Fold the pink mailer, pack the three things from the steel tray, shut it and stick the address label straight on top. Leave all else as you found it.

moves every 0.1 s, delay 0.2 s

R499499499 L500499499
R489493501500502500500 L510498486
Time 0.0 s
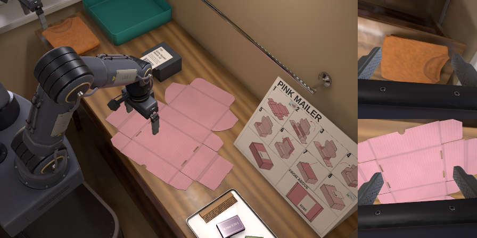C554 R471764441500600500429500571110e443654389 L363763559500600500429500571110e328657507

R473484504500506500500 L527496465500501500500
R469482504500506500500 L537494452500503500500
R476486503500505500500 L539494449500503500500
R486492502 L540494449500502500500
L540494449500502500500
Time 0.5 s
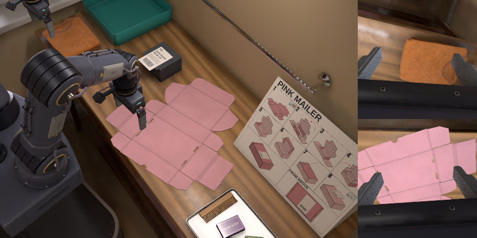C554 R460758442500600500435500576110e437652385 L377761541500600500431500573110e330654502

L540495449500503500500
L539495450
L537495452499502499500
L534495455499502499500
L525496467
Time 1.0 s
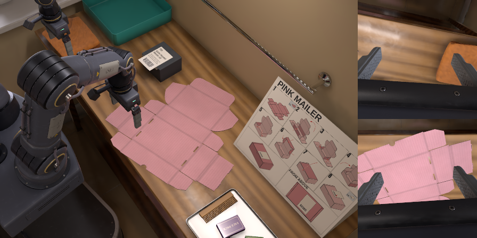C554 R459757443500600500435500576110e437651384 L399758514500600501434499575110e338653500

L515497479500501500500
L508498489
hold
L500500499499500499500
hold
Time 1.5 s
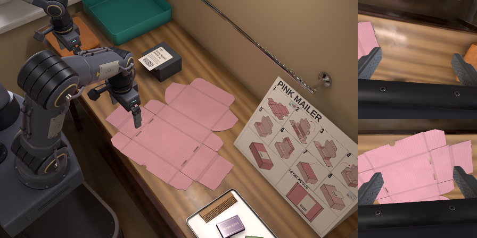C554 R459757443500600500435500576110e437651384 L407757504499600501435499576110e344653499

hold
hold
hold
R498499499 L498499500
hold
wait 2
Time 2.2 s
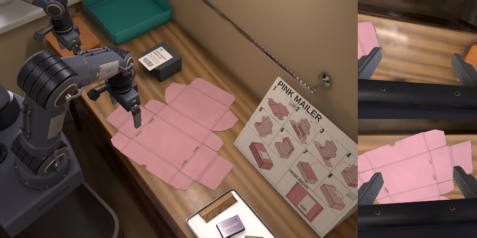C554 R459757443500600500435500576110e437651384 L407757504500600500435500576110e343653499

B500499500
B499490497
B498475492
B497460487
B496451484
B495447482
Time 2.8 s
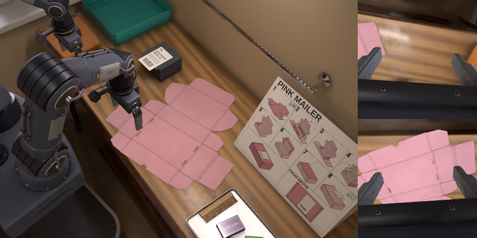C554 R463757436500600499437501577110e442651375 L413757498501600500436501577110e352653492

B495449483
B496458486
B497469489
B499485495
hold
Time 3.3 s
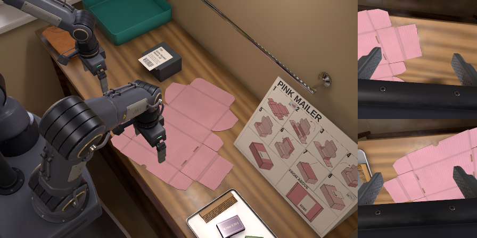C554 R481757409500600500441500581110e455651352 L434757474500600500441500581110e371653474

hold
hold
hold
L500499498
hold
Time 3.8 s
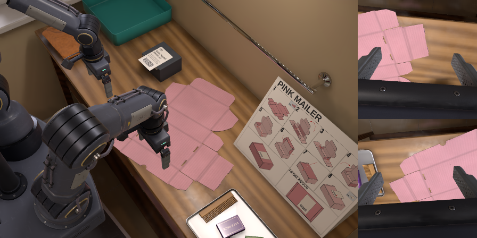C554 R482757408500600500442500581110e455651351 L436757473500600500442500581110e372653473

hold
R516513509500484500460 L510516508500513500460
R533526519500469500460 L520532517500526500460
R541532524500463500460 L526540521500530500460
R539531523500463500500 L525538520500530500460
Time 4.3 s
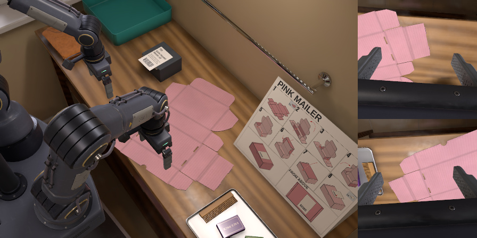C554 R487761410500600500429500571110e463654358 L438762475500600500453500588107e379656478

R539531522500462499460 L524538520500531500460
R539531523501462499460 L524538520500531499460
R539530523501463499460 L524537520501531499460
R539531522501463499460 L524537520501531499460
R540531523500463499460 L524538520500530499460
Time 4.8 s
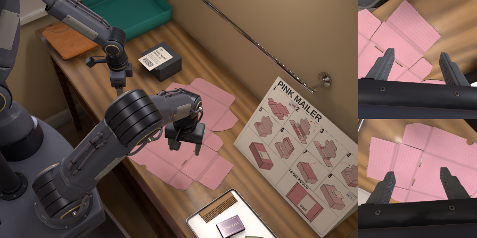C554 R508778423499600500400499509070e484668373 L452783486500600499508501600070e397672491

R539530523500463499460 L523537519500529499460
R539531523501462500460 L518534516501524499460
R539531522501463500469 L513528511501517499460
R535529520500467499500 L506522505
R528527516500473499500 L502517501500503500500
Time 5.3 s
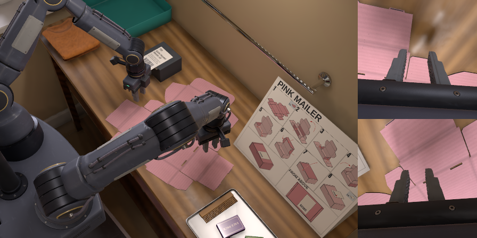C554 R530795436499600500418499443010e501692382 L464803496500600500556500583030e408691499

R515523509501485499500 L499510500
R505518503501495499500 L499506500
R500512500
R499508500
hold
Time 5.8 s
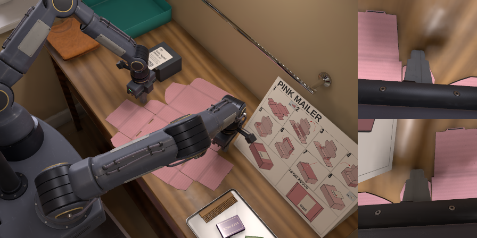C554 R540808442500600500441500419000e505705387 L465809497500600500560500580000e410695500

hold
R498501501 L500501498500499500500
R497501503 L503501497
R494501505 L505501495
R491501507 L508501493
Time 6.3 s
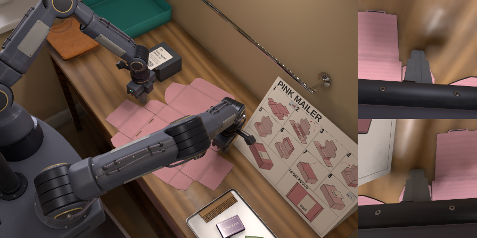C554 R540809442500600500441500420000e505706387 L466809497500600500560500580000e411695500

R491501506 L506501494
R494500503 L505500494
R493499504 L505499494
R493497504501500502500 L505497494499500497500
R493494504505500506500 L505494494496500493500
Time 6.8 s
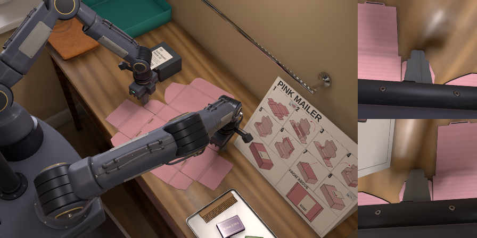C554 R538809443501600499440500420000e505705389 L467809496498600501559500581000e413695498

R493491505508500511500 L505491494492501489500
R491490506510500514500 L506489493489501486500
R491491505511500514500 L506489494489500485500
R495493498507503509500 L502493502493501491500
R492496494503505504500 L501497504497504496500
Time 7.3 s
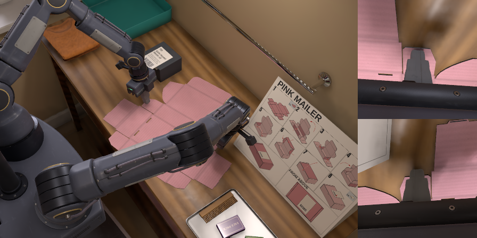C554 R536806445484598512440500420000e508708381 L469806494516598488560500580000e403695505

R487498491501507500500 L501499506499508499500
R484499487500509500500 L501499508500510500500
R482499486500511500500e498487484 L502500509500510500500
R481500487500511500500e497487486 L503500508500510500500
R480499487500510500500 L503500507500510500500
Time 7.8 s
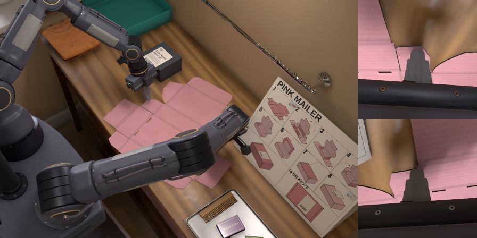C554 R529805439483597517429500429000e507703374 L471805498517597483571500571000e399699510

R481499488500510500500 L502499507500510500500
R484499490500508500500 L501499505500508500500
R488500492499506499500 L501500503501506501500
R495504493493503495500 L499504505507503505500
R502507492487501491500 L495507507513501509500e522495485
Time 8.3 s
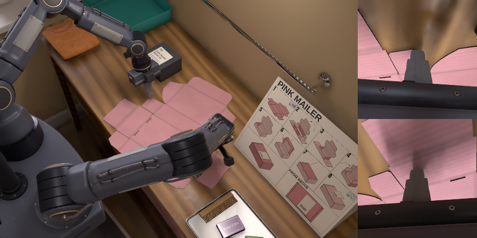C554 R521805434487597519419500442000e504695370 L472805501513597481581500559000e399703511

R506504491486500491500 L493504509514500509500e520493485
R506500490489500493500 L492500510511500507500
R504498493494500496500 L495498506506500504500
hold
L499500500501500500500
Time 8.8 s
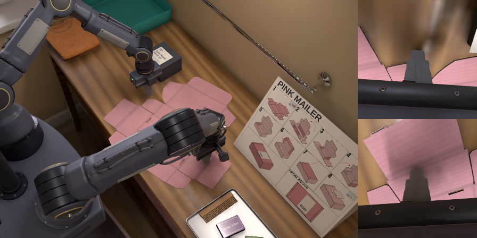C554 R523807430500600500418500442000e501690381 L469807505500600499582500558000e407700505

hold
hold
R506492505500496500500 L493491494500492500500
R514486511500491500500 L487486487500484500500
R524489521500485499500 L485493483500479500500
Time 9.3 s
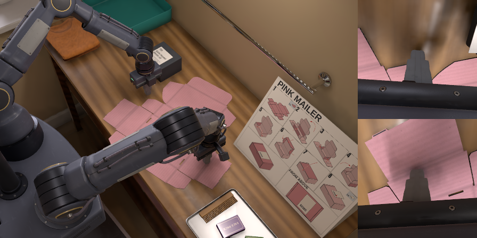C554 R524806430500600500420500440000e501691381 L468806504500600500579500562000e407698504

R531497529500480500500 L485504482500478500500
R527504526500482500500 L491512488500486500500
R518509517501488500500 L496515495
R508512509501494499500 L499512499
R502513503500498499500 L499507500
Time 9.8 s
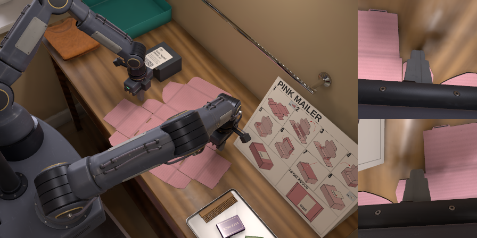C554 R537805442499600500439500420000e504702387 L463808498500600500559500581000e408694501

R500511500
R500507499
hold
R500503499
hold
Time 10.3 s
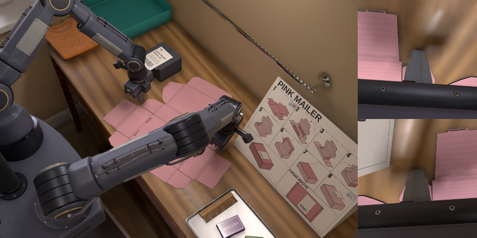C554 R538809443500600500441500419000e505705388 L463809498500600500559500581000e409695502

hold
R498502501 L500502499
R496501502 L502501497
R494501505 L505501495
R491501506 L508501493
R492501505 L506501494
R493501504 L504501496
L505501495
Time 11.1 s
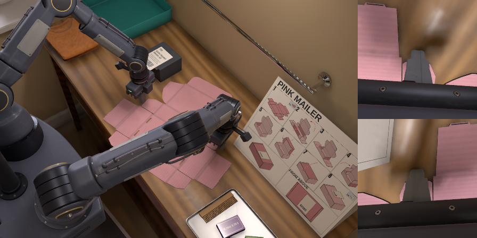C554 R536809444501600500441500419000e504704390 L465809497499600501559500581000e410695501

hold
hold
R491501505 L506501494
R490500506 L507500494
R490499506 L507499493
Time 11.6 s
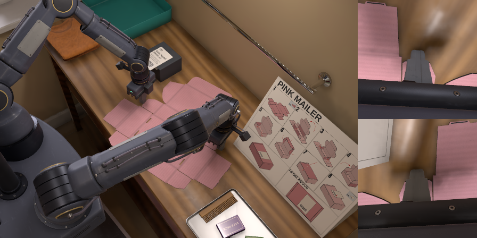C554 R536809444502600499441500420000e504704390 L465809497498600502559500581000e411695500

R490497506502499503500 L507497493498501496500
R490494507505499507500 L508494493495501492500
R490491507509500512500 L508491493491500488500
R488491508511500515500 L509489492489500485500
R488492508512499516500 L509489492489501484500
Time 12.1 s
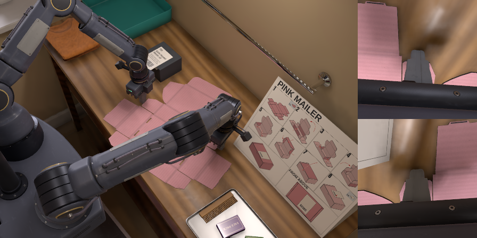C554 R536807445495600503441500420000e505705386 L465808496505600496558500581000e407694503

R489495507508499511500 L508492493492501488500
R492499505504500505500
R495500503
hold
hold
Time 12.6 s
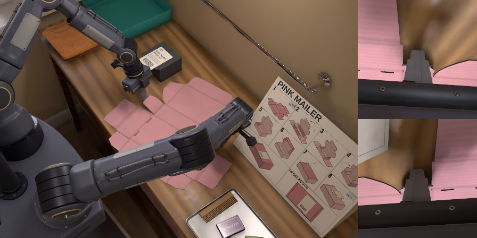C554 R534805446481597514441500419000e508709381 L467805495519597486559500581000e398695508

R495499497500502500500 L501499501500502500500
R492499493500505500500 L502499503500505500500
R488499489500508500500 L504499505500508499500
R485499487500510500500 L505499507500510499500
R484499486500511500500 L505499508500511500500
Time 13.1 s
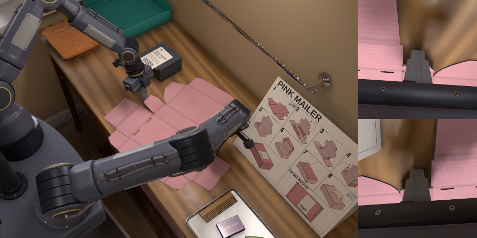C554 R531805444482597515436500423000e507705378 L469805496518597485564500577000e398697510

R484499485500511500500 L505499507500511500500
R483499485500510500500 L505500506500511500500
R483499486500510500500 L505499505500510500500
R485499489500508500500 L504499503500508500500
R489500492499506500500 L502500503501506500500
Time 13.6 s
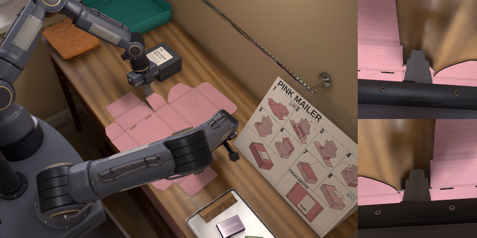C554 R522805436485597519422500438000e505696372 L472805500515597481578500562000e398703512

R497503492494503496500 L498503505506503503500
R503506490489501493500 L494506508511501507500
R506504489487500491500 L492504510513500509500
R507501489488500491500 L492502511512500509500
R504499493492500494500 L495500507508500505500
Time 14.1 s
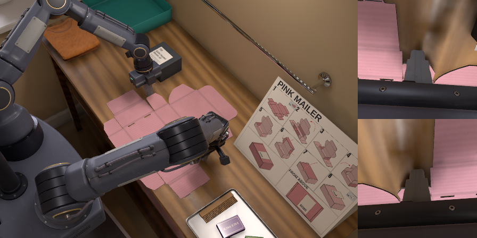C554 R522807431495600507418500442000e501691379 L471807503505600493582500558000e405701508

R501499497 L498499502
hold
hold
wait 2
R492492493 L490492495
R483485485 L480485489e486484501
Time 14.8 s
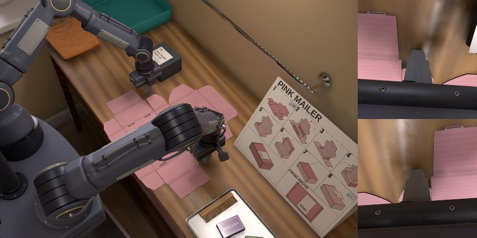C554 R523807429500600500418500442000e500690383 L469807505500600500582500558000e407700505

R472488477 L469488479e483479500
R462496472500499500500e489481487 L461496471500499501500e485478497
R457499470 L457500467
R455500469 L456500467
R456499469 L456499467
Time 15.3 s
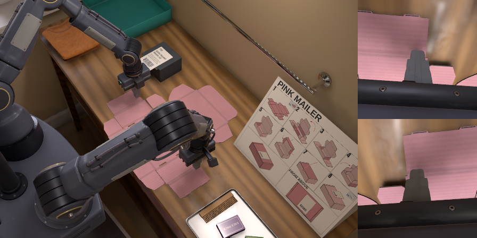C554 R510803419500600500419500442000e494679376 L455803495500600500581500558000e399688504

R458500470 L459501469
R464504475 L464504473
R473508482 L473507480
R486512490 L485512489
R494515495 L494515495
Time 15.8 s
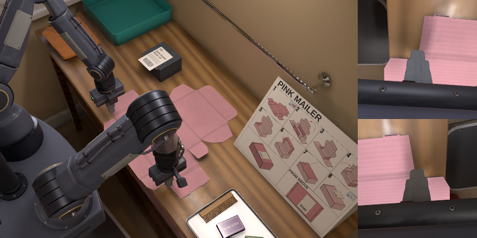C554 R489804404500600500419500442000e486671380 L434804479500600500581500559000e398679497

R499512499 L499512499
R499507500 L500507500
R499503499 L500503499
hold
hold
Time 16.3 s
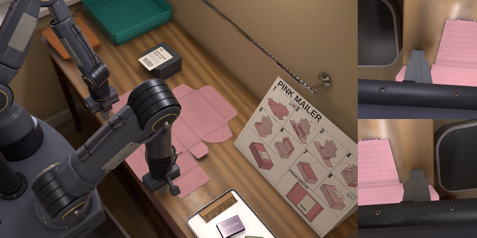C554 R486809402500600500419500442000e487674387 L432809477500600500581500558000e402681497

R498502501 L500502498
R496501503 L501501496
R493501506 L503501493
R492501508 L504501491
R493501508 L504501493
R494501507 L504501494
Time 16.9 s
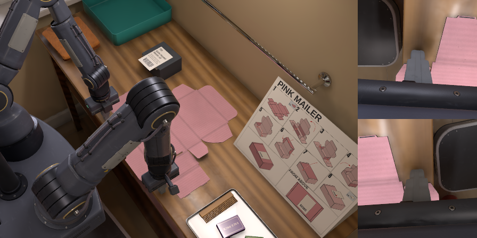C554 R485809403500600499419500442000e486674389 L433809476500600500581500558000e403682496

hold
hold
R493501508 L505501493
R493500509 L505500492498500498500
R493499509 L505499492
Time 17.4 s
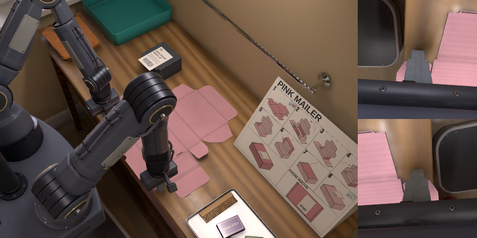C554 R485809404501600498418500442000e484674391 L433809475498600502581500559000e404681495

R493497510504499502500 L505497492497501497500
R493495509508499505500 L506494492493501494500
R493493508513499509500 L507492491488501491500
R493491509516499511500 L507490489484501488500
R493490509518499511500 L507490489483500487500
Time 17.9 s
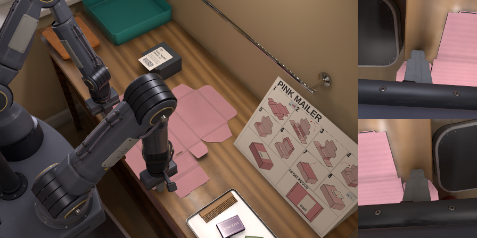C554 R484808404498600501418499442000e489674380 L433808476501600498581500559000e399681499

R493492510517499511500 L507493490484500488500
R494495509516500510500 L507495490485500489500
R497496507511500507500 L505496493490500492500
R496497506507500504500 L504497494494500495500
R494498507505500503500 L505499493495500496500
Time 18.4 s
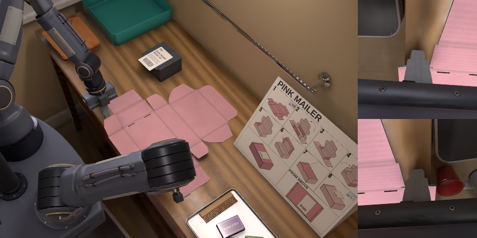C554 R482804407480594528419500442000e497684348 L435804472520594472581501559000e379689512

R492499509503500503500 L506500490496500497500
R489498514500500500500 L509498485500500500500
R486497519496500497500 L512496481504500503500
R485498518491500494500e491475562 L513497481509500506500
R488499515488500491500e482474569 L511500484512500509500e550477461
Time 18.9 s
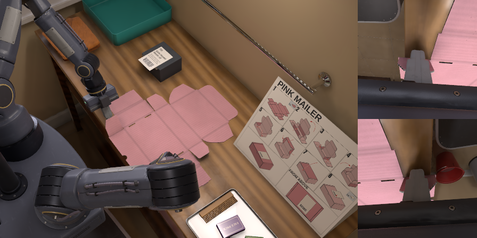C554 R478803413477592532419500441000e497683354 L440803466523592468581500559000e385688510

R489501514487500490500e475478572 L510504484514500510500e551483457
R489503515485500489500e470484573 L509507485516500511500
R492508511486500490500e468492569 L508511488515500510500
R494512508487500490500e470500562 L506513491513500509500
R497511505492500493500e480505541 L503512495509500506500
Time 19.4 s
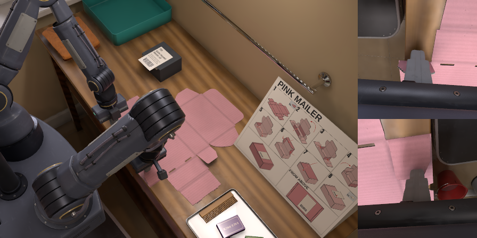C554 R472804422493599509419500441000e484673392 L446804458507599490581500559000e411680488

R498509503e491506522 L502509497
R499505501 L501505498
R498501501 L501500498
R499495499 L499493500
R501487497 L498486502
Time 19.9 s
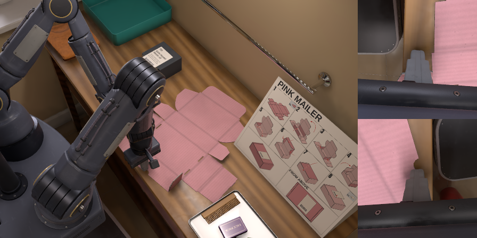C554 R471809424500600500419500441000e478675403 L447809456500600500581500559000e418683482

R505478491503500502500 L493478508497500498500
R509471486506500504500 L490471513494500496500
R511466487 L492466514495500496500
R512465493501500501500 L497465514
R519470499 L504470519500501500500
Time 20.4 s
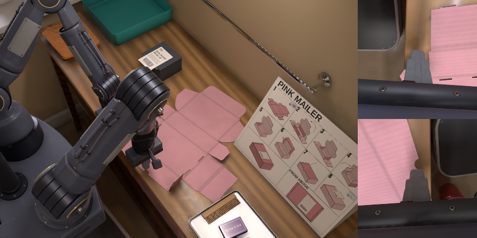C554 R474798420497600505419501441000e482668382 L444798460504600495581500559000e403675489

R528478503500499500540 L512478526501502501540
R540489510499497500540 L523489535501503501540
R551497516498496499540 L531497543502504501540
R556503518498496498540 L535503547502504502540
R558504518498496498540 L536504548502504501540
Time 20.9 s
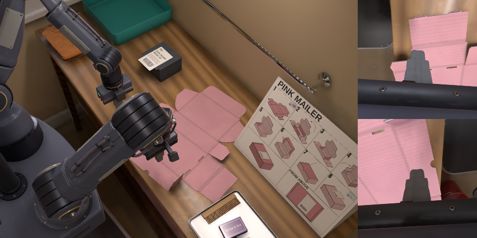C554 R489787422497600504421500439006e485668371 L451787474503600495583500556000e396676496

R558504519498496498540 L537504549502504501540
R556504519499496498540 L536504548503504501540
R551507518499496498540 L533507543503503500540
R543511516499497498529 L529511536502503500540
R531516514 L524516526501502500535e520532504
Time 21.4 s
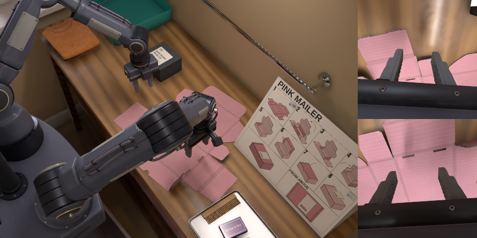C554 R521789432499600501426500433078e496682377 L471789500500600499587501549058e405690501

R522519512 L519519517e517530503
R513515508 L512516509
R507509505 L506510505
R502504503 L503504502
hold
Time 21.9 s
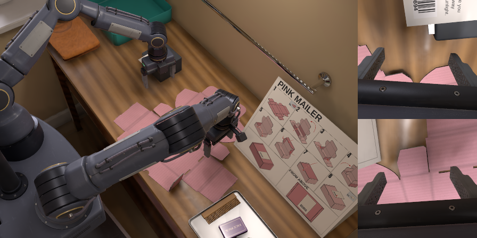C554 R534797439500600500427500432100e501693384 L482797511500600499588501547100e412703503

hold
hold
R511499501500496500500 L503500490501494500500
R522499502500492500500 L507500480500488500500
R526500501500491500500 L509499475500487500500
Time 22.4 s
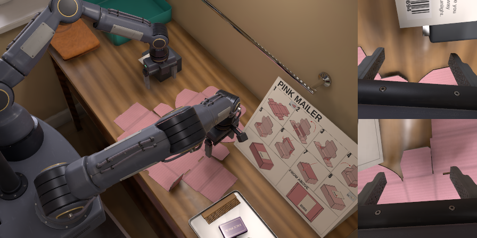C554 R536798440500600500429500430100e502695384 L483798510500600500586500551100e414703502

R527500502500491500500 L508499477500488500500
R527499502500491500500 L504499485500492500500
R525500502500492499500
R514500501500495499500
hold
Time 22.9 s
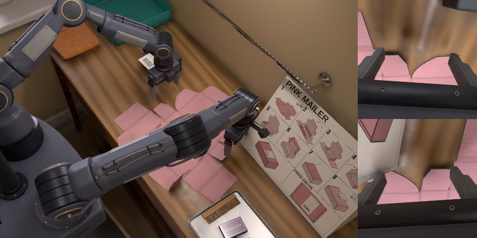C554 R550798441499600500442499419098e505705387 L486798501500600500576500565100e418701497

hold
hold
hold
hold
R494495497 L492487498
R483491490501502498460 L484475495
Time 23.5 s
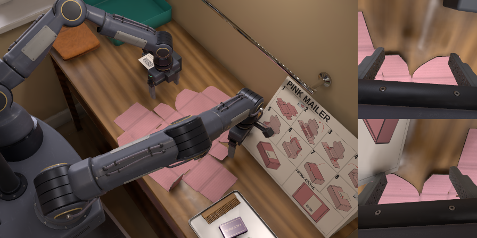C554 R551798440498600499444498417098e505706387 L486798501500600500576500564100e418702498

R470485486501501499460 L478472493500500499500
R463481485500501499460 L474478491499501499460
R460477486500501500460 L470486490498501499460
R459476486500502500460e485468481 L466493488498502499460
R460479484500512500460 L461499486497502498460
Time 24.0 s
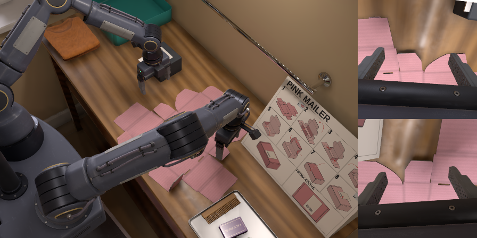C554 R536791434500600500442500418081e500689378 L475787498501600499577500564099e406688499

R465485482500524501473 L459502485497502498460
R470492482500534501500 L458503485496502498460e471488507
R473497480500541501500 L458503484496502498460e470489507
R473498479500544500500 L458503484497503497460
R474498479500544500500 L459503484497503498460
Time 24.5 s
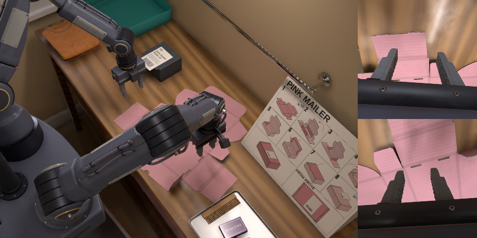C554 R519784424500600500411500454040e491674371 L453788490505600493579500561060e390679501

R474498479500544501500 L462505485497502499500
R474498479500544501500 L467508486498501499460
R475499480500543500500 L474510487499501499467
R475501481499542500500 L480510488
R479506484499534500500 L487508491499500500500
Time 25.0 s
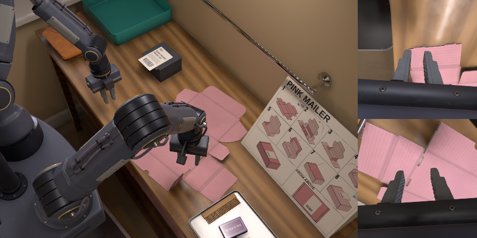C554 R505783413500600501406500533040e480664370 L435792482508599489582499558004e381674501

R486513489500524500500 L493505495
R491522494500514501500 L496503497
R495527498500505501500
R498527499500501500500
R499523500
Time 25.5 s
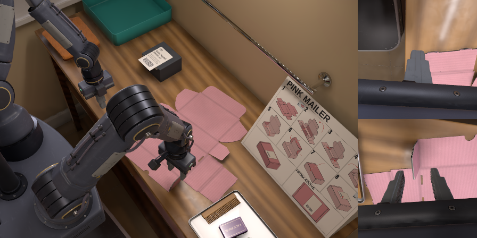C554 R498793408500600500426500567040e480665375 L431794479508599488582500558000e381674501

R499516500
R499510500500500500460
hold
hold
R499499499
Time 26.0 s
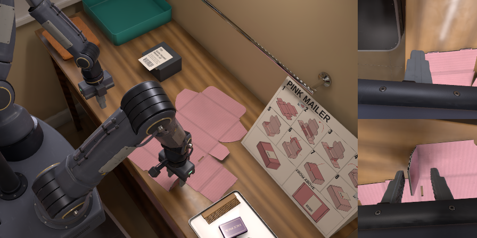C554 R498801408500600500426500568040e484670381 L431794479508599488582500558000e381674501

hold
hold
hold
hold
hold
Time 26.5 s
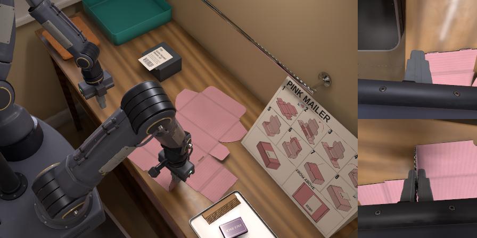C554 R498801408500600500426500567002e484670381 L431794479508599488582500558000e381674501

hold
R495499502500501500500
R490499504500503500500
R483500506500504499500
R479500508500505499500
R477499509500505500500
R476500509501505501500
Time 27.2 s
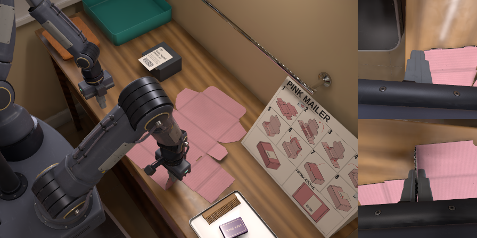C554 R493801410500600500429501571002e481668386 L431794479508599488582500558000e381674501

R477500509501505500500
R477500510500505500500
R477500510500506500500
R478500509500506500500
R482500507500504500500
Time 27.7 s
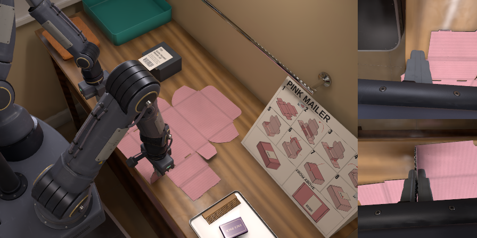C554 R481801416500600499437501578002e473666396 L431794479508599488582500558000e381674501

R487500505501502500500
R493500503501501500500
hold
hold
hold
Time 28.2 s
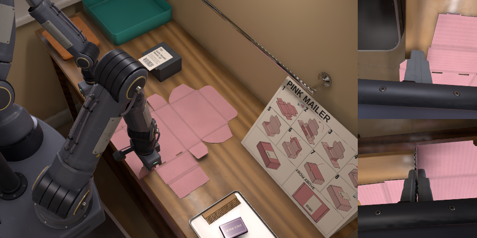C554 R474801419500600500442500582002e469666400 L431794479508599488582500558000e381674501

L501512497497500498500
L502524494494500495500
L503526494490500493500
R499500499500500500500 L504522493488500491500
L506513490487500490500
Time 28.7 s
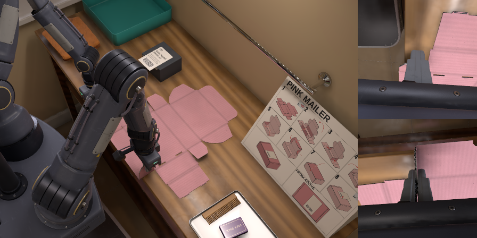C554 R474801419500600500442500582002e469666400 L432802477514597480582500558000e382682507

L508503486487500491500
L508497487492500494500
L508495489496500497500
R500500500 L508495488500500500500
L508495487503500502500
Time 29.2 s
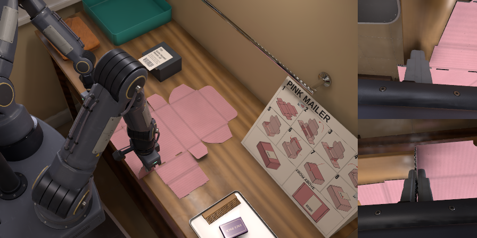C554 R474801419500600499442501582002e469666400 L436805472526589463582500558000e374694516

L510495484505500503500
L512495482506500504500
L511497481509500506500
L511501482512500509500
L512504480514500510500
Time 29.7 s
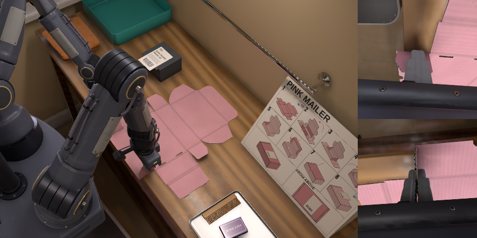C554 R474801418501600498442502582002e468666401 L441802465519594473581500558000e391683505

L513509480514500510500
L510510486515500509500
R499499500501500500528 L505513491513500508500
L502512495508500505500
L501508497
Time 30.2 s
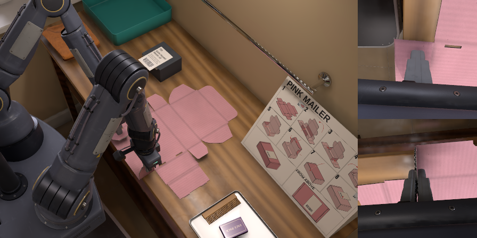C554 R474801419500600500442500581002e469666400 L447807457502600498581500558000e417678479

L500506498
L500505498
L499499499
L498490502499500500500
L494479508497500498500
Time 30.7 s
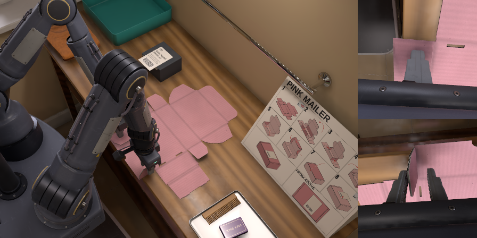C554 R474801419500600500442500581030e469666400 L447807456500600500581500558000e419679476

R499497500 L490471513494500496500
R499486500 L492466515
R499474500 L497464516
R499469499 L505470519500501500500
R502470499500499500540 L513478526500502500540
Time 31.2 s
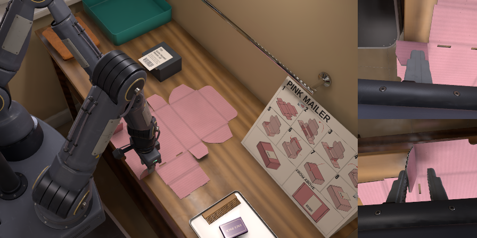C554 R474795419500600500442500581030e467662394 L444792463504600495581500558000e401670486

R515480501500492500540 L524490535501503501540
R530490503500483500540 L533498544502504501540
R538499507500473500540 L537503548502504501540e512526520
R538502510500466500540 L537504548502504501540e515528518
R537502511499463500540 L536504548503504501540e518529514
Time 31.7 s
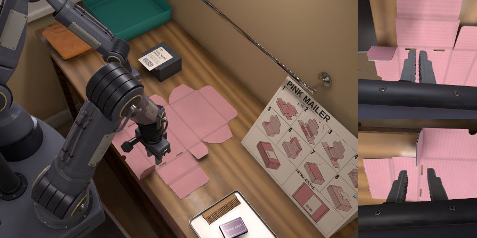C554 R485786421500600500424500565044e471660382 L458787483502600496585500553019e399677495

R537502512500463500540 L536504547503504501540
R538503512500463500527 L534507542502504501540
R537502512500463499500 L529512533502503500538
R538502512501462499500 L523517524
R538502512501463500500 L518519515
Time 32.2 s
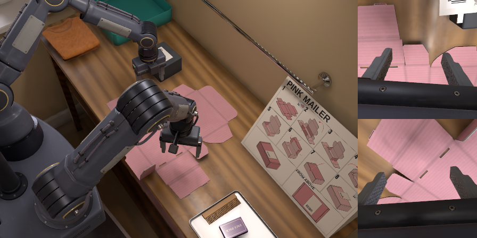C554 R505788427500600500400500502100e485670380 L476791507500600499588501547091e409693500

R538503511500463500500 L512515508
R537503512500464499500 L507509505
R532507512500471499500 L502504502
R527511511500479500500 L500501500
R522515511500487500500
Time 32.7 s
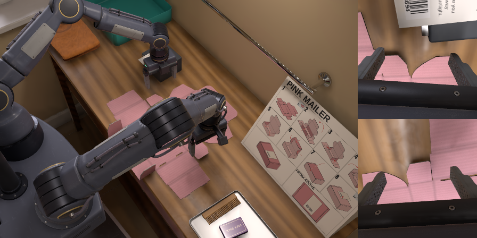C554 R526790434500600500419500441100e496683380 L483798512500600500588500547100e414702500

R517517510
R511515507501499499500
R506509504
R503503502
R500500501
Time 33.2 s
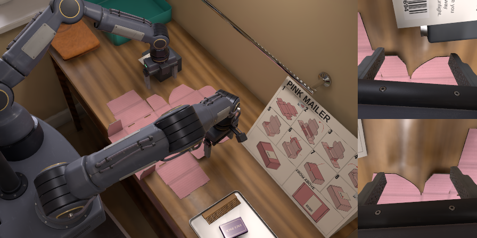C554 R534798439500600500427500432100e501693384 L483798512500600500588500547100e414701500

hold
hold
R499511500 L499511499
R500522500 L500522498
R500524500 L500524498500499500500
R500519501 L500519499
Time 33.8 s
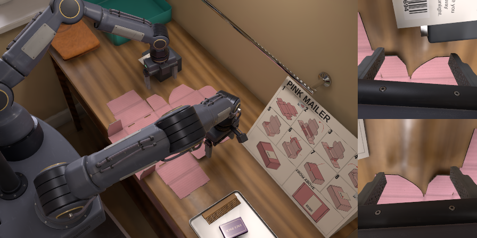C554 R534802439500600500427500432100e502696386 L483802512500600500588500547100e416704501

R498512501 L500513498
R497507502 L500507497
R496503504 L502502495
R494501506500499500500 L504501493
R493501507 L504501492
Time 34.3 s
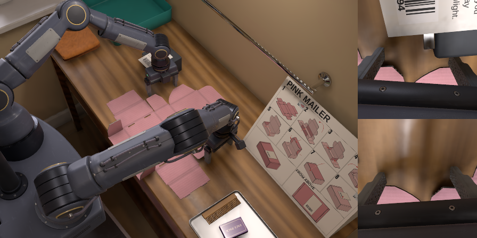C554 R534809440500600500427500432100e503700388 L483809511500600500588500548100e418708500

R495501506500500500500 L503501493
L504501493
hold
hold
L504501492
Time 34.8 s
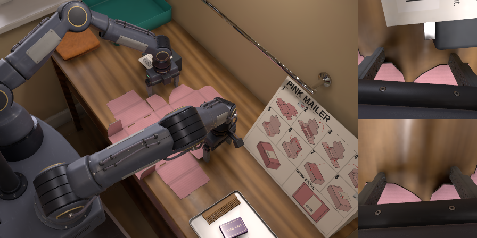C554 R534809441501600499427500432100e503700390 L484809510499600501588500548100e419708499

L505500492
L505499491
L505497491497500498500
R494501506 L505494492493500496500
R494501506 L505491492488500493500
L505490491485501491500
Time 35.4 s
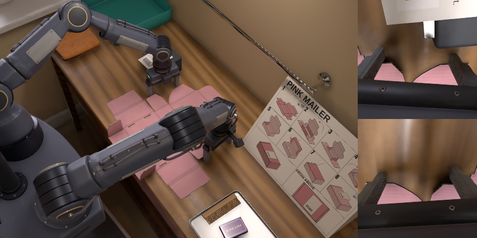C554 R534809441501600499427500432100e503700389 L484809509500600499588501548100e418709500

L505490490483502490500
L505491489483502490500
L505493488484502491500
L506495487488503493500
L507498486492503496500
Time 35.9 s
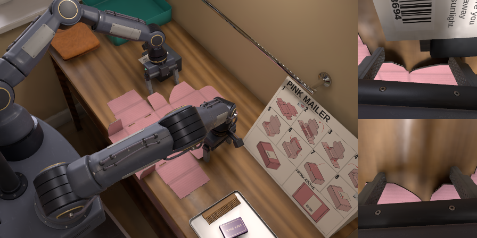C554 R534809441501600499426500432100e503700390 L486804508516595473587500549100e408713509

L508500485494502497500
L508500484495501498500
L509499482499498500500
L511496481504495502500
L512498480509496505500
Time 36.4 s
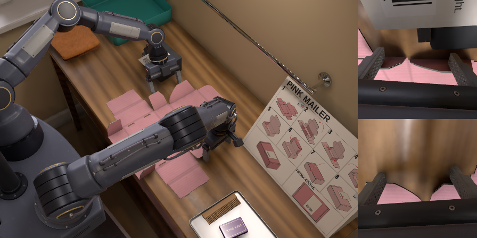C554 R533809442501600499427500432100e503700390 L489803503520592465587500550100e408715510

L512500481512499507500
L512500482515500508500
L513503480516500509500
L513509479515500508500
L513513479511500506500
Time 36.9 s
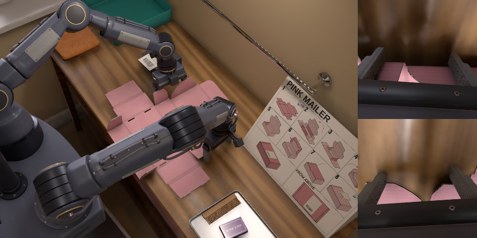C554 R534809440502600498426500432100e503700389 L494804496506599489585501552101e421708497

L512512480505500502500
L512508479500499499500
L511503480
hold
hold
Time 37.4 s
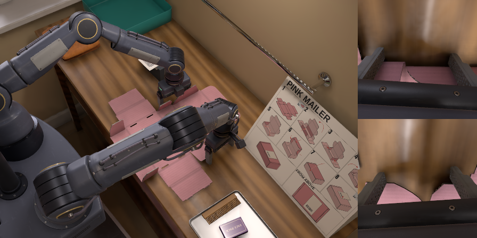C554 R536809439503600497426500432100e503700389 L495809496498600504585500552101e429710489

hold
L508498485
L505498489
L501498494
L498499499
L496499503
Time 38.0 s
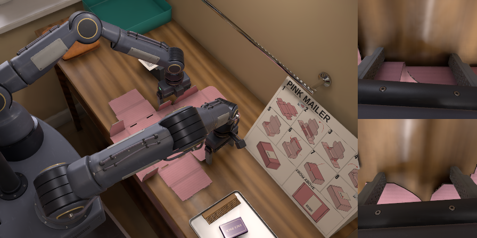C554 R535809439502600497426500433100e503700389 L494809496499600503585500552101e428710490

L495498505
L495498505e494503509
L496499505
L497499503
hold
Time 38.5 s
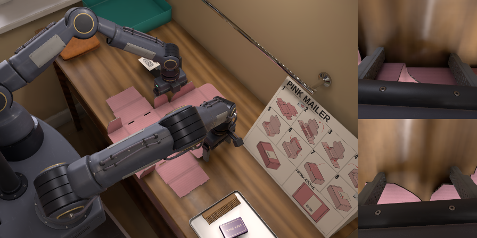C554 R533809442501600499427500432100e503700390 L491809499500600500585500553100e424709494

hold
hold
R496501503 L503499498500501500500
R496501505500501500500 L505499497
R495501506 L505500495500501500500
R494500506 L505499493
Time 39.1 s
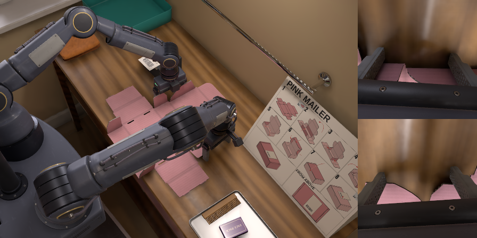C554 R533809442501600499427500432100e502700390 L492809500500600500585500552100e425710494

R494499506
R494497506502499502500
R494494506506499505500
R494492506511499509500
R493490507514498512500
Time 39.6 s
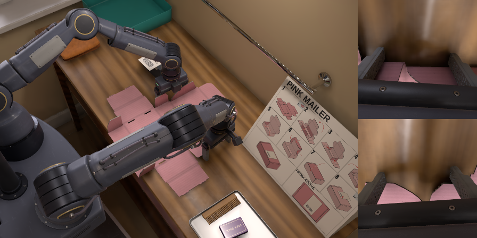C554 R533809442500600499426500433100e503700389 L493809500499600501586500551101e425710493

R492489508515498513500
R491491509515497513500
R490493509514497512500 L503499494
R489496510510497509500
R488498511507497507500
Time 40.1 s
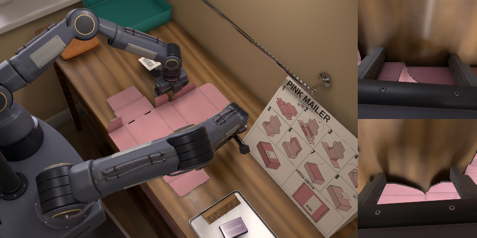C554 R533805444482596522425500434100e508706375 L493809499499600501585500552101e425710493

R486500514505497506500 L504498494
R484501516504497505500
R482502517502499504500
R480502518500501503500
R478503521498500501500
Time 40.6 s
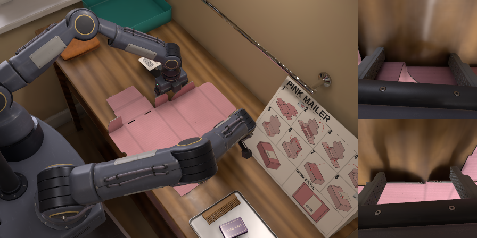C554 R532802447476592531423502436100e509707372 L492809500499600501585500553101e425710493

R478505521497496501500 L505499492
R484510509498491504500 L500499499496502497500
R494517494498488506500e507525501 L495499507493503495500
R501520484496490505500 L489498515492503494500
R504511482495494502500 L487496517491502494500
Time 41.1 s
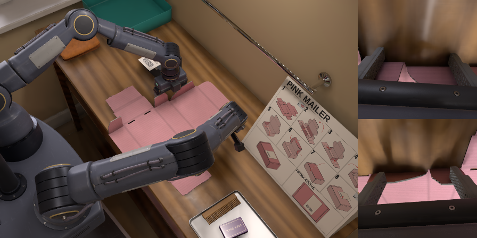C554 R530800450480593532422505438100e508706374 L491809501500600499585500553100e423711496

R507503482494497498500 L486492518491500495500
R507500485495498497500 L488489514491500495500
R504500492497499498500 L493492508494500496500
L496497503
hold
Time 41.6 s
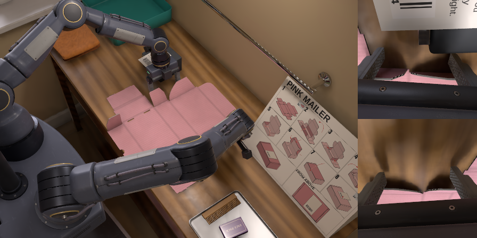C554 R533805442479595523426500432100e509707373 L486806510510598483586500552100e411711506

R499499500
R498499501500501500500 L500499500
R495499506503504503500 L502497501499501500500
R491499512507507506500 L503495501498502499500
R490498514508506506500 L504495498497501498500
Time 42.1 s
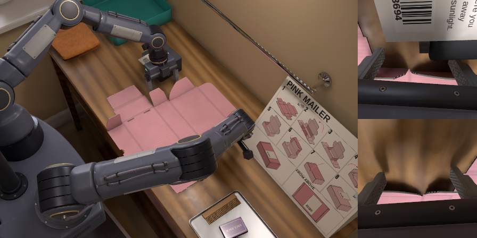C554 R533805443479595524426500433100e509707373 L486806510511598482586500552100e411711506

R489496514506502504500 L504495495495500497500
R489495513 L504496492494500496500
R489495512499500500500 L504497490494500496500
R490496511497499498500 L504499487494500496500
R491497509495499496500 L505500486494500497500
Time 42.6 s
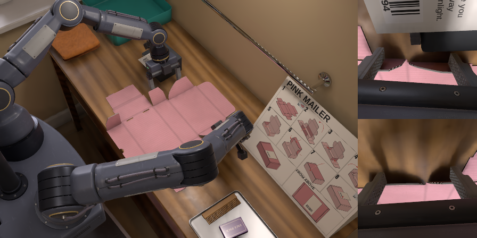C554 R528804449474590534421500438100e509709373 L488803508515595474586500551100e410713508

R491497508495499496500 L506501484498499499500
R491497508496499497500 L507500481503499500500
R490499509494499495500 L509500479506499502500
R489501511492499493500 L509499483509499504500
R488502515491499492500 L510499484511500506500
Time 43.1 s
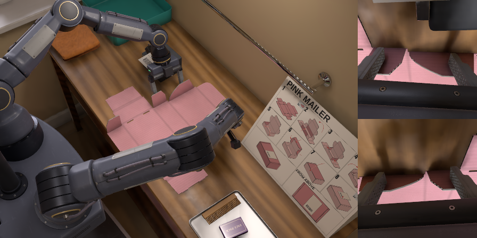C554 R524802454479594526422500438100e506703381 L491803501517594472586500551100e413712506

R488503515490500492500 L510500484511501507500
R490506513490500491500 L508503486511501506500
R492507510491499491500 L506506489511500505500
R494511505492500493500 L503510494509500505500
R495516501492500495500 L501512497508500505500
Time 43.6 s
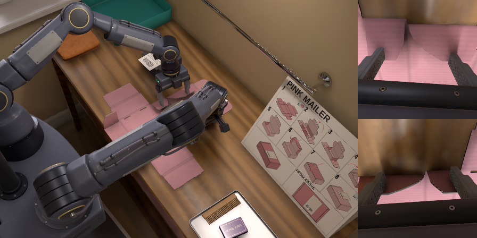C554 R520803460493599509422500437100e499698397 L496803494506599491586500551100e424708493

R496520499494499498500 L500512499505500503500
R497519499 L500509500
R498506501 L500509500
hold
hold
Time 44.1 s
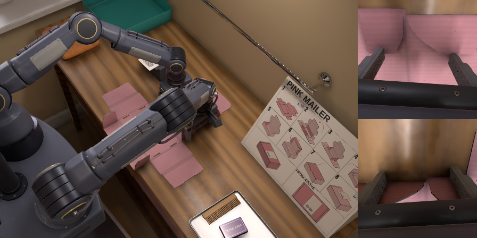C554 R519809461501600501423501437100e497701403 L497807492499600500586501551101e429710489

hold
R504497499504500504500 L500508500497500497500
R509494497509499508500 L500508500494500494500
R510488495512499510500 L500507500492500493500
R505485496513499510500 L500507500491500492500
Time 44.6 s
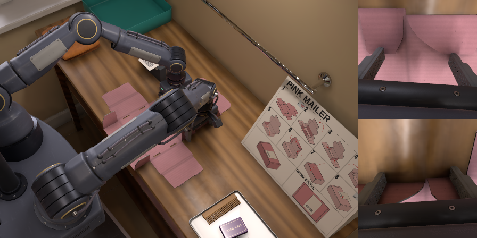C554 R520808461496600504423500436100e500703399 L497807492501600497586501551101e427710491

R499486502512500509500 L499507500491500492500
R492491509508500507500 L499507500493500494500
R489495513502500502500 L499507500496500496500
R488498515497500497500
R487500516493499494500
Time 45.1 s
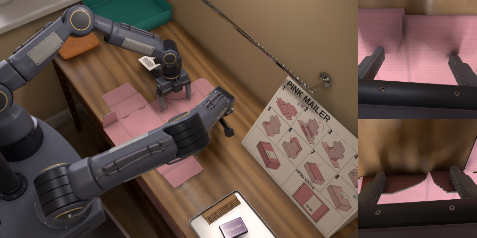C554 R520803462481596522423500436100e504704389 L497806492511598482586500551101e421712498

R488502515491499492500
R490504512490500492500
R493506509491500492500
R495509506491500493500
R497512503492500494500
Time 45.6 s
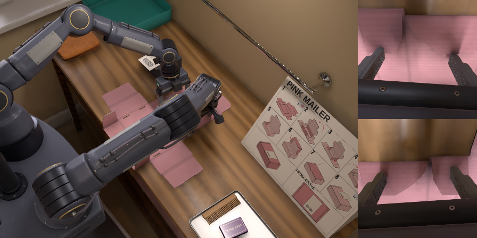C554 R516804468493599509423500436100e497701404 L497806492512597481586500551101e421712498

R498511501
R499509500
hold
R499504499
R500498498
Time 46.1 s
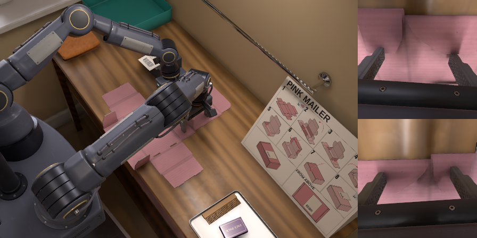C554 R514807470500600500423500436100e494703410 L497806492512597481586499551101e421712498

R501491496
R505480491502500502500
R509471486505500504500
R508465482504500503500
R502462479502500501460
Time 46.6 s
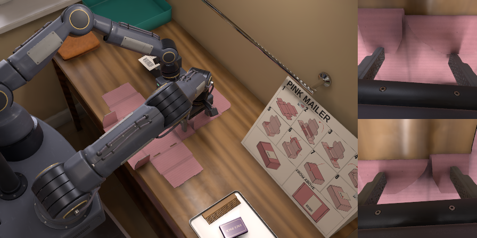C554 R516802468497600503423500436100e495698403 L497806492512597481586500551101e421712498

R488470473501500501460
R475482466502501502460e496471466
R464491460503502503500
R458497456503503503460
R454500454503503503460
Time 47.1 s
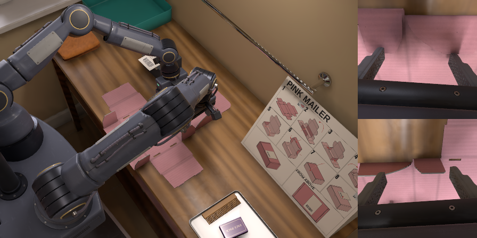C554 R510787453494600508423501437084e493681385 L497806492512597481586500551101e421712498

R453501454504502504460
R455502456504502504460
R458505460503502503466
R466513471502501502500
R474522483501501502500
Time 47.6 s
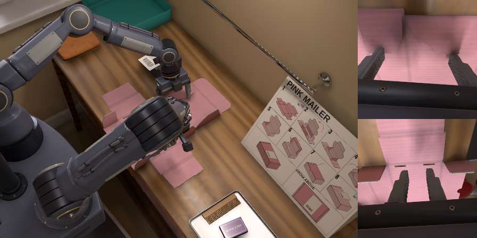C554 R487788429489598516420501440012e486669369 L497806492512597481586500551101e421712498

R480525492
R485523495
R490516497
R494510498
R497505499
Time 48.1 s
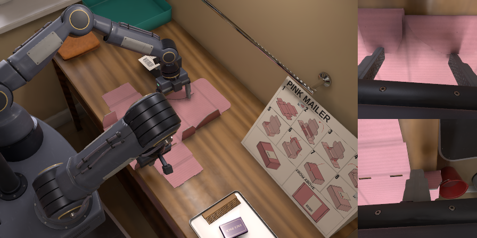C554 R475799421487598517419500441000e487672377 L497806492512597481586500551101e421712498

hold
hold
hold
R494502506501500501500
R488505513503500501500
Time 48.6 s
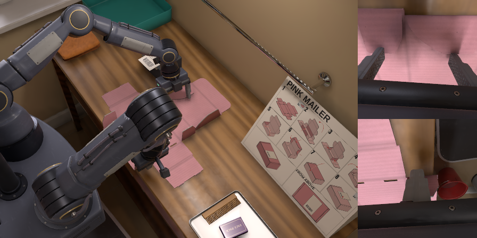C554 R474801421487598517419500441000e487672379 L497806492512597481586499551101e421712498

R486504516501500500500
R487501516497500498500
R488501515494500496500
R489503514492500494500
R492505511492500494500
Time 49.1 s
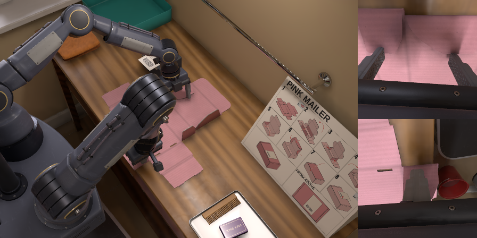C554 R468803429489598514419500441000e482672393 L497806492512597481586499551101e421712498

R494507508492500494500
R496510503493500495500
R498511502495500496500 L500505500
R499509500497500498500 L499493500
R499506500 L498478501502500499500
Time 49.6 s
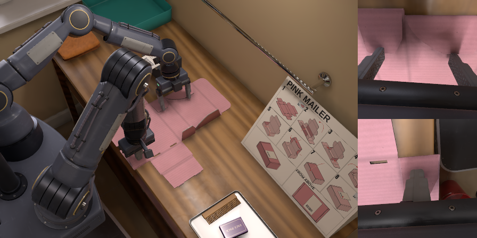C554 R465807433499600501419500441000e470673410 L497806492512597481586500551101e421712498

R499501499500500500510 L500502499500500500500
R499500499500500500505
hold
hold
hold
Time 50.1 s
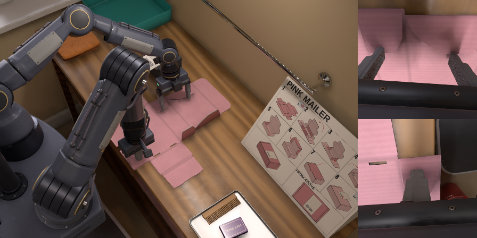C554 R465807433499600501419500441000e469673410 L497806492512597481586500551100e421711498

R500494498499500499500 L498486500
R501488496500499499500 L497471500502500501500
R504481491503499501500 L493462502507500505500
R508476487505500504500 L486464503512500509500
R508471488504500503500 L476470499512500509500
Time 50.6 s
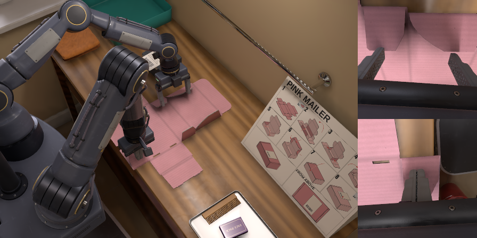C554 R466802431499600502420501441000e470670405 L495796493509599486586500551100e420704496

R506469491501501501500 L466477493509500507500
R507473497497507501500 L455485486505500504500
R511479502493513501530 L448492478
R517486508490521502500 L444495474
R519492512487528502500 L445495474
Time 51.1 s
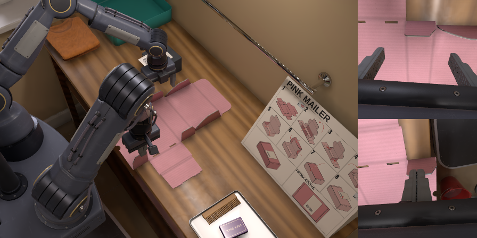C554 R471788428496600501414497449000e473663386 L476785487499600500586501551100e411684491

R521496513485530502500 L449497471500499499500e472473495
R520496514485530502500 L452499466501497498460e478475489
R517495516485531502500 L457503459503496496460e487476479
R513495520485531502500 L462507455504495495460
R504496527486529502500 L471513459503495495500
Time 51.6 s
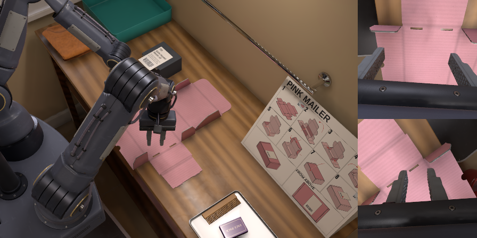C554 R482785436486597479401487504030e475669398 L449785470503600502584497555100e398668485

R495496534486529502500 L480518466502496496460
R491496537486529502500 L490522476500498498460
R490496537486528502500 L497523484500500500461
R489497537486528503500 L500519489
R488500534488527502500 L501512493
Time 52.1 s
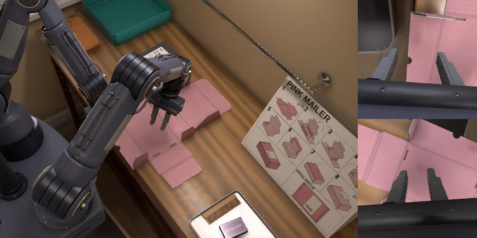C554 R480782453467588466419492558030e475683416 L441795454508599506580490559056e408666470

R487510525491519501500 L500505497
R485522516495511501500
R485530507498505500500
R486530503
R489523501
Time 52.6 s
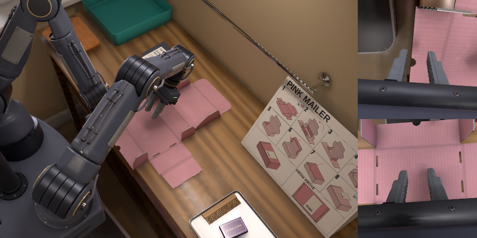C554 R473790465454582465441501581030e474698427 L441798453508600506580490559030e412668467

R494514500501500500500
R497506500
hold
hold
hold
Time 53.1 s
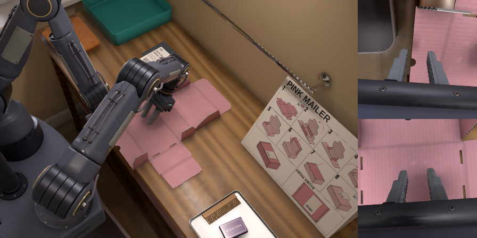C554 R470798466454582466441500581030e474701429 L441798453508600506580490559030e412668467

R508500487509501493500 L501486505
R516501475518502485500 L502472510
R519500469522503482500 L509471518499500501470
R519503469523503482500 L521479529498500502500
R516511476518502486500 L531487539497501504500
R510520486509501493500 L537492545497501505500
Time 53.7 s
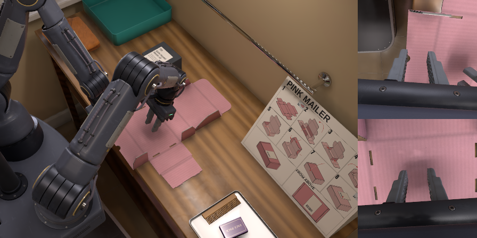C554 R477798456472596491443491582030e475680413 L444788459507600505581491559030e401665478

R505523494 L541496545497501504500
R501518498 L543500539498501502500
R499511498 L544503534
L544506528
L539511523501500500500
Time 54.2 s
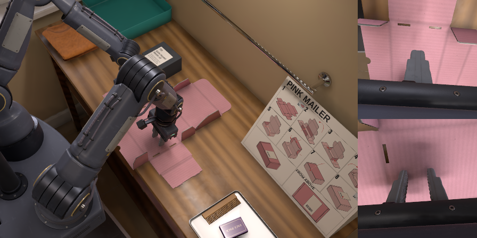C554 R481808451481598503443486581030e478682412 L466786482500600499582500558000e406679491

R499502499500500500500 L531517517
L519523510
L507528504
L499524503
L494512507
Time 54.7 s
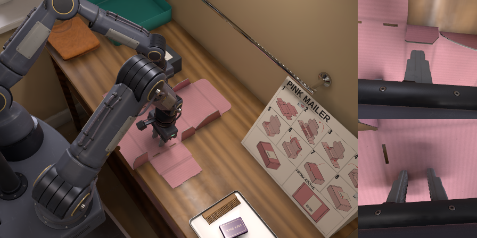C554 R481808451482598503443487581030e478682412 L481795492499600500582501558000e417693493

L491501511
L489499514
L490499514
L491499513
L493500509
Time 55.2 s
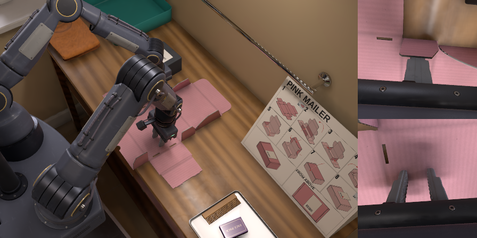C554 R481808451482598503443487581030e478682412 L478800497500600500582500558000e414694496

L496500504
L501498496
L507497488
L511494482
L513491481
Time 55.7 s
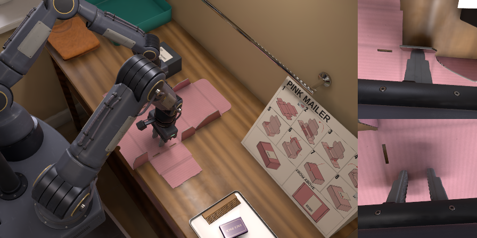C554 R481808451482598503443487581030e478682412 L476799499500600500582500558000e414693496

L511486483
L506479488
L503480494
L501490498
hold
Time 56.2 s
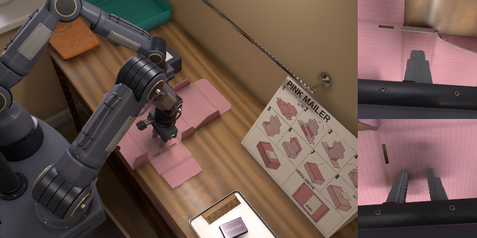C554 R481808451482598503443487581030e478682412 L482792491500600500582500558000e416690492

hold
L499499499
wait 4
L488491491
R499501499 L475483481500500499530e482477499
R498491500 L465486473501500498500e477471497
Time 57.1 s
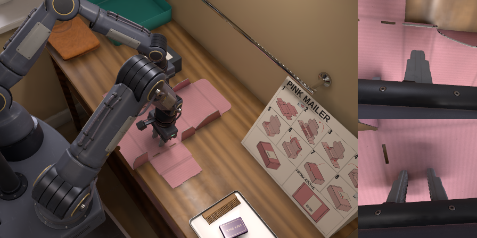C554 R481808451482598503443487581030e478682412 L481791490500600500582500558000e415688491

R497481501 L459494468502500498500
R495477505498500502500 L455498464502500498500
R493480508495500504500 L453500462502500497500
R491487514491499508500 L453502462502500497500
R488494517488499510500 L456503464501500498500
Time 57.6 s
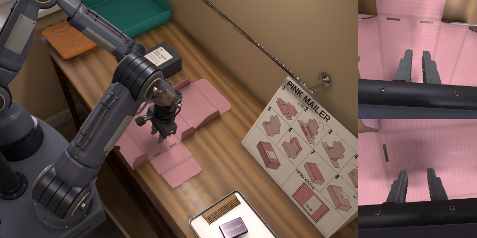C554 R480801452479598501443487581030e475678411 L461786474504600503582495557029e403671485

R487497519485499512500 L464509468501500499500
R486498520485499512500 L473515473501500499500
R487499519486499511500 L484520479
R488499516488499510500 L491522484
R492499510492499508500 L495518489
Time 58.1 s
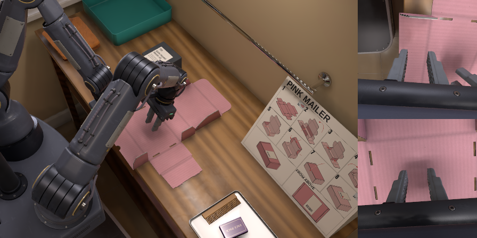C554 R474798462462589477443496582030e474693424 L443791457508599506581490557030e406665473

R496500505495500504500 L497510494
R497499502498500502500 L498505496
hold
hold
hold
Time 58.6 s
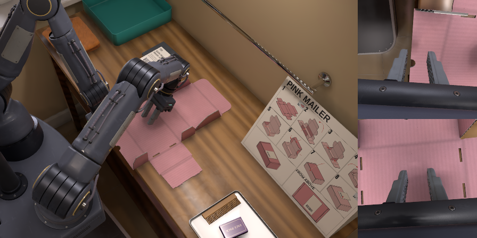C554 R470797466453582467442500582030e474701428 L441798453508600506581490557030e412667468

hold
hold
L500500500
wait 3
R500510500 L500511499505500499500
R500521500 L501521499510500498500e530509449
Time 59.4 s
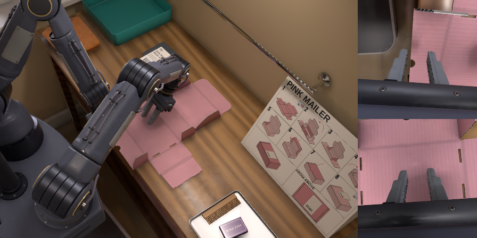C554 R471797466453582467442500582030e474701428 L441798453508600506581490557030e412667468

R500523498 L501522499512501498500e531513432
R500517499 L500518500512501497500e523515427
R499512500 L500514500510501497500e516516444
R499509499 L502510501506500498500e511514472
L504506504503500499500e507508492
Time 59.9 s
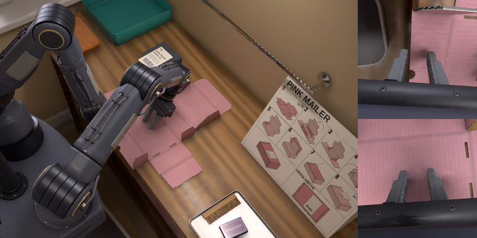C554 R471807466453582467442500582030e475708430 L442808453512597523582478553030e425674436

R498505499 L505502504e504504504
L506502505e503503508
R496505498 L505502504e502503506
L504499504e500500504
L504496504e498497504
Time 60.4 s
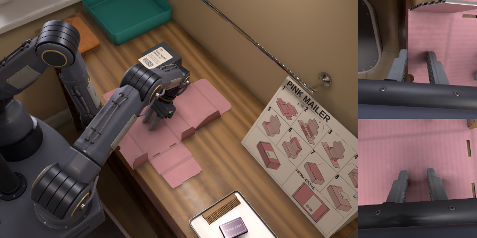C554 R471807466453582467442500582030e475709431 L443809454512596527582475552030e427676435

L504492504e495494506
L504489503e492491509
L505486503e490489512
L507485504500500498500e489488515
L509485505497500497500
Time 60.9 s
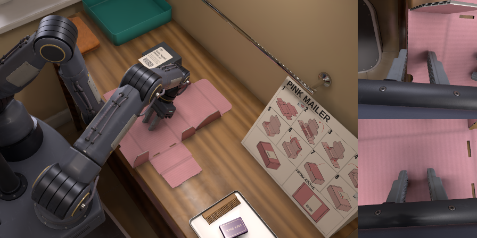C554 R471807466454582468443500582030e475708430 L443807455512596526582476552031e424672439

L511484507495500497500
L514485508492499498500
L515487509490499499500
L518488511489500499500
L521490513489500499500
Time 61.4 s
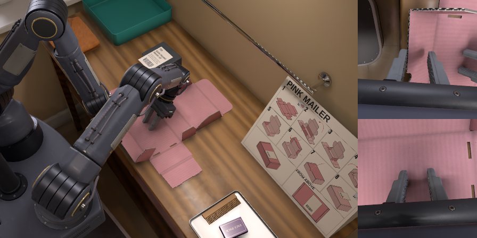C554 R471807467454583468443500582030e475708430 L446800457512598517581481556032e416668461

L517495512490500499500
L513501509490500499500
L507511505491501500500
L503519502491501500500
L499521499492500501500
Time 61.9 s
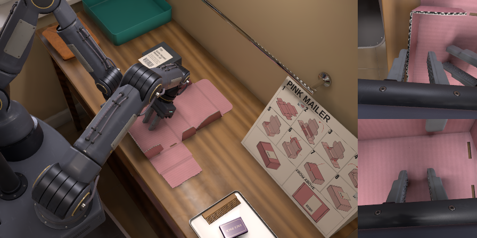C554 R471807467454583468443500582030e475708430 L454798463511599497581492558030e409675484

L497519498493500500500
L497514497494500499500
L497510497496500498500
L498505499498500498500
hold
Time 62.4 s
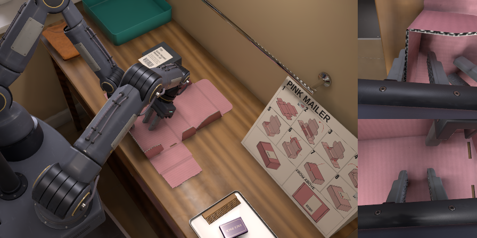C554 R471807467454583468443500582030e475708430 L453807462511598484582500558030e410684493

L500500500
L500499499500500500470
hold
hold
hold
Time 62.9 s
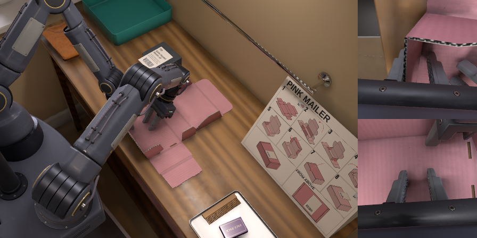C554 R471807467454583468443500582030e475708430 L453808462512598483582500557025e410685493

L500499500
hold
R498501497
R500485494
R503466491
R508457492
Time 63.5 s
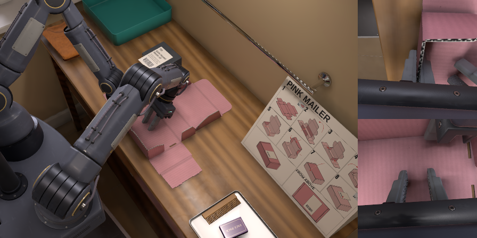C554 R470807466453582467442500582030e475706430 L453808462512598484582499557003e410685493

R513461491
R525475490
R538488490
R544496490
R546497489
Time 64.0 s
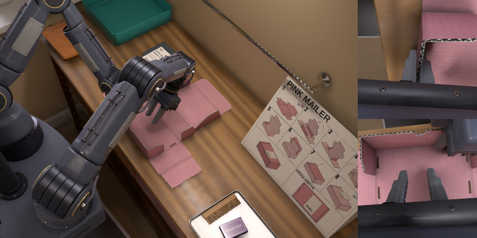C554 R479789461453582467443500582030e478697423 L453808462512598484582499557003e409684493

R546497489
R544497489
R532502492
R520505495
R509504497
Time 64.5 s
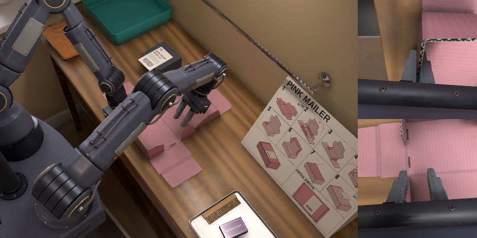C554 R504788456453582467443500582030e487708420 L453808462512598484582499557003e409684493

R503501498
hold
hold
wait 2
L499501499
hold
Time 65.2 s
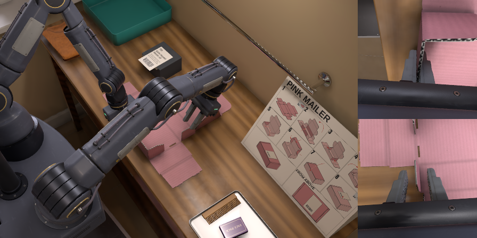C554 R508790456453582467442500582030e488711420 L453808462512598484582499557003e409684493

hold
hold
R499509500
R500518500
R500522500
R500519500500500500470
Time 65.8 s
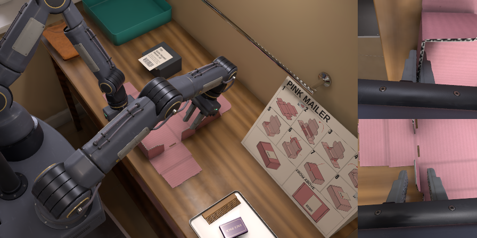C554 R508792456453582467442500582030e488714421 L453808462513598484582499557003e410684493

R499512499
hold
hold
hold
hold
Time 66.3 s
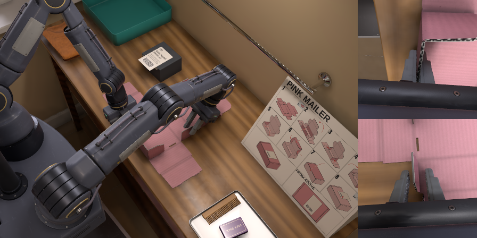C554 R508799456453582467442500582010e488718421 L453808462512598484582499557003e410684493

R500499499500500499500
R499498499502500497500
R498497498504500494500
R496497497508500491500
R495496495512499488500
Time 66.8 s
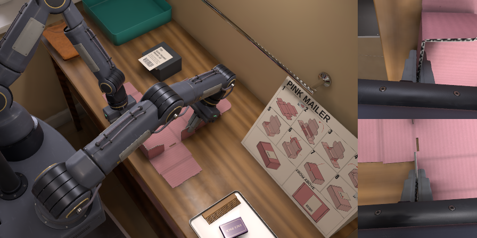C554 R508799456455584469443500582002e488712420 L453808462513598484582499557003e410684493

R494496493517498485500
R493496491520497483500
R491497489523496482500
R490498488525494480500
R489500488525493478500 L499501500
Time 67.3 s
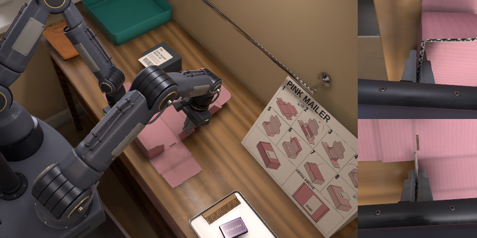C554 R505797453479598495440491579002e483683406 L453808462512598483582499557003e409685494

R489502488524492478500
R488504489521493477500
R489506491517496477500
R489507492515498477500e489508530
R490508493513498479500e497521535
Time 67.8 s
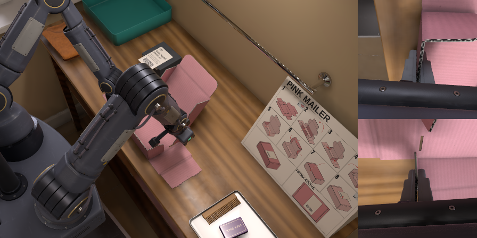C554 R500796447519590540427485566002e477671398 L453808462512598483582500557003e409685494

R491508495510501482500
R491508498507507485500
R492508500505511487500
R493508502504513489500
R494508502503513492500
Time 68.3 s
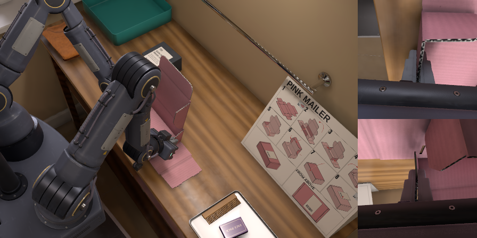C554 R495799445551565556428497569002e472684419 L453808462512598483582500557003e409685494

R495507502503511494500
R497506501502507496500
R498506500
hold
hold
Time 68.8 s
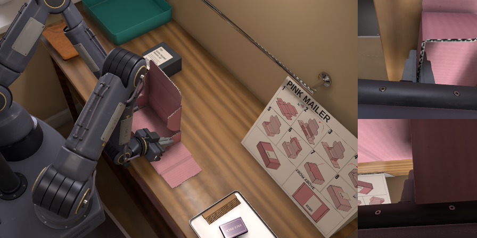C554 R493800445569555548442500582002e466692429 L453808462512598483582499557003e410685494

L499501500500500500522
hold
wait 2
L501500500500499500500
hold
L500496500
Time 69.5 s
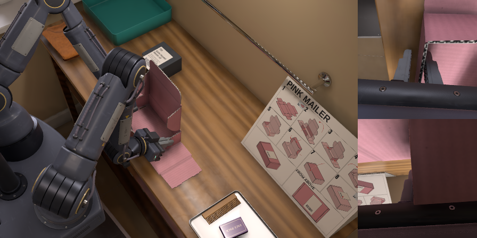C554 R493800445569554548443500582002e466692429 L452808462512598483582500557024e409685494

L498481502
L496466505
L494458508
L493461511500495501475
L490472522498481502500
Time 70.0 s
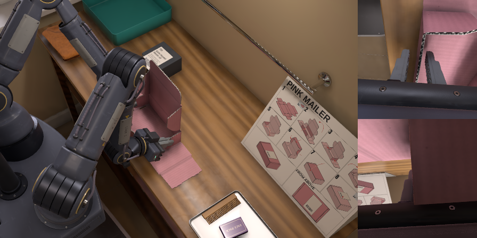C554 R493800445569554548443500582002e466692429 L452798464512598483582500558025e399678495

L486482535497467503500
L483488545497456505500
L482492549497452507500
L482496552498451509500
L483501551499454509500
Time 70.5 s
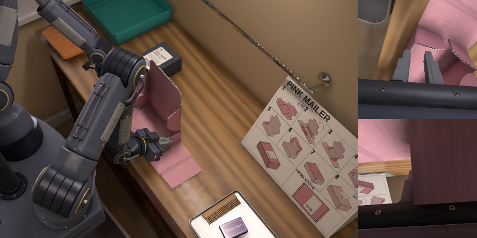C554 R493800445569554548443500582002e466692429 L444786481515598487540506591006e384669495

L485508551500457509500
L486515551501460509500
L489520546502465508500
L492520534503474506500
L495519519504486505500
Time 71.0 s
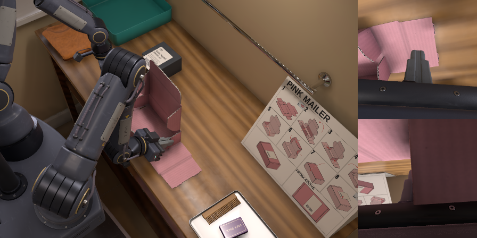C554 R493800445569554548443500582002e466692429 L436791509506600494459508591000e387672496

L499516504504496503500
L500509499
hold
L500499499
hold
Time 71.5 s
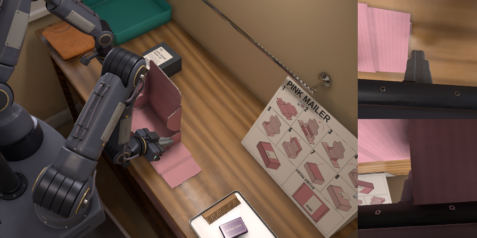C554 R493800445569554548443500582002e465692429 L434799516500600499442501582000e393676497

hold
hold
L500499498
L501498498
R499506500500500499500 L501498499501500500500
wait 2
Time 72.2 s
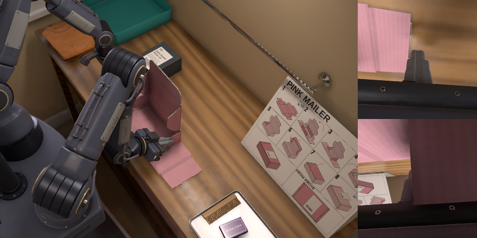C554 R493800445569554548443500582002e465692429 L435798516501600500443500582000e393675497

L499502499
L499511499
L500520499
L500523499
L500520499
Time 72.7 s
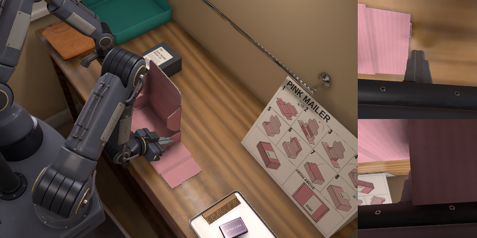C554 R493800445569554548443500582002e465692429 L435803516501600500443500582000e396678498

L500514498
L501508497
L502503495
L504502493
L505502491
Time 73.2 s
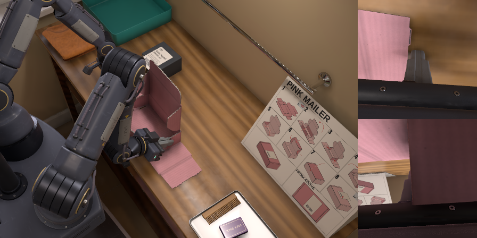C554 R493800445569554548443500582002e465692429 L435809515500600501443500582000e400682499

L506502490
L504500493499500500500
L503497493498500499500
L503494493493500496500
L504490494488501492500
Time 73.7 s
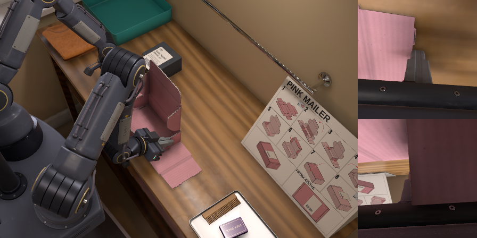C554 R493800445569554548443500582002e465692429 L436809514500600500443499582000e401682498

L505488494485501489500
L505486493483500487500
L507488490482500487500
L508490488483500487500e463522523
L510492486486499487500
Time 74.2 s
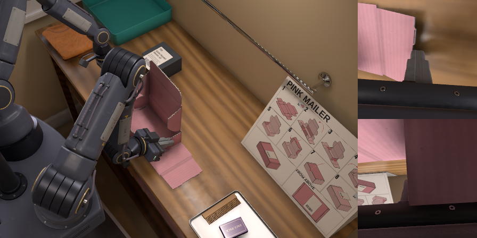C554 R493800445570554547444500583002e465692429 L437804512517595475446530578000e381687510

L512493483490498488500
L513489481494498489500
L513483480498497490513
L510479485503495491500
L509479485506494492530
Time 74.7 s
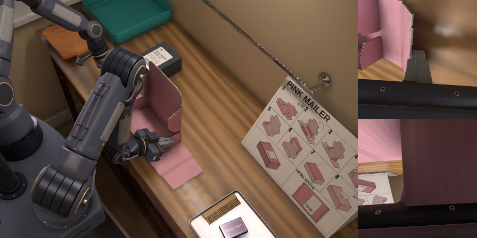C554 R493800445570554547444500583002e465692429 L442798506537585463451552570000e368690515

L512480483509493492500
L515482479512493492540
L516488477515492491539
L516493477517492490500
L518496475517493492500
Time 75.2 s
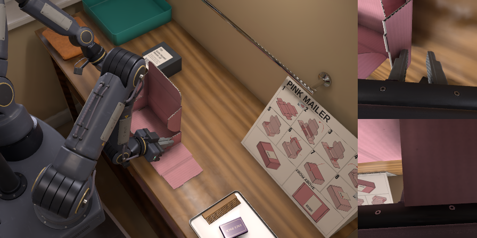C554 R493800445570554547444500583002e465692429 L448788497553583485449545573042e369678507

L519499475516494494500
L522503478515495495500
L525508481514497496500
L525510485512498498500
L521513488511498501500
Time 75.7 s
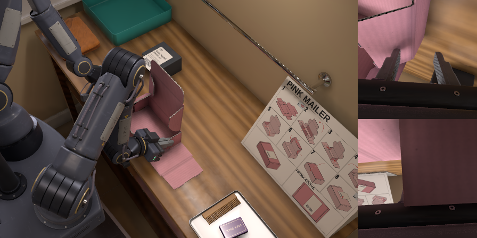C554 R493800445570554547444500583002e465692429 L459789486563576515446530578052e396672492

L515515493512499505500
L509514499514500508495
L504513502513500508500
L500514503510500507486
L497514504506500505500
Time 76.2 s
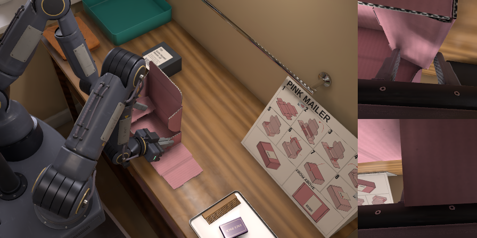C554 R493800445570554547444500583002e465692429 L466796483556576532443507582052e417675474

L496513503502500502484
L496511503
L497509501499501500489
L497505503
L497503503499500501490
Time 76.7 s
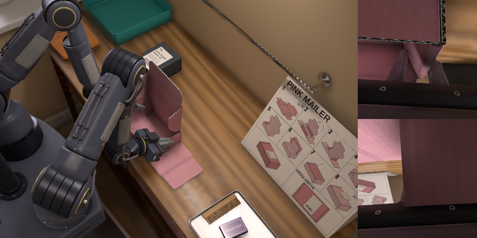C554 R493800445570554547444500583002e465692429 L464800486553576538443500582022e422679472

L496502505499500501490
L496501507500501502490
L497501507501501502491
L498500505502500502492
L499501504502500502492
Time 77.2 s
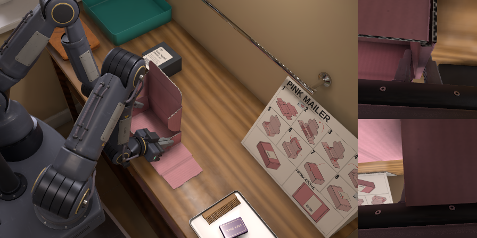C554 R493800445569554548443500582002e465692429 L464800487554576535443502582016e419679476

L499501503502500501493
L499501503502500501494
L500501501502501501495
hold
L500501501
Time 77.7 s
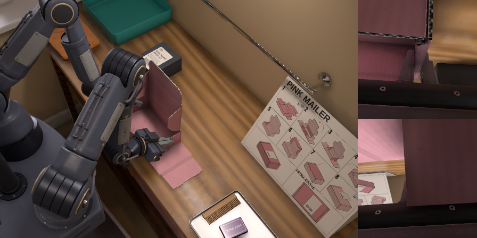C554 R493800445569554548443500582002e465692429 L463800488553577537442500582009e420678474

L500501501500501500508
L500502501
L501503502
L501504502
L501506502
L501508501
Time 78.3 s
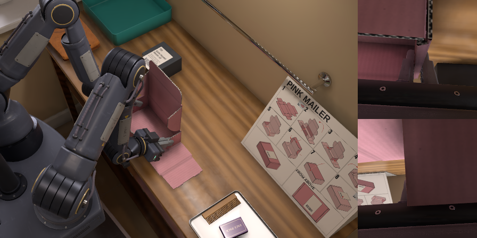C554 R493800445569554548443500582002e465692429 L463800488553577537443500582009e420678474

L501511501500501500508
L500514501
L500517501499501500500
L501515500
L501515500
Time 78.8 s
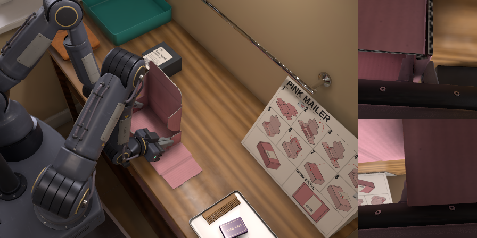C554 R493800445569554548443500582002e465692429 L463803488553576538442500582010e422682475

L500513499
L500514499
L501514499
L501513500
L501507500
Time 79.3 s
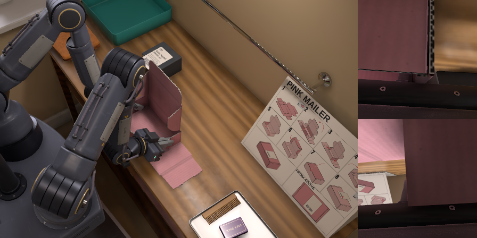C554 R493800445569554548443500582002e465692430 L463806488551578536442500581010e423683475

L501502501
L501501501
hold
L501501500
hold
R499506500500499500516
hold
L501501500
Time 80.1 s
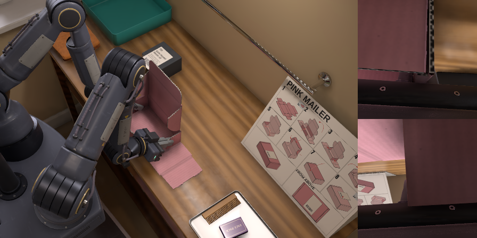C554 R493800445569554548443500582002e465692429 L463806488551578536442500582009e423683475

hold
hold
hold
R498503499
R490497494
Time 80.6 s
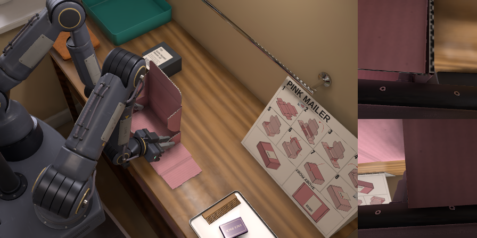C554 R493800445569554549442500582018e465693430 L463806488551578536443500582009e423683475

R482488487
R483477479502500503500
R491471475502500507482
R506476471498500513500
R517483467493499519500e513441426
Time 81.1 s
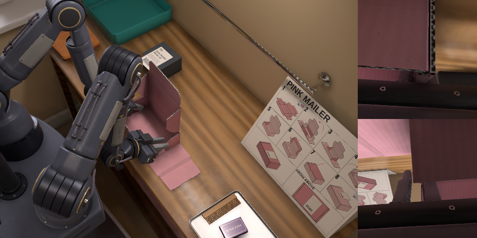C554 R487793438567555549442497582018e465683424 L463806488552578536443500582009e423683476

R524494465489497523500e509449419
R527501464486497524500e509463420
R529505465484497524500e509479433
R527506467482497524500
R524507469481498523500
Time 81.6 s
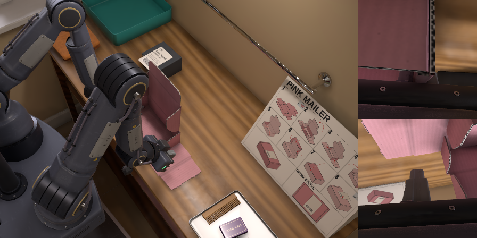C554 R498788421540583539442490581000e472661384 L463806488552578536443500582009e423683476

R517514477482499520500
R509520486484499515500
R503520494485500511500
R500514498486500508500
R498507501491500504500
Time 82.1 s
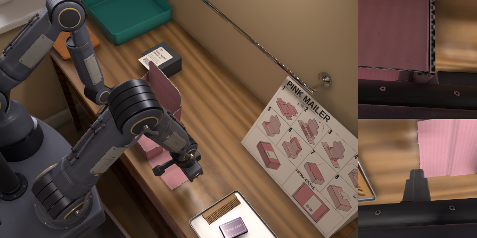C554 R509795409506599510443495582000e480667382 L463806488551578536443500582009e423683476

R499502500497500501500
R499500500
hold
hold
hold
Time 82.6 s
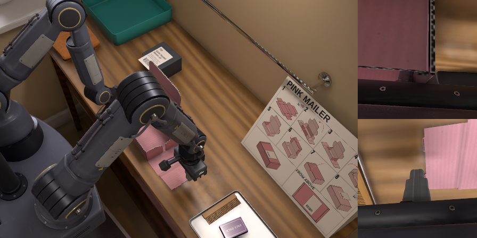C554 R509798409501600500443501582000e481669387 L463806488552578536443500582009e423683476

hold
R499500500
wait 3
R498511498
R496521496
R497524496
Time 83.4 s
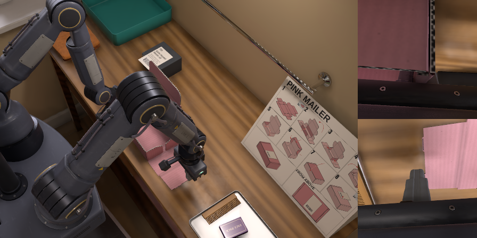C554 R508800409501600500443501582000e482670388 L463806488552578536443500582009e423683476

R498520498
R498514500
R498508502
R497503504
R496501506
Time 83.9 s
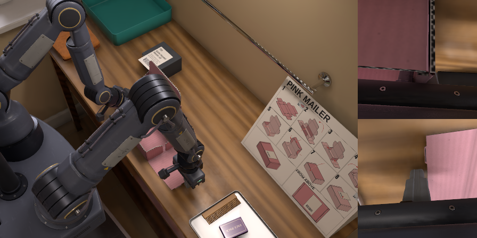C554 R508809408501600500443501582000e487677392 L463806488552578536443500582009e423683476

R495501507
R494501507
R495499505
R496497505502500501500
R496493504506500505500
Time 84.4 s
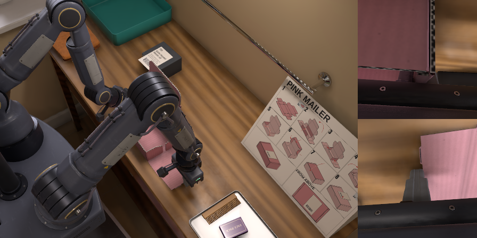C554 R506809410501600499443501582000e486677394 L463806488551578536443500582009e423683476

R496489504512499508500
R495488505516499510500
R494487506517500512500
R493488508517500512500
R492490510518499512500
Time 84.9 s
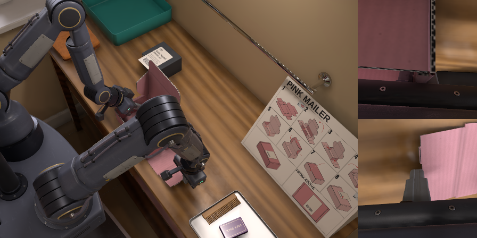C554 R506805411487597519445477580000e493677371 L463806489552578536443500582009e422683476

R490492513517500509500
R488493515515501505500
R488489515511502501500
R490481513509504498513
R490478513507505494500
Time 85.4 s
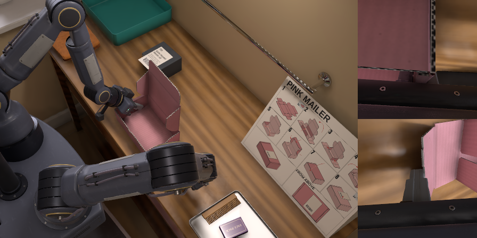C554 R502800416476586544450450571000e497683352 L463806489552578536443500582009e422683476

R490479514506505491530
R488481517504506488500
R485483521503508485530
R484488523503508483500
R485492523503508481500
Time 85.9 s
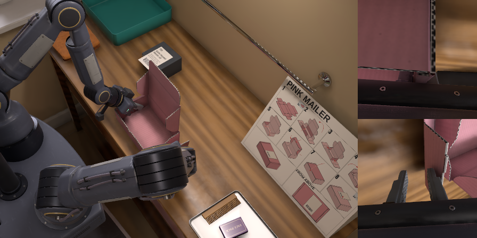C554 R497789425498584554449453572044e490675350 L463806488552578536443500583009e422683476

R483496525502507481500e505501538
R482500527500506483500e508507549
R486504528499505485500
R491509530498503486500
R495511529497502488500
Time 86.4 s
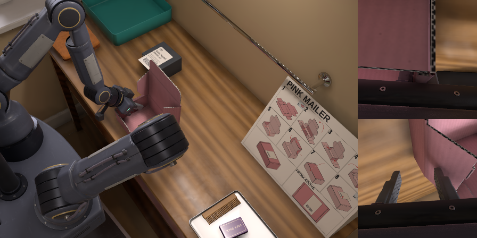C554 R489788438532578554446468578051e492676370 L463806489552578536443500582010e422683476

R497512524496501490500
R499514517492500491500
R502514509488500490495
R502514502487500491500
R502515498489500493486
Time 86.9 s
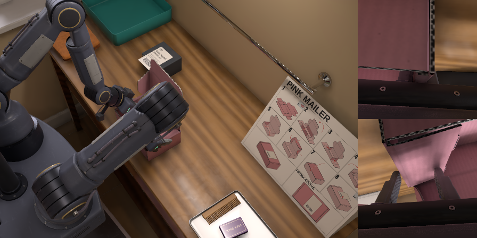C554 R488794448548576545443488581052e490682396 L463806489551578536443499582010e423683476

R503514496494500496500
R501512497498500499487
R501511496 L501502498
R500509497501500501490
R502505496
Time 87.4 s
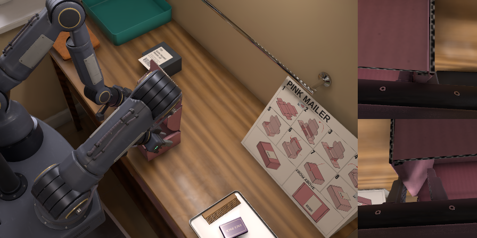C554 R490800446554576536443501582029e488686404 L463805489552578536443500582010e423683476

R501502496500500501490
R503501495499500501490
R505500494498500500490
R505500495498500499490
R504500497498500499491
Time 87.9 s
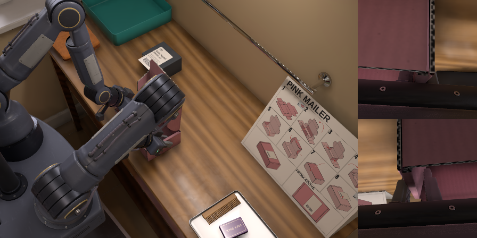C554 R491800445552576539442498582018e490686401 L463805488552578536443500582010e423683476

R503500498498501499492
R502501498498501499493
R502501499498500499495
hold
hold
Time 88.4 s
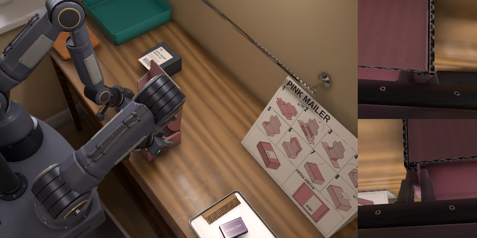C554 R492800444553576538442500582009e489686401 L463805488552577536443500582009e423683476

hold
R501502500
R501503500
R501504500
R501506500e505507500
R501509500
R501512500
R501516500
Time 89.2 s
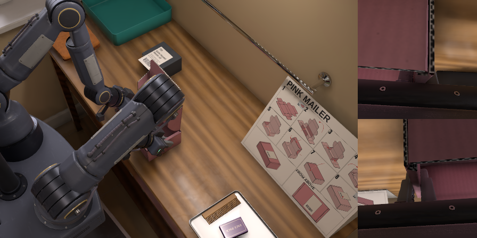C554 R492800444553576537442501582009e490686401 L463805488552577536443500582009e423683476

R501520500500500501508
R501523500
R501525500
R501500500500500500500 L500500500500500500500
R501498501
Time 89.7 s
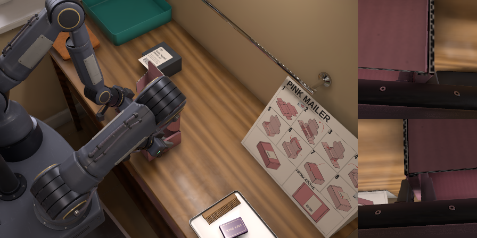C554 R492801444554575538442500582009e491688402 L463805488552577537443500582009e423683476

hold
L499500500
hold
R499500499
R499502498500501501500
R499505498499501502500
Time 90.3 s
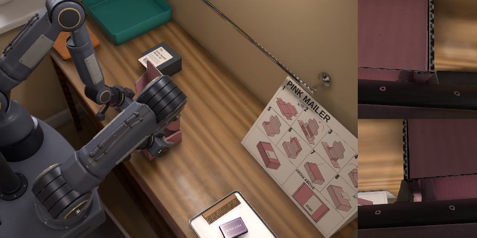C554 R492801444554575538442501582009e490688402 L464805489551578536442500582009e423683475

R500508499
R500511499
R500514499
R500514499
R500513500
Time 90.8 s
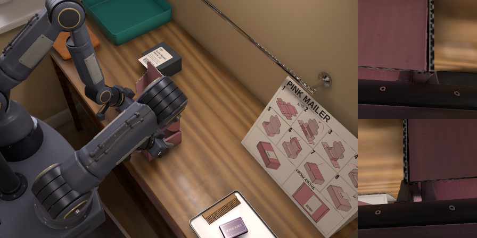C554 R492804444553576537442500582010e491690403 L464805489551578536442500582009e423683475

R500513500
R500512500
R501510500502501498500
R501504500
R502499500
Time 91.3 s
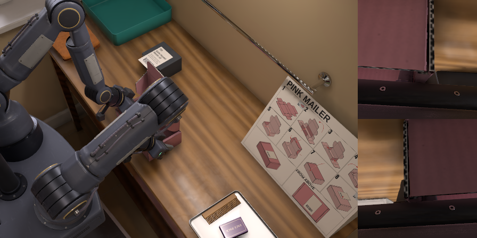C554 R492806444551578536442500582010e492691403 L464805489551578536442500582009e423683475

hold
R501499500
hold
hold
R501500500501501498516
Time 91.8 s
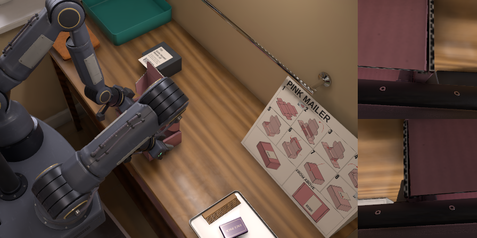C554 R492806444551578537442499582009e492691402 L464805489552578537442500582009e422683475

hold
hold
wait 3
R497497498
R490486492
R482475488e492480492
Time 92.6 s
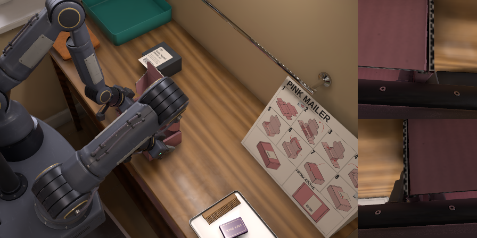C554 R492805444552577537443500582025e491690403 L464805489551578536442500582009e423683475

R479467487500497499500e488472485
R480464488500492499525e485465478
R482459491501484499500e484460462
R483453494503475498500
R483449496502469497500
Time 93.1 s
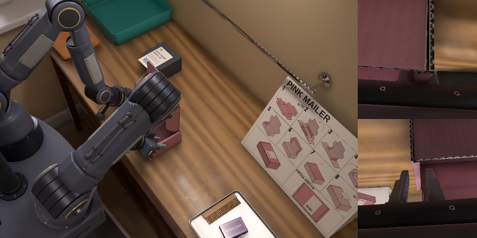C554 R483790438550576541436500577025e484674391 L464805489551578536442500582009e423683475

R484448499499466496500
R488446504497464495500
R493451507495467495500
R499459512495473496500
R501468515496479498500
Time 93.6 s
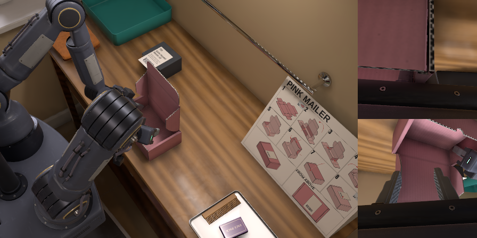C554 R476763438523575562404506528050e460653356 L464805489551578536442500582009e423683476

R503473515495482498500
R504473516494481497500
R508468523491476497500e506501511
R514467530487471498500
R522479536485472499500
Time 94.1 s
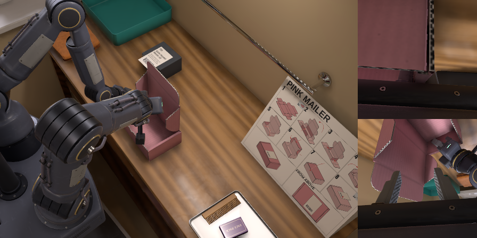C554 R477746446502580559402512487050e453650355 L464805489551578536442500582009e423683476

R525493537486477500500
R521500530486483501500
R514501520488489501500
R505500509494496501500
R501500502
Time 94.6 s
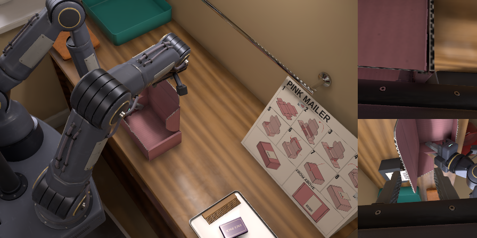C554 R489739463482593532417502445050e465657381 L464805489551578536442500582009e423683475

R499500499500500500500
hold
R499499500
R499502500
R500515501
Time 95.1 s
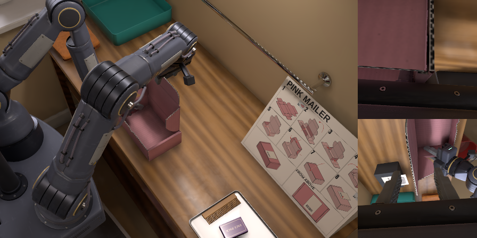C554 R490739465480594528418500443050e466657383 L464805489551578536442500582009e423683475

R500528502
R500533502
R500530502500500500460
R499518501500499500460
R499505500500500499460
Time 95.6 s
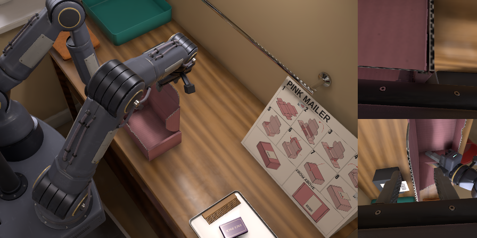C554 R490752466480594528418500443050e469661388 L464805489551578536442500582009e423683475

R499499499501500499460
R499499499500500500467
hold
R499499500500500500500
hold
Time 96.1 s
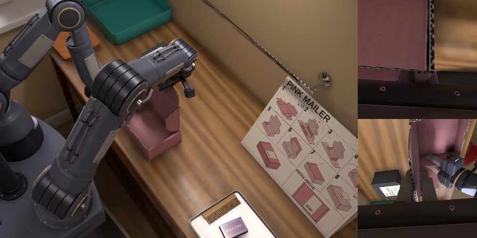C554 R490754466480594528418500442003e470661388 L464805489551578536442500582009e423683475

R499499500501500499500
R499499500504500495500
R500500501508500489500
R502501502512500483500
R504502503515501479500
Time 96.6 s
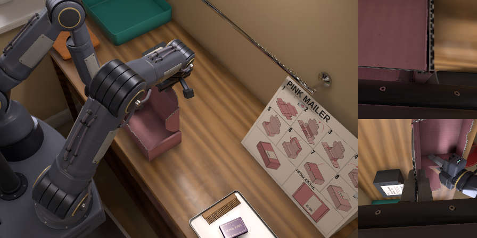C554 R490754466488594533419510442002e468659385 L464805489551578536442500582009e423683475

R506504504516501476500
R509506506517501475500
R511509508517500475500
R512511509516500477500e482502533
R513514510515500478500e488510543
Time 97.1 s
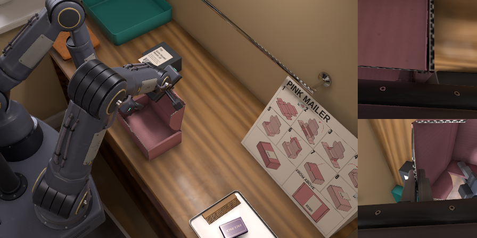C554 R494756469525576560433558453002e458654384 L464805489551578536442500582009e423683475

R514516511514501479500e497518549
R515518510513501481500e503526552
R515520510512501482500
R514522509511501484500
R513522508510501485500
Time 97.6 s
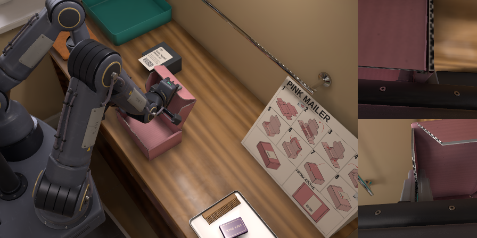C554 R501763474548542577463589474002e456665409 L464805489551578536442500582009e423683475

R511523507509501486500
R509522505508501488500
R507526503507501489500
R503526501504501493500
R496515496498501500500
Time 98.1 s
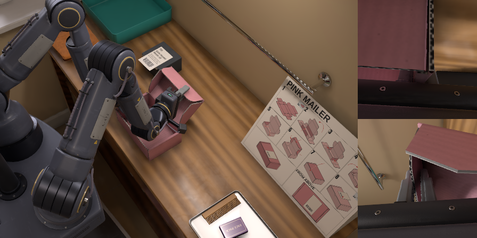C554 R508770479555515582486599491014e461684427 L464805489551578536442500582009e423683475

R490503492493501507500
R486493489490501513500
R486487489488501516500
R486483489488501517500
R486481490489500516500
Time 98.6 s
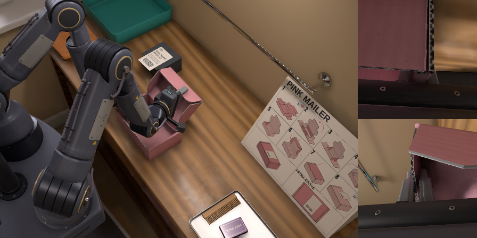C554 R504767476551535578470593478002e458671416 L464805489551578536442500582009e423683475

R486483490490500515500
R488487492492500512528
R493492495496500507500
R497497498
hold
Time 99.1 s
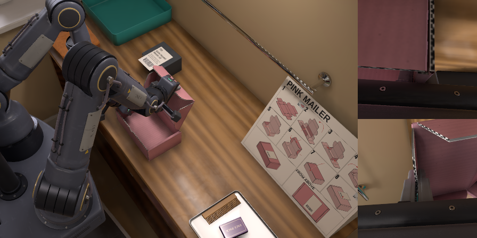C554 R498760471540560570448577463002e454657396 L464805489551578536442500582009e423683475

hold
hold
hold
hold
hold
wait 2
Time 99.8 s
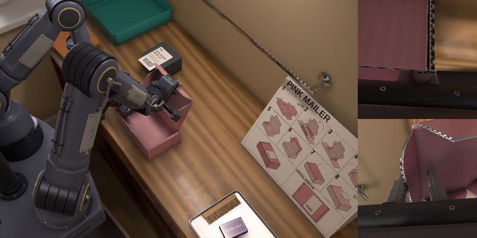C554 R498760471540559570448578464030e454657396 L464805489551578536442500582009e423683475

hold
hold
R499499499
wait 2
R498498498 L500500499500500499516
R489488492
R481478484500501500500
R484477476498504503500
R496484470495507506540
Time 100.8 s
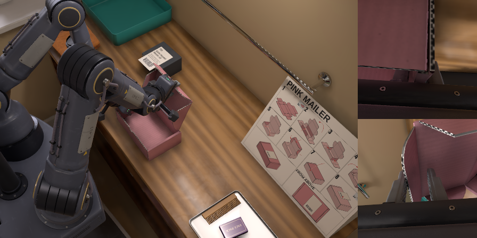C554 R494755468540559570448578464030e450653391 L464805489551578536442500582025e422683476

R511492460492512511540 L500501500
R523499452490516514540 L499499499
R531503449490518512540 L493490495
R533505446490518508540 L486479490
R532508445493517504531 L482473488500499500500
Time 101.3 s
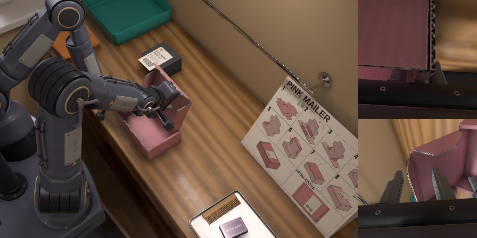C554 R501751446541575551427561469059e444648376 L463804488551578536442500582025e422681475

R532511445496514501500 L481472488497498500505
R531515446498511500500 L481472490490495498500
R527517449500508500500 L482473493484491496500
R522515456501506500500 L484477496481490497500
R518512464501505500500 L487481498481490498500
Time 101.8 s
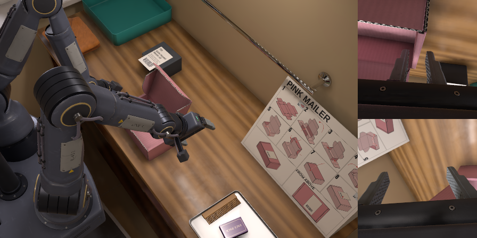C554 R518758418548580536419556483090e451649368 L453789482551581529436513576030e405666475

R516512467500505501500 L488483500480490499500
R515511469500504501500 L489486499480491499500
R514510471500503502500 L491490500482492499500
R515510471501504503500 L493493500484493500500
R515510471501504503500 L494494500484493500500
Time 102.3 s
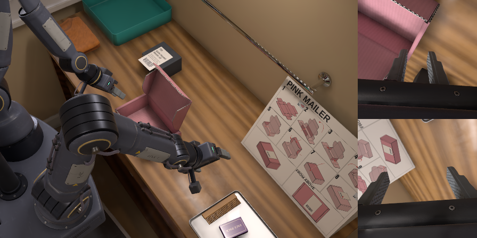C554 R527765400549581533417555490090e461653356 L447781482550586508425538555030e384660482

R514510470500504504500 L495495500483493500500
R514510470500504505500 L495497501483494500500
R515511469500504505500 L495498501483494501500
R515511467500504506500e512512482 L496499501483494501500
R520514459500505509500e515515483 L495499501478492502500
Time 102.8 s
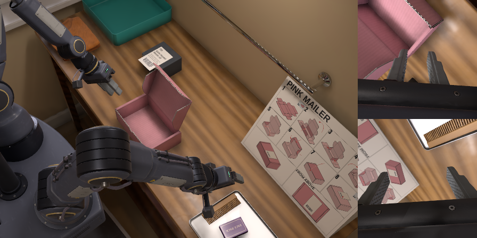C554 R536771385545584530412548496090e468659343 L444779482550586488420551531030e373662489

R525517452500506512500e520519483 L493498501473490504500
R527520446500507515500e525524486 L492498501471489505500
R526519447499507516500 L493498501471489506500
R524518451498506517500 L493498502471488507500
R520515459498505517500 L492498502471488509500
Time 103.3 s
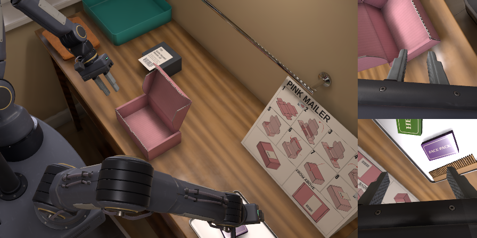C554 R549780359526593525404526506090e479670335 L441778483549576457414550490030e370669497

R514510470498504516500 L492499501472488510500
R508505482498502514500 L493498501473488510500
R503502492498501508500 L493498501475488510500
L493498501479490511500
R499498500 L495499501486492510500
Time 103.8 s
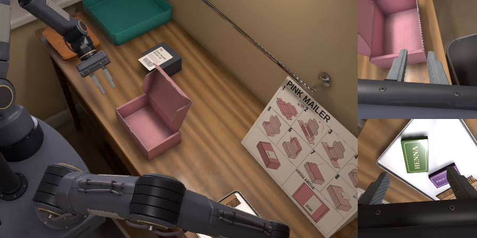C554 R557786346502598521401500511090e491682335 L438777484550556434415519451030e373677505

L497499500493495509500
R500499499500500500500 L498499500497498505500
hold
R499499500 L499500500
hold
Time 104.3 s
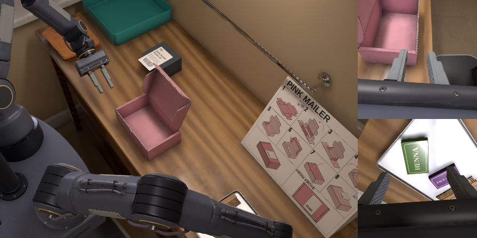C554 R557785345502598521401500511090e491683335 L437777484549553430418500443030e374678506

hold
hold
L498500500
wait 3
R500517504500500500487
R501534508
R501539509
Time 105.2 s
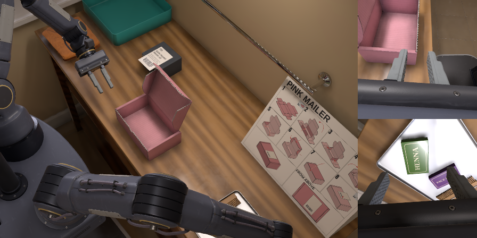C554 R557788346503598521401500512090e492684335 L436777484549553430418500443030e374678506

R501532507
R499526506
R499520505
R499514503
R499508502
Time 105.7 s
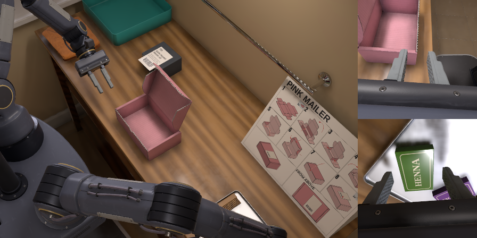C554 R557805350502598521401500511077e499694336 L437777484549553430418500443030e374678506

hold
hold
R500499500500500499472
hold
hold
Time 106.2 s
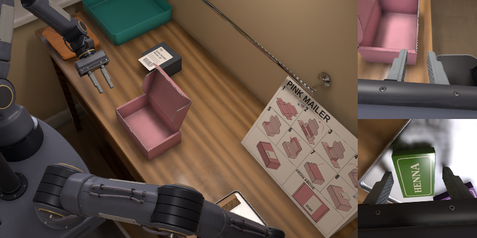C554 R558807351503598521401500511077e500695336 L437777484549553430418500443030e374678506

hold
hold
hold
hold
hold
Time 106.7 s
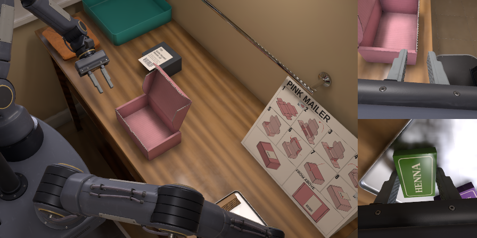C554 R558807351503598521401500511054e500695336 L437777484549553430418500443030e374678506

hold
R499498500500500500490
hold
hold
R499499500
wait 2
R497484502500501500500
R492470507500502500500
R481471521500506500500
R469483535500511500500
R462489543500514500500
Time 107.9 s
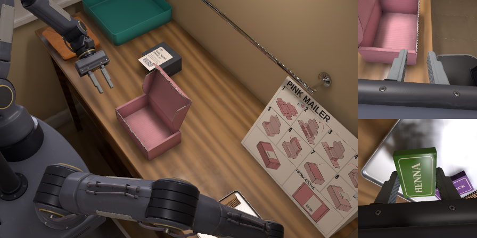C554 R554799355504598521401500516054e496687338 L437777484549553430418500443030e374678506

R458490546500515500500
R458491547500515501500
R458492547500515501500
R458492547500515500500
R458491547500515500500
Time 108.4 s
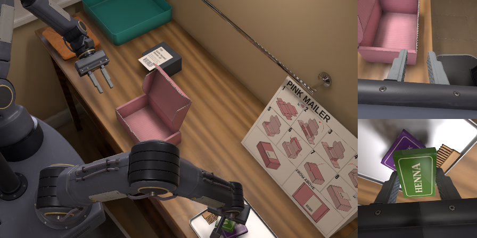C554 R532794379509598519409500542054e487671352 L437777484549553430418500443030e374678506

R458491546500515500500
R459492546500515500500
R458492547500515501500
R458491548500515501500
R459491547501515500500
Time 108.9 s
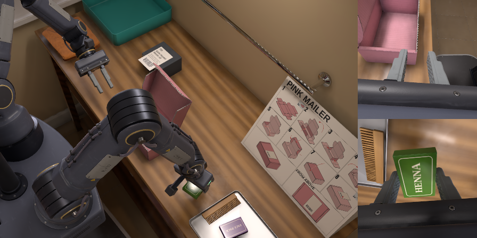C554 R510790404514598515425500566054e475661376 L437777484549553430418500443030e374678506

R459492547501514500500
R461494549500510500500
R462496551500506500500
R465498551501503500500
R466499552e459509535
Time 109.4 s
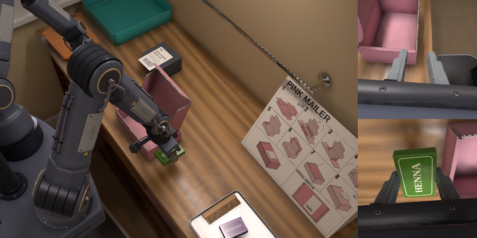C554 R488787430517598511441501581054e452659401 L436777484549553430418500443030e374678506

R466499553e460512532
R466499553e463513527
R467500551e467515524
R470503548e472518523
R479514536e484521524
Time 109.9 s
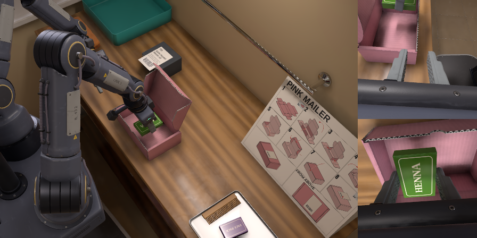C554 R470787459517598512442500582054e431665418 L436777484549553430418500443030e374678506

R491526522e499524524
R501535511
R505537505 L500499499
R504532501
R502523500
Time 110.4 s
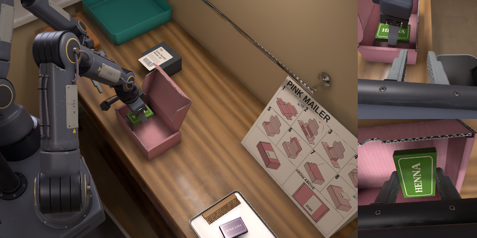C554 R465801471517598512442500582054e429678430 L436777484549553430418500443030e374678506

R501512499
R500503498500500500500
hold
hold
hold
hold
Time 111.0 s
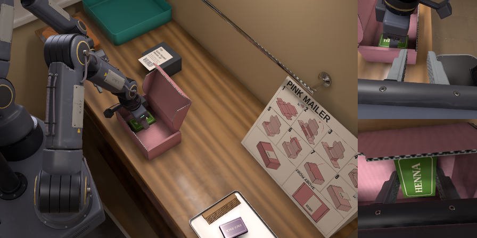C554 R466808471517598512442500581054e431683434 L436777484549553430418500443030e374678506

R500500499500500500511
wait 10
R500498499
hold
hold
R500500498
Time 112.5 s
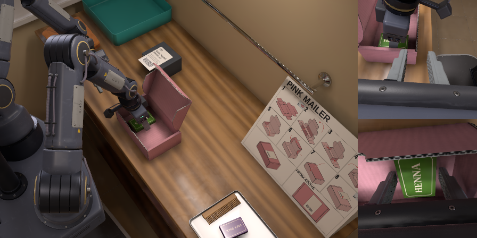C554 R466808472517598512442500581065e431683433 L436777484549553430418500443030e374678506

R500497498
R499481498
R497463497
R496451494
R497449489500501500520
R508461475500502500500
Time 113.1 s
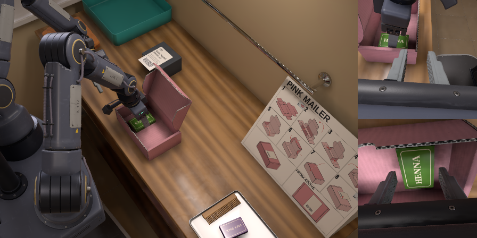C554 R465797471517598512442500581065e428673426 L436777484549553430418500443030e374678506

R521476460500503499500
R530488449502503497500
R533494445504504494500
R534496443505504493500
R534496445505504493500
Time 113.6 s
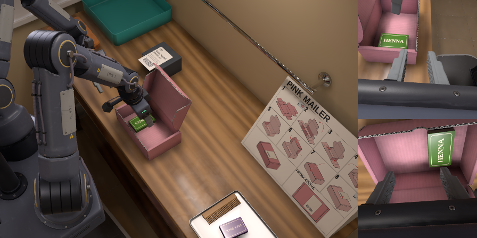C554 R475782452521597514446500584084e433660410 L436777484549553430418500443030e374678506

R536497444504504494500
R536499446504503495500
R537501446503503496500
R538502447502503497500
R540503447501504498500
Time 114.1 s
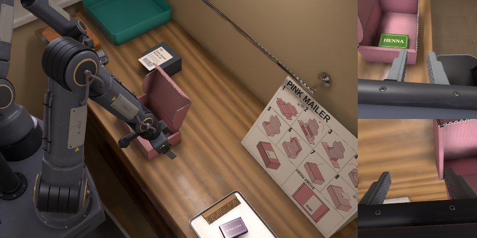C554 R494781423532592521451497587085e452654392 L436777484549553430418500443030e374678506

R539503448
R539503449500503501500
R538504451499503502500
R538504450498503504500
R538504449497503505500
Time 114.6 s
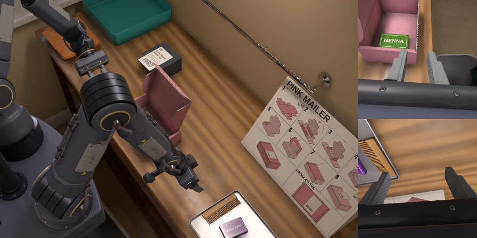C554 R515783396534592520456497590085e470657366 L436777484549553430418500443030e374678506

R537503450496504506500
R531503457495503506500e514512486
R523502468495502507500e513510498
R515501479495502507500
R507500489496501505500
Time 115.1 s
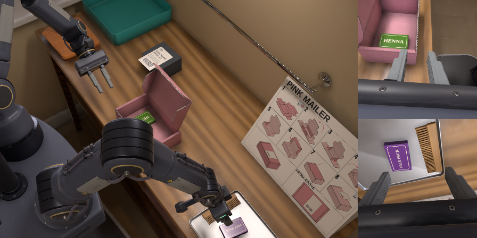C554 R534785372525596512460499592085e479664352 L436777484549553430418500443030e374678506

hold
R499500499
hold
hold
hold
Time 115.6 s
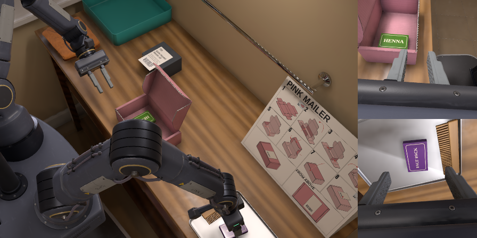C554 R537785368519598508461500592085e480665354 L436777484549553430418500443030e374678506

hold
R498500500
hold
R499499500
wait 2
R504517500500500500487
R508534501500499500500
R509538502
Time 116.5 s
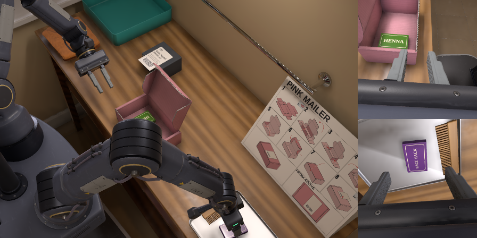C554 R537786368520598508461500592085e483667354 L436777484549553430418500443030e374678506

R507533501
R505526501
R503520501
R502514501
R501508500
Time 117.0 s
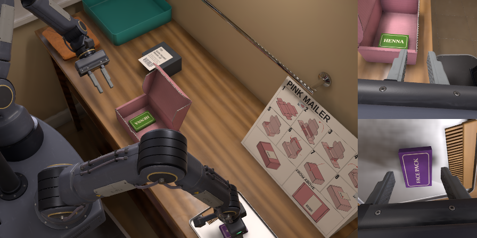C554 R542804369519598508460500592072e494679356 L437777484549553430418500443030e374678506

hold
R499500500
R499499500500500500472
hold
hold
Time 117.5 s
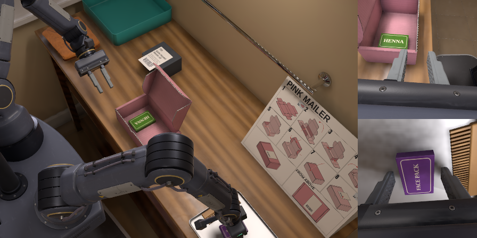C554 R542807369519598508460500592072e496680357 L436777484549553430418500443030e374678506

hold
hold
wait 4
R500499500500500500490
hold
hold
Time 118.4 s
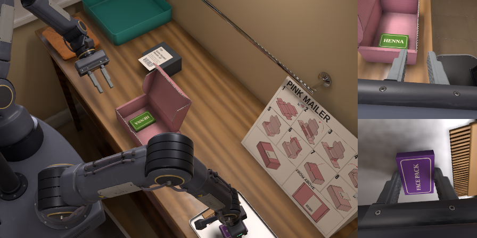C554 R542807369519598508460500592049e496680357 L436777484549553430418500443030e374678506

hold
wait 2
R497484502
R493471506500499499500
R481471519500498499500
R469480533500496500500
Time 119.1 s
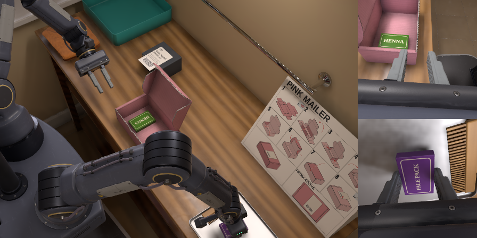C554 R541801371520598508460500592049e492676357 L437777484549553430418500443030e374678506

R462486542500495500500
R460489544500495501500
R458490546500495501500
R459490544500496500500
R458490545500495500500
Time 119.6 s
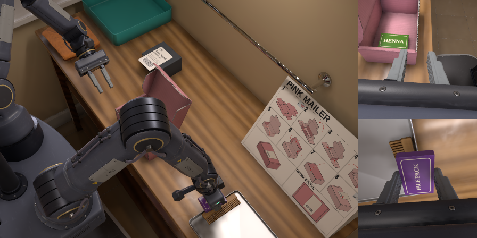C554 R522794392518598510452500588049e481665372 L436777484549553430418500443030e374678506

R458489546500495500500
R458489546500495500500
R459490546500495500500
R460492547500496500500
R461493548501497500500
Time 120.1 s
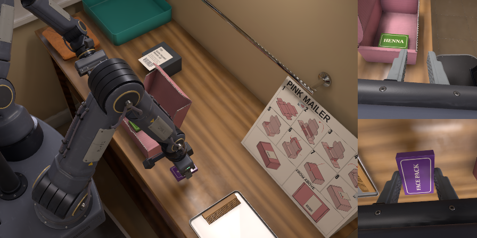C554 R500788416518598511445501584049e465659391 L436777484549553430418500443030e374678506

R464495550501498501500
R467498551
R469501551500499500500
R472504548
R481514536
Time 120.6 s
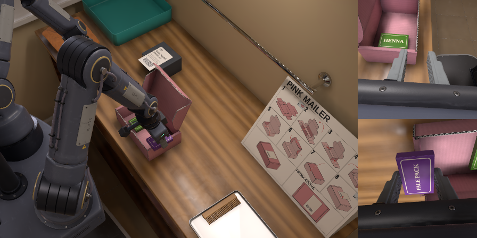C554 R481787444517598511443501582049e446661408 L436777484549553430418500443030e374678506

R493526521
R501535511
R505536504
R504531501
R502523499
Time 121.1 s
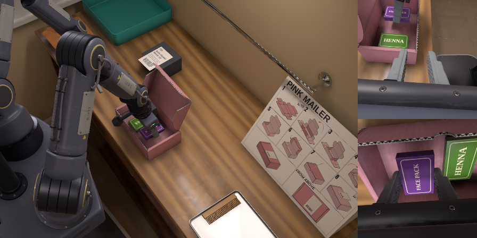C554 R477801456517598511442501582049e445673423 L436777484549553430418500443030e374678506

R501512499
R500503499
hold
hold
R500500498500500500511
hold
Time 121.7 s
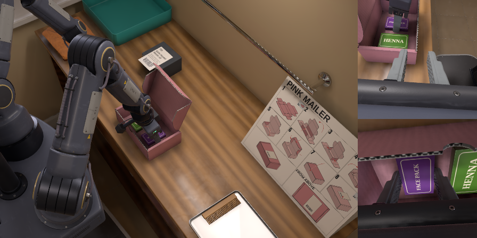C554 R477808456517598512442500582049e448678427 L436777484549553430418500443030e374678506

hold
hold
hold
hold
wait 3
R501499499
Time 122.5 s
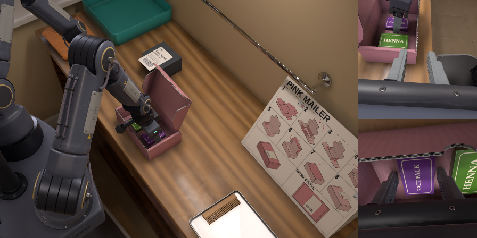C554 R477808456517598512442500582060e448678427 L436777484549553430418500443030e374678506

hold
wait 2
R498482498
R497464496
R495452495
R497450490500500500515
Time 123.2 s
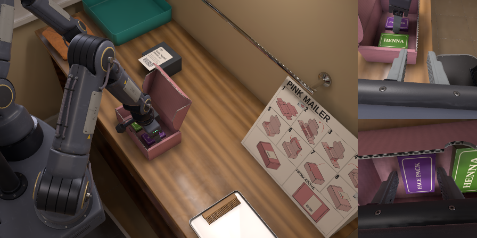C554 R477803455517598512442500582060e446672422 L436777484549553430418500443030e374678506

R505460478499500502500
R516474464498500503500
R526485453
R531492448499501501500
R533497448499501501500
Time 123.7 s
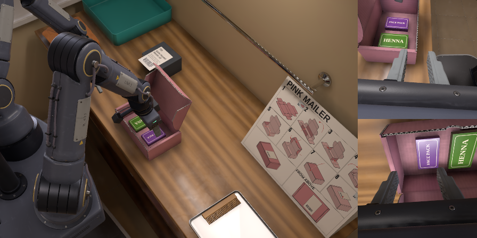C554 R481783444515598510442500582060e448658402 L436777484549553430418500443030e374678506

R536499449498500502500
R540501451
R543503454499500501500
R543504457499500502500
R545504457498501502500
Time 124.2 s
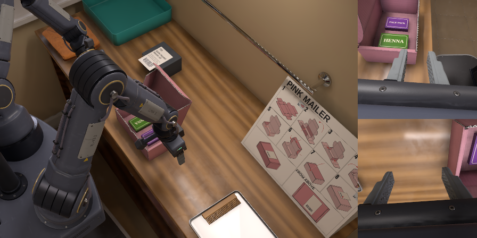C554 R501782417512599509442500582075e465657384 L436777484549553430418500443030e374678506

R546505457497501503500
R544505459497500504500
R540504462497500504500
R533503467497500504500
R523502477497500504500
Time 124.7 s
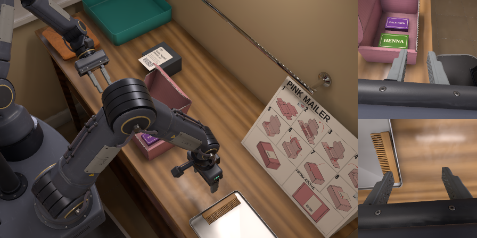C554 R525785395506600504443500582075e479664373 L436777484549553430418500443030e374678506

R513501487497500503500
R506500494
hold
hold
hold
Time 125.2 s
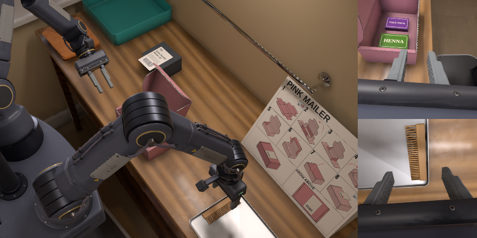C554 R534786386500600500443500582075e484668372 L436777484549553430418500443030e374678506

hold
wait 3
R504517491500500500489
R509534483
R511540480
R508534484
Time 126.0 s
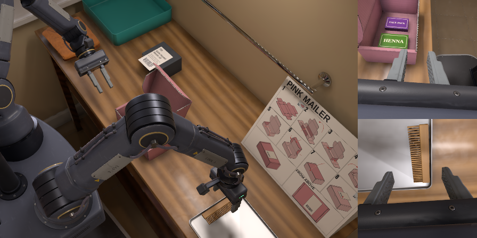C554 R536793383500600500443500582075e489673372 L436777484549553430418500443030e374678506

R504528490
R501522497500500500500
R500512499
R501503497
R503503494
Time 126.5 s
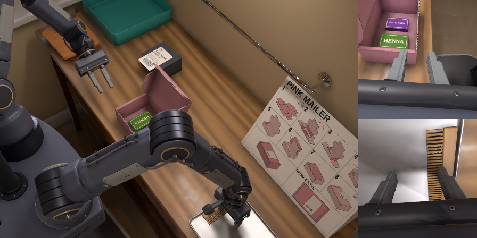C554 R539806379500600500442500582064e497682371 L436777484549553430418500443030e374678506

R505503491
R505503491
R504502492
R502496494
R499490498
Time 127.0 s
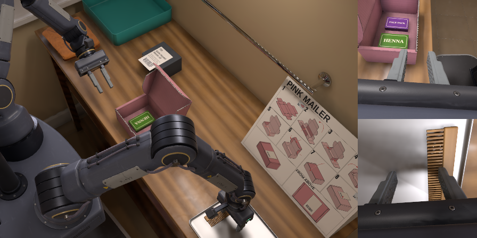C554 R541806376499600501443499582064e498683369 L436777484549553430418500443030e374678506

R492486510
R486485519
R486488518
R491492511
R495496505
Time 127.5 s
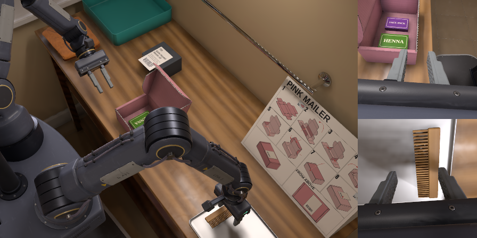C554 R537801381500600500443500582064e493677372 L436777484549553430418500443030e374678506

hold
R499499500
hold
R499501500500500500491
R500511499500501500500
R500522499500502500500
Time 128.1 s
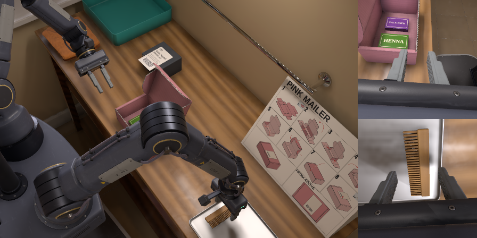C554 R536800382500600500443500582064e492677373 L436777484549553430418500443030e374678506

R500520499
R499512499
R499505499
hold
hold
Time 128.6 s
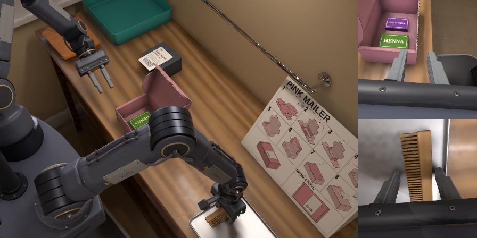C554 R536808382500600500444500583055e497682374 L436777484549553430418500443030e374678506

R499499500500501500479
hold
hold
hold
hold
hold
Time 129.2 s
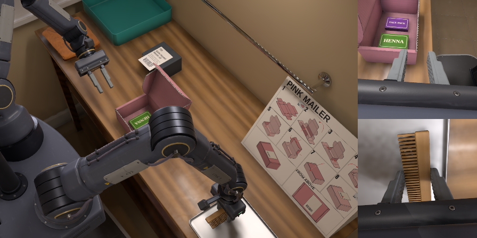C554 R536808382500600500445500583039e497682374 L436777484549553430418500443030e374678506

R499500499500500499491
hold
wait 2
R497484502501497500500
R492470507501492500500
R480470520500479500500
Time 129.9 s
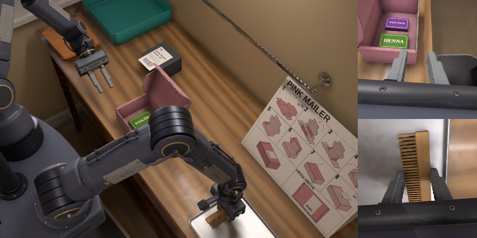C554 R536808382500600499444500583039e495680374 L437777484549553430418500443030e374678506

R466480532499466500500 L500501498
R458485540499457500500 L506505490
R457487541500455501500e481485513 L511510481
R456487542500454501500e482487513 L514512477
R455487544500454500500 L515512476
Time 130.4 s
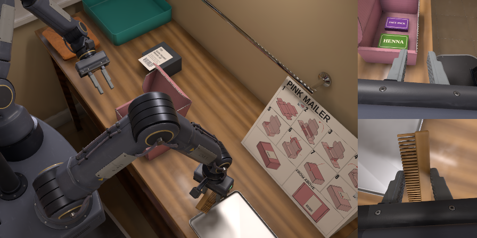C554 R521795397501600499409501542039e484669377 L438779481549553430418500443030e376680506

R455487543500454500500 L514512477501499500500
R455488543500455501500 L513513478
R456490544500463501500 L512513480
R457493545500473500500 L510514484
R457496548501484500500 L508516487
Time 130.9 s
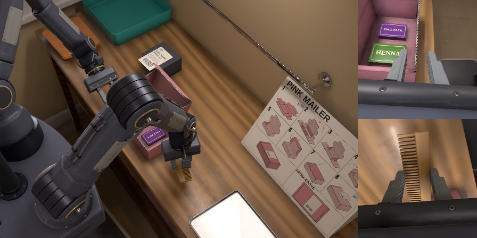C554 R497789420500600499409500459039e476664384 L446786469549553431418501442030e383685509

R458498549 L505517490
R458499550 L505517491
R460501548 L505515492500500500470
R468507541 L503509495
R478515535
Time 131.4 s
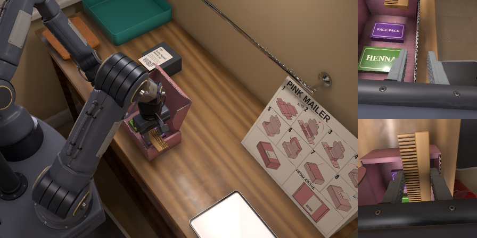C554 R474787447501600500419500442039e467666402 L450795463549553431418500442030e388694512

R494525522
R505533512
R508532505
R504525501
R501512499
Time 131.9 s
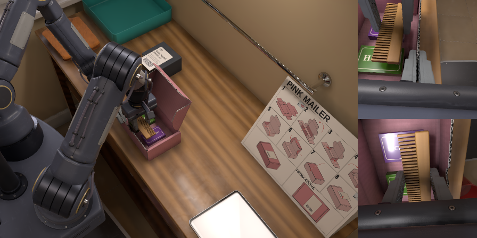C554 R468800460500600500418500442039e467678417 L451797463549553431418500442003e389695512

hold
R500500498
hold
hold
hold
R500500499 L500499498
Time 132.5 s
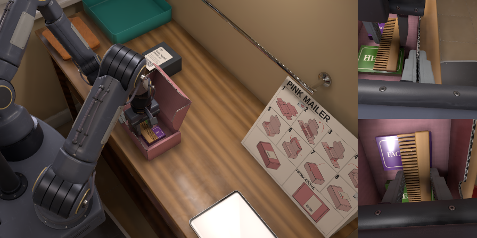C554 R469805461500600500418500442039e467679419 L451797463549553431418500442003e389695512

hold
hold
R500500499500500500511
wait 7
R498483498
R496465497
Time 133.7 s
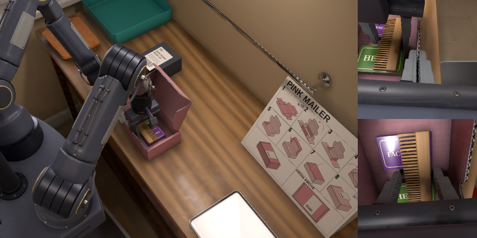C554 R469805461500600500418500442050e467680419 L451797463549553431418500442003e389695512

R492452495
R490448492
R492444494
R496442497e488475469
R500440500
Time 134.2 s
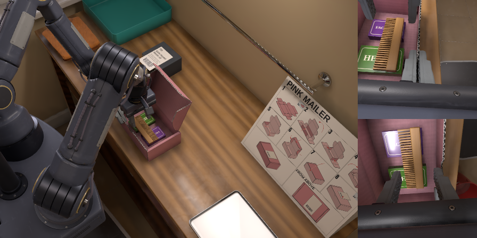C554 R466783458500600500418501442050e463665404 L451797463549553431418500442003e389695512

R502440501
R506443503
R511450507500500500540
R523465516499500500540
R536479524499500500540
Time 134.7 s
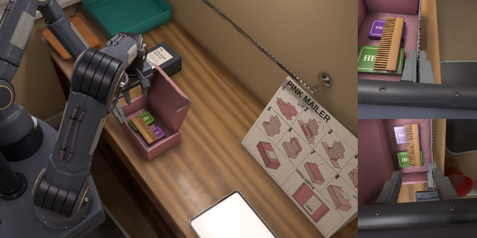C554 R467752459500600500418501442050e459656390 L451797463549553431418500442003e389695512

R544492529500500500540
R544500529500500500528
R535512523
R522523515
R510532507501500499500
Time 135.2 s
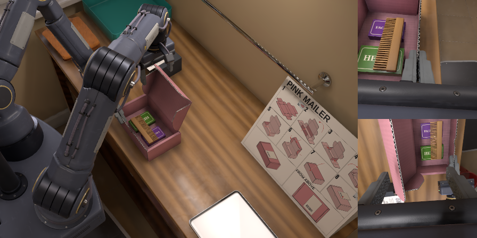C554 R487745473500600499418499442090e466666402 L451797463549553431418500442003e389695512

R504539501
R500543499
R498540497
R488526491
R478507484
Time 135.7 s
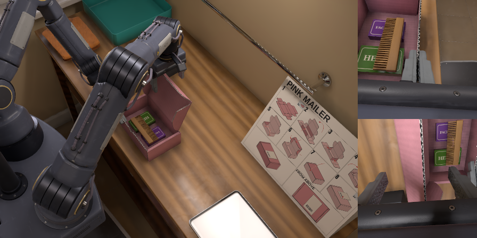C554 R491765476500600500418500442095e470673409 L451797463549553431418500442003e389695512

R471498480
R470498478
R471500479
R473502480
R475505482
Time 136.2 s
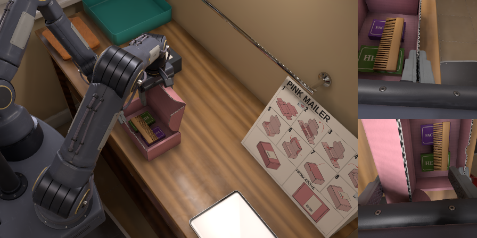C554 R478769468501600500418501442095e465665403 L451797462549553431418500442003e389695512

R478508484
R482510487
R485512489
R487513490
R489512491
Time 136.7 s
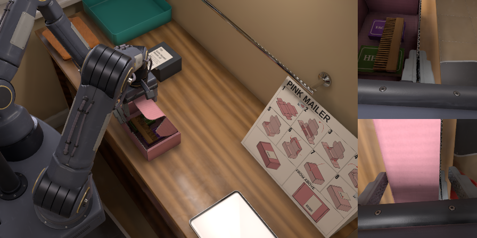C554 R467773460501600500418501442095e461662401 L451797462549553431418500442003e389695512

R492510493
R495507495
R497504497
hold
hold
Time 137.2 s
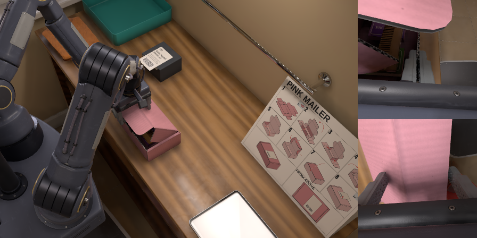C554 R462778456501600500419501442095e460662402 L451797462549553431418500443003e389695512

hold
L499499498500500500511
R500501499500500500485 L497499497
R501503500501500498500
R502505501502500497470
R504504502498500502500
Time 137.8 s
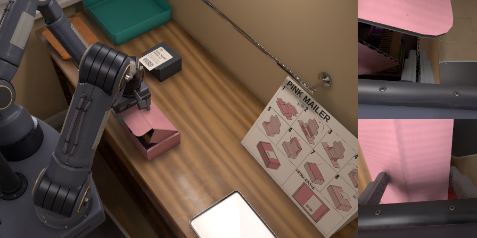C554 R463779457502600501418502442095e460662402 L450797462549553431418500442014e389695513

R503503501494500508490 L498498501
R500510497496499506490 L492492511
R497516495501500499490 L485483521
R495519494503499494490 L481479526
R500516497505500491490 L481479526502500501500
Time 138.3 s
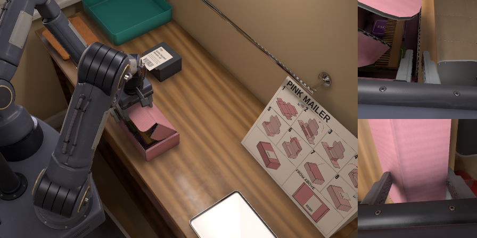C554 R465778459507600506418509443083e458662403 L447793467549553431418500442014e385691512

R501514498505500491490 L484481524505499502500
R498516496504500492490e465502520 L486482521508499503500
R498518496505500491490 L489484518511499505500
R496520495505500491490 L491486516515499507500
R493523493503500493490 L491488513518498508500
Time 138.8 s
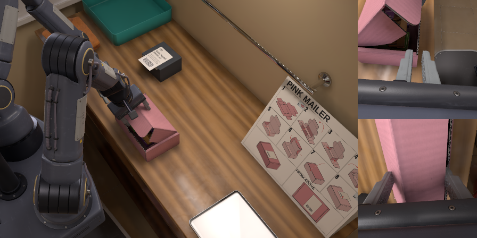C554 R466782459531592523424538447072e433660410 L438783479547563438419503441014e377676504

R494523493502500495490 L493488513519498509500
R493522492499500500490 L493488513520498509500
R494519492495500505490 L493489513520498509500
R493517492488500514490 L495490510517498508500
R493514492483500521500 L496492508513498506500
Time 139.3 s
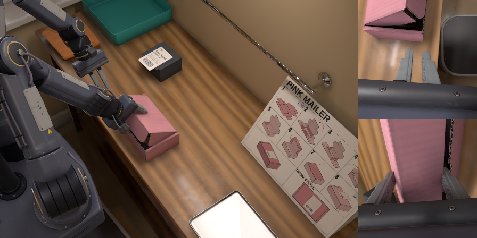C554 R465786458545583533432556453070e399673419 L434777487537587467420511441014e375660486

R494511493481499526500e648470477 L497493508512498506500
R494508493480499527500e635492474 L497492510514499507500
R491507492478499530500e620510477 L495490512518498508500
R491509491478500532500e601525486 L494490511518498508500
R494510493477500533500 L495490511516498507500
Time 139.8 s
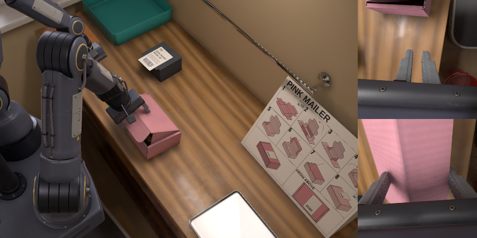C554 R463785457520597514421524444090e446661409 L431773492526596493421517442014e376653472

R494514493479500531500 L496493509512499506500
R493516492482500526500 L498496506507499504500
R494516493486500520500 L498497503504499502500
R497512497492500514500
R498506498
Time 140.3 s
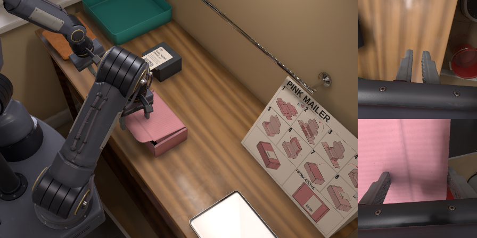C554 R462789456484598488420480444071e471674409 L429769497517598512420521443014e379650462

hold
R499499499500500500500 L499499499
hold
hold
hold
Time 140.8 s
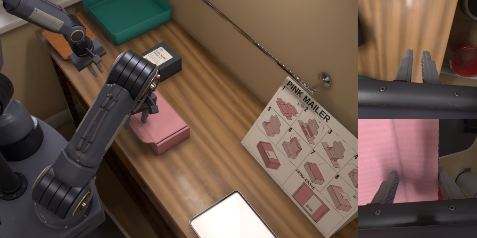C554 R461790456480597486421475444060e473676410 L429769497517598512420521443014e379650462

hold
R500500499500500500530
R500498499
R500496499
hold
R500496500
R499485499502500497500
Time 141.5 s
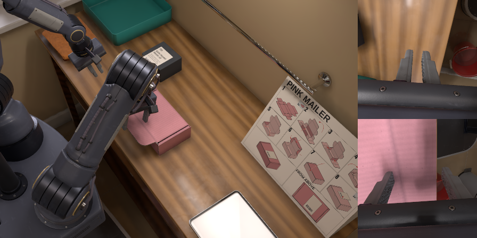C554 R462789455480597486421475444088e473675409 L429769497517598512420521443014e379650462

R500472499505500494500 L501500499499500499517
R500466498505500493500 L504502496491501496500
R500464498505500492500 L508505494483502493500
R500466499505500492500 L510506494480502491500
R500465499505500492460 L511505493480502490500
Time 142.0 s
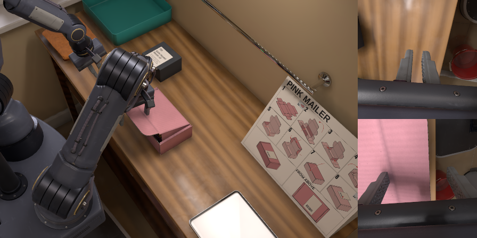C554 R462776455488599492419486443090e466665400 L430770496521598503421519442014e377652469

R501465497504499494500 L511505492479503490500
R501464496503500496500 L512505492479503490500
R502464495502500498500 L512505493479502490500
R502465494501500497500 L511505493479502490500
R502473494504500492500 L511505493479502490500
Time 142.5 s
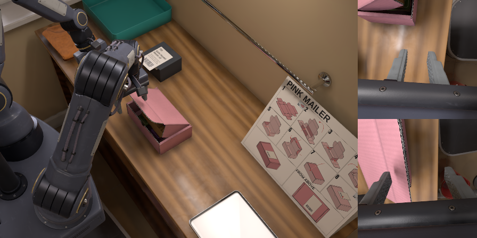C554 R462757454499600500418500442068e460656387 L437773492536587466420510440031e376661487

R502484494508501485500 L511505493479502490500
R504494493512501478500 L510505493481502491500
R504500494514501475500 L508504494484502492500
R503502494515501473500 L506503495489501494500
R503502494515502474500 L503502497493500497500
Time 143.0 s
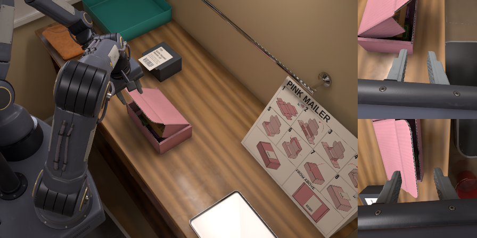C554 R464748452525596514422529445050e450650376 L443776489548561437419502441031e379676503

R503502494514501477500 L502500498
R502502495511501480500
R502501497508501486500
R501499498505500492500 L499500499
R500499498503500496500
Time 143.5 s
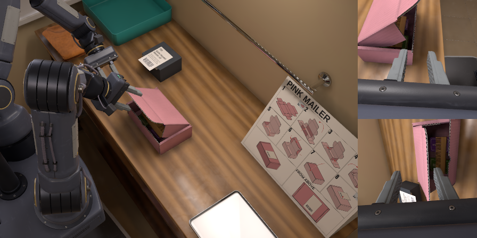C554 R466749449561571534442570458050e438648380 L444777489550553431419500441031e380680506

hold
R500500499
hold
hold
hold
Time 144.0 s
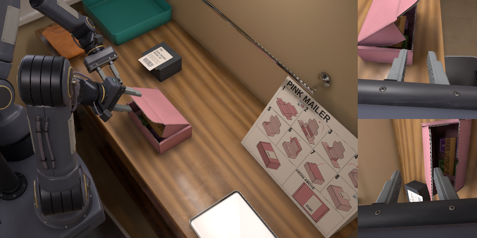C554 R466749449565567536445574461050e437648381 L444777489550553431419500441031e380680506

R501512500499500501500
R503525501498500503500
R506529502498501503500
R508525504499501502500
R510522506499500501500
R511518507
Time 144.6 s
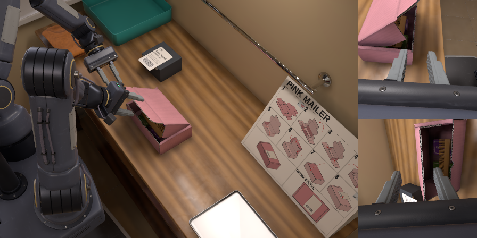C554 R468759450563570534443571460050e437651393 L444777489550553431419500441031e380680506

R512515507
R510512506
R507508504
R504505502
hold
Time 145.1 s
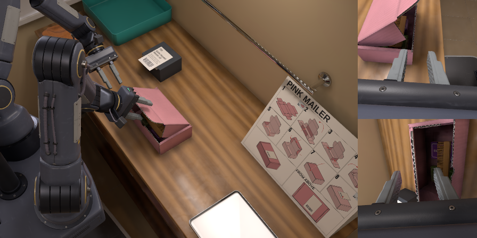C554 R474768455563570533442571459050e439656402 L444777489550553431419500441031e380680506

hold
hold
R500499499500500501460
R500499499500500501460
R500499498500500500460
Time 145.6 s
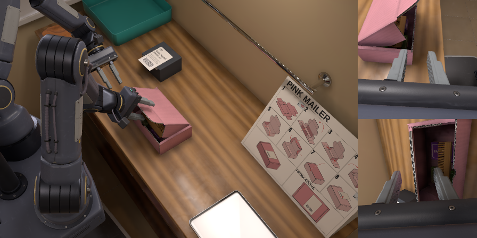C554 R474769455562571533442570459050e439656403 L444777489550553431419500441031e380680506

hold
hold
R500500499500500500464
hold
hold
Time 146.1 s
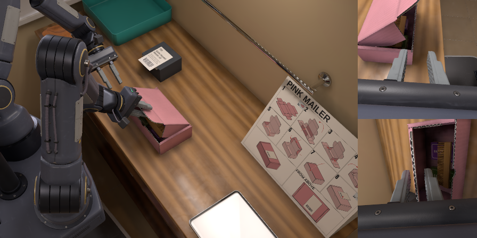C554 R475769455562571533442570459010e439656403 L444777489550553431419500441031e380680506

hold
hold
hold
hold
hold
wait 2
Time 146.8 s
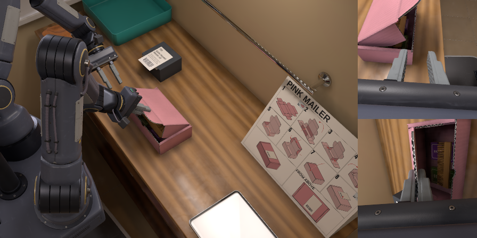C554 R475769455562571533442570459002e439656403 L444777489550553431419500441031e380680506

hold
hold
R500499498
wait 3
R502496500499500501500 L509506488
R506491503498500503500 L518513478500501500500
R510487505497500505500 L522515474
R512485507496500506500 L522515475
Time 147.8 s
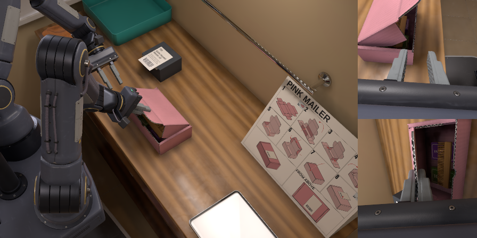C554 R475768455561572532441569458002e441655400 L447779485550553431419500442031e383682506

R512486508496500506500 L520516476
R511488508497500506500 L517517479
R510490506497500505500 L514518482
R507493504499499503500 L510518487
R503495502 L507519489
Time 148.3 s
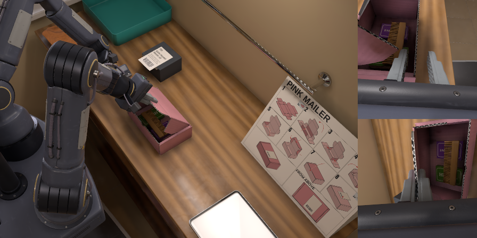C554 R481761460553580527434559453002e448654394 L458788473549553431418500442031e392690508

L506519490
L503512494
hold
hold
L499499499500500500469
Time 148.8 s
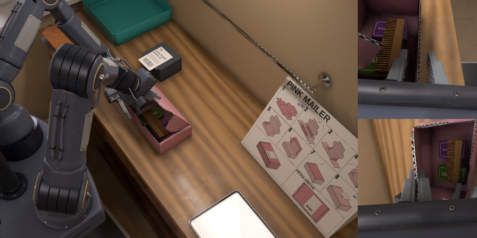C554 R483760461552582526434557452002e449654393 L461797469549553431418500442031e396696510

R500499499500501501500
hold
hold
hold
L500499499
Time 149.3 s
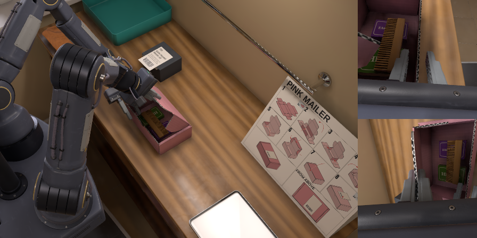C554 R483760461551582526433557453002e449654393 L461797469549553431418500442012e396696510

hold
hold
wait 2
R503497502503500496500
R508495505506500492500
R513493508508500488500e483501513
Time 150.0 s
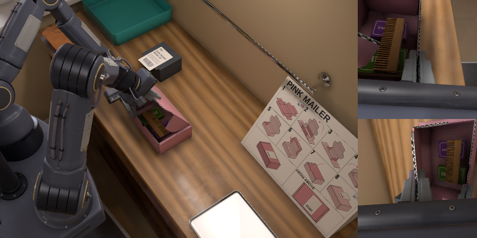C554 R484760461553580527434559454002e448654393 L461797469549553431418500442003e396696510

R517492510509500486500e482504517
R520494512509500486500
R522496514509500486500
R524500516509501487500
R525503516509501487500
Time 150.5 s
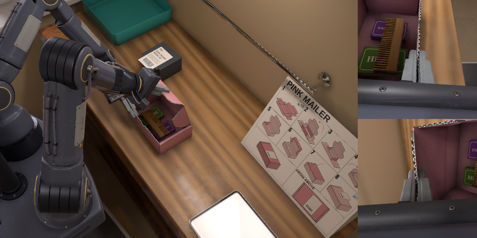C554 R493757467569561539450579464002e442656402 L461797469549553431419500442003e396696510

R525507515508501488500
R525511515508501489500
R524515514507501490500
R523518513506501491500
R520521511506501491500e508535532
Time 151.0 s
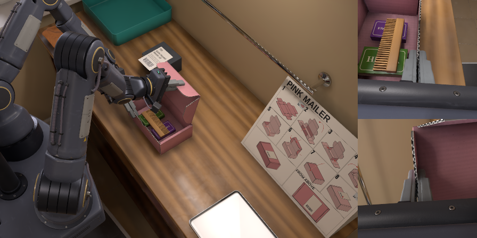C554 R505760477580537547469593479002e446668418 L461797469550552431419500442003e396696510

R518523510506501491500e507537531
R515523508505501493500e508536526
R512523506504501494500
R509527504505500493500
R506529501504500494500
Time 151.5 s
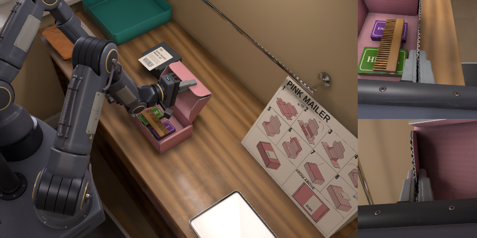C554 R515767484585519550484598489007e450684431 L461796469550552431419500442003e396696510

R501526498503501496500
R497521495501501497500
R495519493 L500499499501500500500
hold
hold
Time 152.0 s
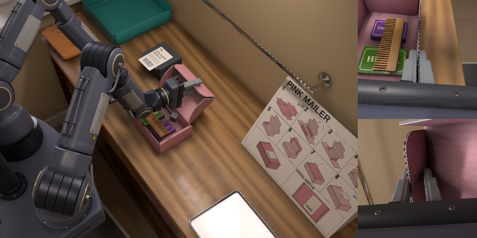C554 R518771486585511551491599494019e452691435 L461797469550552431419500442003e396697510

R491510490495501507500
R487501488489501515500
R484492485488501517500
R484487486490501515500
R485483486491501513500
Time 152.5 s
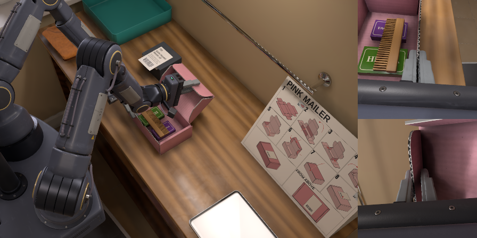C554 R514768483582533548473594481004e451678426 L461797469550552431419500442003e396697510

R484481486491500512500
R482483486492500512500e484474476
R483486487493500510538e485480481
R489493492
R496498497499500501500
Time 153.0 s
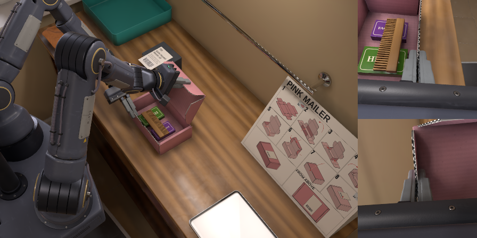C554 R506760477571558540453582467002e444662412 L461797469549553431418500442003e396696510

R500500499500500500500
hold
hold
hold
hold
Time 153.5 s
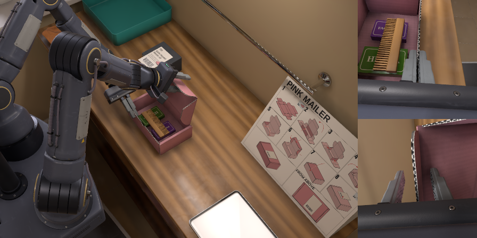C554 R505759476571559539452581466040e444662411 L461797469549553431418500442003e396696510

R498497498
R489489492
R480480485
R477477483
R480480485
R486486489
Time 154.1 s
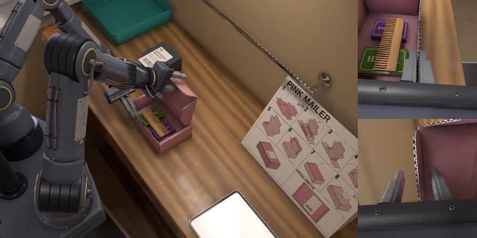C554 R500754472571559540452581466040e440656403 L461797469549553431419500442003e396696510

R491492493
R496497496
hold
hold
R498497499495500508500
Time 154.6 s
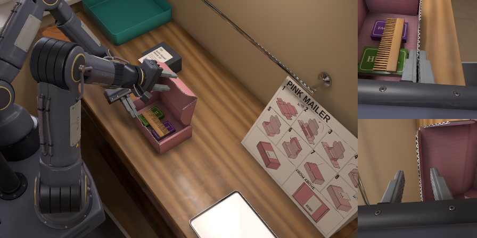C554 R494749468571559539452581466040e439653397 L461797469549553431419500442003e396696510

R495494500490500517500e524497479
R493492500488499522500e539500475
R493492499486499524500e541504481
R493493501486498525500
R493494504486498526500
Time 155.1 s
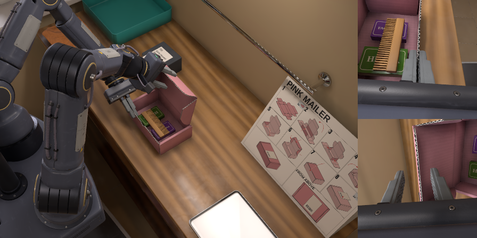C554 R492746469553579529434561455040e452653389 L461797469549553431419500442003e396696510

R499495509486499525540
R508498516486499524540
R512506519488498521540
R511517516492499516540
R507528510495500509540
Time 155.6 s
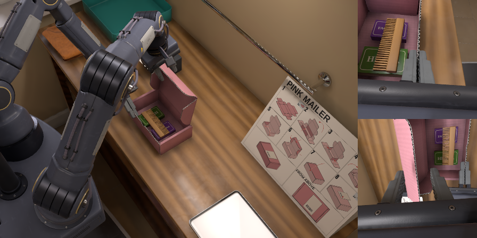C554 R493744474512599506418513444040e468665400 L461797469549553431419500442003e396696510

R503538503498500503540
R500543499500500500528
R500544498
R492533493
R476517483
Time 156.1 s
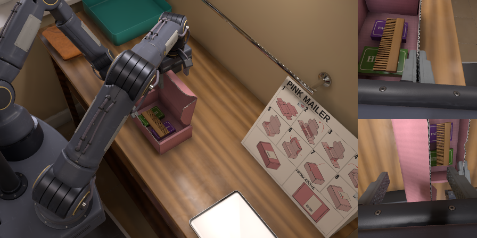C554 R495762478500600500418500443100e474676409 L461797469549553431419500442003e396696510

R468502478
R470499479 L499499499
R477503482
R480506485
R481508486498500503500
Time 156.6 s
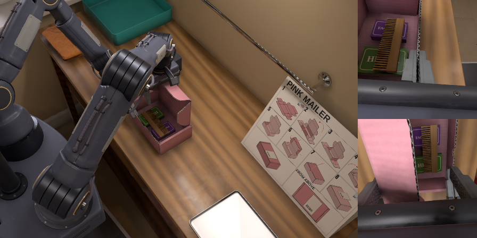C554 R483769470500600500418500443100e470669403 L461797469549553431419500442003e396696510

R483507488496500507500
R488506491493500511500
R492504494490500515500
R495503496489499516500
R498502498490500515500
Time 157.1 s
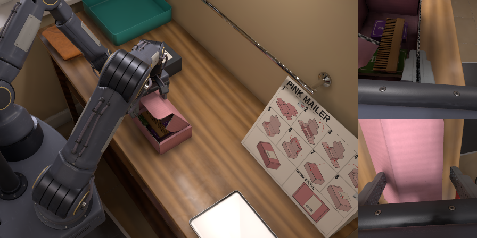C554 R475773464489599492419486443100e473672405 L461797469549553431419500442003e396696510

R500502499491500513500
R502504500494500509500
R502504501496500505472
hold
R500501499500500501500
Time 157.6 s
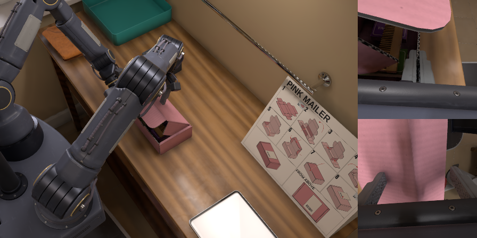C554 R475774464468592477425460447099e479682411 L461797469549553431419500442003e396696510

hold
hold
hold
hold
hold
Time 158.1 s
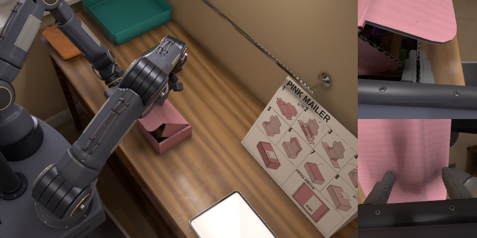C554 R475775464466591477425459447072e480683411 L461797469549553431418500442003e396696510

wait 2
R499501498504500495500
R498503498507500489500
R498503498507500489500
R499502499506500492496
R500503499506500492500
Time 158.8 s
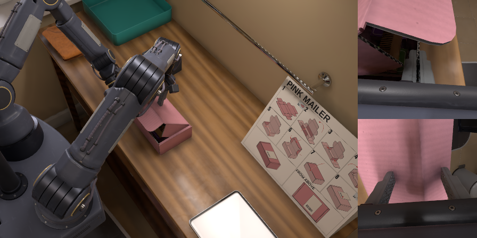C554 R475776464477596484422472445072e476677408 L461797469549553431418500442003e396696510

R501503500506500491491
R501503500506500491500
R502503500506500491495
R502503500507500490500
R502503501507500490495
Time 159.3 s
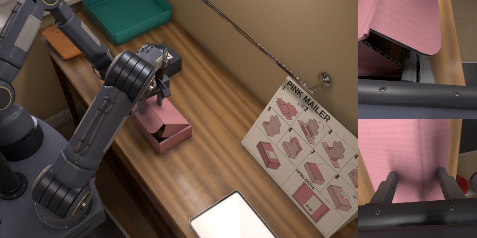C554 R475778464493600495419491443058e472671405 L461797469549553431419500442003e396696510

R502503501507500490500
R502502501506500491500
R501502500505500493500
R501501500503500495500
hold
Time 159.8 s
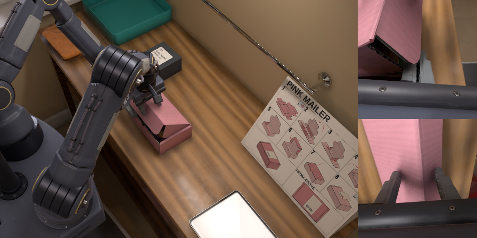C554 R476779465509599506419511443053e465666405 L461797469550553431419500442003e396696510

R501500500501500499497
hold
hold
hold
hold
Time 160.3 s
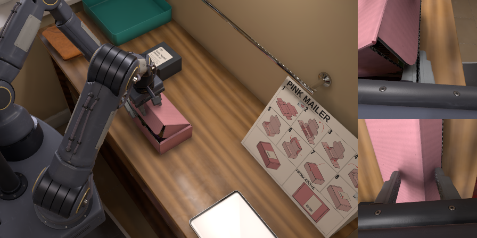C554 R476779465511599508419513443051e464666405 L461797469550553431419500442003e396696510

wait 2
L498499498500500500511
L496499497
hold
R500500499500500499497
R501501499501500498500
R501501500503500497500 L498498501
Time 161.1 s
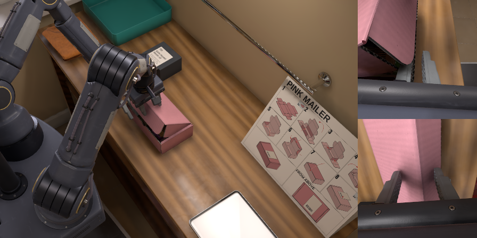C554 R476779465511599508419514443051e464666405 L460797469550552431419500442014e395696510

R502500500502500497500 L491491510
R501500500501500498497 L484483521
R501502499501500497500 L480479526501500501500
R500504498503500495497 L481479526502500501500
R498506497505500493500 L483481523504500502500
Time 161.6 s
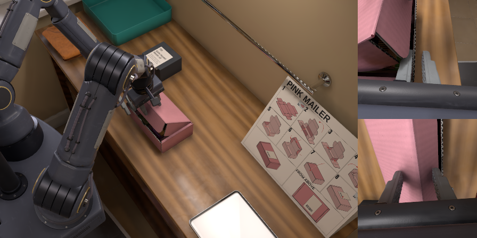C554 R477780465515598511420518443046e462665405 L456792475550553431419500442014e390690509

R497508497506500491500 L486483521507499504500
R496510496507500489500 L489485517512499505500
R495512496508500489503 L490486516516499507500
R495511496507501491500 L491487514518498508500
R496512496505501493506 L493488513519498509500
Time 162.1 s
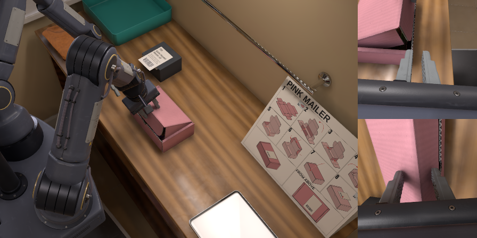C554 R476784464530593521424537446044e443663413 L448783487547565440419503441014e384676501

R496514496502500495500 L493489513520498509500
R497510497501500497500 L493488512520498509500
R497506497501500499500 L493488512520498509500
R498504497500500500505 L493488512520498509500
R498503497496500506500 L494490510517498508500
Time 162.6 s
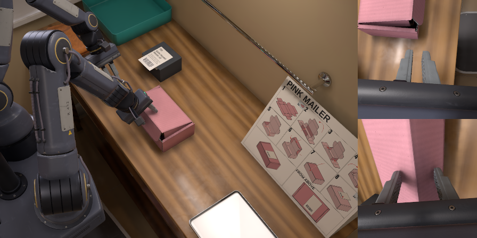C554 R474789463539588528428548449050e422669422 L443777494536588469421511440014e383661484

R498499497492500512500e584484475 L496492507512498506500
R500495498490500516500e590491469 L497494506511499505500
R499495497488500517505e575503474 L495494507512499505500
R496495497487500519500e564513479 L494492508513499506500
R496495497486500521500 L495492507512499506500
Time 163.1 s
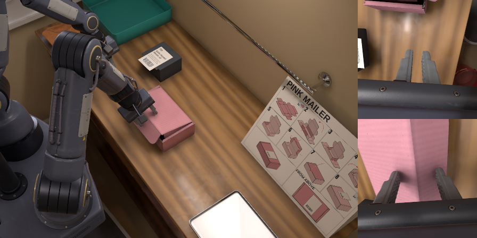C554 R473789462523596516421528445060e455666412 L441772500525597496421518442014e385655471

R497496498485500522500 L497494505509499504500
R498498498486499521500 L498497503505499502500
R498502499489499517500
R497506499492500513500 L499499500
R497508499495500508500 L499499499501500500500
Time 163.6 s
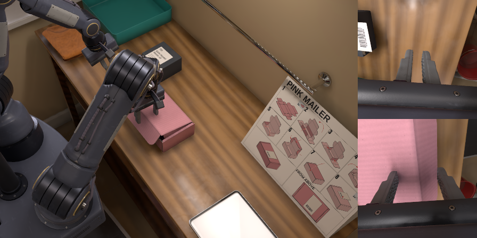C554 R472787461488599491419485443060e476678409 L439770503517598512420521443014e388653463

R498509499497500505500
R498509498
R498510498
hold
R499503498
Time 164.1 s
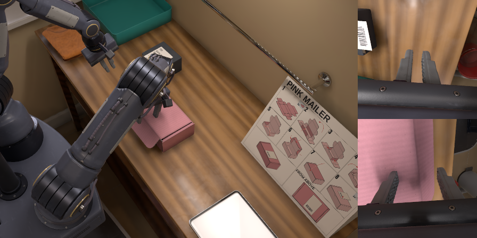C554 R472789462478596485421473445060e479682411 L439769503517598512420521443014e389653463

R499489498499501501500
R503477497501505501460
R510471495504515500460 L499498499500500500500
R519473492506525499460 L499498498
R526476491508533498500
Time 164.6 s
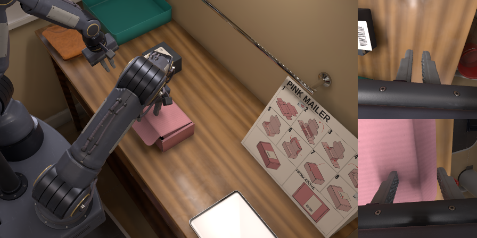C554 R473783461477597487418474449060e479677405 L439770503517598512420521443014e388653463

R529479491509536498500
R527481491508534498460
R522485493507528498467
R515489496505519498500
R508494497503511499500
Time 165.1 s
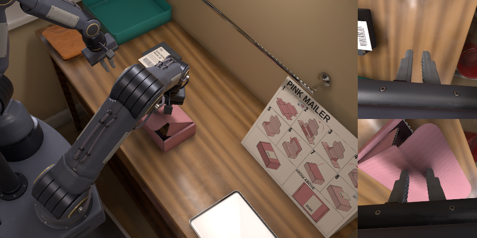C554 R487772457481597515402481502020e477666388 L439769503517598512420521443014e388653463

R503497498
hold
hold
hold
hold
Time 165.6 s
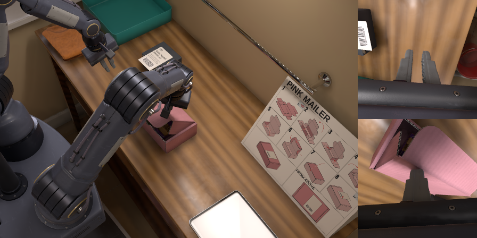C554 R490770456485597521403482515000e476665386 L439769503517598512420521443014e388653463

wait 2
R499500500 L499500500
hold
R499499500
L499500499
hold
R499499500 L499500499500501500540
R497490502500499500500 L504501498500515501540
R494479506499497501540 L509504497500534503540
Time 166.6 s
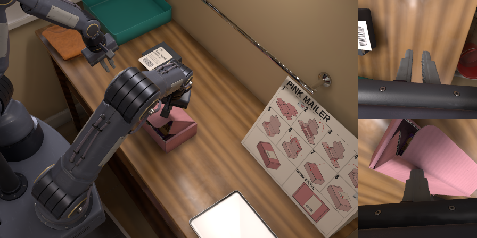C554 R490770456485597521403482515000e476665386 L439770503517598512420521444014e388653463

R492481509497490503540 L511505497501543504540
R490493509494481506540 L512506497502545503540
R489502508492474507540 L513506497502545503540
R488505509491470508540 L513506496502546503500
R488506509492469509536 L512505496503545502500
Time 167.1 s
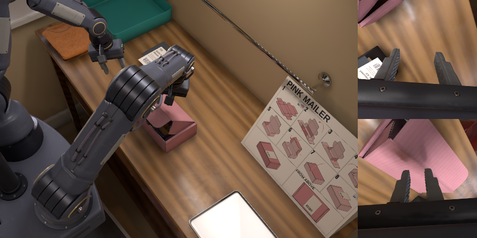C554 R486764461474596508404475491036e478669392 L445773501516599501402515515068e389658474

R488506509491468509500 L512506496503546501500
R490508508492472508500 L512506496503545501500
R490510507493476507500 L513506496504546500500
R494515503496485504500 L513505496504545499500
R496519501498493501500 L512505496504545499500
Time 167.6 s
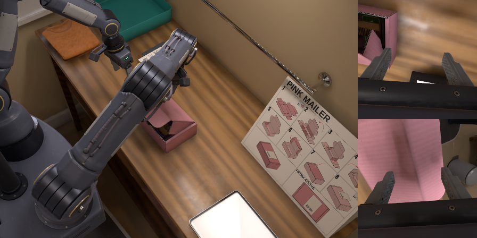C554 R481768466464590476426456449072e482684410 L452776500512599495447510584079e392664483

R497517498501498499500 L512506496504546498500
R496511497503500496500 L513506496503546498500
R496506496504500494500 L513505496503545498500
R496505496504500494500 L513506496503546497500
R498503497503500497500 L512506496502545496500
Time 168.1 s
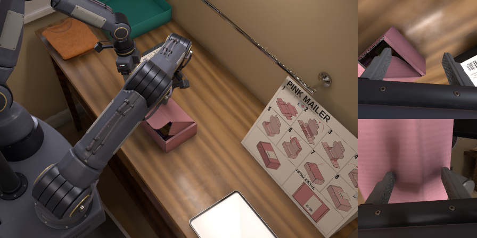C554 R479776465469592475428460444073e481686412 L459780498509599493529504595079e395671491

L512506496501544496500
L512511492500530497500
L511517488500512499500
L509518488
L506517491
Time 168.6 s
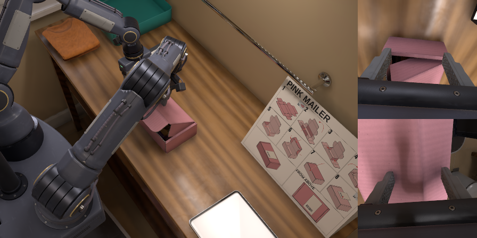C554 R478777465471593478427463443072e481684410 L466786495508599489579500561079e399679497

L503514494
L500512497
L499508499
L499506500
hold
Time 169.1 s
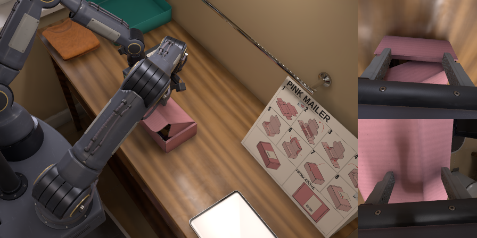C554 R478777465471593478427463443073e481684410 L468793492509599489579500562079e404683497

L499504500
hold
hold
R498502500504500495500 L499505500
R497503500507500490500 L499506500
R497503499508500489500
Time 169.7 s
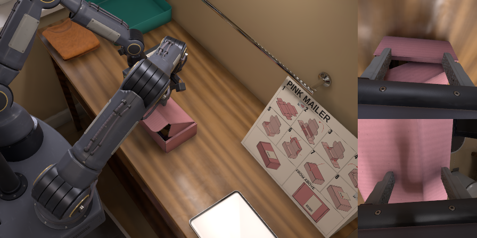C554 R478777465474594480426467442073e480683410 L468793492509599489579500562079e403683497

R499503500508500490497
R501503500507500491500
R501502500507500491500
R501503500507500491500
R502503501507500491500
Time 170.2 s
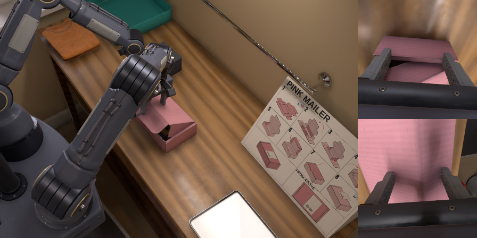C554 R478779465492599494422490439073e475674406 L468793492509599488579500562079e404684497

R502503501507500491491
R502502502507500491485
R502502502507500491500
R503502502507500491495
R503501502507500491500
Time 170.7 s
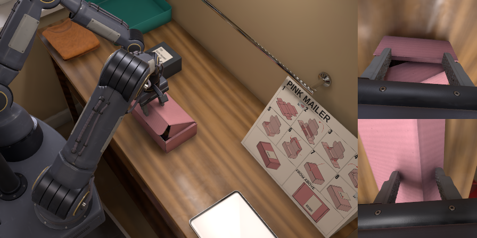C554 R479781466508599507422510439055e469669405 L468793492509599488579500562079e404684497

R503501502506500492497
R503501501505500493500
R502501501504500494500
hold
hold
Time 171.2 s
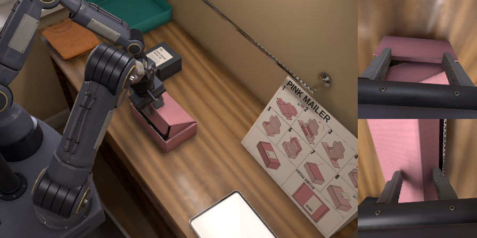C554 R480781466521596517424527441048e461665406 L468793492509599488579500562079e404684497

hold
R502502501502500497497
R501505501504500495500
R499508499505500493500
R498509499506500491500
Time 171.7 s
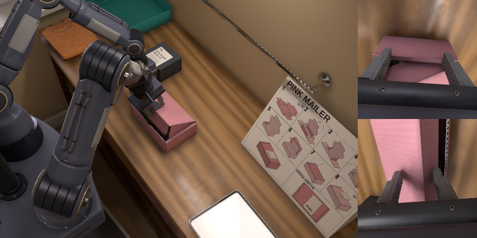C554 R480782467525595520425532442047e458665408 L468793492509599488579500562079e404684497

R497511498506500491500
R497509498506500493504
R498507498504500495500
R499505498502501496500
R500503499
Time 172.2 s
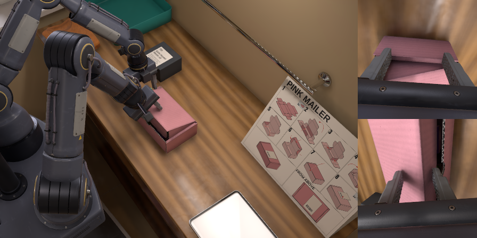C554 R478787466536589529430546445045e435667419 L468793493509599488579500562079e404684497

R500501499500500499500
hold
hold
hold
hold
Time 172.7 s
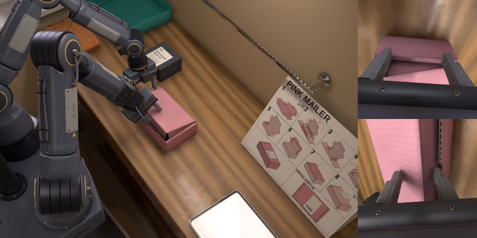C554 R478788465537588529431548446049e430668421 L468793493509599488579500562079e404684497

R499501499496500505505e542494487
R498501498491500511500e577493474
R500498497489501514510
R498498496486500518500
R496496497484500521500
R496497497483500523500
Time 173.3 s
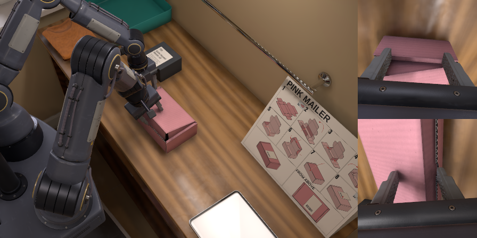C554 R477788464520597514424524440060e461668410 L468793493509599488579500562079e404684497

R496499497484500523500
R497502498486500520500
R498505499489500516500
R498508499492500511500
R498509499496500506500
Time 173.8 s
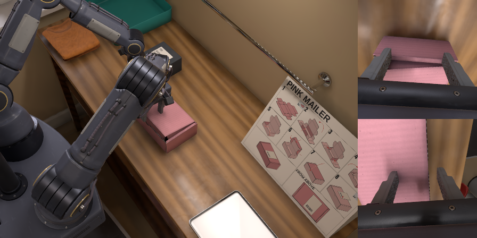C554 R476788464483598487423479440059e480683410 L468793493509599488579500562079e404683497

R498508499
R499507499
hold
R499501499499500501500 L498504500
R499488499 L497495501
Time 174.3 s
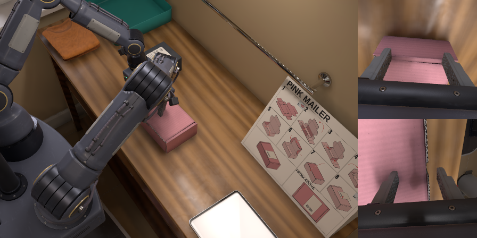C554 R476791464479596484424474441059e482686411 L468793492509599489579500562079e404684497

R502475498500503501460 L494487503501496501460
R509468496503513500460 L490484503500479502460
R517472493506523499460 L486487501499462503460
R525476493508532498500 L485489501499455503500
R529479492509536498460 L486490502498455503467
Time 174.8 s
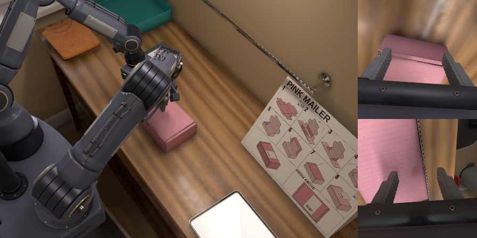C554 R480779462477597492414475455055e482679403 L464788494509599491556502583068e401677494

R529481493509535498460 L485491502497453503500
R524484494508530498500 L484491502497454503500
R516489495506521499500 L485491502497454502500
R510493497503513499500 L485491502497453501500
R504497498 L485491502496453500500
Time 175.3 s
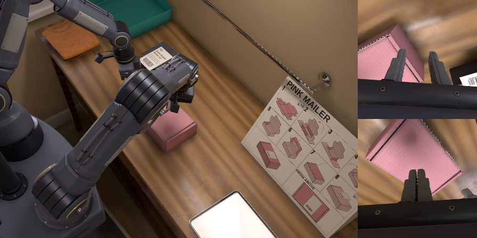C554 R493770459483597518402481506000e481669388 L457783495511599495475508596035e398668485

R500498500501501500500 L484490502496454500500
L484491502496454499500
R499500499500500500500 L485491502497454499500
L485491502497453498500
L485491501497455497500
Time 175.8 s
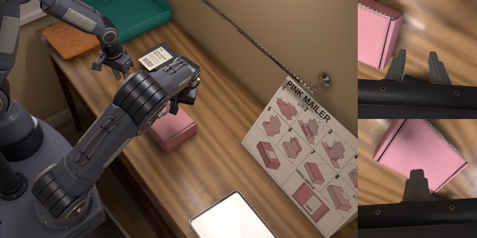C554 R495770459484597520402481510000e480668387 L448778497515599499410514541035e394660475

L485491502497455497500
L485491502498454497500
L485491502499453497500
L486491501500458497500
L491494501500475498500
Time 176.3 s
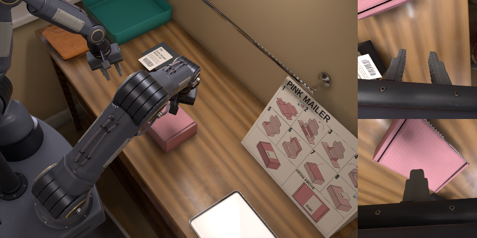C554 R495770459484597520402481510000e480669387 L441773498517598509411520458035e392654463

L497498500500491499500
R500499500 L499500500
hold
B498500500
B489500500
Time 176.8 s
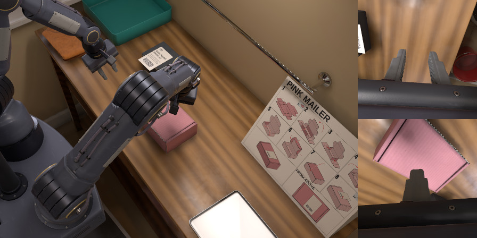C554 R495770459484597520402481510000e480669387 L439772498517598513423521439035e392653458

B474500500
B462500500
B458500500
B464500500
B479500500
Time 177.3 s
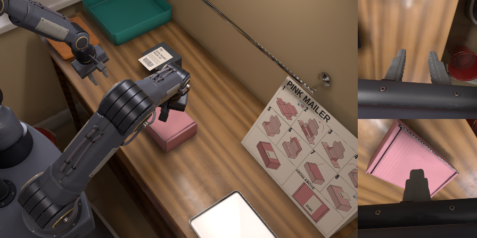C554 R483769449484597520402481510000e469668377 L427772488517598513423521440035e380653449

hold
hold
hold
hold
hold
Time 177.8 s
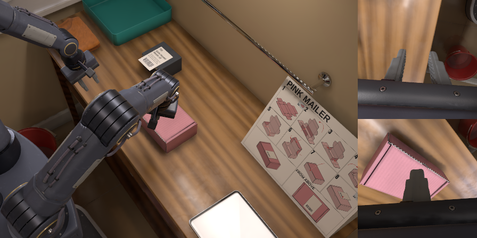C554 R480770447483597520402481510000e466669374 L424772486517598513423521439035e377653446

L515505517507500491500
R500500500 L532512535514500482500
L539515543519499477500
L537514542520499474500
L536513540522500472500e517534552
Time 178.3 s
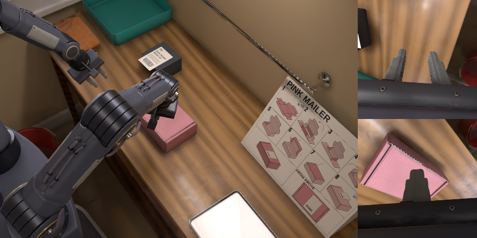C554 R480770446484597520402481510000e466669374 L435777497537588529431547445035e382658454

L535512540523500471500e527545549
L533513532520500474500
L528514526516500479500
L521512517512500484500
L513510510509500487500
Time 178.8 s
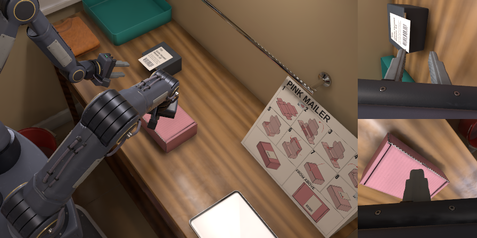C554 R480770446484597520402481510000e465669374 L453784517568548555462588470035e395680476

L506505504506500492500
hold
L500499500
hold
hold
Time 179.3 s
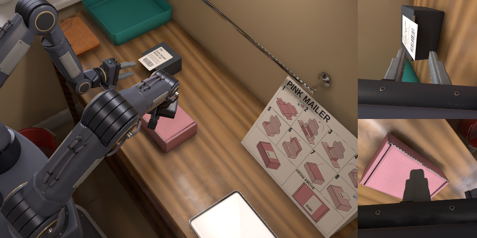C554 R480770446484597520402481510000e465668374 L457787520573534559473594479035e400690480

hold
L507503506
L514507513
L517507515
L517504514e507510500
L515502511
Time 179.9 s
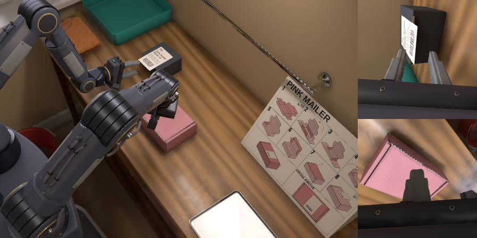C554 R480770446484597520402481510000e465669374 L462790524573534559473594479035e401694481

L514500510
L509500508
L505499504
L502499501
hold
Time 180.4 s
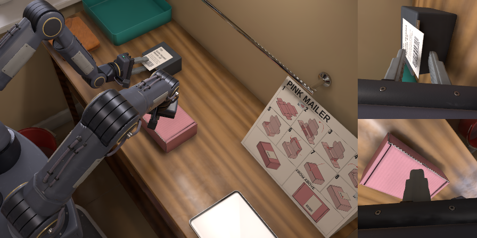C554 R480770446484597520402481510000e465668374 L468791529573534559473594479035e403696481

hold
L499499500500500500465
hold
hold
hold
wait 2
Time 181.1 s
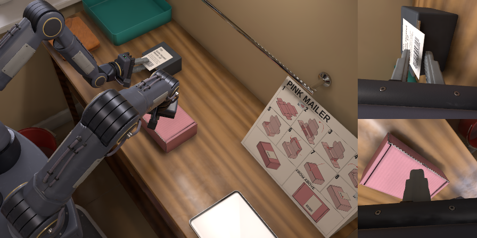C554 R480770446484597520402481510000e465668374 L468791530573534559473594478008e403696481

hold
hold
hold
R516503497503497498500 L499494498
R533506495506494495500 L499482498
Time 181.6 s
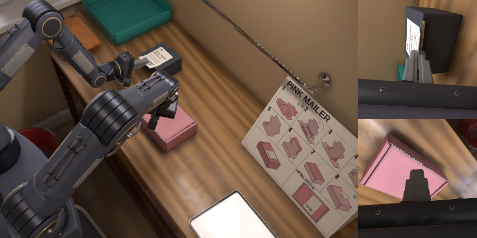C554 R480770446484597520402481510000e466669374 L469789530574532560475595480000e403696481

R540507494507494494500 L501471495
R539507494507494494500 L503470490
R540508494507493495500 L511470482e500477480
R538508495507493495500 L517473473e505480474
R534506495506495495500 L516480462e508484472
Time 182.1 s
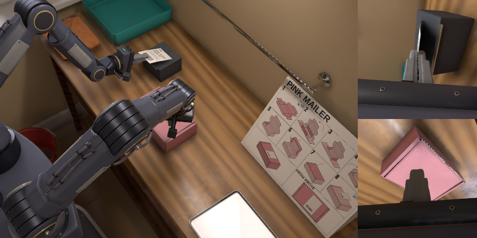C554 R498774444489595529401489498000e474675369 L470778527573534559473594479000e400685475

R527505496505496496500 L512488454e511489471
R519503497504497497500 L509495448e514493469
R511502498502498498500 L507500446e515496469
R505500499 L505500446e515498469
L505500446500501499500e514499468
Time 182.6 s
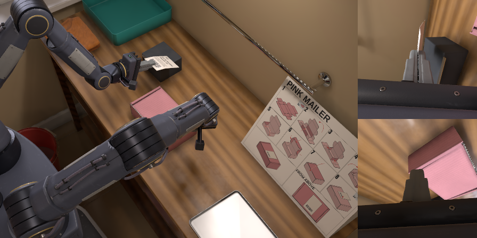C554 R513777442492593537401496489000e480681365 L478771504573534559473594478000e405678459

L506501446
L506501446
L506501446
L505503449
L503508466
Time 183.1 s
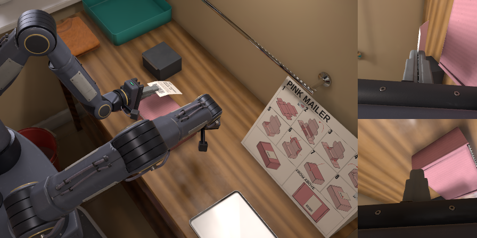C554 R514777442493593537401497489000e480681366 L481771475574534558474594479000e412678442

L501511486
L500508497500501500500
hold
hold
hold
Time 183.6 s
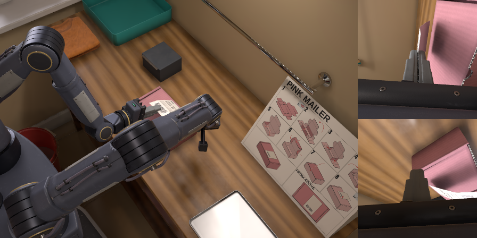C554 R514777442493593537401497489000e480681366 L483775462574534558473594479000e415681436

hold
hold
hold
L499499501
hold
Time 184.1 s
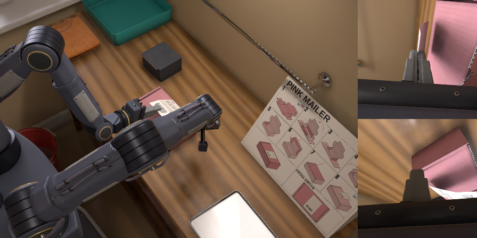C554 R514777442493593537401497489000e480681366 L483775463574534558473594479000e415681436

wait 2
R491502513 L497504499500499500500
R483504526 L496510498
R479505531500499499500 L497512499500499500500
R480505531 L498512500
R480506530 L498512499
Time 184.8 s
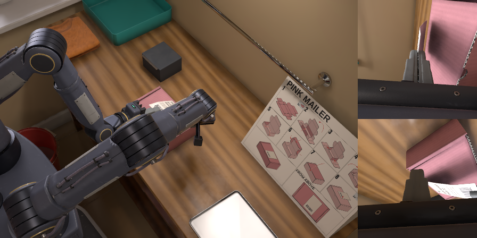C554 R509779451493593537401497488000e479682372 L483779462573534559473594479000e417684436

R481505530 L497512498
R480505530 L496512498
R480506529 L496512498
R484508525 L496510498
R488510518501499500500 L496509498
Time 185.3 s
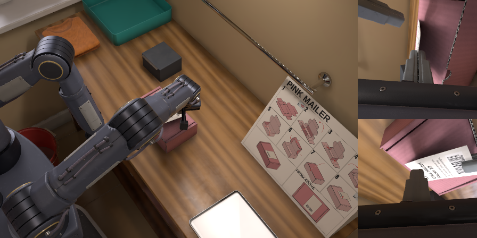C554 R498782467493593537401497488000e476686385 L482786461573534559473594479000e421690435

R493513509 L498506498e504506496
R497516503500500500500 L499504498
R499517500 L499501499
R499514500
R499508500
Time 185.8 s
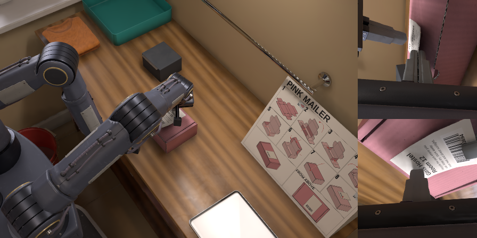C554 R495790472492593537401497487000e476691391 L481789461573534559473594479000e423693434

hold
hold
L499500500500500500513
hold
hold
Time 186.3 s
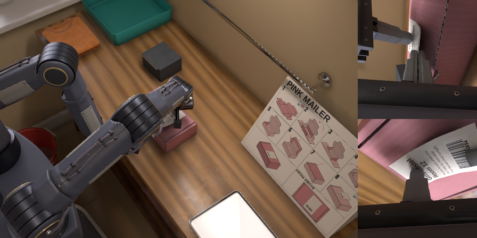C554 R495792472493593537401497487000e476692391 L481789461573534559473594479000e423693434

hold
hold
hold
L496497498
L490493493
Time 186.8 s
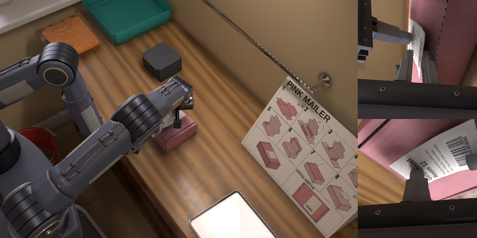C554 R495792472493593537401497487000e476692391 L481789461573534559473594479013e423693434

L484491488
L479491486
R496499497 L475487494500500500527
R492492493 L470481510
R488492491 L467476525
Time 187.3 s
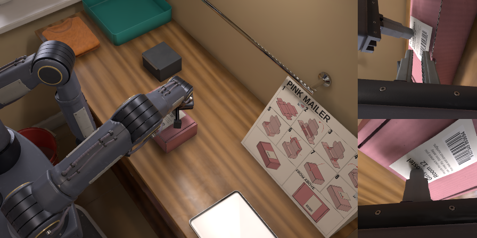C554 R495792472493593537401497488000e476691391 L472785456573534559473594479013e420687432

R487499491 L465474533
R489507493 L466475535e476475523
R494509497 L471479530
R498506499 L478483522
R499504499 L486489515
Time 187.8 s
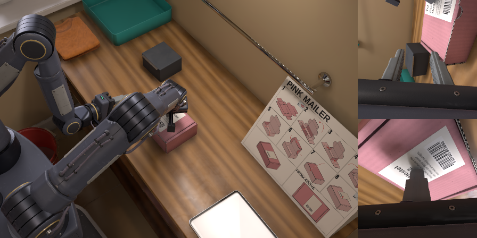C554 R490792468493592537401497488000e475688389 L455772471573534559473594479040e408674443

R496499496 L492494508
R491492492 L497497503
R487491490
R487498490
R490506493
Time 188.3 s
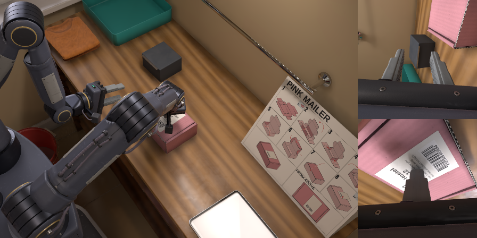C554 R487790466493593537401497488000e474685387 L451769476573534559473594479040e404671446

R495509497
R498507499
R499503499
R496498497
R491491493
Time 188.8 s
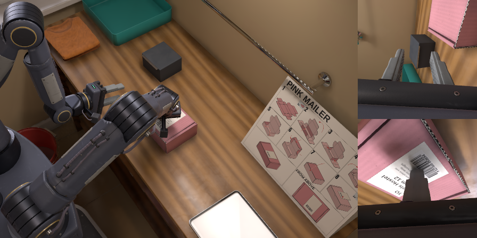C554 R485792464493592538401497488000e474684387 L451769475573534559473594479040e404671446

R488490490
R487498490
R490507492
R495509496
R498507499
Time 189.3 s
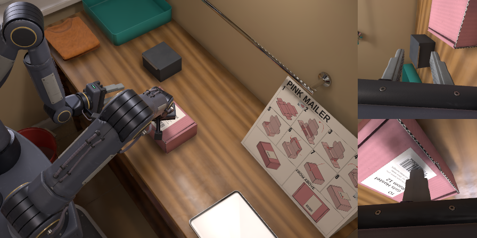C554 R480791460493593537401497487000e472681385 L451769475573534559473594479040e404671446

R499502500
R499494499
R500480497
R506469489500500500540
R515467475500500500540
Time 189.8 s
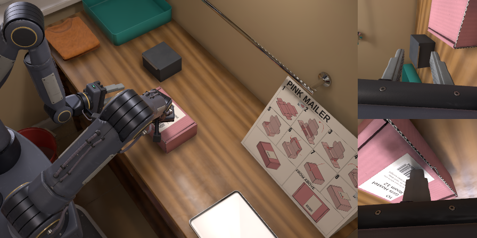C554 R480789459493593537401497488000e471679383 L451769476573534559473594479040e404671446

R522470462500500500540
R526471454500500500540
R526473453500500500540
R523476459500500500539
R519481468
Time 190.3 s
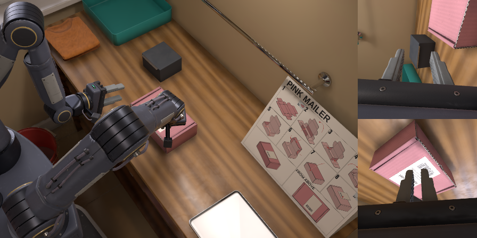C554 R492773440493593537401497488025e471670362 L451769475573534559473594479040e404671446

R512487479
R506493489
hold
hold
hold
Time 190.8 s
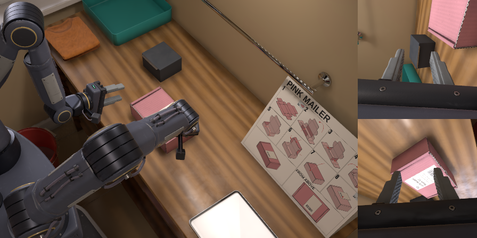C554 R498767429493593537401497488050e469667353 L451769475573534559473594479040e404671446

R499499500
hold
hold
hold
hold
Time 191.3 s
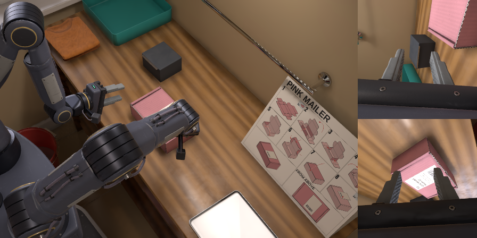C554 R498767430493593537401497488050e469667353 L451769475573534559473594479040e404671446

hold
hold
hold
hold
hold
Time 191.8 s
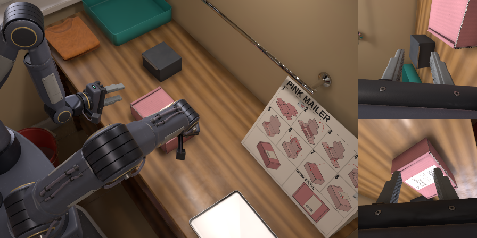C554 R498767430493593537401497488050e469667353 L451769475573534559473594479040e404671446

done
